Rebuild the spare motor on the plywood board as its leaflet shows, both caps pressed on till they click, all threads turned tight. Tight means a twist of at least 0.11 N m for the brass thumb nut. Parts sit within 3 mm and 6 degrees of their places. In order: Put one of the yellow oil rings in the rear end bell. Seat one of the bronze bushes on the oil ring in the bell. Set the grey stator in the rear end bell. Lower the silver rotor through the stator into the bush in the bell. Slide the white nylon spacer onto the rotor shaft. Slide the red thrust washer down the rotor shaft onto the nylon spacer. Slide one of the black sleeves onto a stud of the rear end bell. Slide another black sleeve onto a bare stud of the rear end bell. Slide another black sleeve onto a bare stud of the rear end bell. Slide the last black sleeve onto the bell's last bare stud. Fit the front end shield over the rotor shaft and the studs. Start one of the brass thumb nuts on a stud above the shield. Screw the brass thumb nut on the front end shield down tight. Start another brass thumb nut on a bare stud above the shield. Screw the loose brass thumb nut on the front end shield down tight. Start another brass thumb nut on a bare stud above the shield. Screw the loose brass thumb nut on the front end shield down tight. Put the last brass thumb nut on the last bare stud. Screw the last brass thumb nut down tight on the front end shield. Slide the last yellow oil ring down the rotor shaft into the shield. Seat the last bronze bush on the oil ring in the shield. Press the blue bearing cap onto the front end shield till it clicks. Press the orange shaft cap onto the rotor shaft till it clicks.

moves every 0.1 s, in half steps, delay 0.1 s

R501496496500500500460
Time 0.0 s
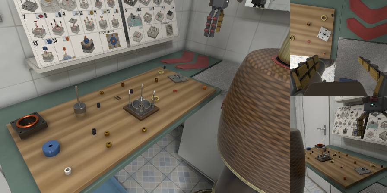C533 R589551483500600499557500582132e601403414

R488504498500500500460
R471516502500502500460
R449530506500504500500
R432542510502506500500
R420550512502506500460
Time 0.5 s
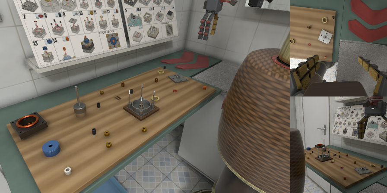C533 R581556484501600499559501581128e597406418

R416554510502504502460
R414554509502504502460
R416554510502506502460
R416552512502506502460
R414554511502506502460
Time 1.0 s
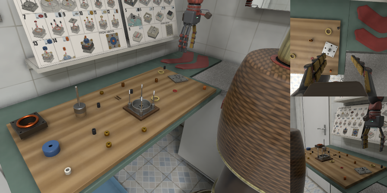C533 R558572488501600499563500577085e583418428

R414554511502506502468
R414554511502506502500
R416552512502506502500
R420552510502506502500
R436550508
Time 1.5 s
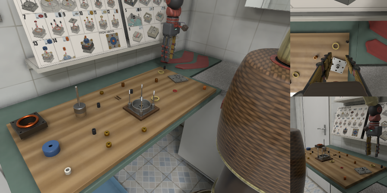C533 R535587492501600499568500573049e568433435

R459548505502502502500
R482534502
R496516499
R500502498
hold
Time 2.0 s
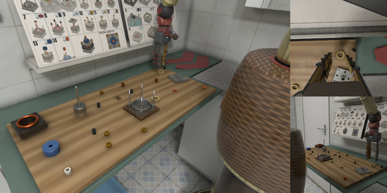C533 R527597493501600500569500572049e561444438

hold
hold
R500498498
hold
R502494496
hold
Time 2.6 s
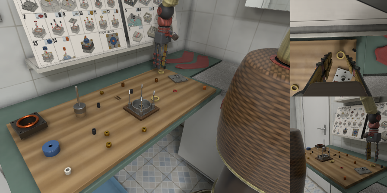C533 R527597493500600500569500573049e561444438

hold
R501496496
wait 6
R502498498
R508510501
R514522504
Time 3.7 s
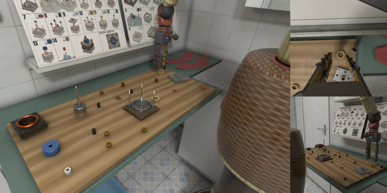C533 R527597493500600500569500572049e561444438

R512532503
R506532501
R502526498
R502516496
R501506496
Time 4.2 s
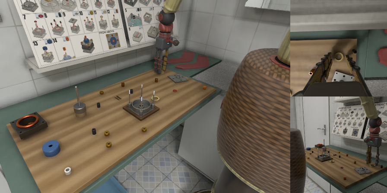C533 R529605494500600500569500572049e561450441

hold
hold
R502496498500500500479
hold
hold
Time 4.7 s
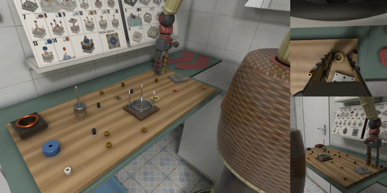C533 R529607494500600500569500572049e560451441

hold
hold
hold
hold
hold
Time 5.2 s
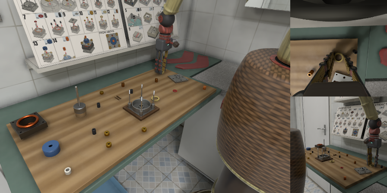C533 R529607494500600500569500572036e560451442

R501496496500500500490
hold
R500496498
hold
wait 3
R498476486
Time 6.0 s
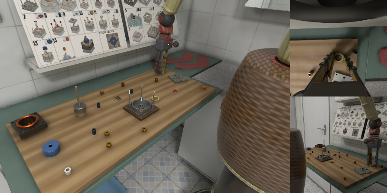C533 R529607494500600500569500572035e560451442

R494456471
R485448444
R479456415
R472460400
R471464396
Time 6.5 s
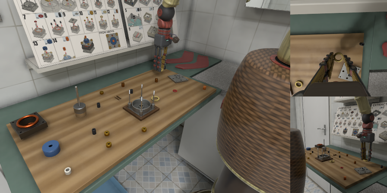C533 R526597480500600501569499572035e559441434

R471466396
R471466394
R471464396
R471464396
R473466394
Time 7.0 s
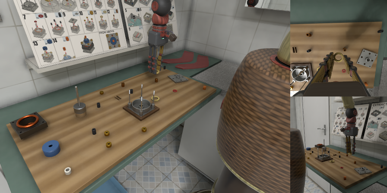C533 R518588453500600501569499572035e554428417

R471466394
R471466396
R471466396
R471470396
R471474394
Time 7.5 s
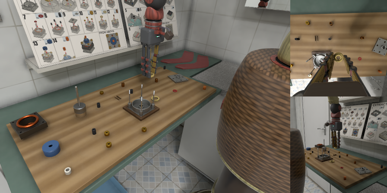C533 R510580424501600501569499572035e551418398

R473480394
R474486402
R482502423
R486518448
R493520475
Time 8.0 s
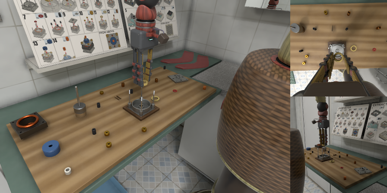C533 R503578400501600501569498573035e548414382

R497510496
hold
R504498501500500502500
hold
R504498499
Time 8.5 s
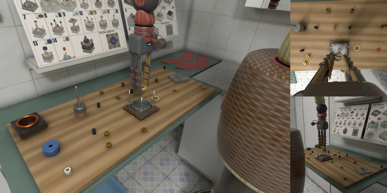C533 R502580398500600500569500572035e545417382

hold
hold
hold
hold
R504496502
hold
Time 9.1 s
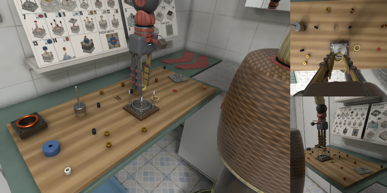C533 R502580398500600500569500572035e545417382

R504496502
hold
R504496501
hold
R504506502
R507524507
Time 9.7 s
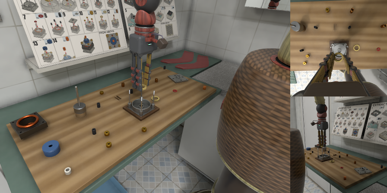C533 R502580398500600500569500572035e546416382

R507544509498500502500
R505558505
R504558502
R502548500
R502530500
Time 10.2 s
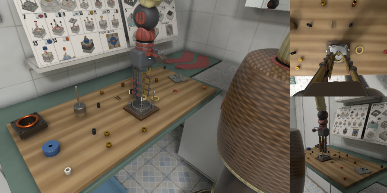C533 R503594400500600499569501572035e539426386

R504514501
R504504501
R504502501
hold
hold
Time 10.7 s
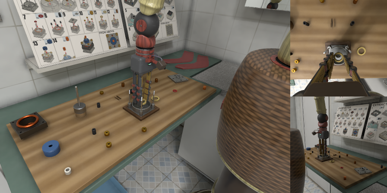C533 R503598400499600499569501572035e536430387

R502498500
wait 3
R502498500
R502500500
R502504500
R502506500
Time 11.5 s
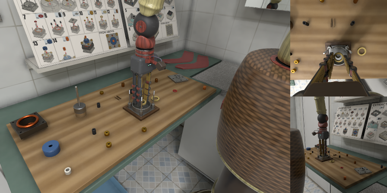C533 R503599400499600499569501572035e536430387

R502504500
R502504500
R504502501500500500510
R504500501500500500504
hold
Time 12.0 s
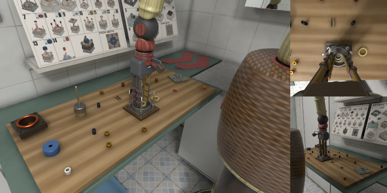C533 R503601400500600499569501572035e535432387

hold
hold
hold
hold
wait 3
R502490500
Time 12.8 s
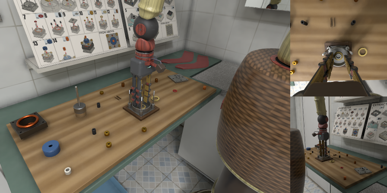C533 R503601400500600499569501572039e535432387

R502480500
R502462500
R504446501
R502426502
R499414506500500500487
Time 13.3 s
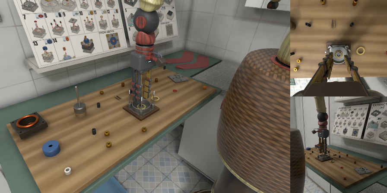C533 R503594400499600500569501572040e539426386

R486424532
R472446561500502498500
R457476583
R454500591
R456516591
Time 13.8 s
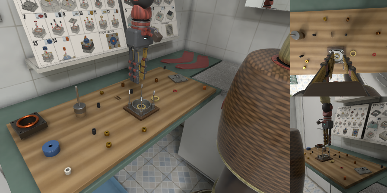C533 R497578411500600499570501572027e545418388

R457524587
R461532584502502500500
R461536584
R461538582
R464542574
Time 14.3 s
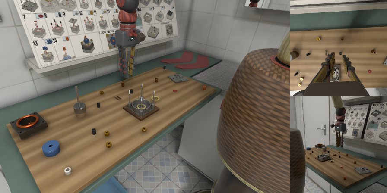C533 R485586434501600499570500571027e538431402

R475542555
R486540532
R494526513
R500510502
R502500498
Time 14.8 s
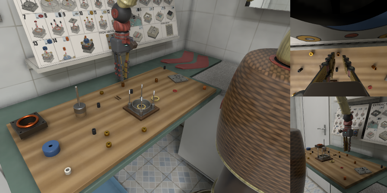C533 R478597447501600499570500571027e532445410

hold
hold
hold
R502514500
R502530500
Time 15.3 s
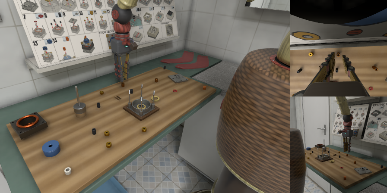C533 R478598447500600500570500571027e532445410

R504532499
R502522500
R502508500502500502500
hold
hold
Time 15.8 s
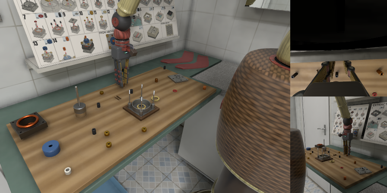C533 R478605447500600500570500571027e530450412

R504496501500500500481
R502498500
hold
hold
hold
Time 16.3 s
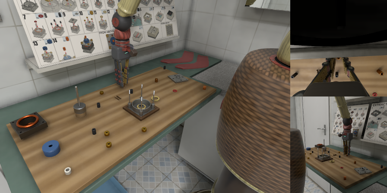C533 R478604447500600500570500571021e530450411

hold
hold
hold
hold
hold
R507476495
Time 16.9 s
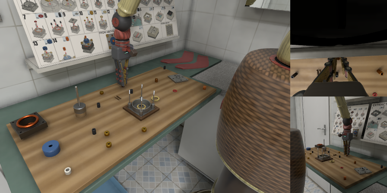C533 R478604447500600500570500571013e530450411

R510454485
R520438466
R533438446
R537438430
R540438426
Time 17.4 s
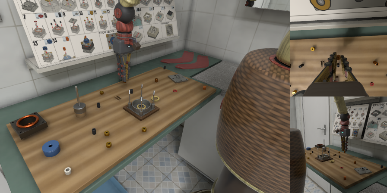C533 R482594440499600501570500571013e535438406

R542440425
R542442425
R544450421
R547460417
R547474413
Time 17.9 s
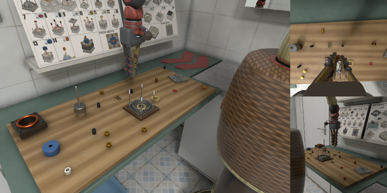C533 R493579419499600501570500571013e544421392

R547492413
R537524434
R523550459
R512566481
R502566496
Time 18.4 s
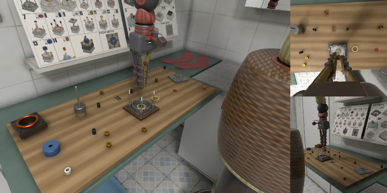C533 R503581400500600501570499571013e545418383

R504560501
R504550501
R506530499
R504512499
R502500500
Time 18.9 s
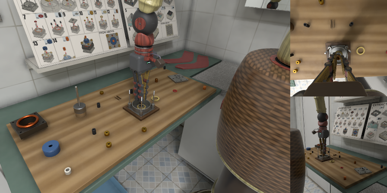C533 R503597400500600500570500571013e537429386

hold
hold
hold
R502498500
R502500500
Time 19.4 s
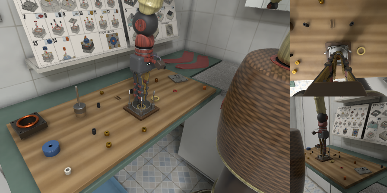C533 R503597400500600500570500571013e537430386

R502502500
R502504502502502498500
R502506502
R502506500
R504508499
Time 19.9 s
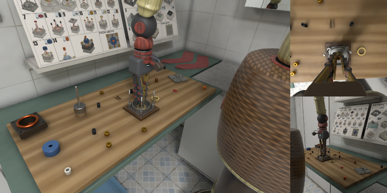C533 R502599400501600501571498571013e536431386

R504508501
R502508500
R500508500
R502506500
hold
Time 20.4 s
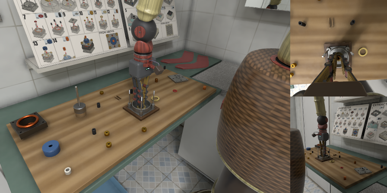C533 R502602400501600501571498571013e534433386

hold
R504498501500500500510
hold
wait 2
R502498500
hold
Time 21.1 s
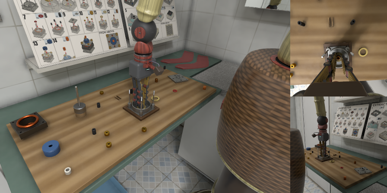C533 R503603400501600501571498571021e534434387

R502492500
R504472501
R504446501
R502418500
R498400498500500500540
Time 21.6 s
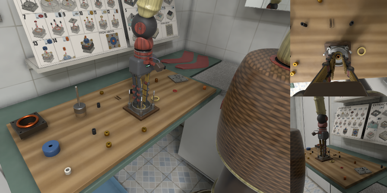C533 R503597400501600501571498571024e537430386

R475402491500498500540
R448418481498498500540
R421444470498498498540
R402468463498498498540
R396480459500498500540
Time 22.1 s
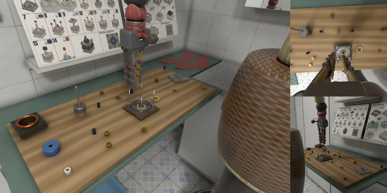C533 R495576397500600501570499571023e544417378

R398478459500496502540
R400478459498496502540
R400480461498498502540
R400488461498498502540
R398492461499498504540
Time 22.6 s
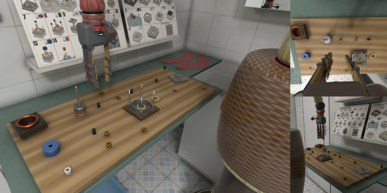C533 R464571385502600501568498573051e533423372

R396496459499498504536
R398498459500496502500
R400506461
R402516461
R410536464498498504500
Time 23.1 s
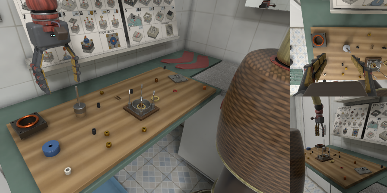C533 R436571374502600501566498575095e519437366

R417554467498496504500
R425566470
R431566473499498504500
R450562480
R471552488
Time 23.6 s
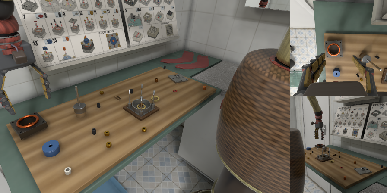C533 R413586365502600500565499576096e505464361

R490532497
R502512500
R504498502
hold
hold
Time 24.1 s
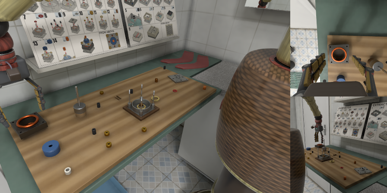C533 R408595364500600500565500576096e502474360

hold
R501514504
R501530508
R505542507500502500500
R504538502
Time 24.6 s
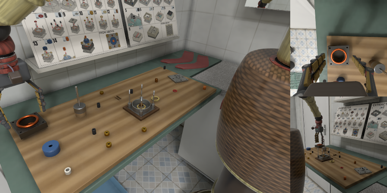C533 R408598365500600500565500576096e501478361

R504530499
R504518499
R504506501
hold
hold
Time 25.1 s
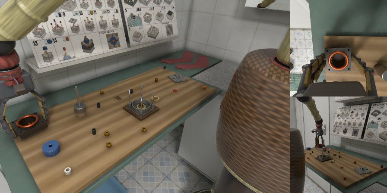C533 R408606365500600500565500576096e501484361

R506496501500500500479
hold
hold
hold
hold
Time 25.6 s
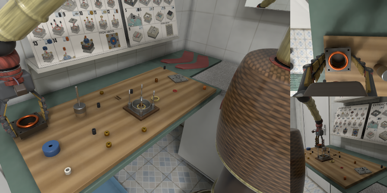C533 R408606365500600500565500576090e501484361

hold
hold
hold
hold
hold
R510474503
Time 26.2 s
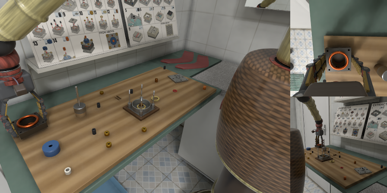C533 R408606365500600500565500576083e501484361

R515450506
R527422511500502502500
R544404516
R558400519
R562402522500502500500
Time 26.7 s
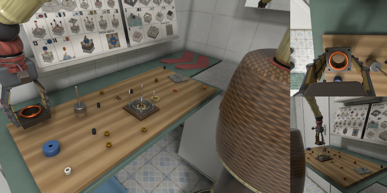C533 R414595367499600500566500575083e504467362

R564408522
R563414524
R571426527500502498500
R585444531
R596466536500502498500
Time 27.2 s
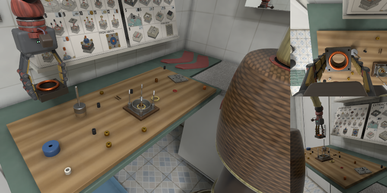C533 R431573373499600500567501574083e517440365

R600482539
R600492537500502498500
R598494537500502498500
R600496535
R600500537500502498500
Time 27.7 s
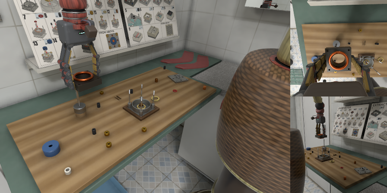C533 R456570383499600500568501573083e531425370

R600504537
R600506537500502498500
R600508537500502498500
R598510537500502498500
R596512534500502498500
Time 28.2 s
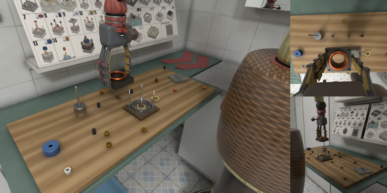C533 R483573392499600500569501572083e542417376

R589514531500502498500
R567522525
R540530515
R517522506
R506508501
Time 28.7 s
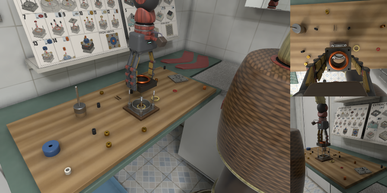C533 R502580400499600500570501571083e547417382

Re477500509
R504494501
hold
hold
hold
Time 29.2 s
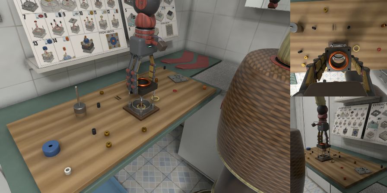C533 R503582400500600500570500571083e545418383

hold
R502494500
R502498500
R502500500
R502500500
R502500500
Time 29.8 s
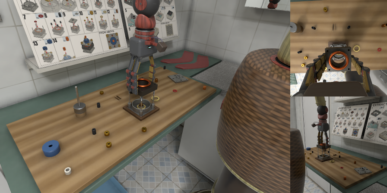C533 R503583400500600500570500571083e544419383

R502502500
R504504501
R504504501
R504502501
hold
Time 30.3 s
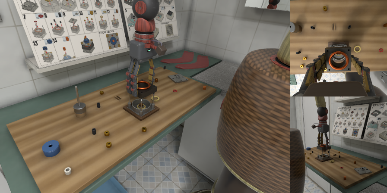C533 R502586400500600500570500571083e543421384

hold
hold
R504508501
R502526500
R502538500
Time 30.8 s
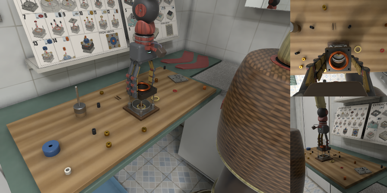C533 R503589400500600500570500571083e542422384

R502536500
R504532501
R504528501
R504518501
R504508501
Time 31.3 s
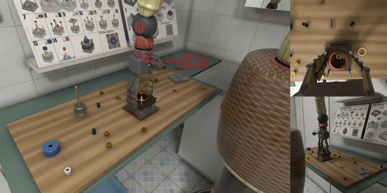C533 R502600400500600500570500571083e536431387

R502498500
R502496500
hold
hold
R502492500
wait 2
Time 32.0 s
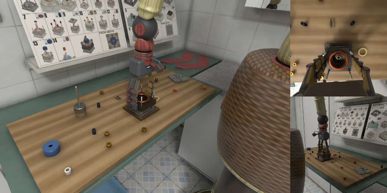C533 R503600400500600500570500571083e535432387

hold
R504498501500500500510
hold
hold
hold
hold
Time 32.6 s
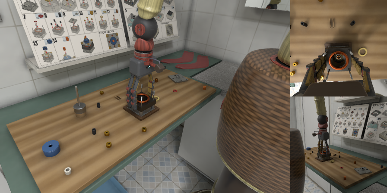C533 R502600400500600500570500571083e535432387

R502496500
R502496500
hold
R502488500
R502468500
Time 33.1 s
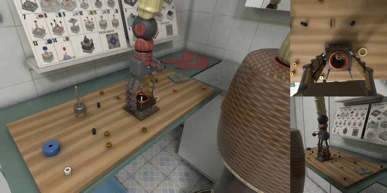C533 R503601400500600500570500571094e535432387

R502442500
R504418501
R492406497502500502460
R467410490505502505460
R438430480509500509460
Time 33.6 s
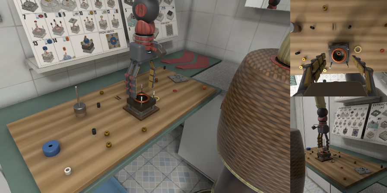C533 R502585400499600501570500571094e544420383

R413454473511500511500
R401472471513500512500
R399478471512500514460
R399476469512500516460
R401474469510500515460
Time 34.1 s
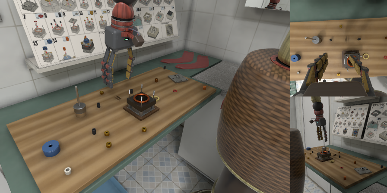C533 R479573393490599511571499571075e543417373

R403476470510500513460
R405476470511498511463
R412486475507498509500
R433504486503500506500
R458516495
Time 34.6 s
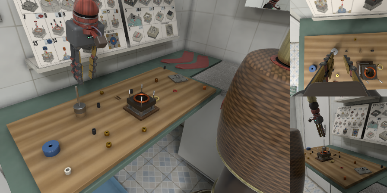C533 R452568385480596521570499571030e535423364

R484514502
R500504502
R506498501
R504496501
hold
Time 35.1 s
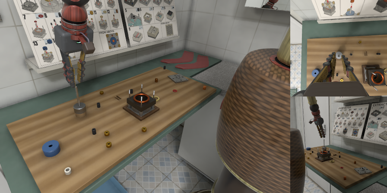C533 R446572385479595521571500571020e531427364

hold
hold
hold
hold
hold
hold
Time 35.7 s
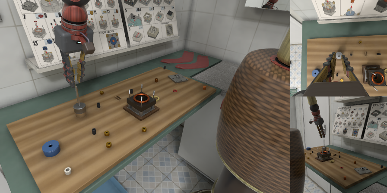C533 R446572385479595521570500571020e531427364

R501512504
R499526508
R497536510
R495532509
R497524508
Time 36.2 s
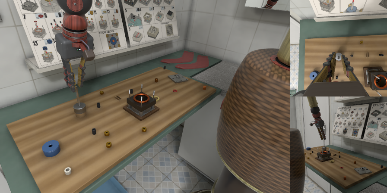C533 R445578386479596521570500571020e529431365

R501516504
R502504502
hold
hold
R502498500500500500480
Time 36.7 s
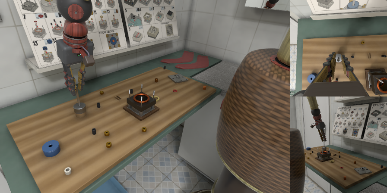C533 R444581387479595521571500571020e527434366

R502498500
hold
hold
hold
hold
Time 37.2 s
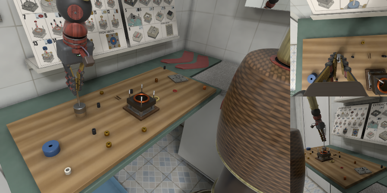C533 R444582387479595521571500571008e526434366

hold
hold
hold
hold
R504474501
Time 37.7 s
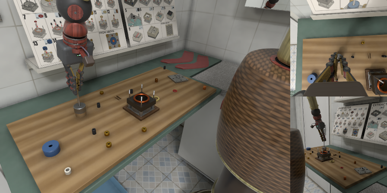C533 R444582387479595521571500571007e526434366

R506448501
R518424504
R539416507
R565428514
R586444521
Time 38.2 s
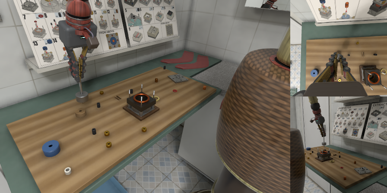C533 R449567388478595521570501571007e534424366

R598460524
R598460524
R598462522
R600464523
R600470523
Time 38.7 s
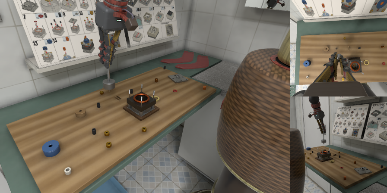C533 R475557394478595521570501571007e553410368

R602478525
R600492525
R594506522
R565534514
R531556508
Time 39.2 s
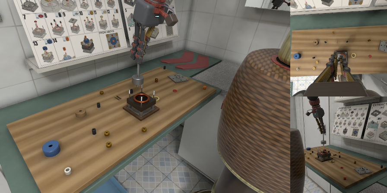C533 R500556400478595521570501571007e570402369

R510562503
R504552501
R504530499
R506510499
hold
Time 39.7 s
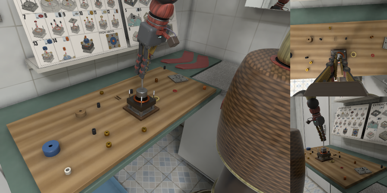C533 R502570400479596521571500571007e567412371

hold
hold
hold
hold
hold
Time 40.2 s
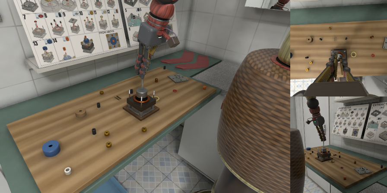C533 R502570400479596521571500571007e567412371

R504500501
R502504500
R502504500
R502504500
R502506500
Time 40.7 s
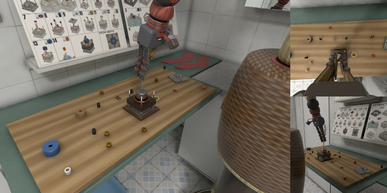C533 R502571400479596521570500571007e566413371

R504506501
R504506501
R504506501
R502506500
R502506500
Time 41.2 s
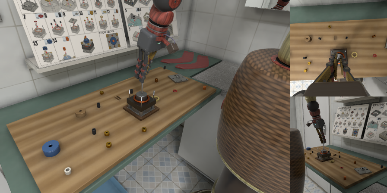C533 R502574401479595521570500571007e566416371

R504508499
R504508499
R502506500
R504506501
R504506501
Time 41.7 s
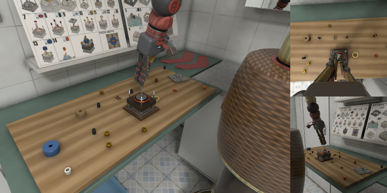C533 R502577400479596521571500571007e565419371

R504506501
R504508501
R504506501
hold
R504500499
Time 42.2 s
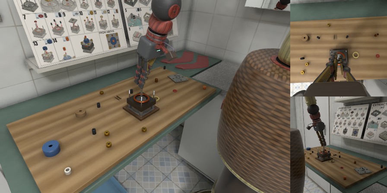C533 R502580401479595521571500571007e565421371

hold
hold
R502496500
hold
hold
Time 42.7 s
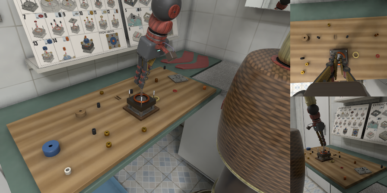C533 R502580400479595521571500571007e565422371

hold
hold
hold
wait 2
R504496501500500500510
hold
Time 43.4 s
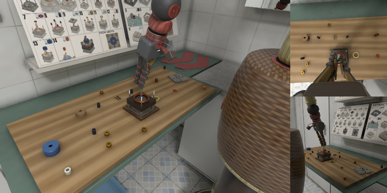C533 R502580400479596521571500571007e564421371

hold
hold
hold
hold
hold
R502484500
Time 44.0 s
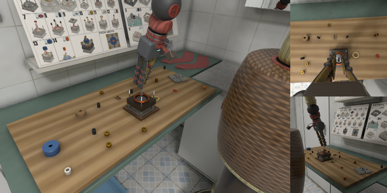C533 R502579400479595521571500571017e564421371

R502464500500500500509
R494448485498500500500
R483444462496500498500
R466462437495500495500
R454496420493500493500
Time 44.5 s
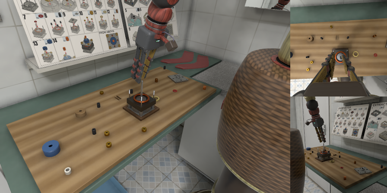C533 R500570397479596520571500571026e565413370

R447522411493500491500
R447532409493500491500
R449534409491500493500
R451534409491500495500
R451532409491500495500
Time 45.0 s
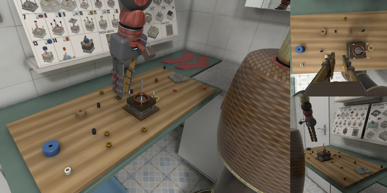C533 R486575374487598515571499571026e549417361

R451532409491498495500
R449532411491498495500
R449534411491500495500
R449532409491500495500
R449532409491500495500
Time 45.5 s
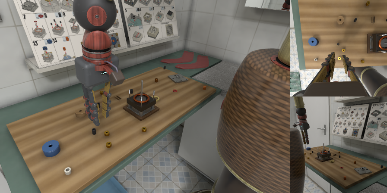C533 R472584350493599508571499571026e534428350

R451532411489500495500
R452534415491500495500
R460536430493500495500
R476540453494500497500
R489530476
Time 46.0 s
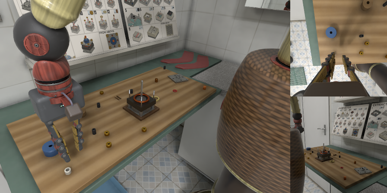C533 R458594328500600502571499571026e523442339

R499516492
R502504500
hold
hold
hold
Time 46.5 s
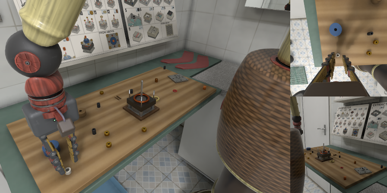C533 R456599325500600500571500571026e521447338

hold
R500512498
R498526498
R500530498
R502520500
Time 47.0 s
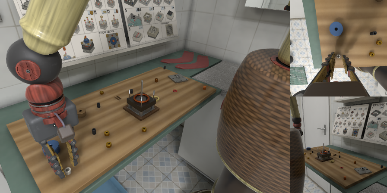C533 R456604324500600500571500571026e519450337

hold
R504498502
hold
R504498501498498500481
hold
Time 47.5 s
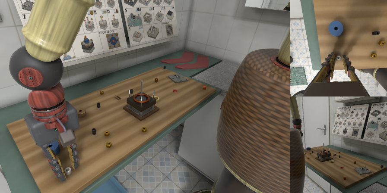C533 R456606324500600500570500571026e518452337

R502496500500500500500
hold
hold
hold
hold
hold
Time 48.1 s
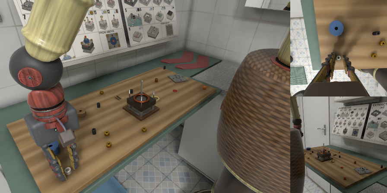C533 R456606324500600500570500571026e518452337

hold
hold
hold
hold
hold
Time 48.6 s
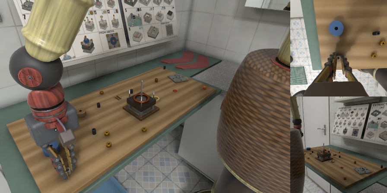C533 R456606324500600500570500571014e518452338

hold
R507476507
R514456518
R527446542
R542450564
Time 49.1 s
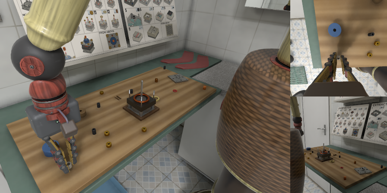C533 R457600327500600500570500571013e520448339

R549452577
R552454581
R554456583
R554456583
R554458583
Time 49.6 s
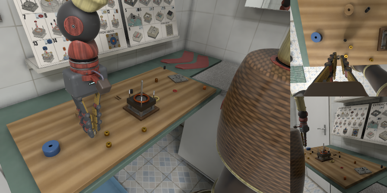C533 R470589348499600499570501571013e529433351

R554456583
R554456585
R554456585
R554458583
R554458583
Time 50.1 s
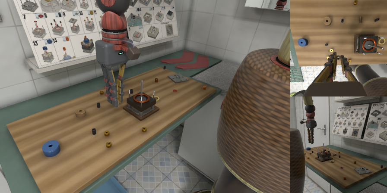C533 R484578370499600499570501571013e541421364

R554456583
R554456585
R552462583
R550470579
R540492564
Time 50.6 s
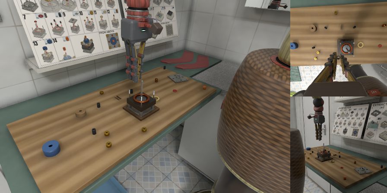C533 R498568392499600499570501571013e554412374

R527512542
R514518520
R503510506
hold
R504498501
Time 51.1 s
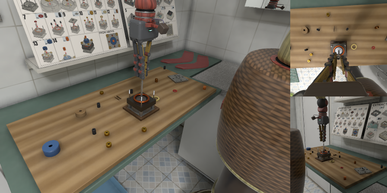C533 R502570400500600500570500571013e555412379

hold
hold
hold
hold
R502498500502500498500
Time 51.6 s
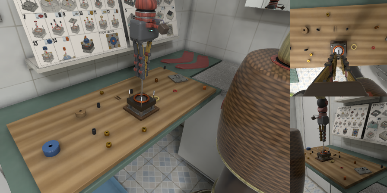C533 R503570400500600500570500571013e555412379

R502502500502500496500
R504504501502500496500
R504506501502500496500
R502506500
R502506500500500498500
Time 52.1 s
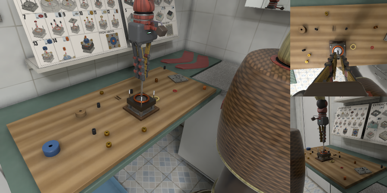C533 R503572400503600502570496571013e553413379

R502506500
R504506501
R504506501
hold
hold
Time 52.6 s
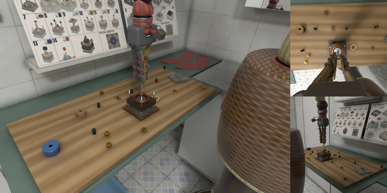C533 R502574400504600502570496571013e551415379

hold
R504516501
R504538501
R502550500
R500552500
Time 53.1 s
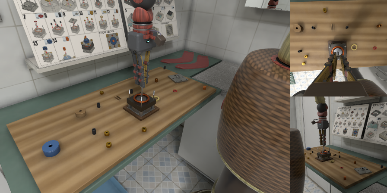C533 R503580400504600501570496571013e549418380

R504550501
R504544501
R504532501
R504520501
hold
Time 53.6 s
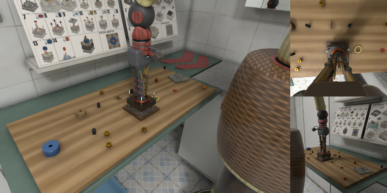C533 R503592400504600502570496571013e542427383

R502498500
hold
hold
R502498500500500500510
hold
hold
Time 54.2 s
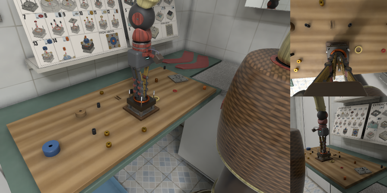C533 R503593400504600502570496571013e541428383

hold
hold
hold
R502486500
R502464500
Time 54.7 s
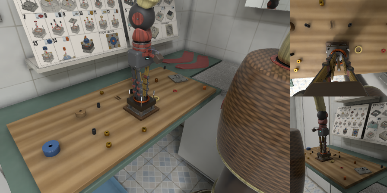C533 R503592400504600502570496571023e541428383

R502434500
R504412501
R513406510500500500510
R529412524
R547444544498500500500
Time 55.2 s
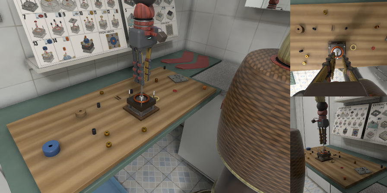C533 R504573401503600502570496571023e551416380

R562488564
R572526572498500500500
R572546570500500502500
R570554567
R570554565
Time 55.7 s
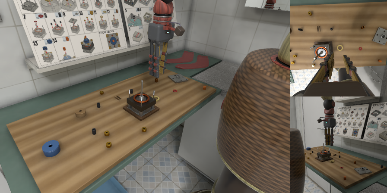C533 R520576417502600500570499571034e560413389

R568554565502500500500
R570554565
R568554565500500502500
R567556563
R556554551
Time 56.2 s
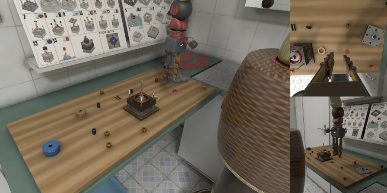C533 R537591435500600499570501571034e563423406

R538550533
R520538517
R509522505
R502508500
hold
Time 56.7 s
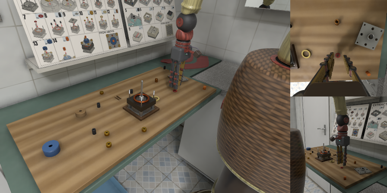C533 R544601442500600499570500571034e564432417

hold
R502498498
hold
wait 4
R501498496
hold
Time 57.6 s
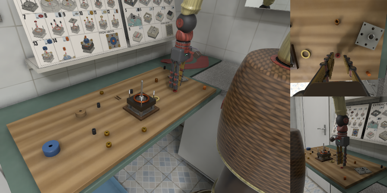C533 R544602441500600500570500571034e563432417

hold
hold
R499512496
R497526494
R499530494
R500520498
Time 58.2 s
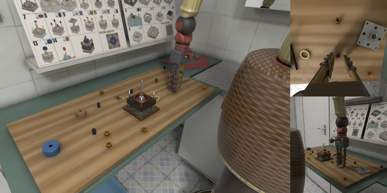C533 R543605440500600500570500571034e562435418

R502510498
hold
hold
R502502498500500500490
R502502498502500502490
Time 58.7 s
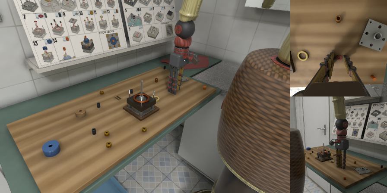C533 R543607440500600500570500571034e561437419

R502502498502500502490
R502502498500500500500
R502502498500500500490
R502500498500500500490
R500500498500500500490
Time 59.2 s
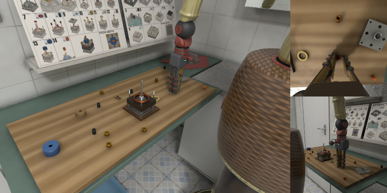C533 R543608440500600500570500571022e561437419

hold
hold
hold
R502500498502500500490
hold
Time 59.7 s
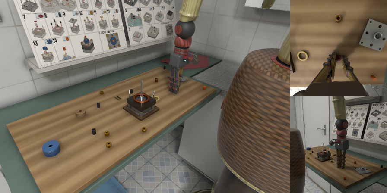C533 R543608440500600500570500571020e561437419

hold
hold
R497480496
R491458489
R475440473
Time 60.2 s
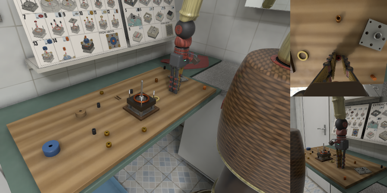C533 R543607440500600500570500571019e561436418

R461436457
R448436445498500500500
R445436441
R443436440
R443438440
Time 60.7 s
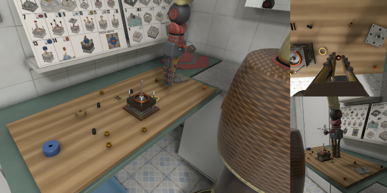C533 R532591429500600501570499571019e560423403

R443436442
R443436440
R443438440
R443442440
R439454440
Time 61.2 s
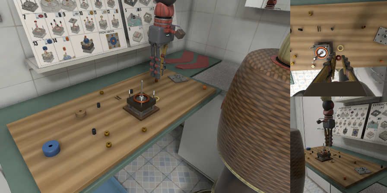C533 R517575413500600501570499571019e559413387

R441470440
R454496452498500502500
R470516468
R488520486
R498510498
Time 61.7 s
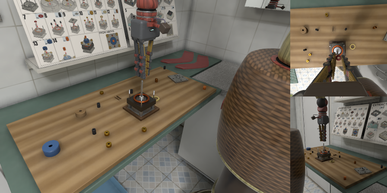C533 R503570400500600501570499571019e555412379

R504502501
hold
hold
hold
hold
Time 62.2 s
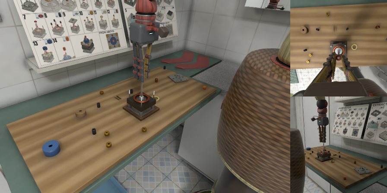C533 R503572399500600500570500571019e554413379

hold
hold
hold
R506496503
hold
hold
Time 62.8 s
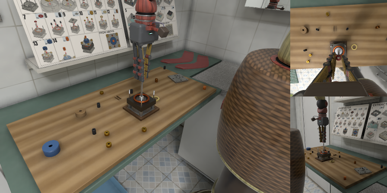C533 R503572400500600500570500571019e554413380

hold
R502500500
R502502502
R504502502
R504502502
R504504501
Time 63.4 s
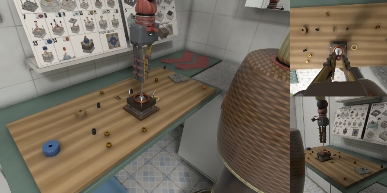C533 R503573400500600500570500571019e553414380

R502506500
R502506500
R504506501
R504504501
hold
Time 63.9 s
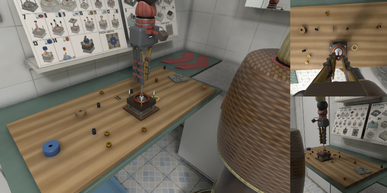C533 R503575400500600500570500571019e552415381

hold
hold
R504516501
R504534501
R502544500
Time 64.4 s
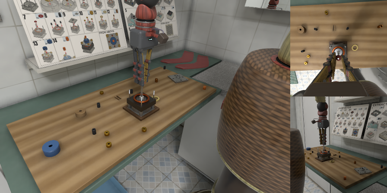C533 R503578400500600500570500571019e551416381

R500544500
R504542501
R504538501
R504526501
R504516501
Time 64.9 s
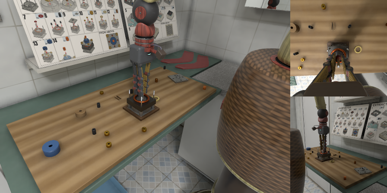C533 R503590400500600500570500571019e544424384

R502504500
hold
hold
R504498501500500500511
hold
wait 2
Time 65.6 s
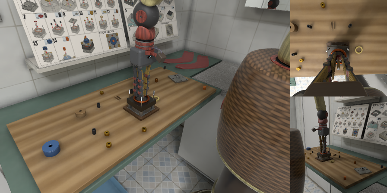C533 R503591400500600500570500571019e543426384

hold
hold
hold
hold
R502492500
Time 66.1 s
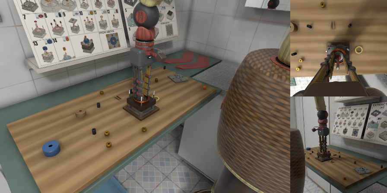C533 R503592400500600500570500571031e543426384

R502472500
R502448500
R502422500
R503408504500500500493
R493412527
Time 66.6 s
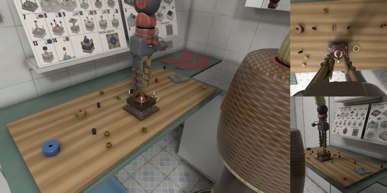C533 R503580400499600500570500571031e548419382

R481434554
R472484575
R469532587
R471564583
R475574571
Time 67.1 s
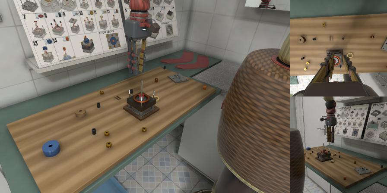C533 R496574417500600499570500571031e550417388

R480578562
R485578555
R491570539
R495556524
R499534510
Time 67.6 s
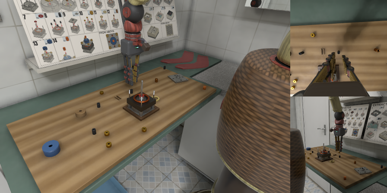C533 R491595431500600499570500571024e539435401

R502516502
hold
R502498498500500500500
R502498500
hold
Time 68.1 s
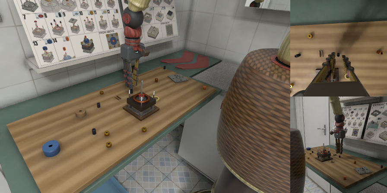C533 R491598431500600500570500571024e537439402

hold
hold
R502512500
R502528500
R502532498
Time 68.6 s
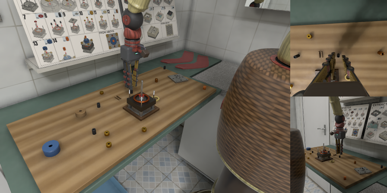C533 R491601431500600500570500571024e537440403

R502522500
R502508500
R504500501
hold
R504496501500500500476
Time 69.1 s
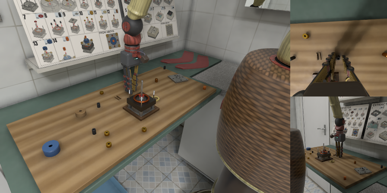C533 R490605432500600500570500571024e535444404

hold
R502498500
hold
hold
hold
hold
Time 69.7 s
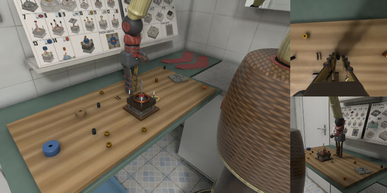C533 R490605432500600500570500571016e535444404

hold
hold
hold
hold
hold
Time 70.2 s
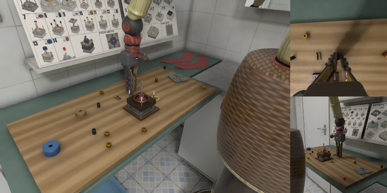C533 R490605431500600500570500571010e535444404

R504474497
R507450493
R512428483
R522418471
R527410461
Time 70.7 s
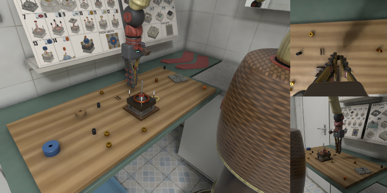C533 R492595429500600500570500571010e538437401

R532412456
R537426448
R540446443
R535480450
R525508463
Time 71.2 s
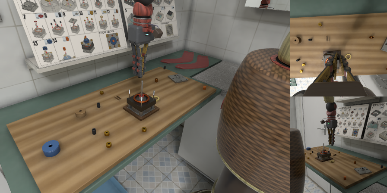C533 R501576415499600501570500571010e550419390

R514518482
R506510497
R504502501
hold
hold
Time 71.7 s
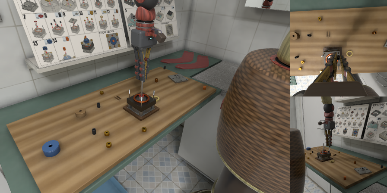C533 R503579412500600500570500571010e550419388

hold
R502498500
hold
hold
hold
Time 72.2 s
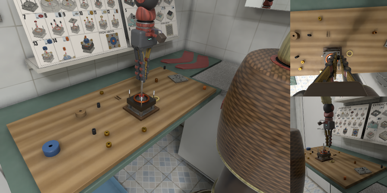C533 R503579412500600500570500571010e550419388

R504498501500500502500
R504502501
R502506500
R502506500500500502500
R502506500
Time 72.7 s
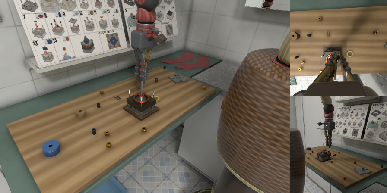C533 R503581412500600500570500571010e550420388

R504506501
R504506501
R502506500
R502506500
hold
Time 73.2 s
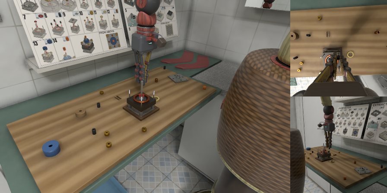C533 R503583412499600500570501571010e548421389

hold
hold
R504512501
R504528501
R502534500
R502530502
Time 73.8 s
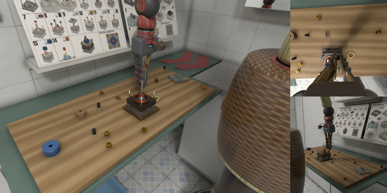C533 R503587412499600500570501571010e546424390

R504522501
R504512501
hold
hold
R502498500500500500510
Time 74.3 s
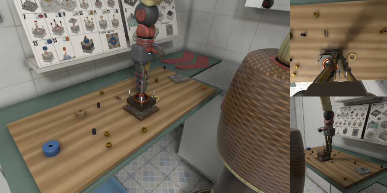C533 R503592412499600500570501571010e544428391

hold
hold
hold
hold
hold
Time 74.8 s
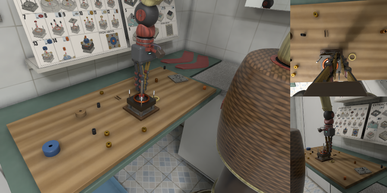C533 R503592412499600500570501571015e544428391

R504492501
R504474501
R504450501
R502424500
R500408500500500500503
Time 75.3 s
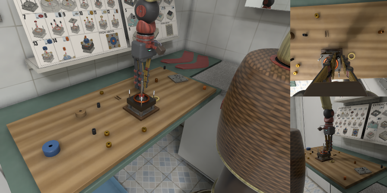C533 R503588412499600500570501571020e546424390

R484410496
R467430490
R439478486
R418524482498500498500
R412552479
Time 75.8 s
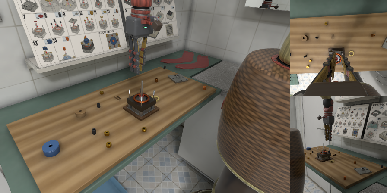C533 R496570410498600500570501571023e551415384

R414556477500500500500
R418552476
R420550476
R422550478
R426552481
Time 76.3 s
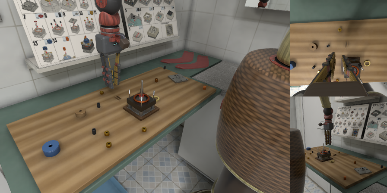C533 R474583405501600500570500571023e533432383

R443550487
R469546492500500502500
R488528497
R498510500
R504500501
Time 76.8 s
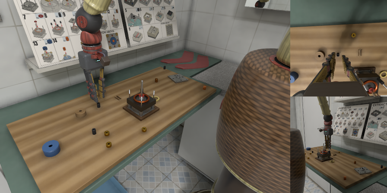C533 R459598401501600500570499571023e522446383

hold
R502498500
hold
hold
hold
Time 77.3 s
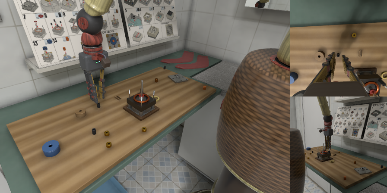C533 R459598401500600500570500571023e522446383

R502512500
R500530498
R500532498
R500522500
R504508501
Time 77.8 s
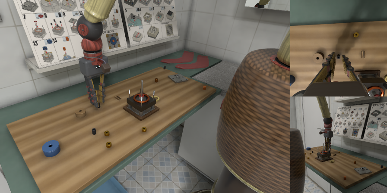C533 R458604400500600500570500571023e520450383

hold
hold
R504496501500500500477
R502498500
hold
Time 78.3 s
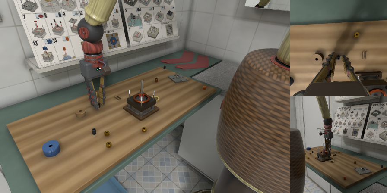C533 R459605400500600500570500571023e520451383

hold
hold
hold
hold
hold
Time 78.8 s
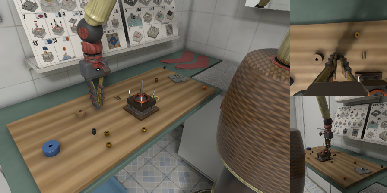C533 R458605400500600500570500571011e520451383

hold
hold
hold
hold
R510472501
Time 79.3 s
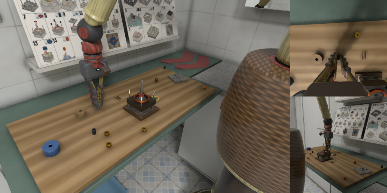C533 R458605400500600500570500571010e520451383

R520448501
R540426499
R563420498
R575414499
R581416500
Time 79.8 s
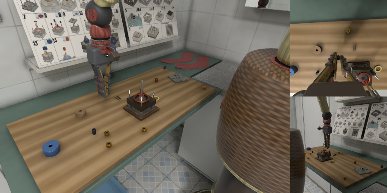C533 R468590400499600500570501571010e528438382

R587428499
R587444499
R575478499
R555506499
R528516500
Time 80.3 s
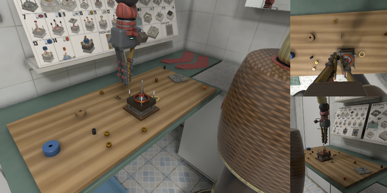C533 R489577400499600500570501571010e544420380

R508510501
hold
hold
hold
hold
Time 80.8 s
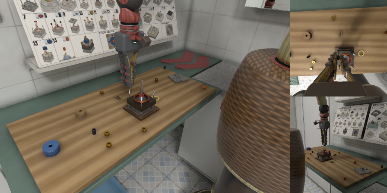C533 R490580400500600500570500571010e544421381

hold
hold
hold
hold
R504500501502500500500
R504504501504500499500
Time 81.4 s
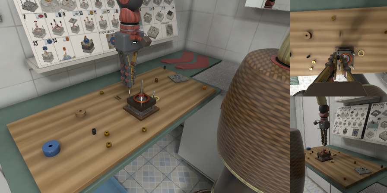C533 R491580400500600500570500571010e544421381

R504506501504500499500
R502506500
R502506500502500500500
R502506500
R504506501
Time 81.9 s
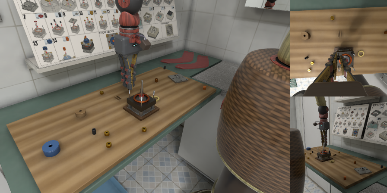C533 R491582400501600503570497571010e542423380

R504506501
hold
R502498500
hold
hold
R502512500
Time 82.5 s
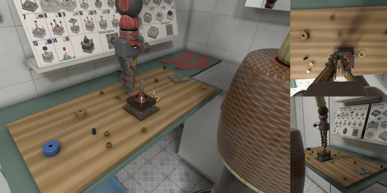C533 R491584400501600503570497571010e541424380

R502528500
R504534501
R504530501
R504520501
R504512501
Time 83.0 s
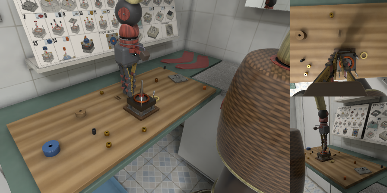C533 R491591400501600503570497571010e538429382

hold
hold
R502498500500500500510
hold
hold
hold
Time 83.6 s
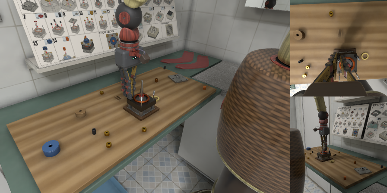C533 R491592400501600503571497571010e537430382

hold
hold
R504492501
R504474501
R502454498
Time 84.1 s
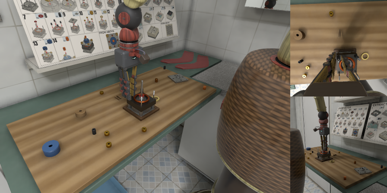C533 R491592400501600503570497571020e537430382

R495434489
R485428474498500500503
R466456451
R451496429498500500500
R446526421498500500500
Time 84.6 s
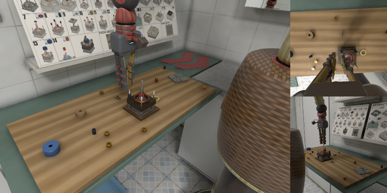C533 R487579394500600503570498571020e542421377

R443534422498500502500
R447534423
R451534423
R453536426496500503500
R454538432
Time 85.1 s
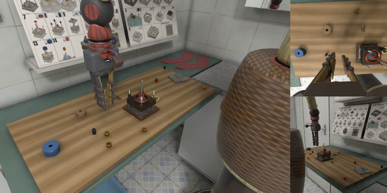C533 R472588373501600502570498571023e530431366

R466538449
R482538469
R494526487
R500510498
R502500502
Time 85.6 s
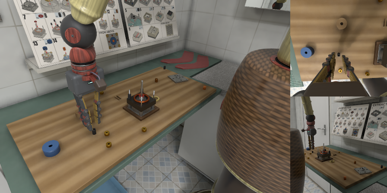C533 R464598361501600501570499571023e523441359

hold
hold
hold
hold
R504512501
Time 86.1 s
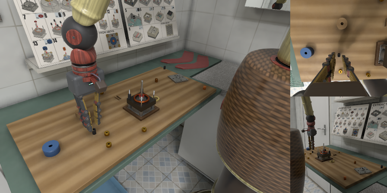C533 R463599362500600500570500571023e523442360

R504528502
R506532503
R504522501
R502508500
hold
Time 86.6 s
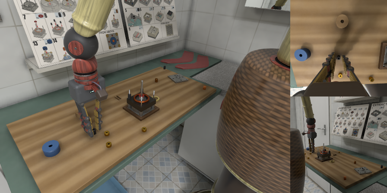C533 R464605362500600500570500571023e520446360

hold
R504496501500500500477
hold
hold
hold
hold
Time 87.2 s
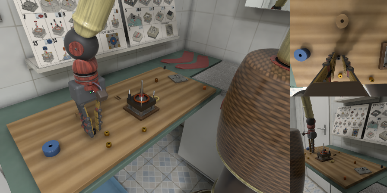C533 R464605362500600500570500571020e520447360

hold
hold
hold
hold
hold
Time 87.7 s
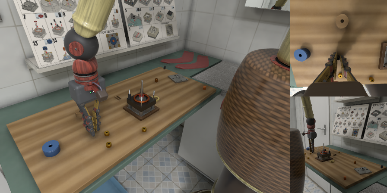C533 R464605362500600500570500571010e520447360

R506472503
R513446506
R534428520
R560430538
R574434550
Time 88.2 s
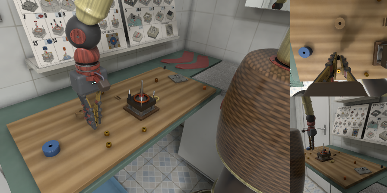C533 R467596364499600500570500571010e525438361

R582442555
R586446555
R587448557
R585450557
R584460555
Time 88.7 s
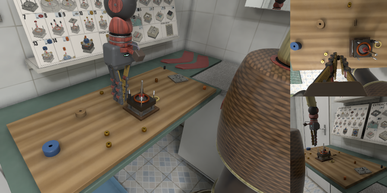C533 R488581378499600500571501571010e542421369

R569486543
R549510530
R524516517
R507510505
hold
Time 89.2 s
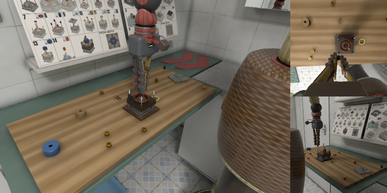C533 R503579388500600500570500571010e550416375

hold
R504496501
hold
hold
hold
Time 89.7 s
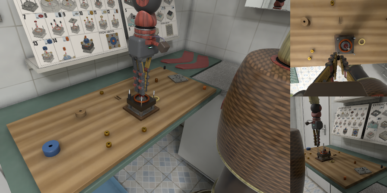C533 R503580388500600500570500571010e549417375

hold
R504500501
R504502502498500500500
R504504502
R502506502498500502500
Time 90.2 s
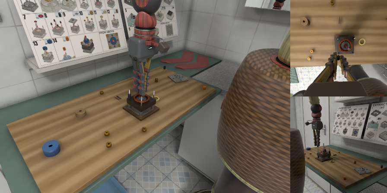C533 R503580388500600500570500571010e549417375

R504506502
R504506502
R504506501
R502508500
R502506500
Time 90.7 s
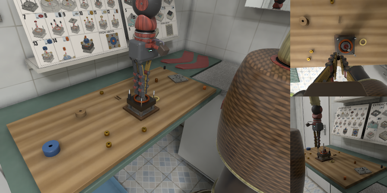C533 R503583388500600499570501571010e548419376

hold
hold
hold
R502512500
R502528500
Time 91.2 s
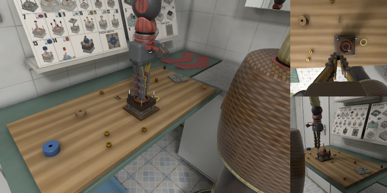C533 R503584388499600499570501571010e547420376

R502534500
R502530500
R504522501
R504512501
hold
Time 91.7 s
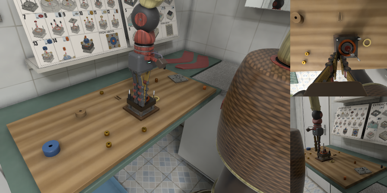C533 R503592388500600499570501571010e542426377

hold
R504498501500500500510
hold
hold
hold
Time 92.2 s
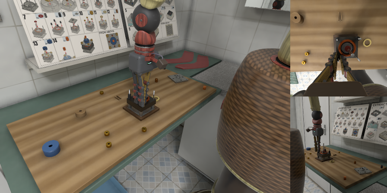C533 R503592388499600499570501571012e542426378

R502498500
hold
R502484500
R502462500
R502432500
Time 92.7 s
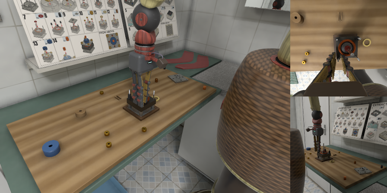C533 R503591388499600499570501571020e542426377

R504410501
R508404515500500498503
R513414540
R520442567
R525476592
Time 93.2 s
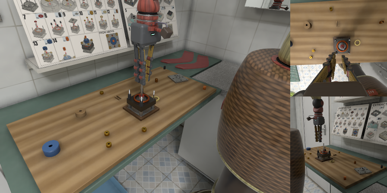C533 R504569393499600499570501571023e555411376

R529502604
R531514609
R533518607
R533520605
R533522605
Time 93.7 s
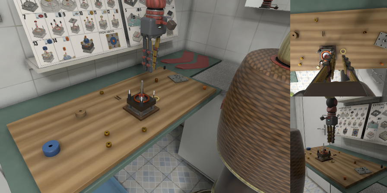C533 R511571420500600498570502571023e559413389

R533524605
R531524607504500501500
R533526605
R533526605
R533526605
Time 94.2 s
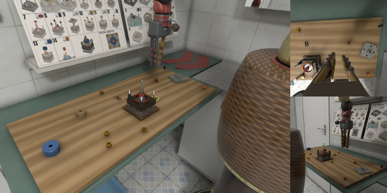C533 R519578448499600498570502571023e560420406

R531524605
R531524605
R531524605
R531524603
R529524603
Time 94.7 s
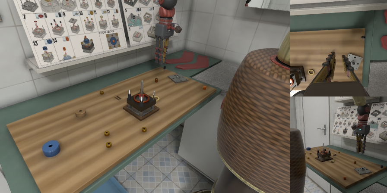C533 R527585476499600498570502571023e563431423

R529524603504500499500
R529524603
R528524596
R524528582
R517534555
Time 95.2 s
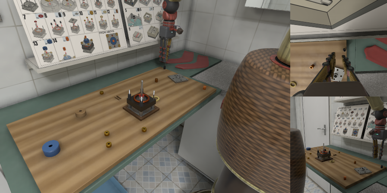C533 R534592503500600499570501571023e567444439

R511532528
R503518508
R500506500
hold
hold
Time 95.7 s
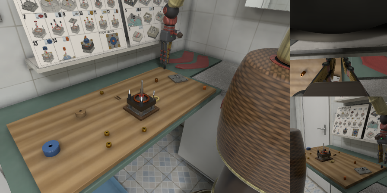C533 R536599509500600500570500571023e568452444

hold
hold
R501496496
R499496494
R497496494
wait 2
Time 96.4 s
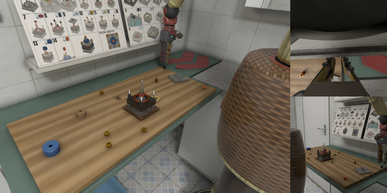C533 R536599509500600500570500571023e568452444

hold
R501512494
R501528492
R501530494
R500520498
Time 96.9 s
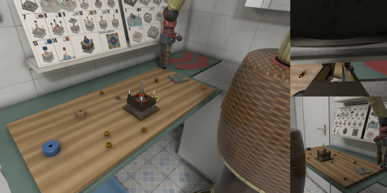C533 R535603508500600500570500571023e567455445

hold
R503500494
hold
R501498496500500500477
hold
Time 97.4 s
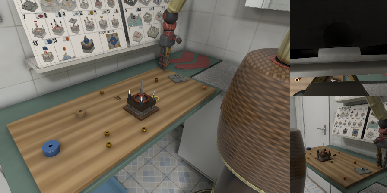C533 R535605508500600500570500571023e567457445

hold
hold
hold
hold
hold
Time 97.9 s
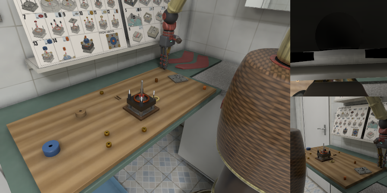C533 R535605508500600500570500571011e567457445

hold
hold
hold
R500474488
R496456471
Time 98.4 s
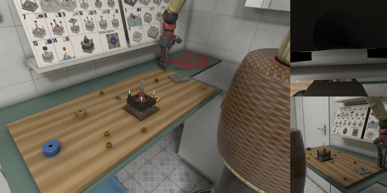C533 R535605508500600500570500571010e567457445

R489452442
R485462411
R481468397
R479472393
R479474393
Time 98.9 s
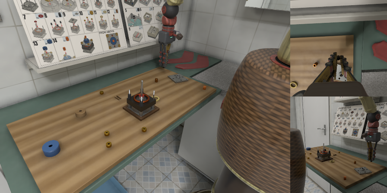C533 R532595489500600501570499571010e565443435

R481474393
R481472393
R482472391
R479472393
R480474391
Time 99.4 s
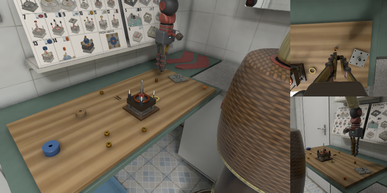C533 R526589460500600501570499571010e561430419

R479474393
R482474391
R481474393
R479474393
R479474393
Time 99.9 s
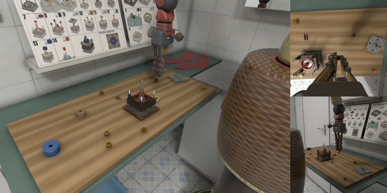C533 R521582431500600501570499571010e558421402

R481474393
R481472397
R482476403
R487492424
R492512449
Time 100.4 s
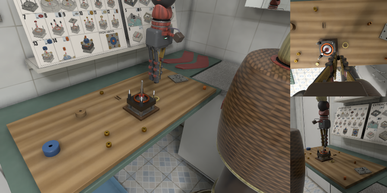C533 R515576404500600502570499571010e558414384

R497516477
R499510496
hold
R502498500
R502496498500500502500
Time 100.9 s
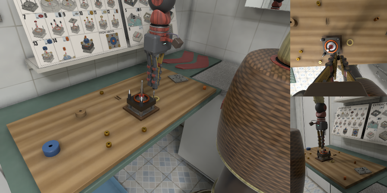C533 R514580400500600500570500571010e555415382

hold
hold
hold
hold
R504498501
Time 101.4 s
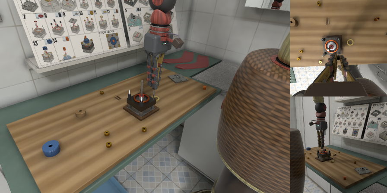C533 R514580399500600500570500571010e555415382

R506498503
hold
R504496502
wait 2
R502498500
R502500500502500500500
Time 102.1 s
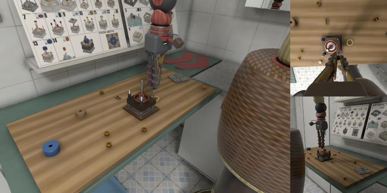C533 R515580400500600500570500571010e555415382

R502502500504500501500
R502504500504500501500
R504506501504500501500
R504506502
R504506502
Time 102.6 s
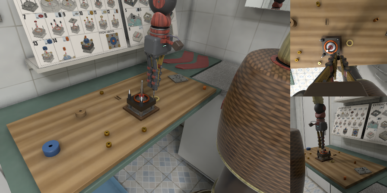C533 R515581400500600503570498571010e554416381

R502506500
R502508500
hold
hold
R504496501
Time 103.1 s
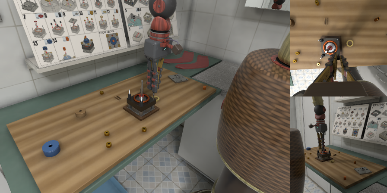C533 R515584400500600503570498571010e553418382

hold
hold
hold
R502512500
R502528500
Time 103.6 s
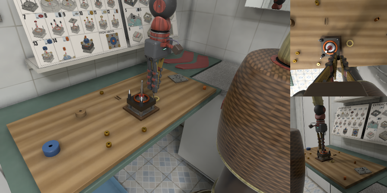C533 R515584400500600503570498571010e553418382

R502534500
R502530500
R504520501
R504510501
R504504501
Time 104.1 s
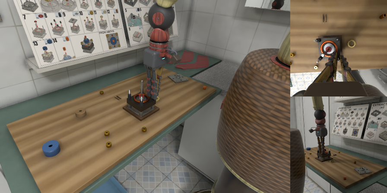C533 R515592400500600503570498571010e548424384

hold
R502498500
hold
R502498500500500500510
hold
hold
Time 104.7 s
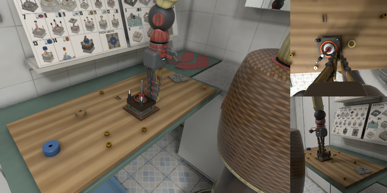C533 R515592400500600503570498571010e548424384

hold
hold
hold
R504492501
R504474501
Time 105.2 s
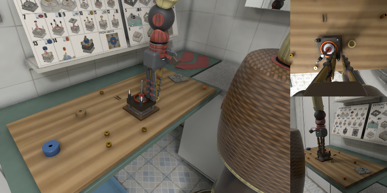C533 R515592400500600503570498571020e548424384

R502450500
R502424500
R506408503500502500540
R514410520500504500540
R521426541498506498540
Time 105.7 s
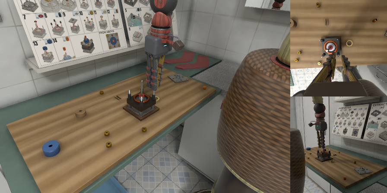C533 R515578400499600504571498571020e557414380

R534464569498508498540
R543504588498512498540
R546526595498512500540
R546532595500512500540
R549534593502512498540
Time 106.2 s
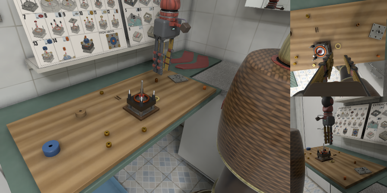C533 R523572418500600501576499565043e565410389

R551534591502512498540
R549534591500512500535
R549534591500512500500
R549536593502512498500
R549536593502512498500
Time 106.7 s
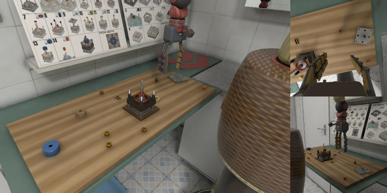C533 R535581442500600500583500556088e567418406

R549534591502512500500
R547534591502512500500
R545534588502512500500
R544536580500512500500
R533538559502508498500
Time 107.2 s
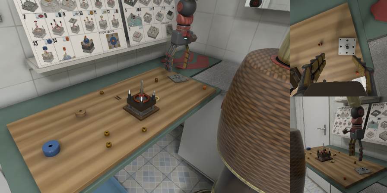C533 R547591466499600499588501547096e572429424

R522540537502506498500
R510528515
R504512502
R501502496
hold
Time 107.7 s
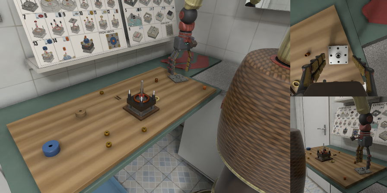C533 R552599476500600499591500542096e574437432

R500498498
hold
hold
hold
hold
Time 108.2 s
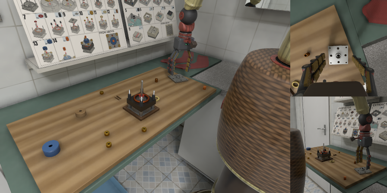C533 R552599476500600500591500542096e574437432

hold
R501496494
R499496494
hold
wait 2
R501518496
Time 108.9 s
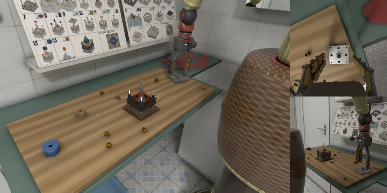C533 R552599475500600500591500542096e573437432

R501540496500502500500
R501544496
R500530498502502500500
R501512496
hold
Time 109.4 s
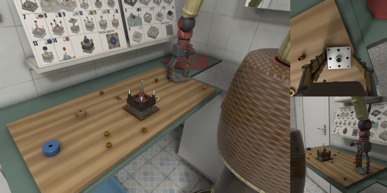C533 R552608475500600500591500541096e572443435

hold
R500496498500500500479
R500498500
hold
hold
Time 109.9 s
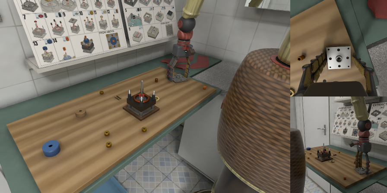C533 R552608475500600500591500541093e571444435

hold
hold
hold
hold
hold
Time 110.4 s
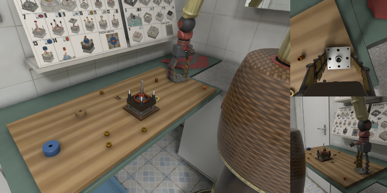C533 R552608475500600500591500541083e571444435

hold
R497476490500498500500
R490454481500496500500
R473442458502494502500
R460444434500490500500
R452446421500488500500
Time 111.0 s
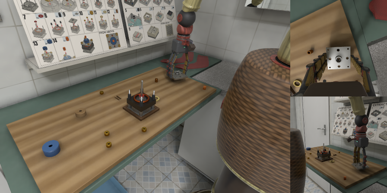C533 R548600469500600501590500544083e571437430

R448448417498488500500
R448450415498490500500
R448450417498488500500
R448450417498488502500
R448450415498488502500
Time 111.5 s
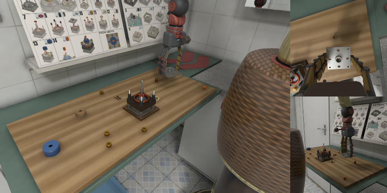C533 R534587448500600501584499554083e565424413

R448450415498488500500
R446450415498488500500
R446450417496490501500
R448452417496490501500
R446456417498488500500
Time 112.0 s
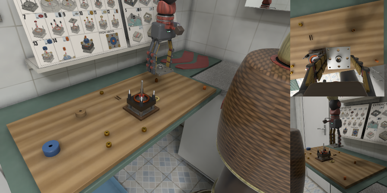C533 R519574425500600501578500562083e562414395

R446462415498488500500
R446474415498488502500
R448488417498490502500
R460508436498492502500
R475522459
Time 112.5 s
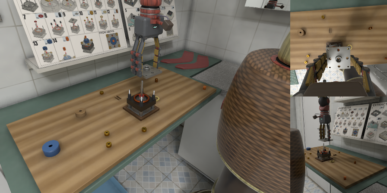C533 R505568403500600501571499570083e558410381

R490520483
R498510498
hold
R504498501
hold
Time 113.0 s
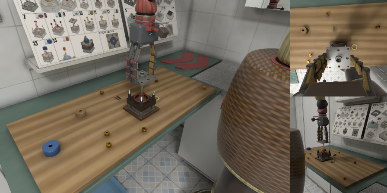C533 R502572400500600500571500571083e554413380

hold
hold
hold
R504496501
hold
R506496501
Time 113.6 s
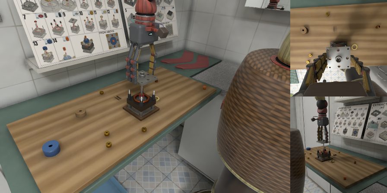C533 R502573399500600500571500571083e554413380

R506496503
hold
R504496502
hold
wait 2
R502500500
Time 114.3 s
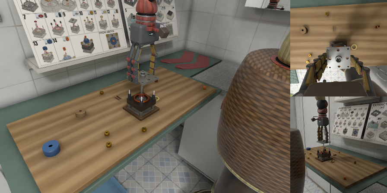C533 R503573400500600500571500571083e554413380

R502502500
R502504500
R502504500
R504506501
R504506501
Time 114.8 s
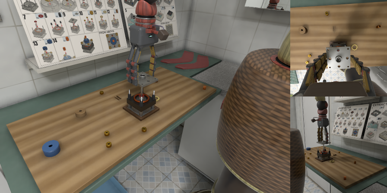C533 R503574400500600500571500571083e553414380

R504506501
R502508498
R504508499
R504506501
R502506502
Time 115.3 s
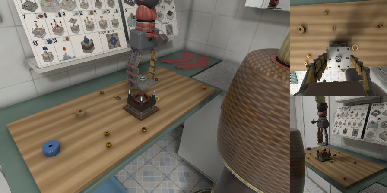C533 R503577400500600500571500571083e551416381

R502506500
R502506500
R502506500
R504508501
R504508501
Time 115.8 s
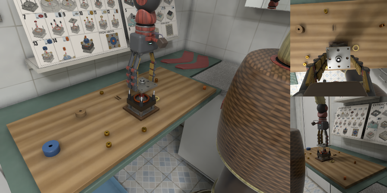C533 R503580400500600500571500571083e549418381

R504506501
R502506500
R502506500
R502506500
R504506501
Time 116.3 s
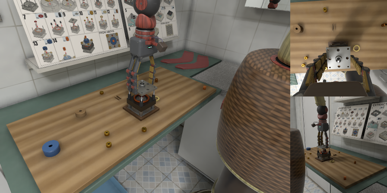C533 R503583400500600500571500571083e548420382

R504508501
R504508501
R502506500
R504508501
R502506500
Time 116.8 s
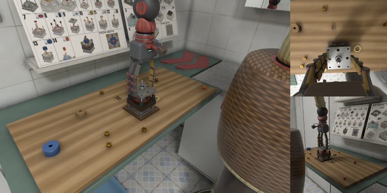C533 R503586400500600500571500571083e546422383

R504506501
R504506501
R504508501
R502508500
R502506500
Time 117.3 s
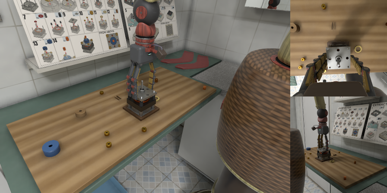C533 R503589400500600500571500571083e544424383

R502504502
hold
R504498501
hold
hold
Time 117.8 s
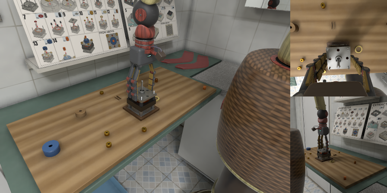C533 R503590400500600500571500571083e543425384

R504500501500498500510
hold
hold
hold
hold
hold
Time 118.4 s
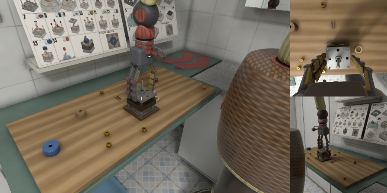C533 R503591400500600500570500571094e543426384

R502490500
R502470500
R502444500
R502420500
R505410493500500500460
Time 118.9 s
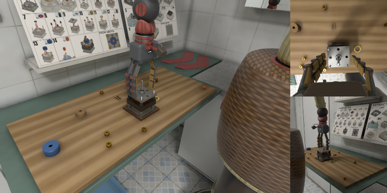C533 R503585400500600500570500571093e546421382

R508418469500502500460
R510440441500502500460
R511474415
R513506401498498498460
R514532403498498498460
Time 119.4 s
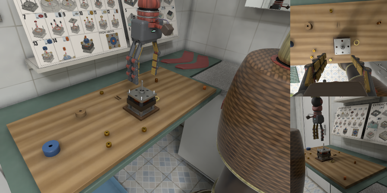C533 R504568388499600501571500571085e557409372

R513550415498500500460
R512568435496500499461
R509578457
R508584481
R505580495
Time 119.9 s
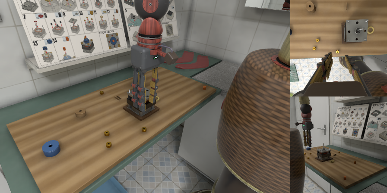C533 R506581369501600501570499571046e548417364

R504568501
R504552501
R504530499
R504512499
hold
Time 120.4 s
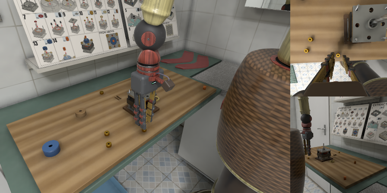C533 R507599368501600500570500571029e538430365

hold
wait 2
R502498500
R502498500
R502498502
hold
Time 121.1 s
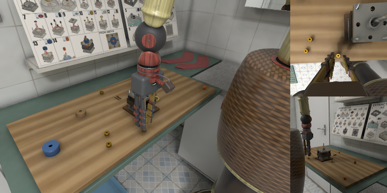C533 R507600368500600500570500571029e537430365

hold
R502514498
R500528498
R502530500
R500520502
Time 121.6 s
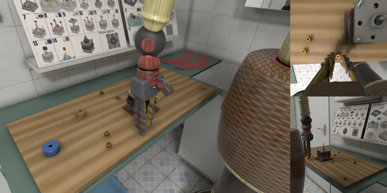C533 R507604368501600500570500571029e535434365

R504510501
hold
hold
R502496500500500500480
hold
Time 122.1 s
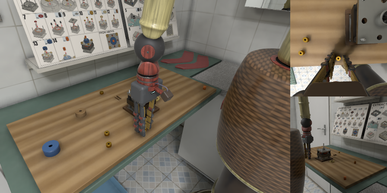C533 R507607368500600500570500571029e533436365

hold
hold
hold
hold
hold
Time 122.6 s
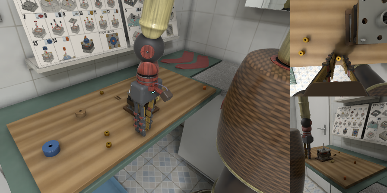C533 R506607368500600500570500571021e533436365

hold
hold
hold
hold
hold
R502476502500482502500
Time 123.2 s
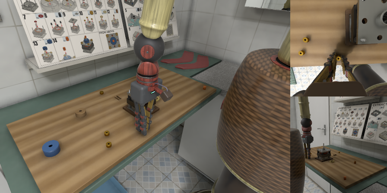C533 R506607368500600500570500571016e533436365

R501456504500460502500
R501446506500440500500
R503446508502428498500
R500448512502422498500
R498448514500420500500
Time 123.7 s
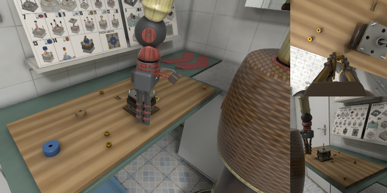C533 R506596369500600500529500596016e539428365

R498448514500420500500
R500448516500422500500
R500448516500422498500
R499450520502420500500
R498462530502420500500
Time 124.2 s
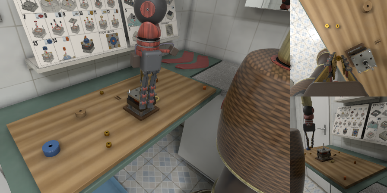C533 R505582373500600500457500590016e547418367

R495474542500422500500
R492484547500422498500
R494490550502424500500
R494504544502436500500
R498514532502454500500
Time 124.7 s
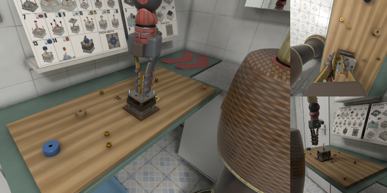C533 R503578385500600499409500540016e550415372

R500516518502476500500
R501508506
R504502501
hold
hold
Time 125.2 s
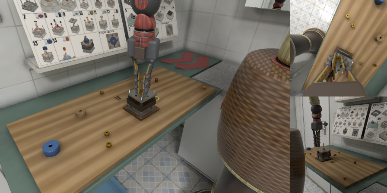C533 R503581388500600500403500526016e548418375

hold
hold
R502500500
R502502498
R504504499498500502500
R504504501
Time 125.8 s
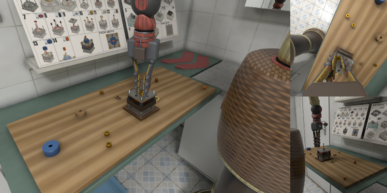C533 R503582388500600500403500526016e547418375

R504506501
R502508500
R502508500
R504508501
R504506501
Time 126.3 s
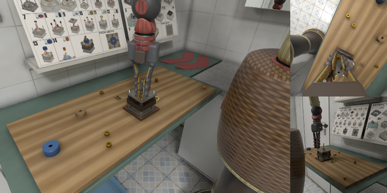C533 R503585388500600499403500526016e546420376

R504506501
hold
R504500501
hold
hold
R504500501500546500500
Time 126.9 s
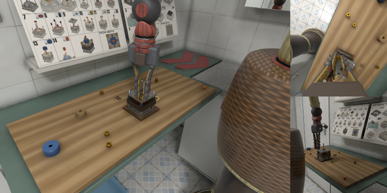C533 R503586388499600499403500526016e545421376

R504500501500590500500
R504500501500608500500
R502498500498612500500
R502498500498612500500
R504498501500612500500
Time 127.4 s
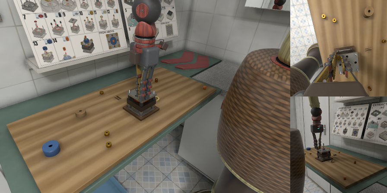C533 R503586388499600500445500584016e545421376

R504498501500610500500
R504498502500610502500
R504498502500610502500
R504498502498610500500
R504498502498610500500
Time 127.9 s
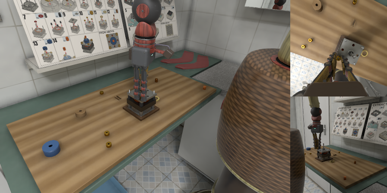C533 R503586388500600501543499590016e545421376

R504498502500612500500
R504498502500612500500
R504498502500610502500
R504498502500610502500
R504498502500610500500
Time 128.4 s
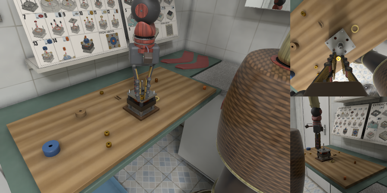C533 R503586388500600500600500509015e545421376

R504498502500610500500
R504498502500612500500
R504498501500612500500
R504498501500610500510
R504498501500610500508
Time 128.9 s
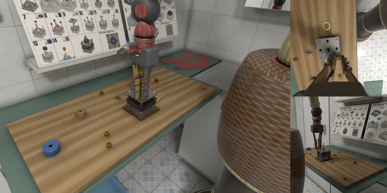C533 R503586388500600500559499419015e545422376

R504498501500602500500
R504498501500560500500
R504498501500506500500
R502496500500448500500
R502496500502404500500
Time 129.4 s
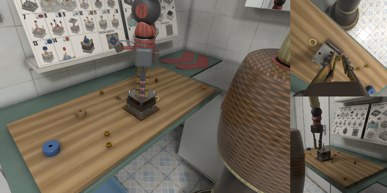C533 R503587388500600500499500400024e545422376

R502496500502384500500
R502496500500380500500
R502496502500380500500
R502496502500380500500
R502496500500382500500
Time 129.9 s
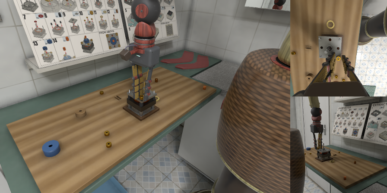C533 R503586388500600500584500446024e545422376

R502496500500382500500
R504498501500380500500
R504498501500380500500
R502498500500382500500
R502496500500382500500
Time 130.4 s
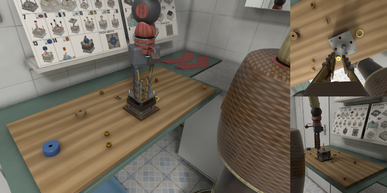C533 R503586388500600500586500551024e545421376

R502496500500380500500
R504496501500380500500
R504496502502382500500
R502496502502382500500
R502498500500380500500
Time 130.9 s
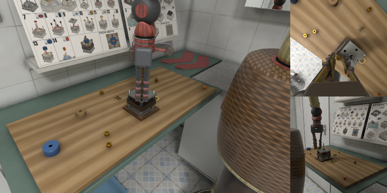C533 R503586388500600500493500600024e545421376

R502498500500380500500
R504496501500382500500
R504496501500382500500
R502496500500380500500
R502498500500380500500
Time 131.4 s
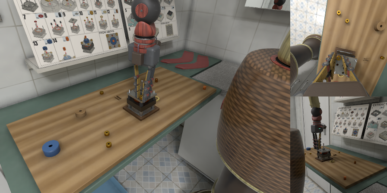C533 R503586388500600500408500539024e545421376

R502498500500382502500
R504498501500382502500
R504496501502380500500
R502496500502388500484
R502496500500430500500
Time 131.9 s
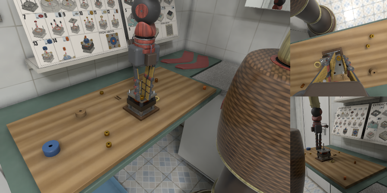C533 R503586388500600500417500444024e545422376

hold
hold
R502496500500500500500
hold
hold
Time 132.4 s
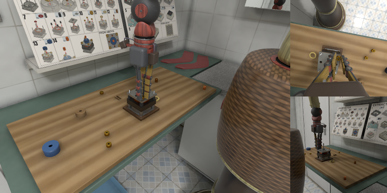C533 R503586388501600500448500415016e545422376

hold
hold
hold
R504496502500550500500
R504496502500598500500
R504496502500618500500
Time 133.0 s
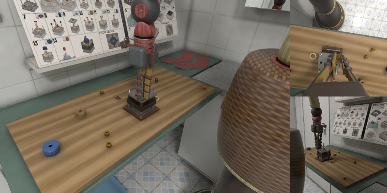C533 R503586388501600500437500422015e545422376

R504496501500622500500
R504496501500622500500
R504496501500620500500
R504496501500620500500
R504496501500620500500
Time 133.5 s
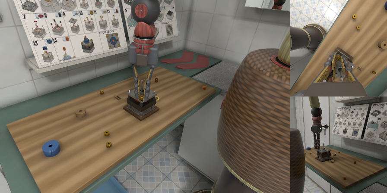C533 R503586388500600500402500521015e545421376

R504496501500620500500
R504496501500620502500
R504496501500620502500
R502496500500620500500
R502496500498620500500
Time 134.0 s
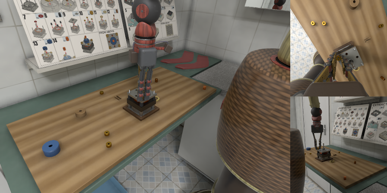C533 R503586388500600500465500594015e545421376

R502496500498620500500
R502496500500620502500
R502496500500620502500
R502496500500620502500
R502496500498620502500
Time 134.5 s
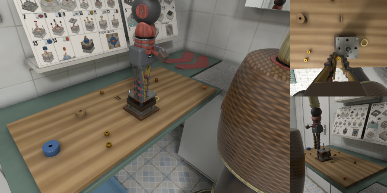C533 R503586388500600500576500565015e545421376

R502496500498620502500
R502496500500620502500
R502496500500620500500
R502496502500620500500
R502496502500620502500
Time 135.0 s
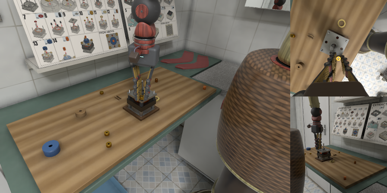C533 R503587388500600500592500460015e545422376

R502496502500620502510
R502496502500618500509
R502496502500610500500
R502496502500566500500
R504496502500508502500
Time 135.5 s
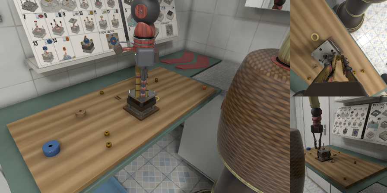C533 R503587388501600500508500400015e545422376

R504496501500446500500
R504498499502404500500
R502498500502384500500
R504498501500380500500
R504496501500380500500
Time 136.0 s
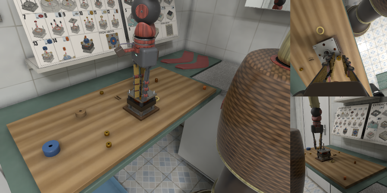C533 R503587388500600500555500416024e545422376

R504496501500382500500
R502496500500382500500
R502496500500382500500
R502496500500380500500
R504498501500380500500
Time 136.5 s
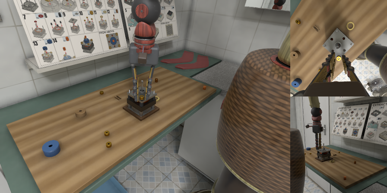C533 R503586388500600500599500511024e545421376

R504498501500382500500
R504498501502382500500
R502496500502380500500
R502496500500380500500
R502496500500382500500
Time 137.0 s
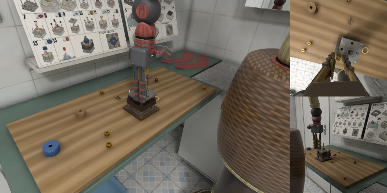C533 R503587388500600500534500594024e545421376

R504496501500382500500
R504496501500380500500
R502498500502380500500
R502498500502380500500
R502496500500382500500
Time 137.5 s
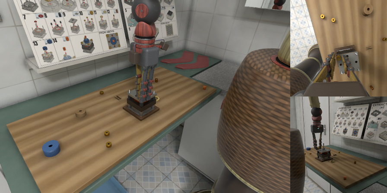C533 R503586388500600500431500573024e545422376

R502496500500382500500
R504496501500382500500
R504498501500380500500
R502496500500380500500
R502496500500382500500
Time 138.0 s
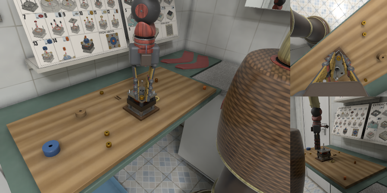C533 R503586388501600500404500471024e545422376

R502496500500390502483
R504498501500430502500
R504498501500474500500
hold
hold
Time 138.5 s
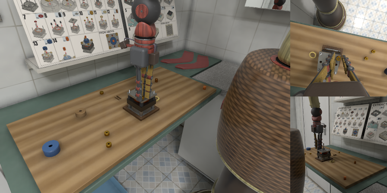C533 R503587388500600500450500413022e545422376

hold
hold
hold
hold
hold
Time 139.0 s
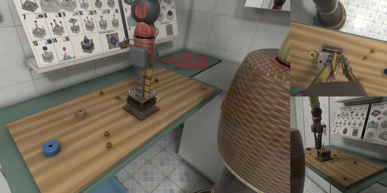C533 R503587388501600500450500413015e545422376

R502496502500550500500
R502496502500598500500
R504496502500618500500
R504496502500620500500
R504496502500620500500
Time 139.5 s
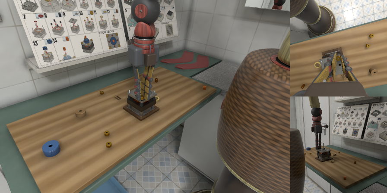C533 R503587388500600499411500454015e545422376

R504496501500620500500
R504496501500622500500
R504496501500622500500
R504496501500620500500
R504496501500620500500
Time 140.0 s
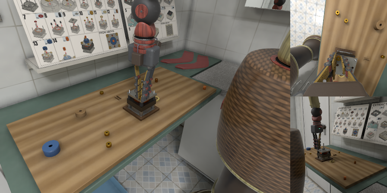C533 R503587388500600500420500560015e545422376

R504496501500620500500
R504496501500620500500
R504496501500620502500
R502496500500620502500
R502496500500620500500
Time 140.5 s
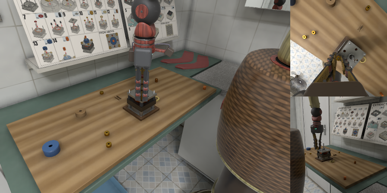C533 R503587388500600500519500598015e545421376

R502496500498620500500
R502496500498620502500
R502496500500620502500
R502496500500622502500
R502496500500622502500
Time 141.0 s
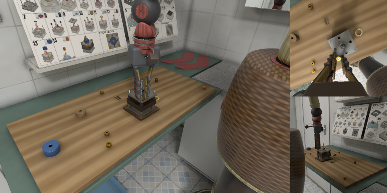C533 R503587388500600500596500527015e544422376

R502496500500620502500
R502496500500620502500
R502496500500620502500
R502496502500620502510
R502496502500620502509
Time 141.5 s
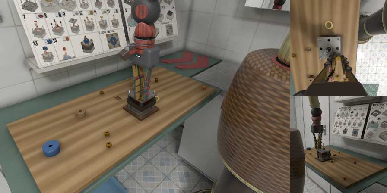C533 R503587388501600500566500425015e545422376

R502496502500612502500
R502496502500566500500
R504498501500508500500
R502498498500446500500
R504496499500404500500
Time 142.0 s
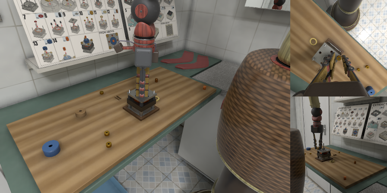C533 R503587388500600500501500400024e545422376

R504496501500384500500
R504496501500380500500
R502498500500380500500
R502498500500382500500
R502496500500382500500
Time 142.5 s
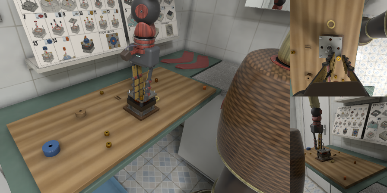C533 R503587388501600500585500448024e545422376

R504496501500380500500
R504496501500380500500
R504498501500382500500
R502496500500382500500
R502496500500380500500
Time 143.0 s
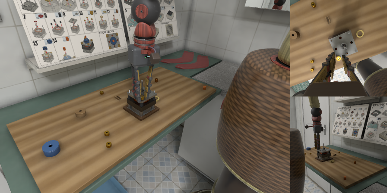C533 R503587388500600500585500553024e545422376

R502496500500380500500
R504498501500382500500
R504498501500382500500
R502498500500380500500
R502496500500380500500
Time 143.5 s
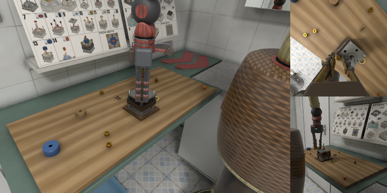C533 R503587388500600500491500600024e544422376

R502496500500382502500
R504496502500382502500
R504498502502380500500
R502496500502380500500
R502496498500380500500
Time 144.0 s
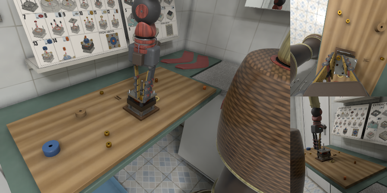C533 R503587388500600500407500537024e545422376

R502496500500382500500
R504498502500382500500
R504498501500382500500
R502496500500388500483
R502496500500430502500
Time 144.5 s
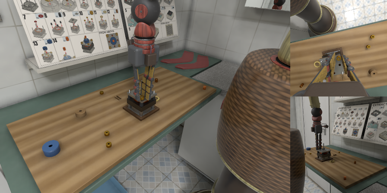C533 R503587388501600500425500433024e544422376

R502496500500474502500
hold
hold
hold
hold
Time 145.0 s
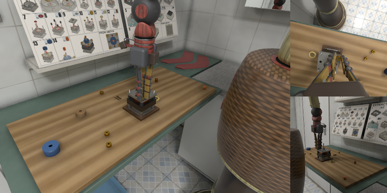C533 R503587388500600500450500413016e545422376

hold
hold
hold
R504496501500550500500
R504496501500600500500
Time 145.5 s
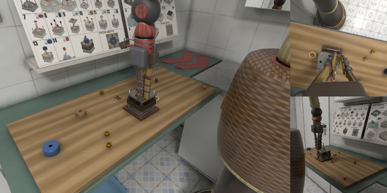C533 R503587388500600500447500415016e545422376

R504496501500618500500
R504496501500620500500
R504496501500620500500
R504496501500620500500
R502496500498620500500
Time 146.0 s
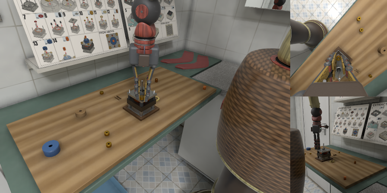C533 R503587388500600500400500509016e545422376

R502496500498622500500
R502496500500622500500
R502496500500620500500
R502496500500620502500
R502496500500620502500
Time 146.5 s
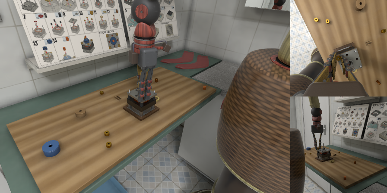C533 R503587388500600500464500593016e544422376

R502496500500620502500
R502496500500620502500
R502496500498620502500
R502496500498620502500
R502496500500622502500
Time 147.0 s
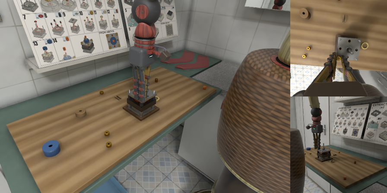C533 R503587388500600500568500573016e545422376

R502496500500622502500
R502496500500620502500
R502496502500620502500
R502496502500620502500
R502496502500620502500
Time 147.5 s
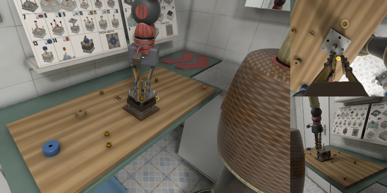C533 R503587388500600500596500470016e544422376

R502496502500620502500
R502496502500620500510
R502496502500620500508
R502496502500612502500
R502496502500566502500
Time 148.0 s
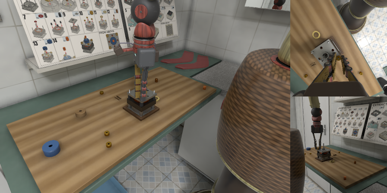C533 R503587388501600500516500401016e544422376

R504496501500508500500
R504498499502448500500
R504498499502404500500
R504498501500384500500
R504496501500380500500
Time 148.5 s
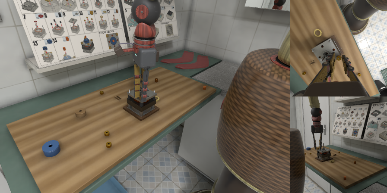C533 R503587388500600500544500410024e545422376

R504496501500382500500
R504496501500382500500
R502498500500380500500
R502498500502380500500
R502496500502382500500
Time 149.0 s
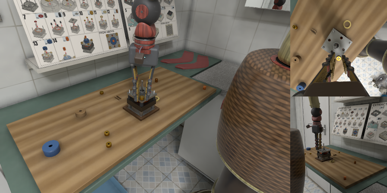C533 R503587388500600500600500500024e545422376

R504496501500382500500
R504496501500380500500
R502498500500380500500
R502496500500382500500
R502496502502382500500
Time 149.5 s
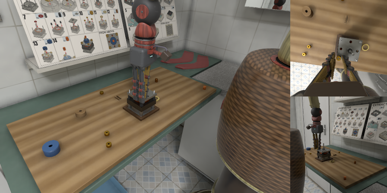C533 R503587388500600500545500589024e545422376

R502496502502380500500
R504498501500380500500
R504498501500382500500
R502496500500382500500
R502496500502380500500
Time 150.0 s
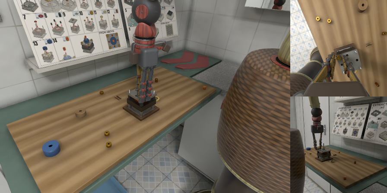C533 R503587388500600500450500587024e545422376

R502496500502380500500
R504498501500380500500
R504496501500382500500
R504496501500382500500
R502496500500380500500
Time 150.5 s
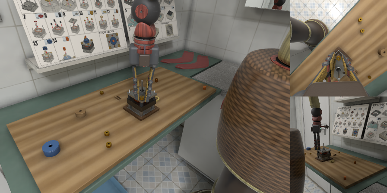C533 R503587388500600500401500483024e545422376

R502498500500380500500
R502498500500390502484
R504498501500430502500
R504496501
hold
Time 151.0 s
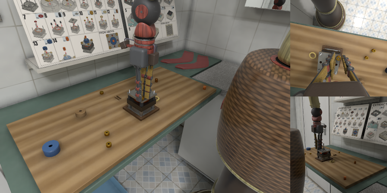C533 R503587388500600500449500414024e545422376

hold
hold
hold
hold
hold
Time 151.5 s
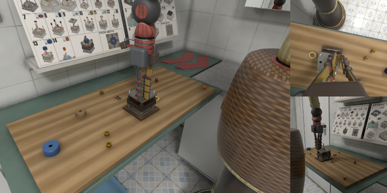C533 R503587388500600500449500414016e545422376

hold
R502496502500548500500
R502496502500598500500
R502496500500620500500
R504496501500622500500
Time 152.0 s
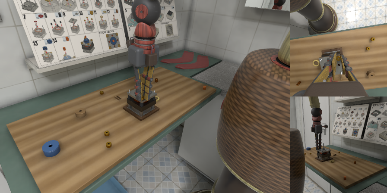C533 R503587388500600500416500446015e545422376

R504496501500620500500
R504496501500620500500
R504496501498620500500
R504496501498620500500
R502496500500620500500
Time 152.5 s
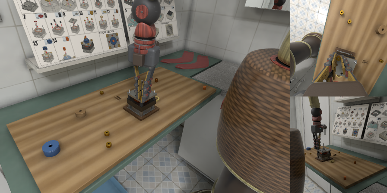C533 R503587388500600500414500552015e545422376

R502496500500620500500
R502496500500620500500
R502496500498620502500
R502496500498620502500
R502496500500620502500
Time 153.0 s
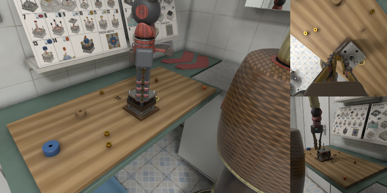C533 R503587388500600500508500600015e545422376

R502496500500622500500
R502496500498622500500
R502496500500620502500
R502496500500620502500
R502496500500620502500
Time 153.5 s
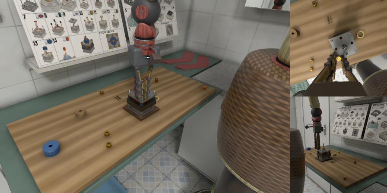C533 R503587388500600501593499536015e544422376

R502496500500620502500
R502496500500620502500
R502496500500616502500
R502496500500494500500
hold
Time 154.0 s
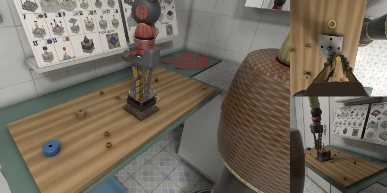C533 R503587388500600500581500441016e545422376

hold
hold
hold
R504496501500516500500
R504496501500534500500
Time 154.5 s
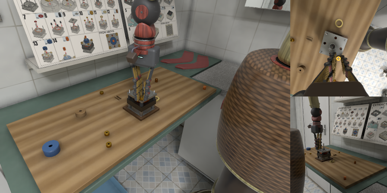C533 R503587388501600500592500461015e544422376

R504496501500540502500
R504496501500540502500
R504496501500542500500
R504498501500540500510
R504498501500524500509
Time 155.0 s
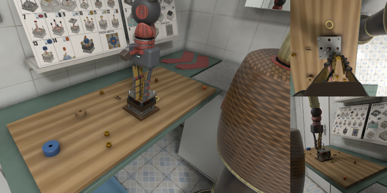C533 R503587388500600500573500431016e545422376

R504498501500510500500
hold
R504496502
hold
R502492500
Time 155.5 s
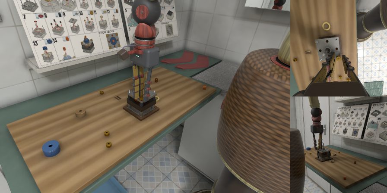C533 R503587388500600500567500426025e545422376

R500474498500496500500
R495454493500490500504
R478454479500464500500
R467470461500436500500
R454490452500424500500
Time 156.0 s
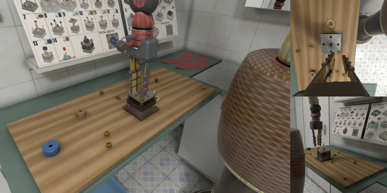C533 R500579385500600500580500440028e548417373

R448506451500422500500
R451524454500422500500
R457534456498422500500
R459538457498422502500
R459536459498422502500
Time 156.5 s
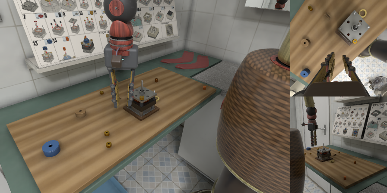C533 R486585372501600501600499508029e539423366

R459538459500422502500
R461540461500426502500
R468544468498440502500
R478542479498458502500
R493530491500478502500
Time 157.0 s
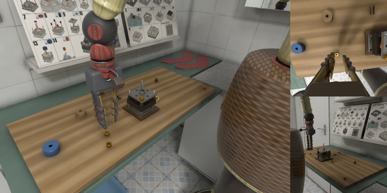C533 R476597362501600500575499567029e529435360

R502512498
R504500501
hold
hold
hold
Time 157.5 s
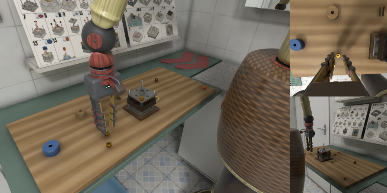C533 R475600361500600500571500571029e526438359

R500514498
R502530498
R504532499
R502522500
R502508500
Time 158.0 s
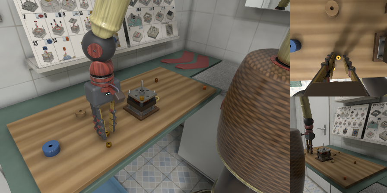C533 R475606361500600500571500571029e524443359

hold
R504496501
R504496501500500502480
hold
hold
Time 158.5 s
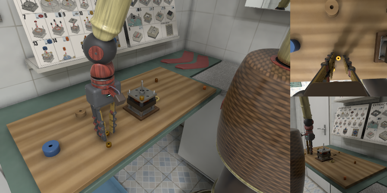C533 R475607361499600500571500571029e523444359

R502498500
hold
hold
hold
hold
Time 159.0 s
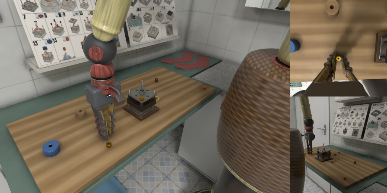C533 R475607361499600500571500571016e523444359

hold
hold
R505474507500480500500
R508452515500460500500
R513442528500442500500
R521448541500428498500
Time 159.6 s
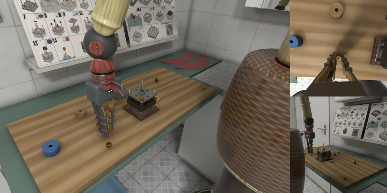C533 R475602362499600500560501580015e526440360

R522452547500422498500
R520454551500420498500
R522454551502420500500
R522456549502420500500
R524456549502420500500
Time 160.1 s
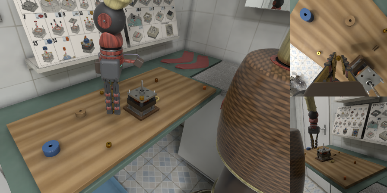C533 R480590374500600499493501600015e533430368

R522456551502420498500
R524458551502420498500
R523462553502420498500
R527472558502420500500
R527482560500424500500
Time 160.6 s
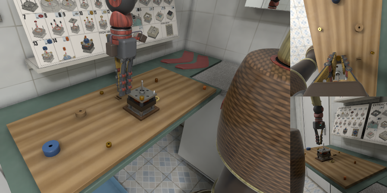C533 R486580388500600500428500569015e541422375

R524500551500438500500
R519514541502454498500
R511518522502476498500
R503508506502492500500
R504502501
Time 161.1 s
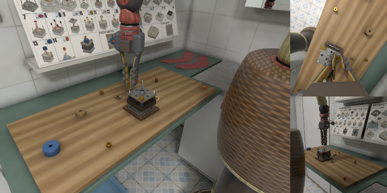C533 R491581400501600499403501526015e543422381

R504498499
hold
hold
hold
hold
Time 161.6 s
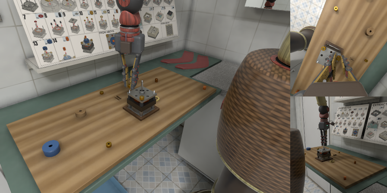C533 R491581400501600500403501526015e543422381

R502500500
R502502500498500502500
R504504501
R504504502
R504506501
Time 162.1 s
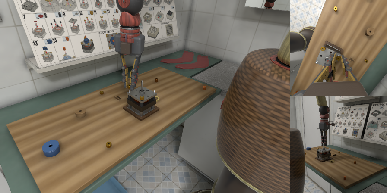C533 R491582400500600499403500526015e542423382

R502506500
R502506500
R504508501
R504508501
R504508501
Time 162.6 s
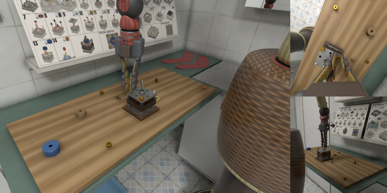C533 R491585400500600499403500526015e541425382

hold
hold
hold
R504498501500546500500
R504498501500592500500
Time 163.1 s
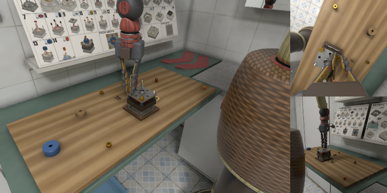C533 R491586400500600499403500526015e540426383

R504498501500610502500
R504498501500612502500
R504498501500612500500
R504498501498612500500
R504498501498612500500
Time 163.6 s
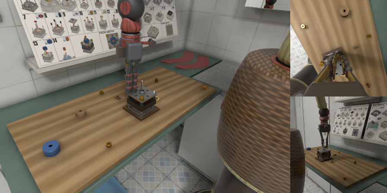C533 R491586400499600500455499590015e540426382

R504498501500612500500
R504498501500612500500
R504498501500612502500
R504496501500612502500
R504496501500612502500
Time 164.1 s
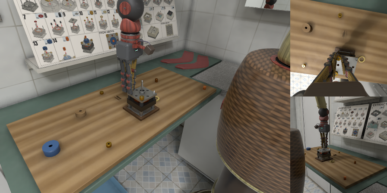C533 R491586400500600501563500578015e540426382

R504496501498612500500
R504496501498612502500
R504496501500612502500
R504496501500612500500
R504496501500612500500
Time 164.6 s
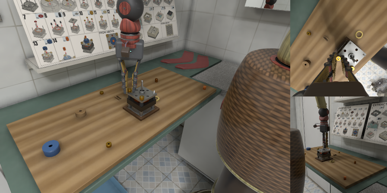C533 R491586399500600501599500485015e540426382

R504496501500612500500
R504496501500612500500
R504496501500612500510
R504496502500612500508
R504496502500604500500
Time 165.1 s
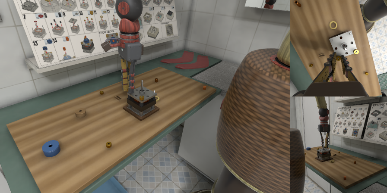C533 R491586399501600500537500407015e540426382

R504496501500560500500
R504496501500506500500
R500496500500448500500
R500496500500404500500
R502496500500384502500
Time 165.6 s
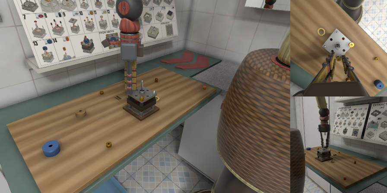C533 R491586400501600500507500400024e540426382

R504496501500380502500
R504496501500380500500
R502498500500382500500
R502498500500382500500
R504496502500380500500
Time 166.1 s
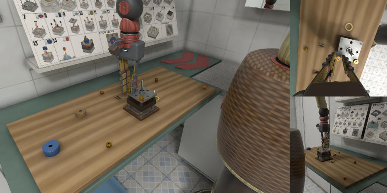C533 R491586400500600500592500460024e540426382

R504496501500380500500
R504496501500382500500
R504496501500382500500
R502496500500382500500
R502498500500380500500
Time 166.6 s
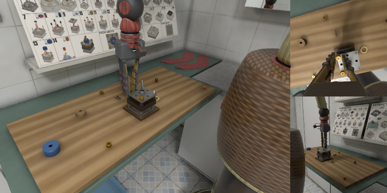C533 R491586400500600500577500564024e541426382

R502498500500380500500
R504496501500382500500
R504496501500382500500
R502496500500380500500
R502496500500380500500
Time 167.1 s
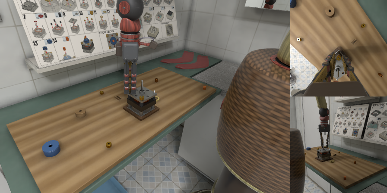C533 R491586400500600499477501597024e540426382

R502496502502382500500
R502496500502382502500
R502496500500380500500
R504498501500380500500
R504498501500382500500
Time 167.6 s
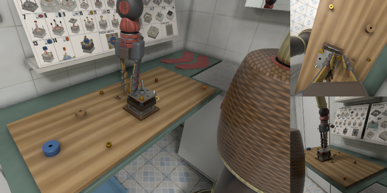C533 R491586400500600500403500523024e540426382

R504496501500382500500
R502496500500380500500
R502496500500388500484
R502496500500430500500
hold
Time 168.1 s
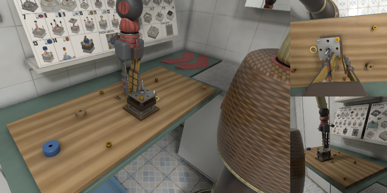C533 R491586400501600500434501425024e540426382

R504498501500496502500
hold
hold
hold
hold
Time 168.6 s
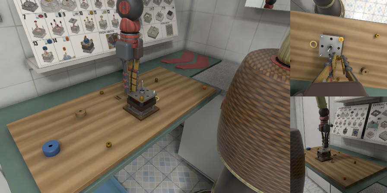C533 R491586400500600500443500418016e540426382

hold
hold
R504496501500550500500
R504496501500600500500
R504496501500620500500
R504496501500620500500
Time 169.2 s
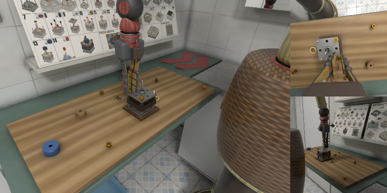C533 R491586400500600500418500443015e540426382

R506496501498620500500
R506496501498620500500
R504496501500620500500
R504496501500620500500
R504496501498620500500
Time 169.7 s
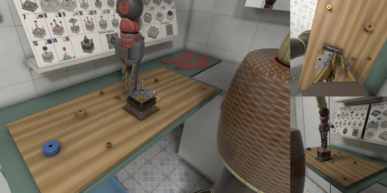C533 R491586400500600500412500548015e540426382

R504496501498620500500
R504496501500620500500
R504496501500620500500
R504496501498620502500
R504496501498620502500
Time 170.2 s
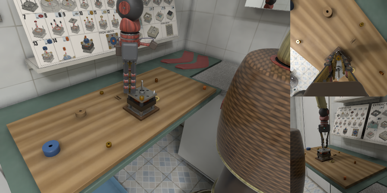C533 R491586400500600500504500600015e540426382

R502496500498620500500
R502496500500620500500
R502496500500620500500
R502496500500620502500
R502496500500620502500
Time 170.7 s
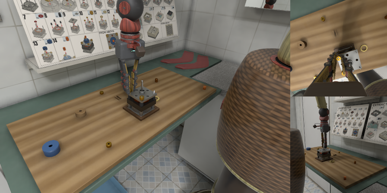C533 R491586400500600500592500540015e540426382

R502496500500620502500
R502496500500620502500
R502496502500620502500
R504496502500620502500
R504496502500620502510
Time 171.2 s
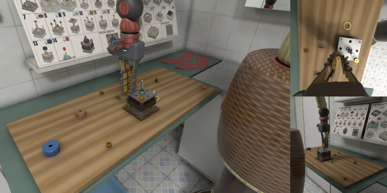C533 R491586400500600500577500436015e540426382

R504496502500620500508
R504496502500610500500
R504496502500564500500
R504496501500508500500
R502498498500448500500
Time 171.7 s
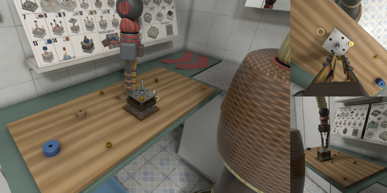C533 R491586400500600500493500400024e540426382

R502498498500404500500
R502498500500384500500
R504496501500380500500
R504496501500380502500
R504496501500382502500
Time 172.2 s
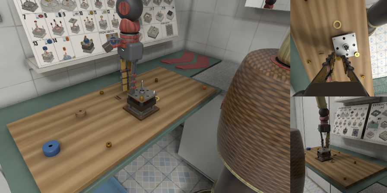C533 R491587400501600500567500426023e540426382

R504496501500382500500
R502496500502380500500
R502498500502380500500
R504498501500382500500
R504496501500382500500
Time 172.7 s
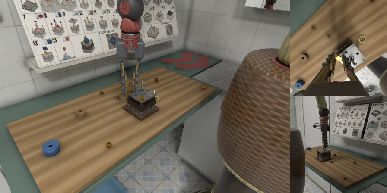C533 R491586400499600500596500527023e541426382

R502496502500380500500
R502498500500380500500
R502498500502382500500
R504496501502382500500
R504496501500380500500
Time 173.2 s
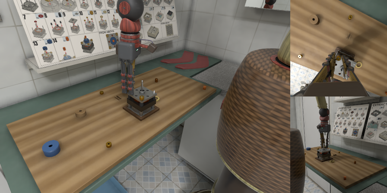C533 R491587400500600500520500598023e540426382

R504496501500380500500
R502496500502380500500
R502496500502382500500
R502498500500382500500
R502498500500382500500
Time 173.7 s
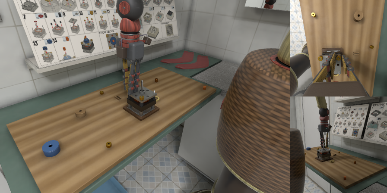C533 R491586400500600500421500561023e540426382

R502496500500380500500
R504496501502380500500
R504496501502382500500
R504496501500382500500
R502496500500388500484
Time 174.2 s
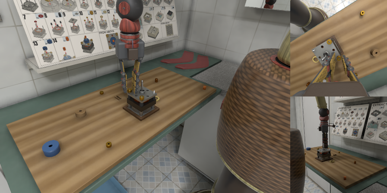C533 R491586400501600500410501457023e540426382

R502498500500430500500
R502498500500474500500
hold
hold
hold
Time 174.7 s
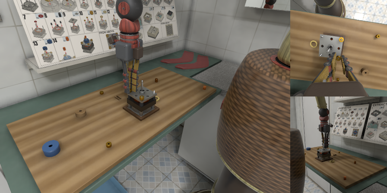C533 R491587399501600500445501417017e540426382

hold
hold
hold
hold
R504496502500550500500
R504496502500600502500
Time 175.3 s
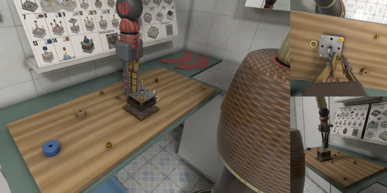C533 R491587399501600500444501417016e540426382

R504496502500620502500
R504496502500620500500
R504496501498622500500
R504496501498622500500
R506496501500622500500
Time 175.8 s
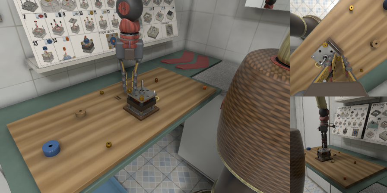C533 R491587400500600500400500503016e540426382

R506496501500620500500
R506496501500620500500
R504496501498620500500
R504496501498622500500
R504496501500622500500
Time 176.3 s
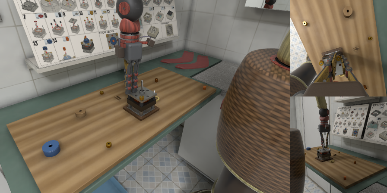C533 R491587400500600500459500591016e540426382

R504496501500620500500
R504496501498620500500
R504496501498620502500
R504496501500620502500
R504496501500620500500
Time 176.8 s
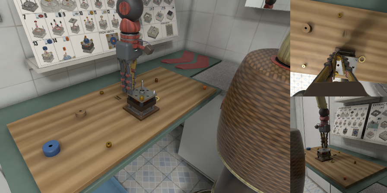C533 R491587400500600500564500577016e540426382

R504496501498620500500
R502496500498620500500
R502496500500620502500
R502496500500618502500
R502496500500618500500
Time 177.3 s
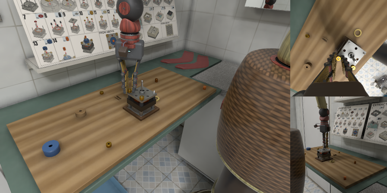C533 R491587400500600500597500476016e540426382

R502496500500620500500
R502496500500620500510
R502496500500620502508
R504496502500612502500
R504496502500566500500
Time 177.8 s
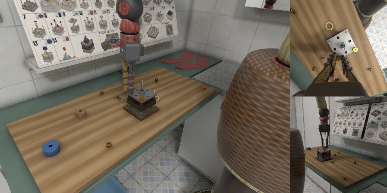C533 R491587400500600500522500403016e540426382

R504496501500508500500
R502496498500446500500
R502496498500404500500
R504498501500384500500
R504498501500380500500
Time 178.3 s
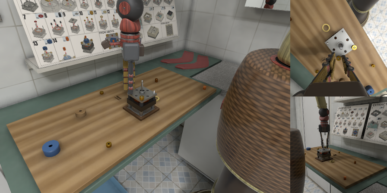C533 R491586400500600500520500402024e540426382

R504498501500380500500
R502496500502382500500
R502496500502382500500
R502496500500380500500
R504496501500380500500
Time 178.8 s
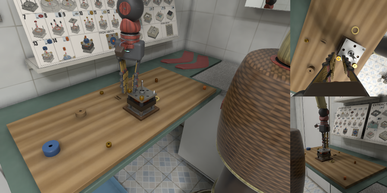C533 R491587400500600501599500484024e540426382

R504496501500382500500
R504498501500382500500
R502498500500380500500
R502496500502380500500
R502496500502382500500
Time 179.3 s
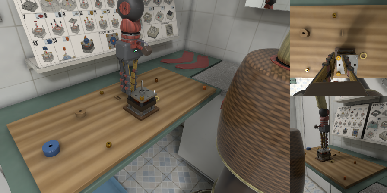C533 R491587400500600499558501581024e540426382

R504496501500382500500
R504498501500380500500
R502496502500380500500
R502496500502382500500
R502496500502382500500
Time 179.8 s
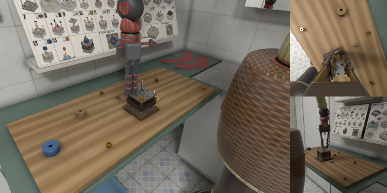C533 R491587400500600499453501588024e540426382

R504498501500380500500
R504498501500380500500
R502496500500382500500
R502496500502382500500
R502496500502380500500
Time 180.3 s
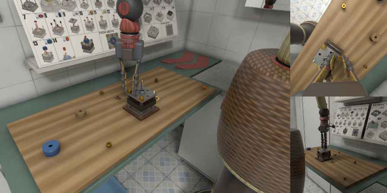C533 R491587400501600500400501498024e540426382

R504496501500380500500
R502496500500390500484
R504498501500430500500
hold
hold
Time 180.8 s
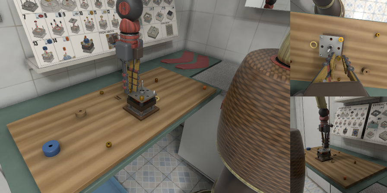C533 R491587400501600501444501417024e540426382

R502496500
hold
hold
hold
hold
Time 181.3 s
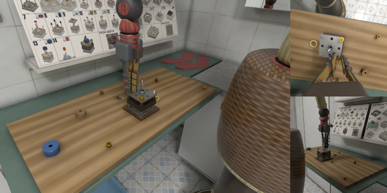C533 R491587400501600500445501416016e540426382

hold
hold
hold
R504496502500548500500
R504496502500598500500
R504496501500620500500
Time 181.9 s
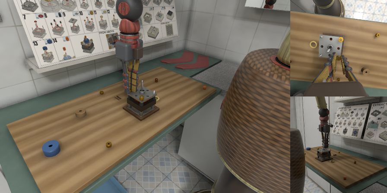C533 R491587400500600500435501424015e540426382

R504496501500622502500
R506496501500622502500
R506496501498620500500
R504496501498620500500
R504496501500622500500
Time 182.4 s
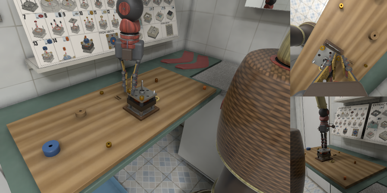C533 R491587400500600500403500524015e540426382

R504496501500622500500
R504496501498620500500
R504496501498620500500
R504496501500620500500
R504496501500620500500
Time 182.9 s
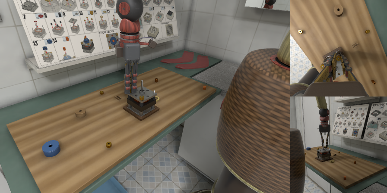C533 R491587400500600500479500598015e540426382

R504496501498620502500
R504496501500620502500
R504496501500620500500
R502496500498620500500
R502496500498620502500
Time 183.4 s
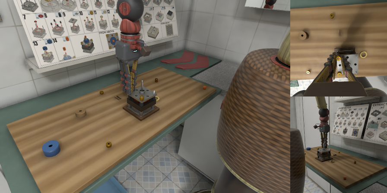C533 R491587400500600500571500570015e540426382

R502496500500620502500
R502496500500620500500
R502496500500620502500
R502496500500620502500
R502496500500620500500
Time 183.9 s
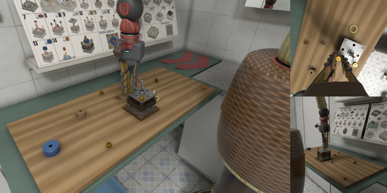C533 R491587400500600500590500457015e540426382

R504496502500620500510
R504496502500620502509
R504496502500612502500
R504496502500566500500
R504496501500508500500
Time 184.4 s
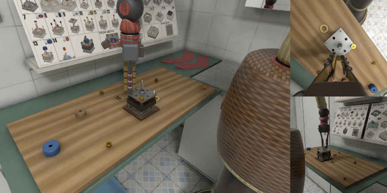C533 R491587400500600500503500400018e540426382

R502496498500446500500
R502496498500404500500
R502498500500384500500
R504498501500380500500
R504496501502382500500
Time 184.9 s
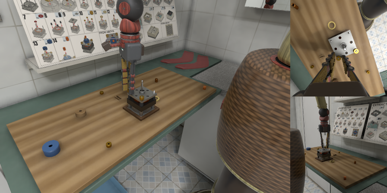C533 R491587400500600500551500414024e540426382

R504496501502382500500
R502496500500380500500
R502498500500380500500
R502498500500382500500
R504496501500382500500
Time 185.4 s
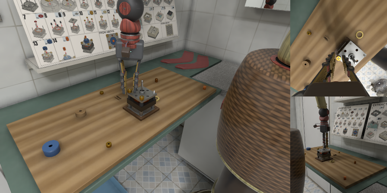C533 R491587400500600500600500508024e540426382

R504496501500380500500
R504496501500380500500
R502496500502382500500
R502496502502382500500
R504498501500380500500
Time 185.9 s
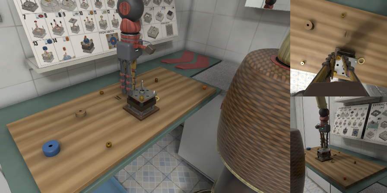C533 R491587400500600500548501588024e540426382

R504498501500380500500
R502496500500380500500
R502496500502382500500
R502496500502382500500
R504496501500380500500
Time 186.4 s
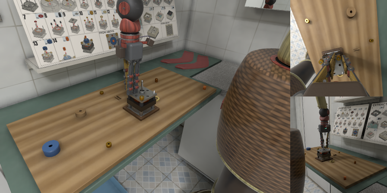C533 R491587400500600500435500576024e540426382

R502496500500380500500
R502498500500382500500
R502498500502382500500
R502496500502382500500
R504496501500380500500
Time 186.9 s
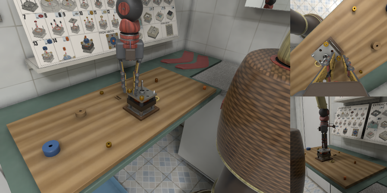C533 R491587400501600500403501475024e540426382

R504496501500388500483
R504496501500430500500
R502496500
R502498500500496500500
hold
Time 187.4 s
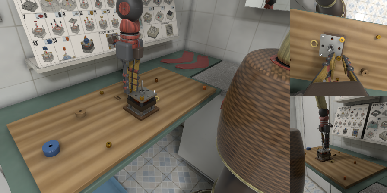C533 R491587400501600500446501416021e540426382

hold
hold
hold
hold
hold
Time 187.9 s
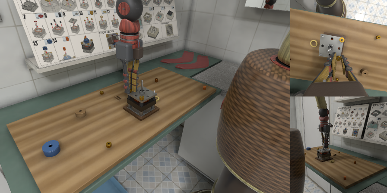C533 R491587399501600500447501415016e540426382

R504496502500550502500
R504496502500600502500
R504496502500620500500
R504496502498622500500
R504496502498622500500
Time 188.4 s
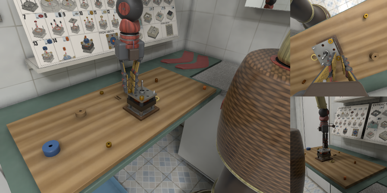C533 R491587400500600500405500468016e540426382

R504496501500622500500
R504496501500622500500
R504496501500622500500
R506496501500620500500
R506496501500620500500
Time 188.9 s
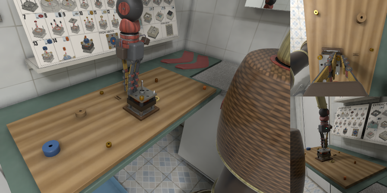C533 R490587400500600500430500572016e540426382

R504496501500620500500
R504496501498620500500
R504496501498620502500
R504496501500622502500
R504496501500622500500
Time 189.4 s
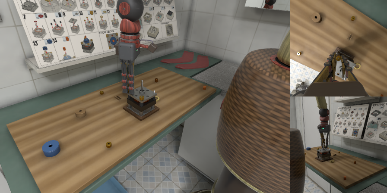C533 R491587400500600500533500594016e540426382

R504496501498620500500
R504496501498620500500
R504496501500620500500
R504496501500620502500
R502496500500620502500
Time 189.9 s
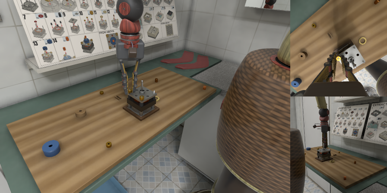C533 R491587400500600500599500511016e540426382

R502496500500620500500
R502496500500616500500
R502496500500588502500
R502496500500558502500
R504496502500544502500
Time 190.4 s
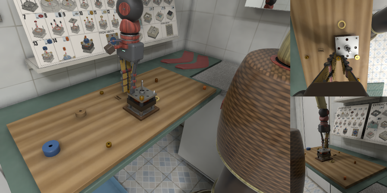C533 R491587400500600500567500426016e540426382

R504496501500488500500
hold
hold
hold
R504496501500498500500
R504496501500504500500
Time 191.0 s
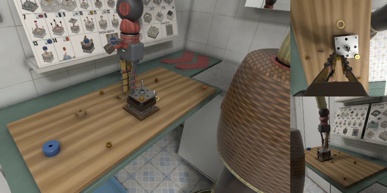C533 R491587400500600500568500427015e540426382

R504496501500520500500
R504496501500534500500
R504496501500540500500
R504496501500542500500
R504496501500542500500
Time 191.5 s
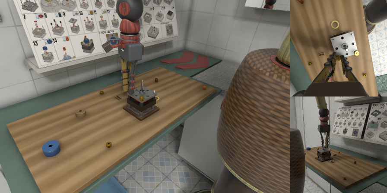C533 R491587400500600500549500413016e540426382

R504496501500534500510
R504496501500520500509
hold
hold
hold
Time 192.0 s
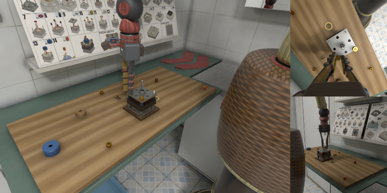C533 R491587399500600500530500405020e540426382

hold
R504488501
R502468498
R500454488500488500504
R494456467500460500500
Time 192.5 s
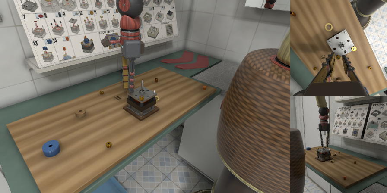C533 R491583399500600500531500405025e541424381

R488470448500436500500
R486490438500426500500
R486504434500424500500
R488514434500426500500
R488518436500426500500
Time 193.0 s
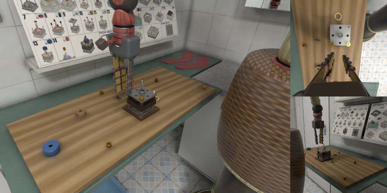C533 R487580384500600501580500440029e542421373

R490522436498426500500
R490524436498426500500
R488526438498426502500
R486526438498426502500
R488526438498428500500
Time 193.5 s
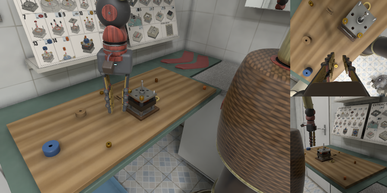C533 R483587367500600501600500505029e536426364

R488524438500428500500
R490526438500426502500
R491530444498432502500
R495536459498448500500
R497534475498468502500
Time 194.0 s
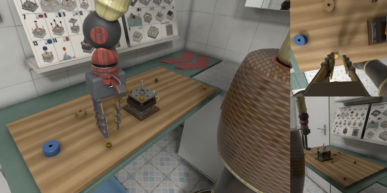C533 R480595351500600500576499564029e531433354

R500522488498486502500
R502508498
hold
hold
hold
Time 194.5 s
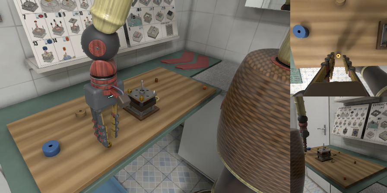C533 R479600349500600500570500572029e528437352

hold
R502514500
R502530498
R502532498
R502520500
R504508501
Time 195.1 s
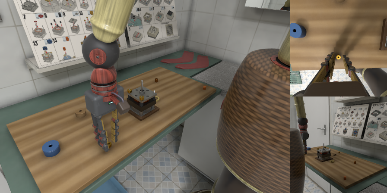C533 R479605348500600500570500572029e525442352

hold
hold
R502496500502500500480
hold
hold
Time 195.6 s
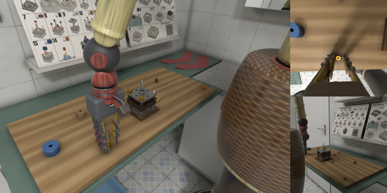C533 R479607348500600500570500572029e525443351

hold
hold
hold
hold
hold
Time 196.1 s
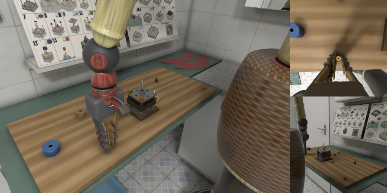C533 R479607348500600500570500572016e525443351

hold
hold
R505476507500490502500
R512454516500476502500
R526438534500456500500
R540436551500438498500
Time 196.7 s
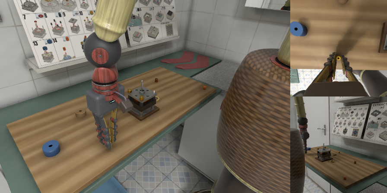C533 R480603350499600500563500577016e527439352

R545438562500430498500
R548440567500426498500
R550442569502426498500
R550442569502426498500
R550442569502426498500
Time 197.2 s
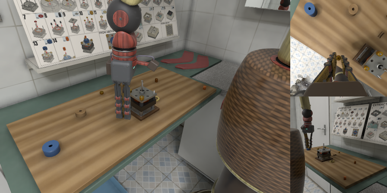C533 R491587366499600499505501600016e539424363

R550442569502426498500
R551444571502426498500
R553446571502426498500
R555456576502426498500
R555472576502426498500
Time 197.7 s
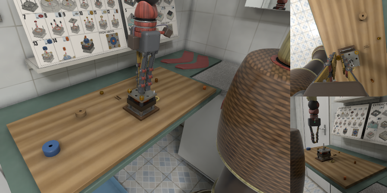C533 R504572384499600499441500580016e554411372

R550506569502426498500
R539536555502430498500
R524552531502448500500
R511552511502468500500
R504534501502486500500
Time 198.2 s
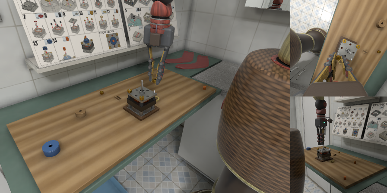C533 R515576400500600499405500531016e557413381

R502514498
R502502500
hold
R504498502
hold
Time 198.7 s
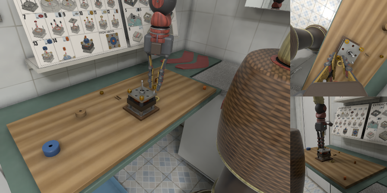C533 R515581400500600500403500525016e554416382

hold
hold
hold
R504500501
R504504502498500500500
R504506502
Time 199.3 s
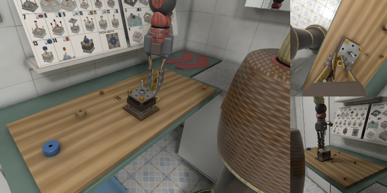C533 R515581400500600500403500525016e554416383

R502506502
R502506502
R502506500
R504506501
R504508501
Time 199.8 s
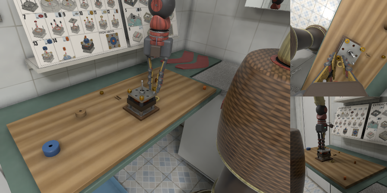C533 R515584400501600499403501525016e552418384

R504508501
R504508501
hold
hold
R504498501500546500500
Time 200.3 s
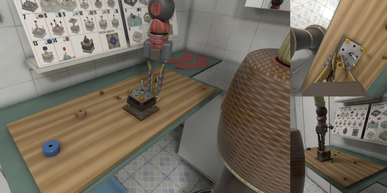C533 R515586400500600499403501525016e551420385

R504498501500594500500
R504498501500614500500
R504498501498614500500
R504498499498614500500
R504498499500614500500
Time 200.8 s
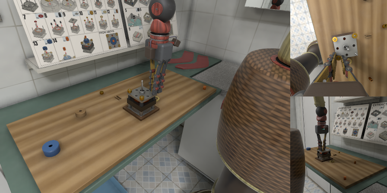C533 R515586400500600499447501585016e551420385

R504498499500614500500
R504498501498614502500
R504498501498614502500
R502498500500616500500
R502498500500616500500
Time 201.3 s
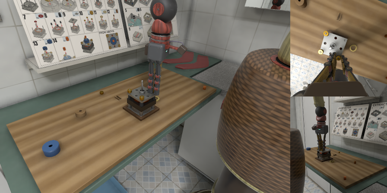C533 R515586400498600500548501588016e551419385

R502498500500614500500
R502498500498614502500
R502498500500614502500
R502498500500614500500
R502496500500614500500
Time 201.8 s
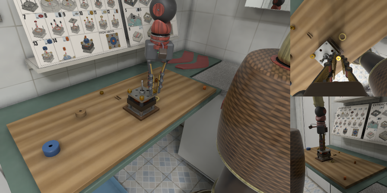C533 R515586400499600501600501500016e550419384

R502496502500616502500
R504496502500616502500
R504496502500614502500
R504496502500614500510
R504496502500616500508
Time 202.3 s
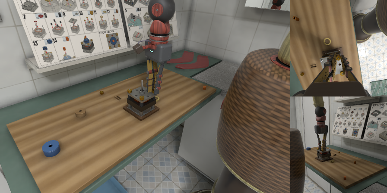C533 R515586400500600501549501413016e550420384

R504496502500606500500
R504496502500562500500
R502496500500508500500
R502498498500448500500
R502498498500402500500
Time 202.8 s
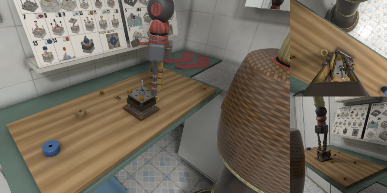C533 R515586400501600500482501402024e551420384

R502496500500384502500
R502496502500382502500
R504496502500380500500
R504498501500380500500
R502498500500382500500
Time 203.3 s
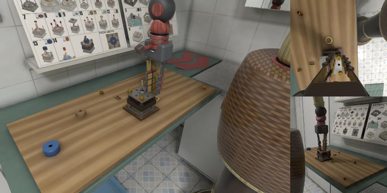C533 R515586400500600501575500434024e551420384

R504498501500382500500
R504496501500380500500
R504496501500380500500
R502496500500380500500
R502498500500382498500
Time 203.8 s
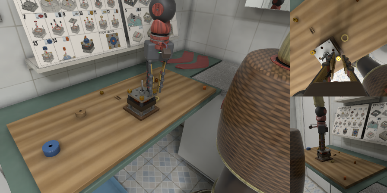C533 R515586400500600500593500538024e551419384

R502498500500382498500
R502496500500380500500
R504496501500380502500
R504496501502382500500
R504498501502382500500
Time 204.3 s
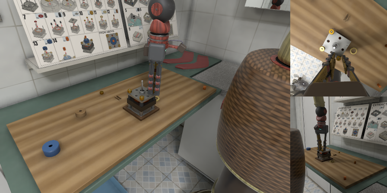C533 R515586400500600500508500600024e551420384

R502498500500380500500
R502498500500380500500
R502496500500382500500
R504496501500382500500
R502496500500380500500
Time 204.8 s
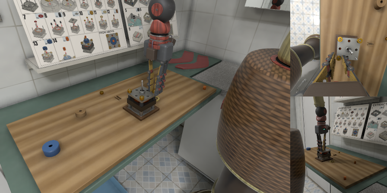C533 R515586400500600500415500552024e550420384

R502496500502380500500
R502498500502382500500
R504498501500382500500
R504496501500388500483
R504496501500430500500
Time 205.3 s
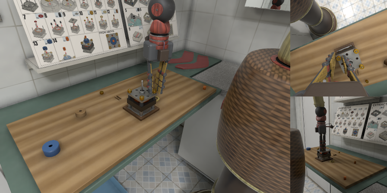C533 R515586400500600500415501447024e550420384

R502496500500474500500
hold
hold
R504498501
hold
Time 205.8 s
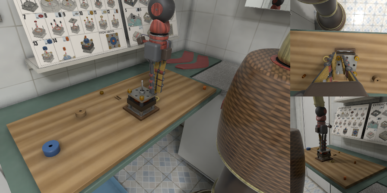C533 R515586400500600500436500423016e550420384

hold
hold
hold
R504498502500550500500
R504498502500600500500
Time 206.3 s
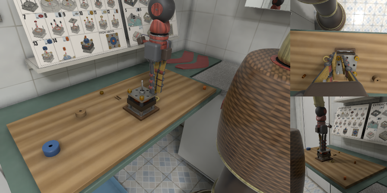C533 R515586400500600500436500423015e550420384

R504498501500620500500
R504498501500620500500
R504498501500620502500
R506498501500620502500
R506498501500620500500
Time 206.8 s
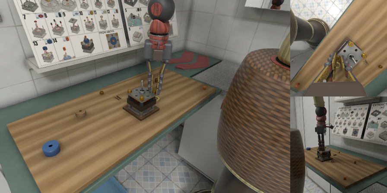C533 R515586400500600500401500514015e551420384

R504498501498620500500
R504498501498620500500
R504498501500620500500
R504498501500620500500
R504498501500620500500
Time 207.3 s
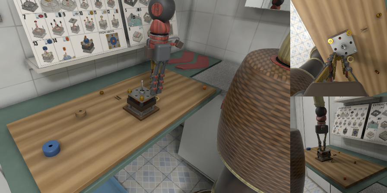C533 R515586400500600500468500595015e551420384

R504498501500620502500
R504498501498620502500
R504498501498618502500
R504498501500618500500
R502498500500620500500
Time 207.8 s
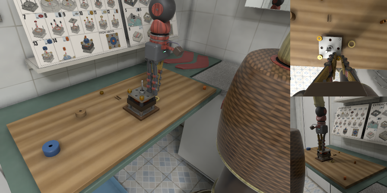C533 R515586400500600500571500571015e551420384

R502498500500620500500
R502498500500620502500
R502498500500620502500
R502498500498620502500
R502498500500618502500
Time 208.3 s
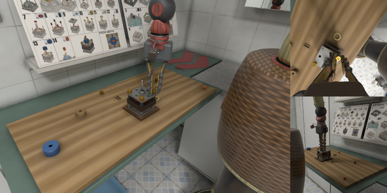C533 R515586400500600500595500468015e550420384

R502498500500618500500
R504498502500620500510
R504498502500620502509
R504498502500610502500
R504498502500564500500
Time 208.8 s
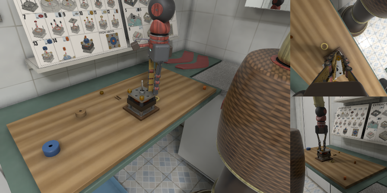C533 R515586400500600500514500401015e551420384

R504498502500508500500
R504498502500448500500
R504498502500404500500
R504498502502382500500
R502496500502378500500
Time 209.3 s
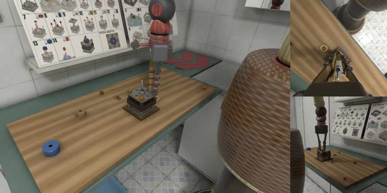C533 R515587400500600500521500402020e551420384

R502496498500380500500
R502496498500382500500
R502496500500382500500
R502496500500380500500
R502496502500380500500
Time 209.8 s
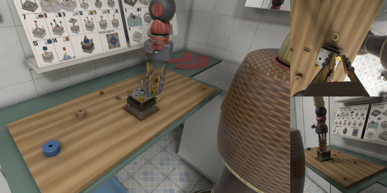C533 R515586400500600500597500476024e551420384

R504498501502380500500
R504498501502382500500
R504498501500382500500
R502496500500382500500
R502496500500380500500
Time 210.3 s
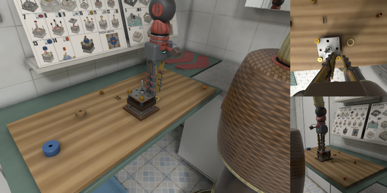C533 R515586400500600500565500576024e551420384

R502496500500380500500
R502498500502380500500
R504498501502382500500
R504496501500382500500
R502496502500382500500
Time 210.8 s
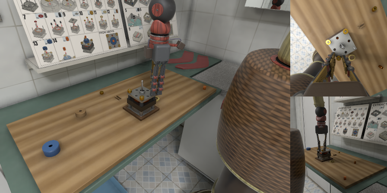C533 R515587400500600500461500592024e551420384

R502498500500380500500
R502498500502380500500
R502496500502380500500
R504496501500382500500
R504496501500382500500
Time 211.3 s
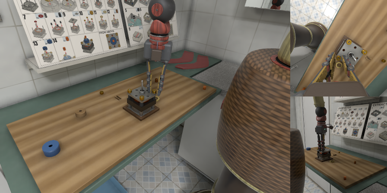C533 R515586400500600500400500506024e551420384

R504498501500382500500
R502498500500388500483
R502496500500430500500
R502496500500474500500
hold
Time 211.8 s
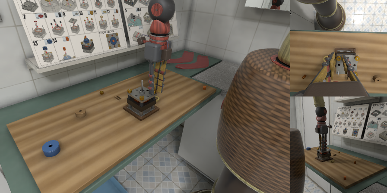C533 R515586400500600500437500422024e551420384

hold
hold
hold
hold
hold
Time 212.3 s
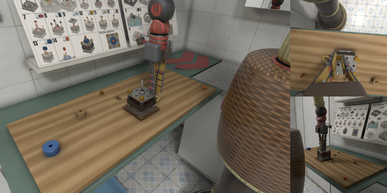C533 R515586400500600500439500421016e551420384

hold
R504496501500550500500
R504496501500600500500
R504496501500620500500
R506496501500620500500
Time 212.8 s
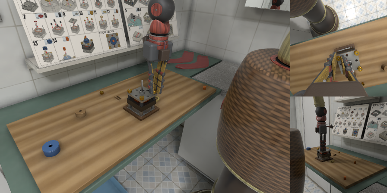C533 R515587400500600500410500457015e551420384

R506496501500620500500
R506496501500620500500
R504496501500622500500
R504496501500622500500
R504496501500620502500
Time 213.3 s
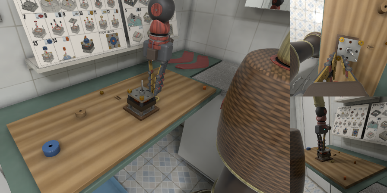C533 R515587400500600500422500562015e551420384

R504496501500620502500
R504496501500620500500
R504496501498620500500
R504496501498620500500
R504496501500622500500
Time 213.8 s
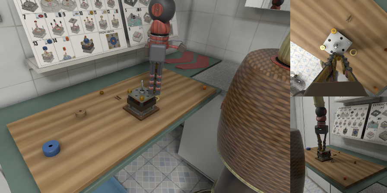C533 R515587400500600500521500598015e551420384

R504496501500622500500
R502496500500620502500
R502496500500620502500
R502496500500620502500
R502496500498620502500
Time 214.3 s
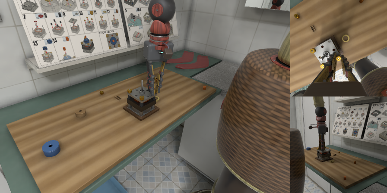C533 R515587400500600500597500523015e551420384

R502496500498620502500
R502496500500620502500
R502496500500620500500
R504496502500620500500
R504496502500620500510
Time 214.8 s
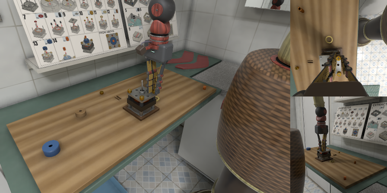C533 R515587400500600500564500423015e551420384

R504496502500622500509
R504496502500612500500
R504496502500566500500
R504496501500508500500
R504498501500448500500
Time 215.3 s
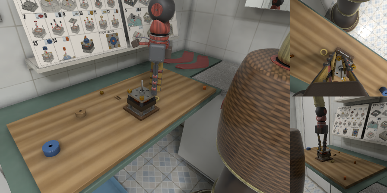C533 R515587400500600500485500401023e551420384

R502498498500404500500
R502498498500384500500
R502496500502380500500
R504496501500380500500
R504496501500380500500
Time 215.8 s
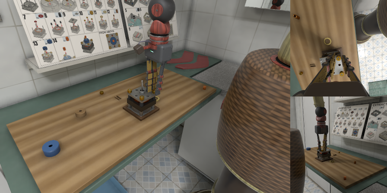C533 R515587400500600501569500428024e550420384

R504498502500382500500
R502498500500382500500
R502496500500380500500
R502496500500380500500
R504498501500382500500
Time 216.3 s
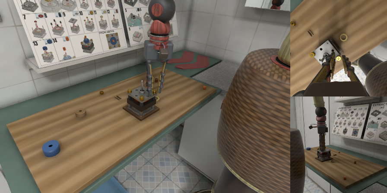C533 R515587400500600500595500530024e550420384

R504498501500382500500
R502496500500380500500
R502496500500380500500
R502496500502382500500
R504498501502382500500
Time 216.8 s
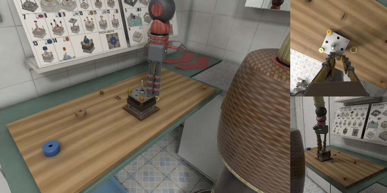C533 R515587400500600500516500599024e550420384

R502498500500380500500
R502498500500380500500
R502496502500382500500
R504496501500382500500
R504496501500380500500
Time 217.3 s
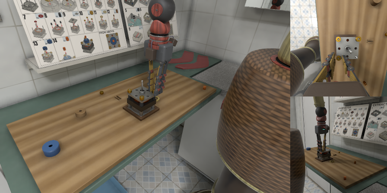C533 R515587400500600500419500559024e550420384

R504498501502380500500
R502498500502382500500
R502496498500382500500
R502496500500380500500
R504496501500388500483
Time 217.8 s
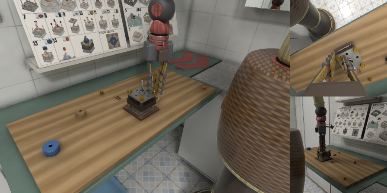C533 R515587400500600500411500454024e550420384

R504498501500430500500
hold
hold
R502496500500500500500
hold
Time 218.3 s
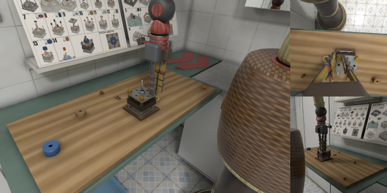C533 R515587400500600500438500422019e550420384

hold
hold
hold
hold
R504496502500550502500
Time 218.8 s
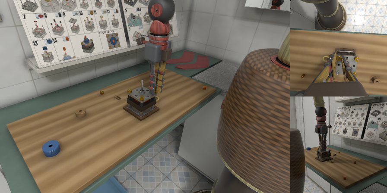C533 R515587400501600500438500422016e550420384

R504496502500598502500
R504496502500618500500
R504496502500620500500
R504496502500622500500
R504496501500622500500
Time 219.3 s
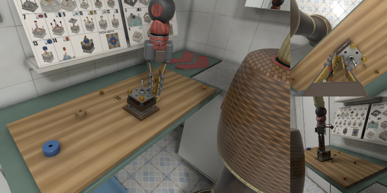C533 R515587400500600500400500500016e550420384

R504496501500622500500
R504496501500622500500
R506496501500622502500
R506496501500622502500
R506496501498620500500
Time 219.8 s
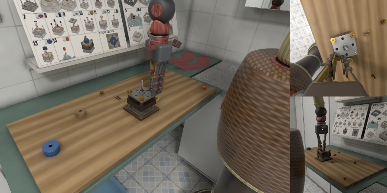C533 R515587400500600500456500590016e550420384

R504496501498620500500
R504496501498622500500
R504496501500622500500
R504496501500620500500
R504496501498620500500
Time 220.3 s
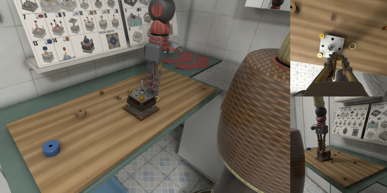C533 R515587400500600500561500579016e550420384

R504496501498620502500
R504496501500620502500
R504496501500620500500
R502496500500620500500
R502496500500620500500
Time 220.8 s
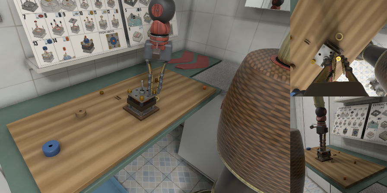C533 R515587400500600500598500480016e550420384

R502496500500620502500
R502496500500620502500
R502496500500620500510
R502496500500620500508
R504496502500610502500
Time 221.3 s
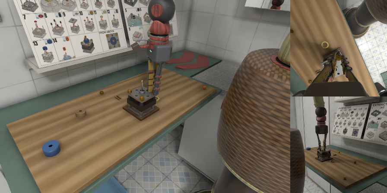C533 R515587400501600500525500403016e550420384

R504496502500564502500
R504496501500508500500
R502496500500448500500
R502498500500404500500
R502498500500384500500
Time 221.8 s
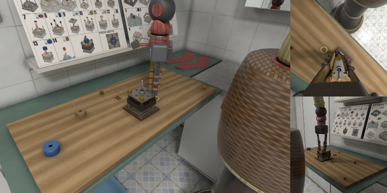C533 R515587400500600500512500401026e550420384

R502498500500382500500
R502496500500382500500
R504496501500382500500
R504496501500382500500
R504498501500382500500
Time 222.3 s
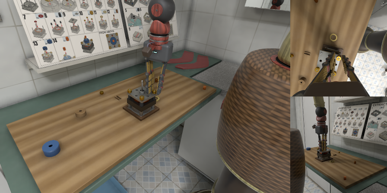C533 R515587400500600500594500465024e550420384

R502498500500382500500
R502496500500382500500
R502496500500380500500
R504496501500380500500
R504498501500382500500
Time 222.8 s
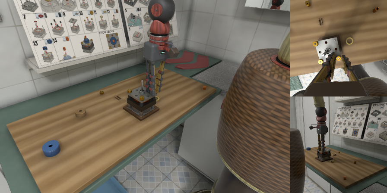C533 R515587400500600500573500568024e550420384

R502498500500382500500
R502496500500382502500
R502496500500382502500
R504496501502382500500
R502498500502382500500
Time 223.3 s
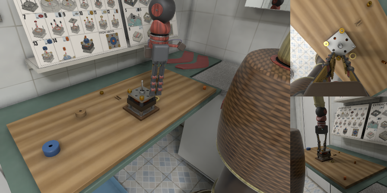C533 R515587400500600499473501596024e551420384

R502498500500382500500
R502496500500382500500
R504496501502380500500
R504496501502380500500
R504498501500382500500
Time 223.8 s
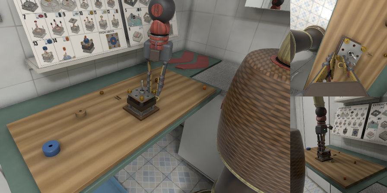C533 R515587400500600500402500519024e551420384

R502498500500382500500
R502498500500382500500
R502496500500390500484
R502496500500430500500
hold
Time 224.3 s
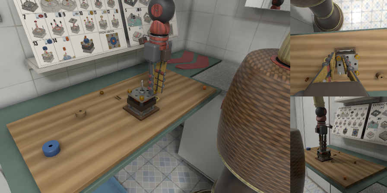C533 R515587400500600500433500425024e550420384

hold
hold
hold
hold
hold
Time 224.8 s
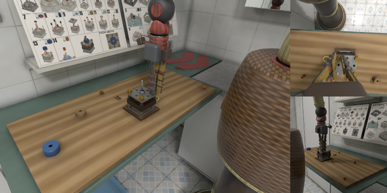C533 R515587400500600500437500423016e550420384

hold
hold
R504496502500548500500
R504496502500598500500
R504496502500618500500
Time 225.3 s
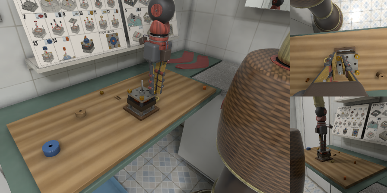C533 R515587400500600500420500440016e550420384

R504496501500620502500
R504496501500622502500
R504496501500622500500
R504496501498620500500
R504496501498620500500
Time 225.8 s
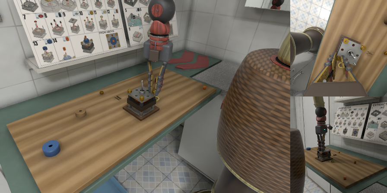C533 R515587400500600500410500544016e551420384

R504496501500620500500
R504496501500620500500
R504496501498620500500
R504496501498620500500
R504496501500620500500
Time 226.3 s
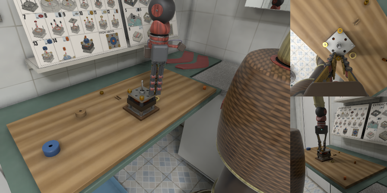C533 R515587400500600500500500600016e550420384

R504496501500620500500
R504496501500620502500
R504496501500620502500
R504496501498620502500
R502496500498620500500
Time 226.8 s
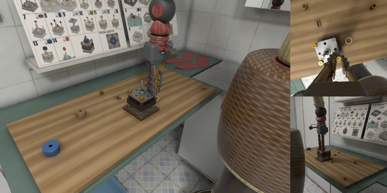C533 R515587400500600501590500544016e550420384

R502496500498620500500
R502496500500614500500
R502496500500586502500
R502496500500558502500
R502496500500500500500
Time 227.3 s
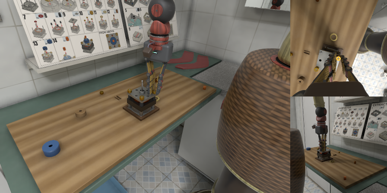C533 R515587400500600500589500453015e550420384

hold
hold
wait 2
R502496500500502500500
R502496500500516500500
R502496500500532502500
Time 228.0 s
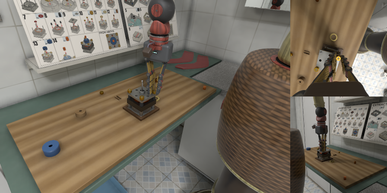C533 R515587400501600500590499457015e550420384

R504496501500540502500
R504496501500540500500
R502496500500540500500
R502498500500538500510
R504498501500526500509
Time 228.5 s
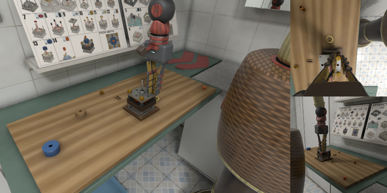C533 R515587400500600500572500431015e550420384

hold
hold
hold
R502496500
R502492500
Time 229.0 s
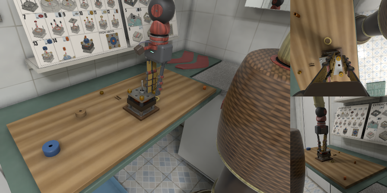C533 R515587400501600500564500423025e550420384

R502472500
R502448500
R500422502500496502500
R491410507500486500504
R461430521500462498500
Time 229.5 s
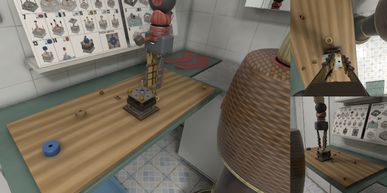C533 R514577400500600500564500423025e556413382

R427464533502436498500
R408496541502424496500
R404512544502422496500
R412528541502422500500
R421538538504422502500
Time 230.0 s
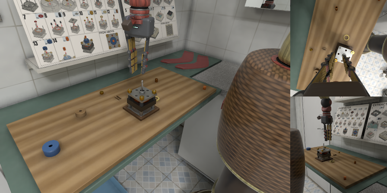C533 R498569407501600501592499461029e551415383

R425546537504422502500
R425552535504422502500
R423556537503422504500
R421554536503424504500
R425554537503434504500
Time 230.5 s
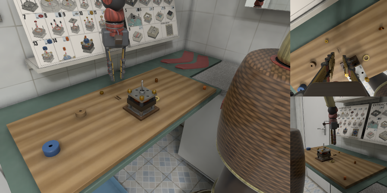C533 R474583418499600503592499539029e534431390

R429554533503448504500
R450552526501470504500
R470544516
R489528507
R500512502
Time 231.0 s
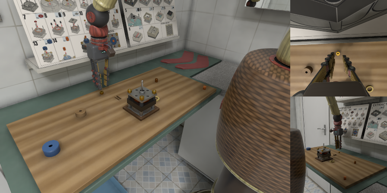C533 R457598426497600503570500572029e523449395

hold
R504498501
hold
hold
R502514502
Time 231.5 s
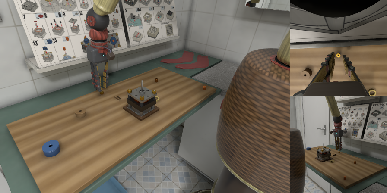C533 R457600426496600504570500571029e523451396

R502530502
R502532500
R502522500
hold
R504500501
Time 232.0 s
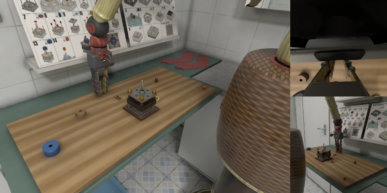C533 R456607426496600504570500571029e521456396

hold
R502496500500500500480
R502496500
hold
hold
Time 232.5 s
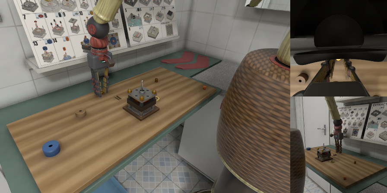C533 R456607426496600504570500571029e521456396

hold
hold
hold
hold
hold
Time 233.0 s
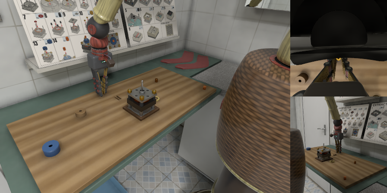C533 R456607426496600504570500571016e521456396

hold
hold
hold
R508472497
R519450494500496500500
R540442489500482500500
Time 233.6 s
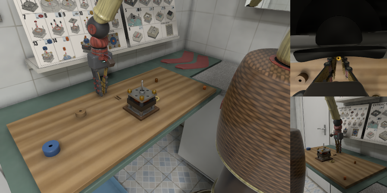C533 R457606426496600504570500571016e521455396

R560452485500464500500
R560458485500444500500
R556460485500428498500
R550462486500420498500
R550464486500420498500
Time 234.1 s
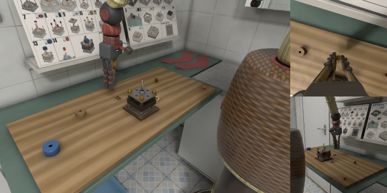C533 R470593422494600502537500593016e531439394

R552462486500420498500
R552460486500420498500
R552460484500420498500
R552464484500420498500
R554468485498420500500
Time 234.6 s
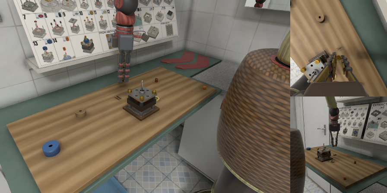C533 R483584418494600498464499593016e540428392

R558472485498420498500
R560478485500420498500
R559484483500422498500
R552502484500436500500
R542516489500454500500
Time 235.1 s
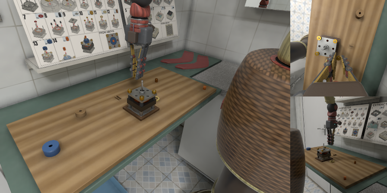C533 R498578414497600495411500545016e550420390

R523516495500476500500
R508508499
R502502500
hold
R504496501
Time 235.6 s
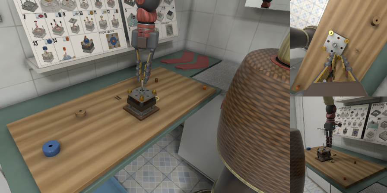C533 R503581412499600494403500525016e550421391

hold
hold
hold
R502500500
R502502500
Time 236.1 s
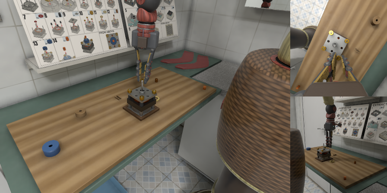C533 R503581412499600494403500525016e550421391

R502504500
R502504500
R504506501
R504508501
R504508501
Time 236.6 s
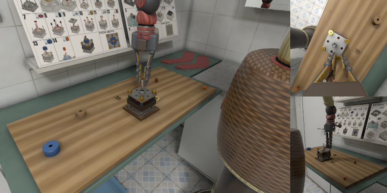C533 R503584412499600494403500525016e549422391

R502508500
R504508501
R504508501
R504506501
hold
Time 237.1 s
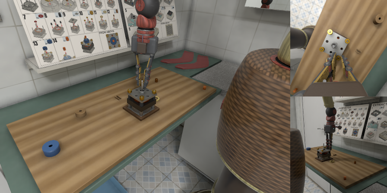C533 R503586412498600494403500525016e548424392

hold
R504496501
hold
hold
hold
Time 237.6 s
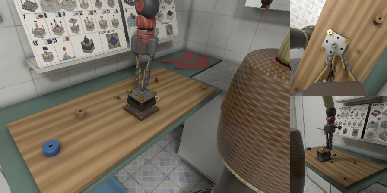C533 R503586412498600494403500525016e548425392

hold
hold
hold
hold
R504496501500500500510
R504496501500500500509
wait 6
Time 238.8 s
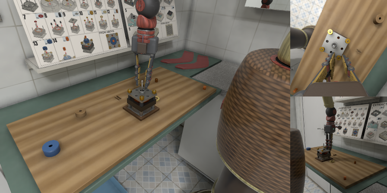C533 R503586412498600494403500525025e548425392

hold
R502498500504500501500
R504498499506500499500
R504496499508500497500
R502494498508492499500
R502494500504462499500
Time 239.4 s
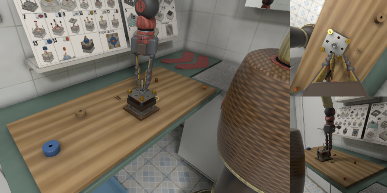C533 R503586412500600498403500525025e547424391

R504496501502432498500
R502498502500418500500
R502498500500416500500
R502496500500416500500
R502496500500424500482
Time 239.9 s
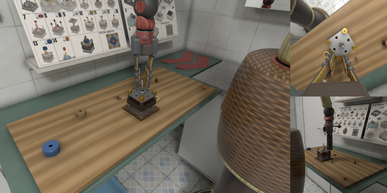C533 R503586412501600500405501468025e547424390

R502496500500454500500
hold
hold
hold
hold
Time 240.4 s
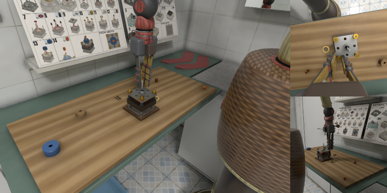C533 R502586412501600500423501436017e546424390

R506496503
hold
hold
hold
R506496503500548500500
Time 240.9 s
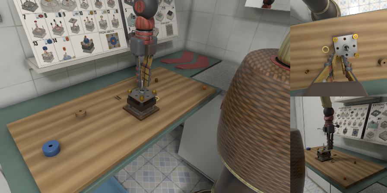C533 R502586412500600500423500437015e547424390

R506496503500596500500
R506496503500616500500
R506496503500618500500
R506496503500620500500
R506496501500620500500
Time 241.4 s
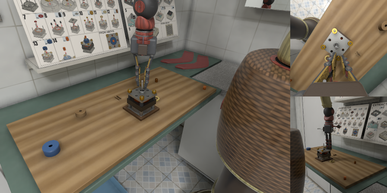C533 R502586412500600500402500519015e547424390

R506496501500618500500
R506496501500618500500
R506496501500618500500
R506496501500618500500
R504496501498620500500
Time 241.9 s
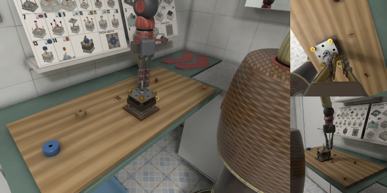C533 R502586412500600500470500595015e547424390

R504496501498620500500
R504496501500618502500
R504496501500618502500
R504496501498618500500
R504496501498616500500
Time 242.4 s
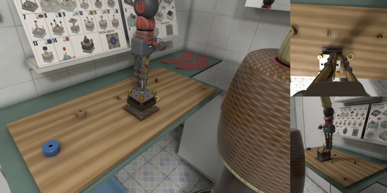C533 R503586412500600500571500570015e547424390

R504496501500616502500
R504496501500616502500
R504496501500616500500
R502496500500616500500
R504496501500616502500
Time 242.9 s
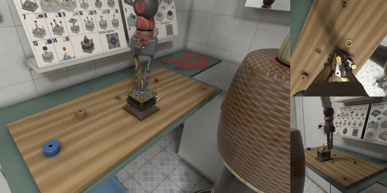C533 R503586412500600500596500471015e547424390

R504496502500618502500
R504496502500618500500
R504496502500616500510
R504496502500616500509
R504496502500608500500
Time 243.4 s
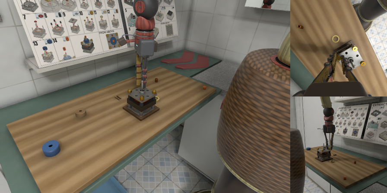C533 R503586412500600500519500402015e547424390

R504496502500564500500
R502498500500508500500
R500498498500446500500
R500496498500402500500
R502496500500384502500
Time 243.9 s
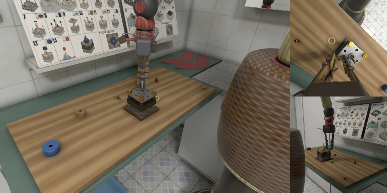C533 R503586412501600500507500400024e546424390

R504496501500382502500
R504496501500382500500
R504496501502380500500
R504498501502380500500
R504498501500380500500
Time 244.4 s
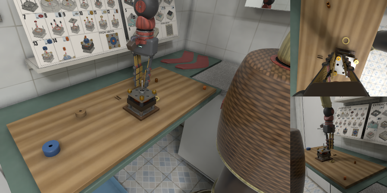C533 R503586412500600500592500461024e547424390

R502498500500382500500
R502496500500382500500
R504496501500380500500
R504496501500380500500
R502498500502382500500
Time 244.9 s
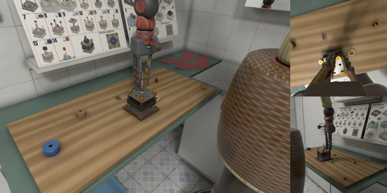C533 R503586412500600500576501565024e547424390

R502498500502382500500
R502496500500380500500
R504496501500380500500
R504496502502382500500
R504498501502382500500
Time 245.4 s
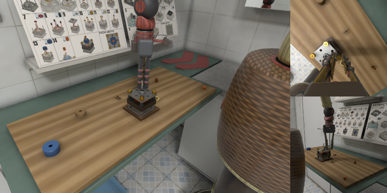C533 R503586412500600500476500597024e547424390

R502498500500380500500
R502498500500380500500
R502496500502382500500
R502496500502382500500
R504496501500380500500
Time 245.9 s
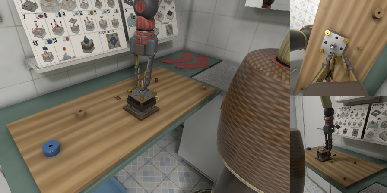C533 R503586412500600500403500523024e547424390

R504496501500380500500
R502496500500382500500
R502498500500390500483
R502498500500430500500
R504496501500474500500
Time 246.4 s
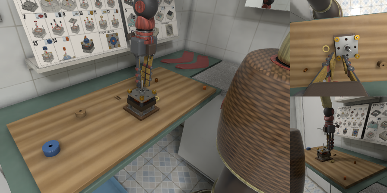C533 R503586412501600500431500427024e547424390

hold
hold
R502498500
hold
hold
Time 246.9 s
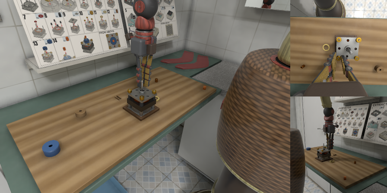C533 R503586412500600500435500424016e547424390

hold
hold
hold
hold
R504498502502550500500
R504498502500600500500
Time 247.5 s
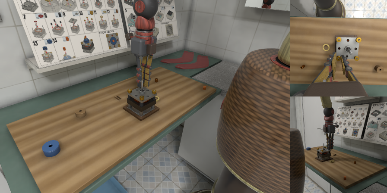C533 R503586412500600500432500427016e547424390

R504498502500620500500
R504498502500620500500
R506498503500620500500
R506498503500622500500
R506498503500622500500
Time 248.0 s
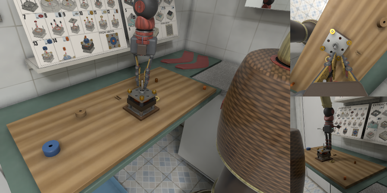C533 R502586412500600500401500515016e547424390

R506498501500622500500
R506498501500622500500
R506498501500622500500
R506498501500622500500
R506498501498622500500
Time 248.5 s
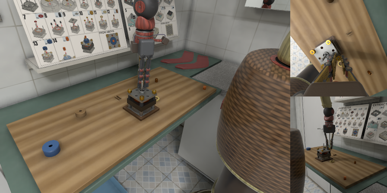C533 R502586412500600500481500598016e547424390

R506498501498622500500
R504498501500622500500
R504498501500622500500
R504498501500622500500
R504498501500622500500
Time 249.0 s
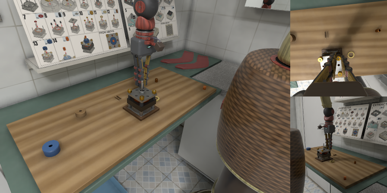C533 R503586412500600500580500559016e547424390

R504498501500620502500
R504498501500620502500
R504498501500620502500
R502498500498620502500
R502496500500620502500
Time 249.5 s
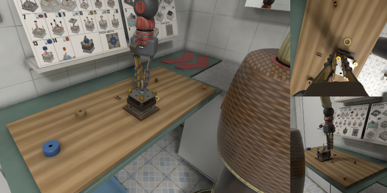C533 R503586412500600500589500454016e547424390

R502496500500620500500
R502496502500620500510
R504496502500622500508
R504496502500612502500
R504496502500566502500
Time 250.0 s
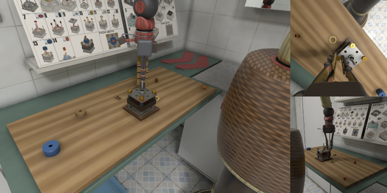C533 R503586412500600500498500400016e546424390

R504496502500508500500
R502498500500448498500
R500498498500404500500
R502498498500384500500
R504496501502380500500
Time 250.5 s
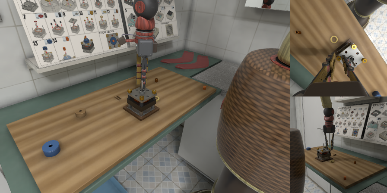C533 R503587412500600500516500401024e546424390

R504496501500380500500
R504496501500380500500
R502498500500382500500
R502496500500382500500
R502496500500380500500
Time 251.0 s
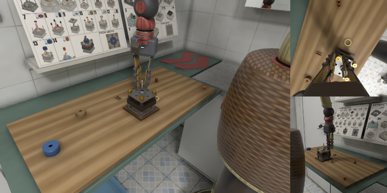C533 R503587412500600500598500481024e547424390

R504496501500380500500
R504498501500382500500
R502498500500382500500
R502496500500380500500
R502496500502380500500
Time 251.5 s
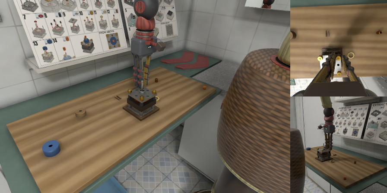C533 R503587412500600500561500579024e547424390

R504496502502382500500
R504498501500382500500
R502498500500380500500
R502498500500380500500
R502496500500382500500
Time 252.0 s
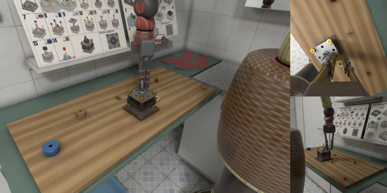C533 R503587412500600500456500590024e546424390

R504496501502382500500
R504496501502380500500
R504496501500380500500
R502496500500382500500
R502498500500382500500
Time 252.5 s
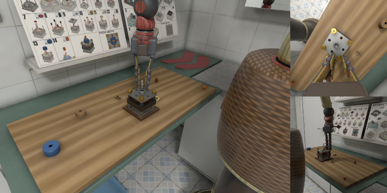C533 R503586412500600500400500501024e547424390

R502498500500380500500
R502496500500388500484
R502496500500430500500
hold
hold
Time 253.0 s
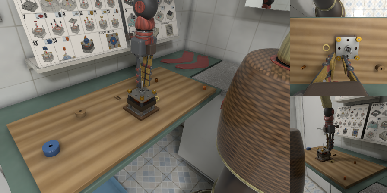C533 R503586412501600500434500425021e546424390

R504496501500500502500
hold
hold
hold
hold
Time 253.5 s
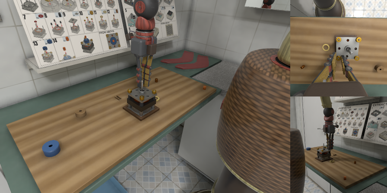C533 R502587412500600500434500425015e547424390

hold
R504496502500550500500
R504496502500600500500
R504496502500620500500
R504496502500620500500
R506496503500622500500
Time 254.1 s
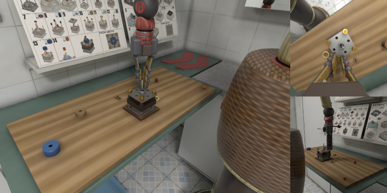C533 R502587412500600500401500483015e547424390

R506496503498622500500
R506496501498622500500
R506496501500622500500
R506496501500622500500
R506496501500622500500
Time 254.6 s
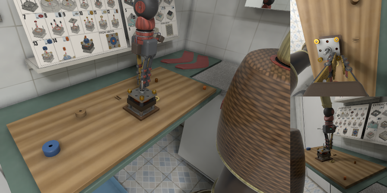C533 R502587412500600500441500581015e547424390

R504496501498622500500
R504496501498622500500
R504496501498622500500
R504496501498622500500
R504496501498620500500
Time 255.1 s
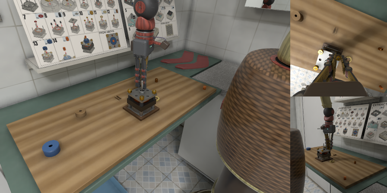C533 R503587412500600500547500588015e546424390

R504496501500620500500
R504496501500620502500
R504496501500620502500
R504496501500620500500
R502496500500620500500
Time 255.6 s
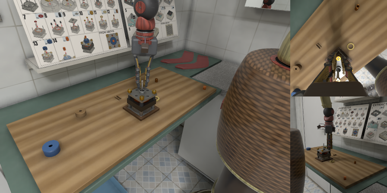C533 R503587412500600500600500496015e546424390

R504496501500620502500
R504496502500620502500
R504496502500622502500
R504496502500622500510
R504496502500620500509
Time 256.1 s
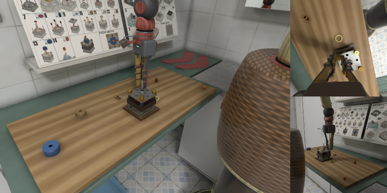C533 R503587412500600500540500408015e546424390

R504496502500610500500
R504496502500566500500
R502496500500508500500
R502498498500446500500
R502498498500404500500
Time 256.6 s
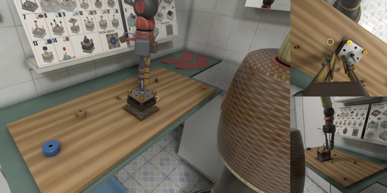C533 R503587412501600500487500401024e546424390

R502496500500384500500
R502496500500380500500
R504496501500382502500
R504498501500382502500
R502496502500380500500
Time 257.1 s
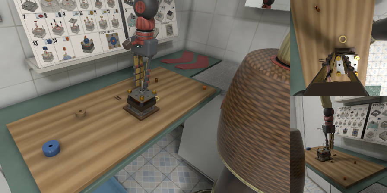C533 R503587412500600500580500441024e546424390

R502496500502380500500
R502496500502382500500
R504498501500382500500
R504498501500380500500
R504498501500380500500
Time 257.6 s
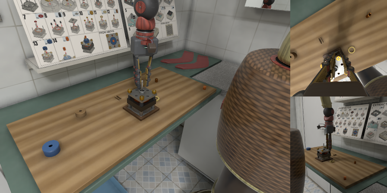C533 R503587412500600500589500545024e546424390

R502496500500382500500
R502496500500382500500
R502496500502380500500
R504496501502380500500
R504496501500380500500
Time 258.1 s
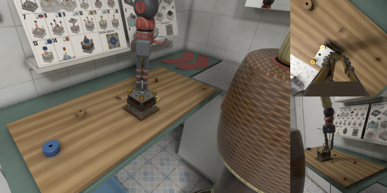C533 R503587412500600500499500600024e546424390

R504498501500382500500
R502498502502382500500
R502498500502380500500
R502496500500380500500
R502496500500382500500
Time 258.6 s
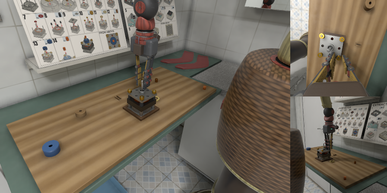C533 R503587412500600500410500544024e546424390

R502496500500382500500
R504496501502382500500
R504496501502380500500
R504498501500388500483
R502498500500430500500
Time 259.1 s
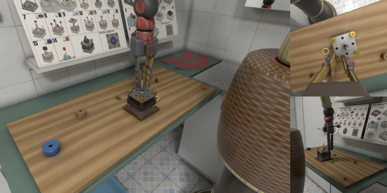C533 R503587412500600500420501440024e546424390

hold
R502496500500496500500
hold
hold
hold
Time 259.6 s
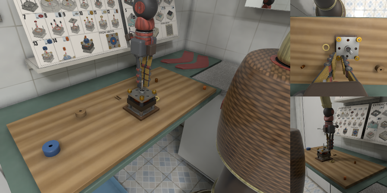C533 R502587412500600500435500424016e546424390

hold
hold
hold
R506496501500550500500
R506496501500600500500
R506496501500620500500
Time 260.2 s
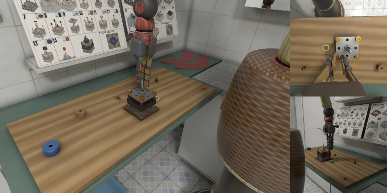C533 R502587412500600500425500434015e546424390

R506496501500622500500
R506496501500622502500
R506496501500622502500
R506496501498622500500
R504496501498622500500
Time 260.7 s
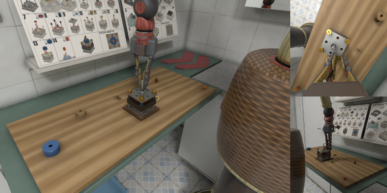C533 R502587412500600500407500537015e547424390

R504496501500622500500
R504496501500622500500
R504496501498622500500
R504496501498620500500
R504496501500620502500
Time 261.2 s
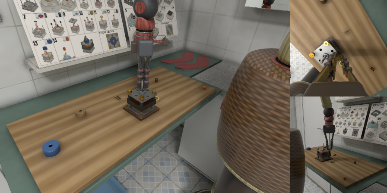C533 R503587412500600500494500600015e546424390

R504496501500620502500
R504496501500620500500
R502496500498620500500
R502496500498620502500
R502496500500620502500
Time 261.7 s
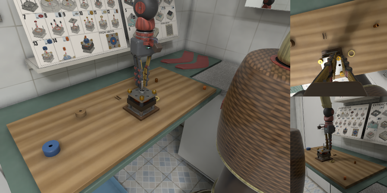C533 R503587412500600500587500550015e546424390

R504496501500620500500
R504496502500620500500
R504496502500620502500
R504496502500620502500
R504496502500620500500
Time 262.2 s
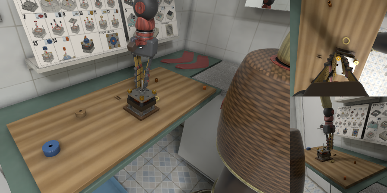C533 R503587412500600500583500444015e546424390

R504496502500620500510
R504496502500620500508
R504496502500610500500
R504496502500564500500
R504496502500508500500
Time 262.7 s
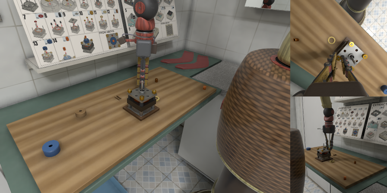C533 R502587412500600500489500401016e546424390

R504496501500450500500
R502496498500406500500
R502496498502388500500
R502498500502384500500
R504498501500384500500
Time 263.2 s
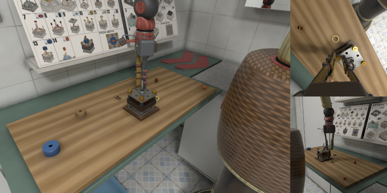C533 R503587412500600500537500407024e546424390

R504496501500384500500
R502496500500384500500
R502496500500384500500
R502498500500384500500
R504498501500386500500
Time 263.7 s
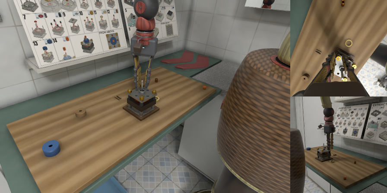C533 R503587412500600500599500489024e546424390

R504498501502386500500
R502496500502384500500
R502496500500384500500
R502496500500384500500
R504496502500384500500
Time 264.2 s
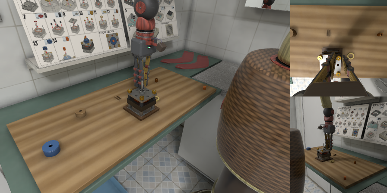C533 R503587412500600500558500582024e546424390

R504496501502384500500
R502498500502384500500
R502498500500384500500
R502496500500384500500
R504496501502384500500
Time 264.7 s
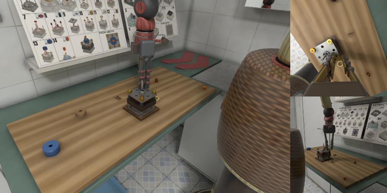C533 R503587412500600500455500589024e546424390

R504496501502384500500
R504498501500394500484
R502498500500434500500
R502498500500474500500
R502496500
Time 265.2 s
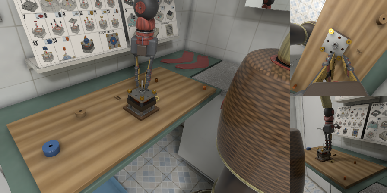C533 R503587412500600500402500518024e546425390

hold
hold
hold
hold
hold
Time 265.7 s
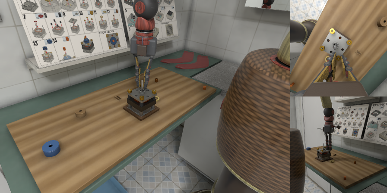C533 R502587412500600500401500515016e546424390

hold
R504496501500550500500
R504496501500598500500
R504496501500616500500
R504496501500616500500
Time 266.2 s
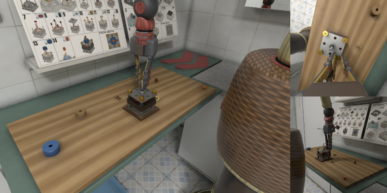C533 R502587412500600500413500549016e546424390

R504496501498616500500
R504496501498618502500
R504496501500618502500
R502496500500618500500
R502496500498616500500
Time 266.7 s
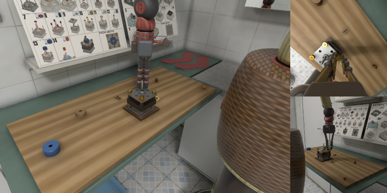C533 R503587412500600500502500600016e546424390

R502496500498616500500
R502496500500618502500
R502496500500618502500
R502496502500618502500
R502496502500618502500
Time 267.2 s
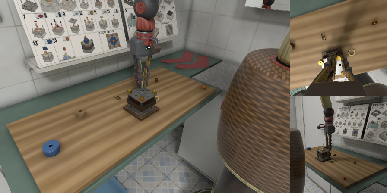C533 R503587412500600500590500544016e546424390

R502496502500618502500
R504496502500616502500
R504496502500616500500
R504496502500618500500
R504496502500618500500
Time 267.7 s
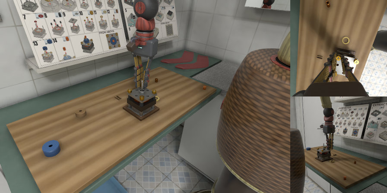C533 R503587412500600500581500442016e546424390

R504496502500614502500
R504496501500456500500
hold
hold
hold
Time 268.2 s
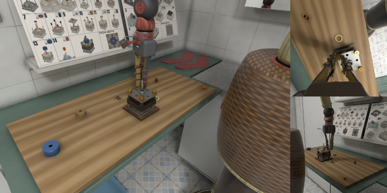C533 R503587412500600500559500419016e546424390

hold
R504496501500516500500
R504496501500532500500
R504496501500540500500
R504498501500542500500
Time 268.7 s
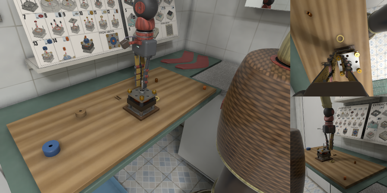C533 R503587412500600500556500417016e546424390

R504498501500542500500
R504498501500538500510
R504498501500524500508
hold
hold
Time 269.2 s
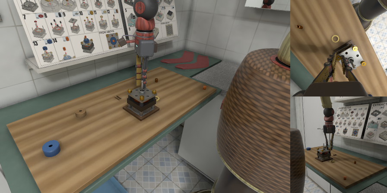C533 R503587412500600500527500404016e546424390

R502496500
hold
R504492501
R506476501
R508458503500496500524
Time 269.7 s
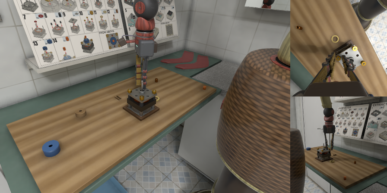C533 R503587412500600500527500404024e546424390

R521454511500472500500
R538462519500446500500
R549480524500432500500
R553496527500428500500
R553510527500428498500
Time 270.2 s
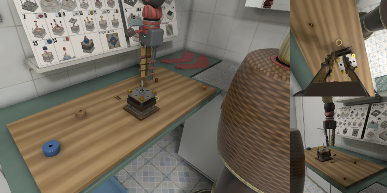C533 R509578415500600500557500418031e554417390

R543516524502428498500
R529534514502428500500
R514550504502428500500
R506556501502428500500
R502556500500432500500
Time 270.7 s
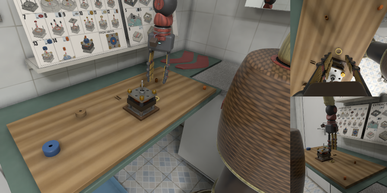C533 R518586420500600500596500471048e554421395

R504552501500446500500
R504546501502462500500
R504528501502480502500
R504512499
R502502500
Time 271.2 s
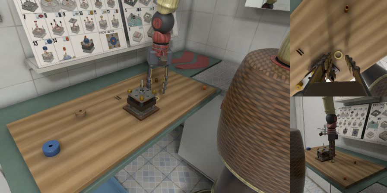C533 R518599420500600500599500514048e548431400

hold
hold
hold
hold
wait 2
R502512500
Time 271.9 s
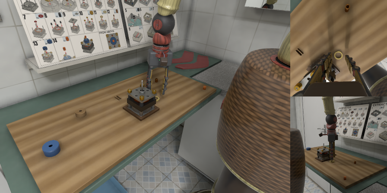C533 R518600420499600500599501514048e548432400

R502528500
R502530500500500498500
R500520502
R502508500
R504500499
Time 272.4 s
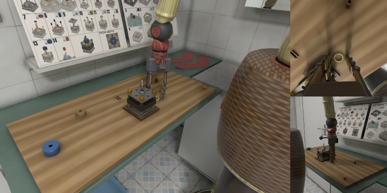C533 R518606420501600500599499514048e545437401

hold
R502498500500500502479
hold
hold
hold
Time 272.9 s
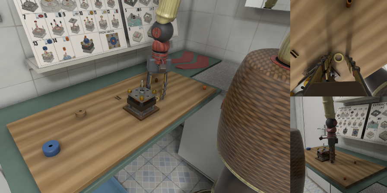C533 R518607420500600500599500514048e545437402

hold
hold
hold
hold
hold
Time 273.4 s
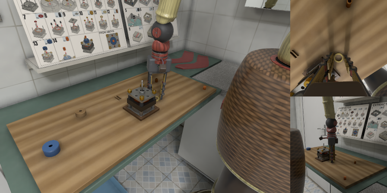C533 R518607420500600500599500514036e545437402

hold
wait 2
R504472501
R502446500500496500500
R500420500500484500500
R501408496498472498500
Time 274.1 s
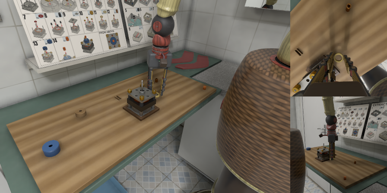C533 R518599420499600501599501517036e547433400

R495400491498464498500
R490400485500462498500
R477408471500462500500
R465418455498462500500
R455438440498462498500
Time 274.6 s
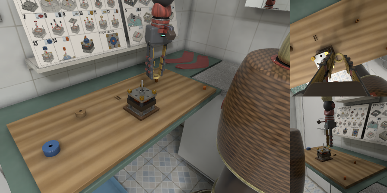C533 R514575415499600501588500548036e558415390

R448462431498462498500
R455504438498468500500
R467540456498474502500
R485558478498484502500
R497554494
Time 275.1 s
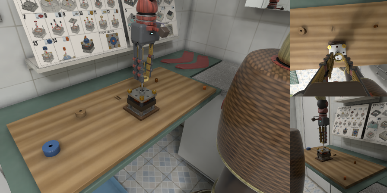C533 R503574400501600500571499571036e554413380

R504536499
R504516499
hold
hold
R502498500
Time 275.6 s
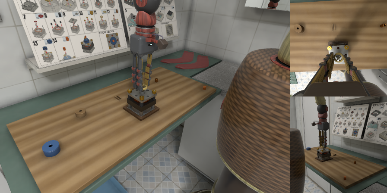C533 R503581400500600500570500571036e549419382

hold
hold
hold
hold
R504500501
R502504502
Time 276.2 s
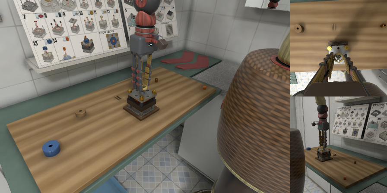C533 R503581400500600500570500571036e549419382

R502506502
R502506500
R504508501
R504508501
R502508500
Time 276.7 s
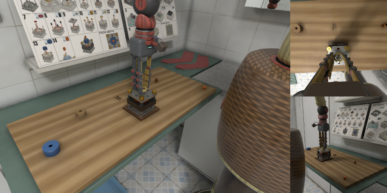C533 R503584400500600500570500571036e547421383

R502508500
R502508500
R504506501
R504502501
hold
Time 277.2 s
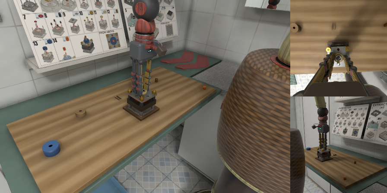C533 R503587400500600500570500571036e546423383

hold
R502498500500500500510
hold
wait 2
R504496501
hold
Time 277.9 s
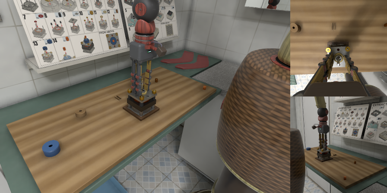C533 R503587400500600500570500571043e545423383

R504492501
R502474500
R502450500
R503424504
R508414513500500500481
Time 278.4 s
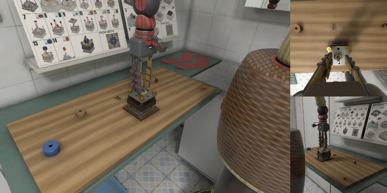C533 R503582400500600500570500571046e548419382

R515434544
R524468578
R528502598
R530524601
R530538597
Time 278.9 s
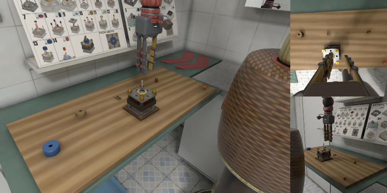C533 R507570414500600499570501571037e557412387

R531540593
R531542591
R531542593
R530544595
R530544595
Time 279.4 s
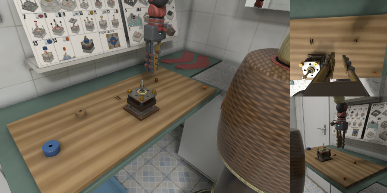C533 R514581439500600499570501571027e556422404

R529544590
R526544584
R520544561
R514542536
R506528515504500501500
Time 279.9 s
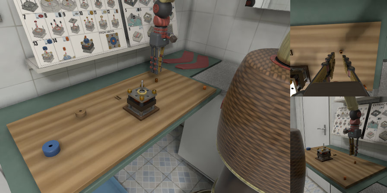C533 R520592461500600498570501571027e557434420

R502512502
R501502496
hold
hold
hold
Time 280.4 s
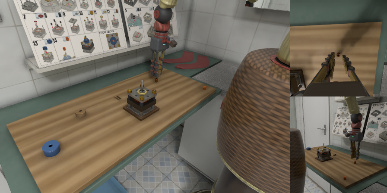C533 R521598464500600500570500571027e556438422

hold
hold
R501496496
hold
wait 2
R500514498
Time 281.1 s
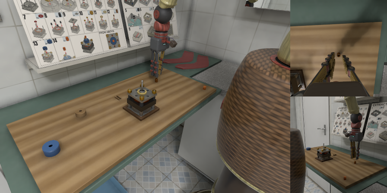C533 R521598464500600500570500571027e556438422

R501528496
R501530496
R500520498
R502508498
hold
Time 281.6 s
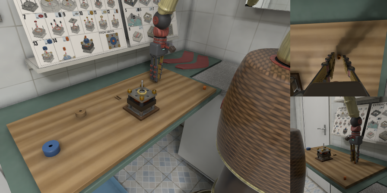C533 R521604463500600500570500571027e554442424

hold
R502496498500500500481
hold
hold
hold
hold
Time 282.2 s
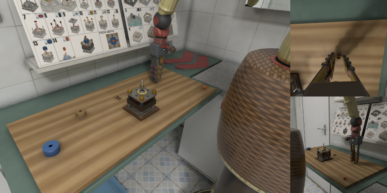C533 R521604463500600500570500571027e554443424

hold
hold
hold
hold
hold
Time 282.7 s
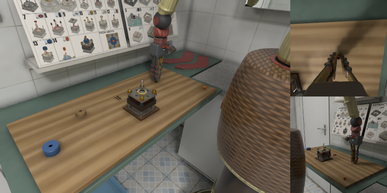C533 R521604463500600500570500571014e554443424

hold
hold
R499476492
R495454479
R488438454
R483438427
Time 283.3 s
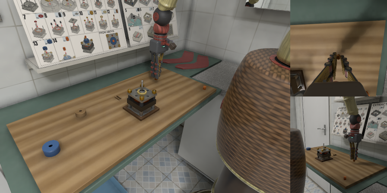C533 R520598461500600500570500571014e555439422

R477440414
R473442410
R473442408
R475442408
R477442408
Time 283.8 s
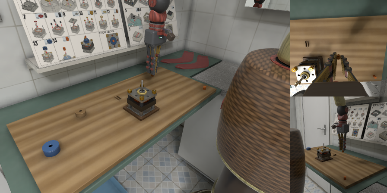C533 R514583438500600501570499571014e555424405

R477442410
R475442410
R475444408
R475450408
R477462412
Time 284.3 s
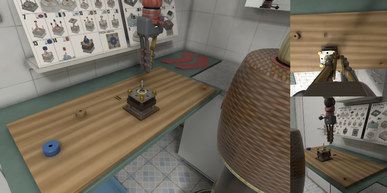C533 R507568413500600501570499571014e558412387

R483488429
R488510452
R493516477
R499510494
hold
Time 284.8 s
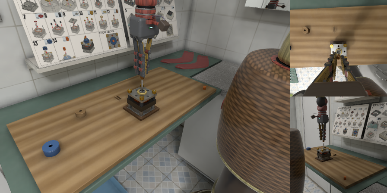C533 R502568400500600500570499571014e556411378

R504498501
hold
hold
R502498500
R504502501
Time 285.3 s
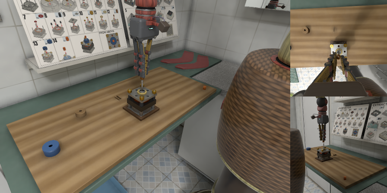C533 R503568399500600500570500571014e556411379

R506504501
R506504503
R504504502
R504504501
R502506500
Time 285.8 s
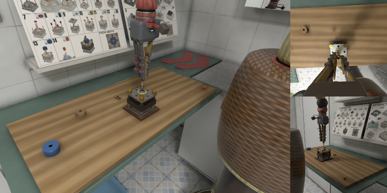C533 R503570400500600500570500571014e555412379

R502508500
R504506501
hold
hold
hold
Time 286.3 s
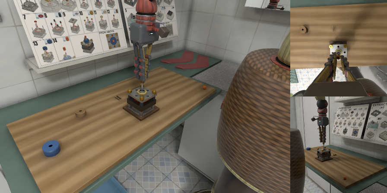C533 R503572400500600500570500571014e554413380

hold
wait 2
R504496502
hold
R504496501
hold
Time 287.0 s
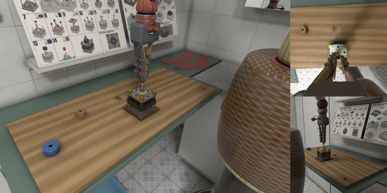C533 R503572400500600500570500571014e554413380

R504500501
R504516501
R502536500
R502546500
R502544500
R504530501
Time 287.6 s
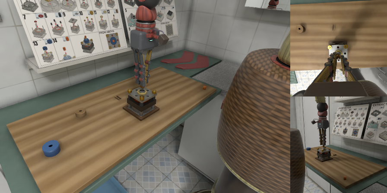C533 R503579400501600500570500571014e550418381

R504516501
R504504501
hold
R504498501
hold
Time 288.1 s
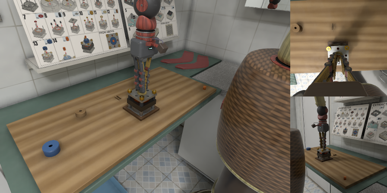C533 R503584400500600500570500571014e547421382

R504498501500500500510
hold
hold
hold
hold
hold
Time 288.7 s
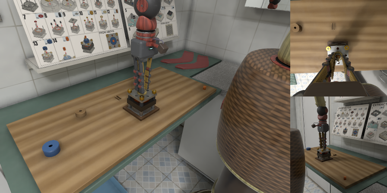C533 R503584400500600500570500571024e547421383

R502492500
R502472500
R500448498
R491424491
R479418477500500500533
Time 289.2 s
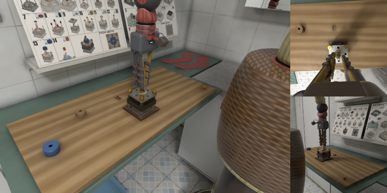C533 R503577399500600500570500571024e550417381

R453448456
R429488437
R419518427
R417526427
R422530428
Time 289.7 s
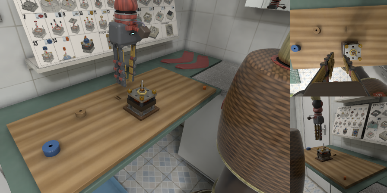C533 R487571385501600501570499571036e548415372

R424530430
R426530430
R422530428
R420532427
R422532428498500502500
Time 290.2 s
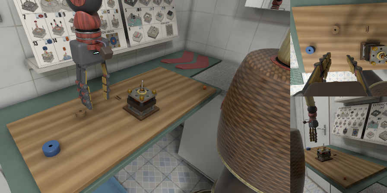C533 R465580366501600501570499571057e532427363

R422532430
R424532430
R424532432
R429532437
R448536451
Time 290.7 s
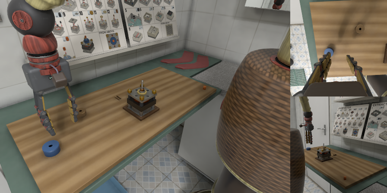C533 R444590348501600501570499571057e519443352

R468538470
R488526486
R498510498
R502500502
hold
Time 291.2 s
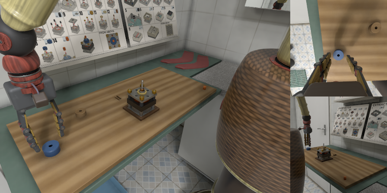C533 R437597342501600500570499571057e513454348

hold
hold
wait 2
R504496501
hold
hold
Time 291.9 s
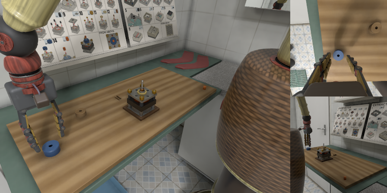C533 R437597342500600500570500571057e513454348

R502516500
R502532500
R504536501
R500522500
R504510501
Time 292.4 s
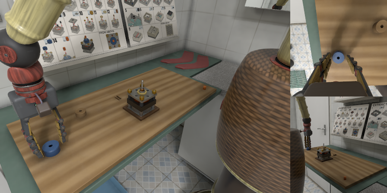C533 R437604342501600500570499571057e511458348

hold
hold
R502496500500502502479
hold
R502496500500500500500
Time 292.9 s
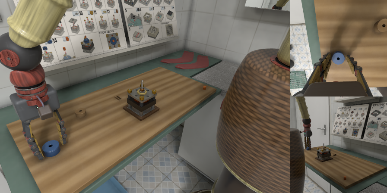C533 R437605342500600500571500571057e511460348

hold
hold
hold
hold
hold
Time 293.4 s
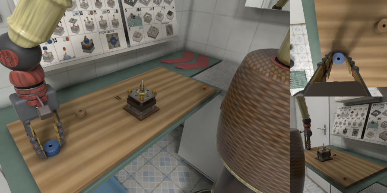C533 R437605342500600500570500571044e511460348

hold
hold
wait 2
R509474507
R520454515
R538442533
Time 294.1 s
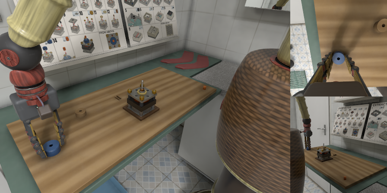C533 R438604342500600500571500571044e512458348

R562448550
R571448561
R576452566
R576454566
R576454566
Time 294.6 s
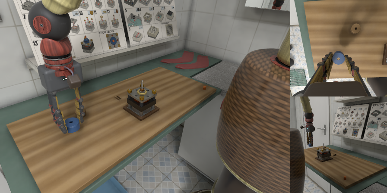C533 R450591353499600500570501571044e522440356

R576452566
R576452566
R576452566
R576452568
R576454568
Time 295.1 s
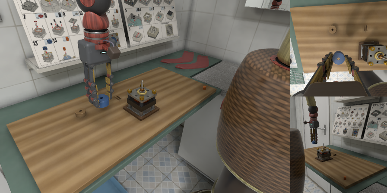C533 R473578373499600500571501571044e536424366

R578454566
R578456566
R578462568
R578480568
R571500563
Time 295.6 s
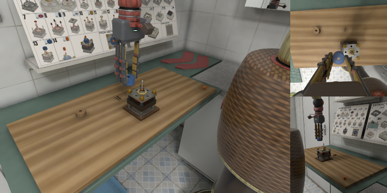C533 R493567390499600499571501571044e552412374

R549526542
R524540521
R507534507
R502516502
hold
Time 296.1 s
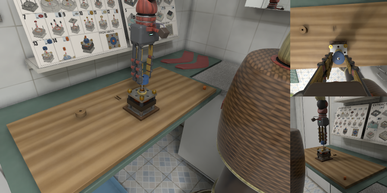C533 R503574400500600500570500571044e553414380

hold
R506496501
hold
hold
hold
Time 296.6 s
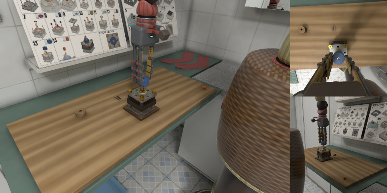C533 R503574400500600500571500571044e553414380

hold
R502500500
R502502500
R502504500
R504506501
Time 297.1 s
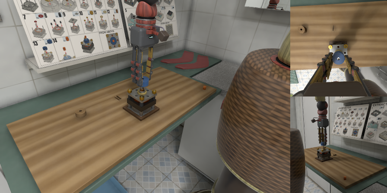C533 R503575400500600500571500571044e552415380

R504506501
R504506501
R502506500
R502508500
R502508500
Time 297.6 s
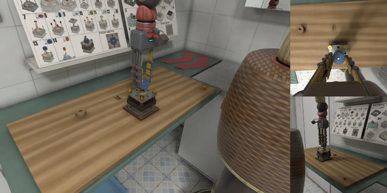C533 R503578400500600500571500571044e551416381

R502508500
R504508501
R504508501
R504508501
R504508501
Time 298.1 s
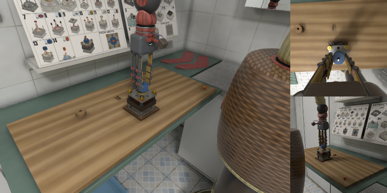C533 R503581400500600500571500571044e549418382

R504508501
R502506500
R502506500
R502508500
R504508501
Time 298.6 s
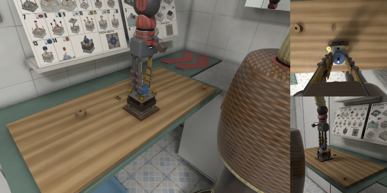C533 R503584400500600500571500571044e548420382

R504508501
R504508501
R504512501
hold
hold
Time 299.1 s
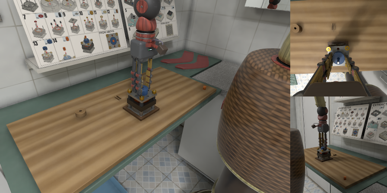C533 R503585400499600500571501571044e547422383

R504506501
R504502501
R504500501
R504496501
hold
hold
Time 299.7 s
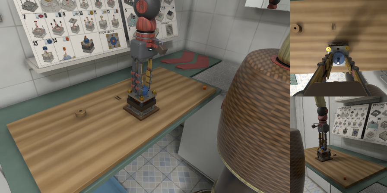C533 R503585400499600500571500571044e547422383

R504496501500500500510
hold
hold
hold
hold
hold
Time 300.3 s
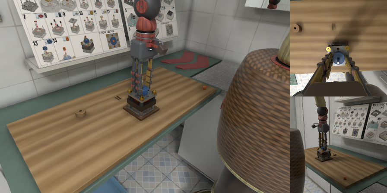C533 R503585400500600500571500571048e547421383

hold
hold
R502484500
R502462500
R506438503
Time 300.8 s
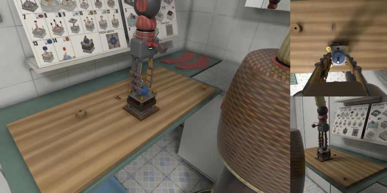C533 R503583400500600500571500571054e547421382

R515418506
R536426521500500500472
R565460541
R586496553
R591516558
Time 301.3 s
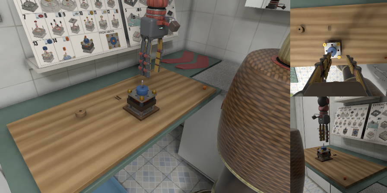C533 R513569406499600500570501571054e560409381

R589526558
R590530554
R592532552
R592532554
R590532556
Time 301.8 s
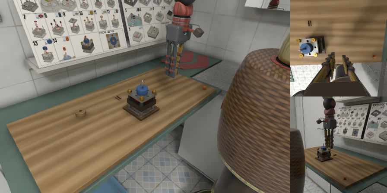C533 R536576420499600499570502571026e569411392

R592532556502500496500
R592532554
R590532554
R590532554
R590532554
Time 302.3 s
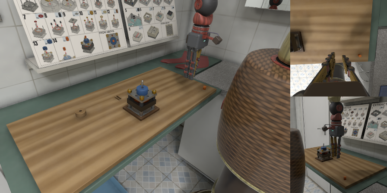C533 R559585435499600499570501571026e577416406

R590534554
R586534551
R571534541
R549538528
R529534514
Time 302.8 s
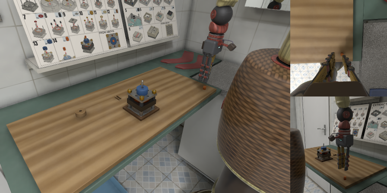C533 R580595448499600499570501571026e589424420

R512520503
R502508498
hold
R500498498
hold
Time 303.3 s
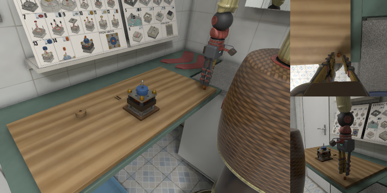C533 R582599449500600500570500571026e590428425

hold
hold
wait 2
R499496496
R499496494
hold
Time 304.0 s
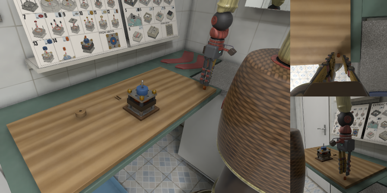C533 R582599449500600500570500571026e590428425

hold
R500498498
hold
R500506498
R502524496
R502532496
R502528496
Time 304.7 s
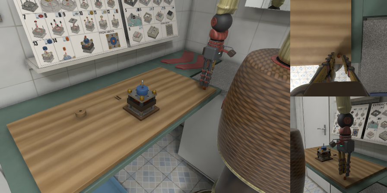C533 R582602449500600500570500571026e589431426

R500516498
R501506496
hold
hold
R500496498500500500481
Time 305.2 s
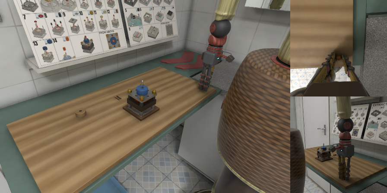C533 R582606449500600500570500571026e588435429

hold
hold
hold
hold
hold
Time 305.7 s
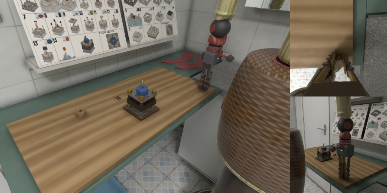C533 R582606449500600500570500571019e588435429

hold
hold
hold
hold
hold
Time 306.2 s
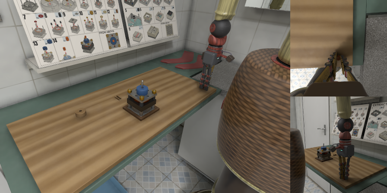C533 R582606449500600500570500571012e588435429

hold
R493476491
R482454486
R457446470
R435452455
R420456448
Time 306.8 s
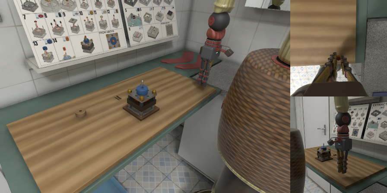C533 R576598444500600500571500571012e586428423

R412456445
R412456445
R415458443
R415458443
R412458445
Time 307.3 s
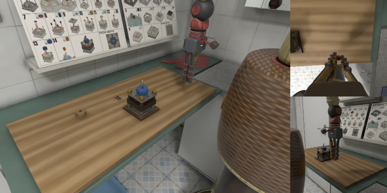C533 R553587430501600501570499571012e573419407

R412458445
R412456445
R414456445498500504500
R414458445
R414458447
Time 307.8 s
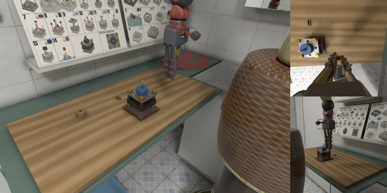C533 R530576416501600501570499571012e566412391

R414458447
R414460447
R418468449
R436490462
R459512475
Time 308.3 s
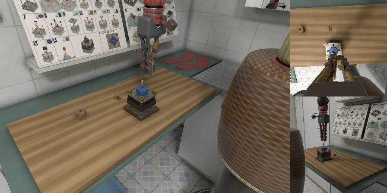C533 R507567402501600501570499571012e560409380

R481516488
R496510498
R502502500
hold
hold
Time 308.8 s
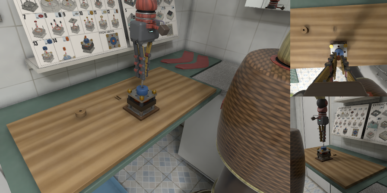C533 R503571400500600500570500571012e555412379

hold
hold
R503498504
hold
hold
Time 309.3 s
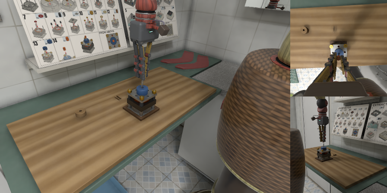C533 R503571400500600500570500571012e555412379

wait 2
R504498501
R504500501
R504502501502500500500
R504504502
R504504501
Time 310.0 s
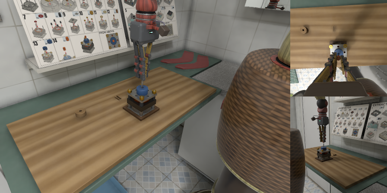C533 R503571400500600501570500571012e555413379

R504506501
R504506501
R504508501
R504506501
R502506500
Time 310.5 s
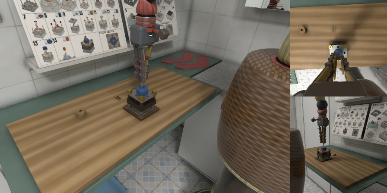C533 R503574400500600501570499571012e553414380

R502506500
R504508501
R504508501
R504510501
R504510501
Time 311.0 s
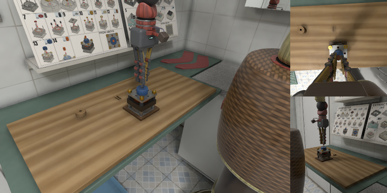C533 R503576400500600501570499571012e552415380

R504512501
R504510501
R506506501
R506502501
R504498499
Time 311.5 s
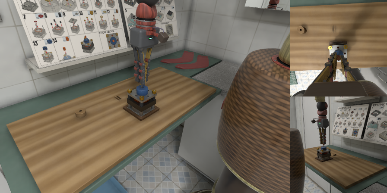C533 R503576400500600501570499571012e552416380

hold
hold
R506496501
hold
hold
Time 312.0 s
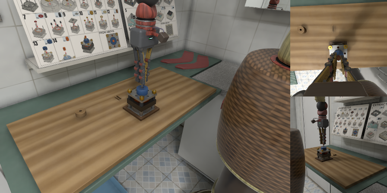C533 R503576400500600501570499571012e552415380

R502496500500500498500
R502496500500500498510
hold
hold
hold
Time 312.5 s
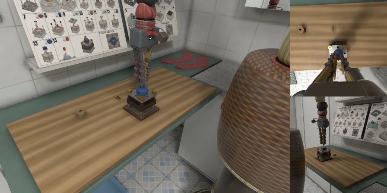C533 R503576400501600501570499571012e552415380

hold
hold
hold
hold
R504494501
R504474499
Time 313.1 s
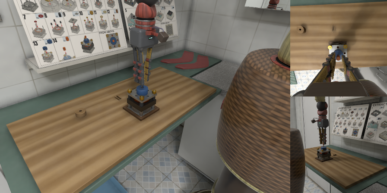C533 R503576400501600501570499571023e552415380

R506450497500500502537
R520432482
R541426465
R557432447
R569444436498500498500
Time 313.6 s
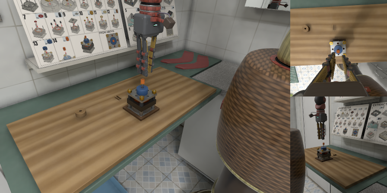C533 R507563396500600501570499571026e562406375

R571452432
R567458436
R555472448496500499500
R543488461
R523500481
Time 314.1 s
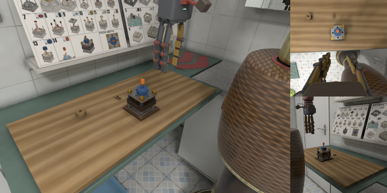C533 R524551380499600501571500571060e582396365

R509506493
hold
R502500500
hold
hold
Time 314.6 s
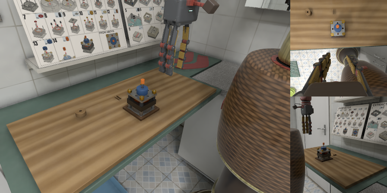C533 R526552377500600500571500571060e583396364

hold
R504498501
R504498501
hold
hold
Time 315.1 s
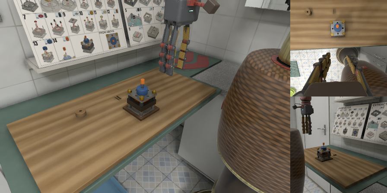C533 R526552377500600500571500571060e583396364

R504496501
hold
hold
hold
hold
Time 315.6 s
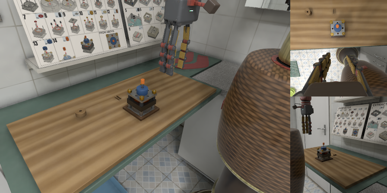C533 R526552377500600500571500571060e583396364

done
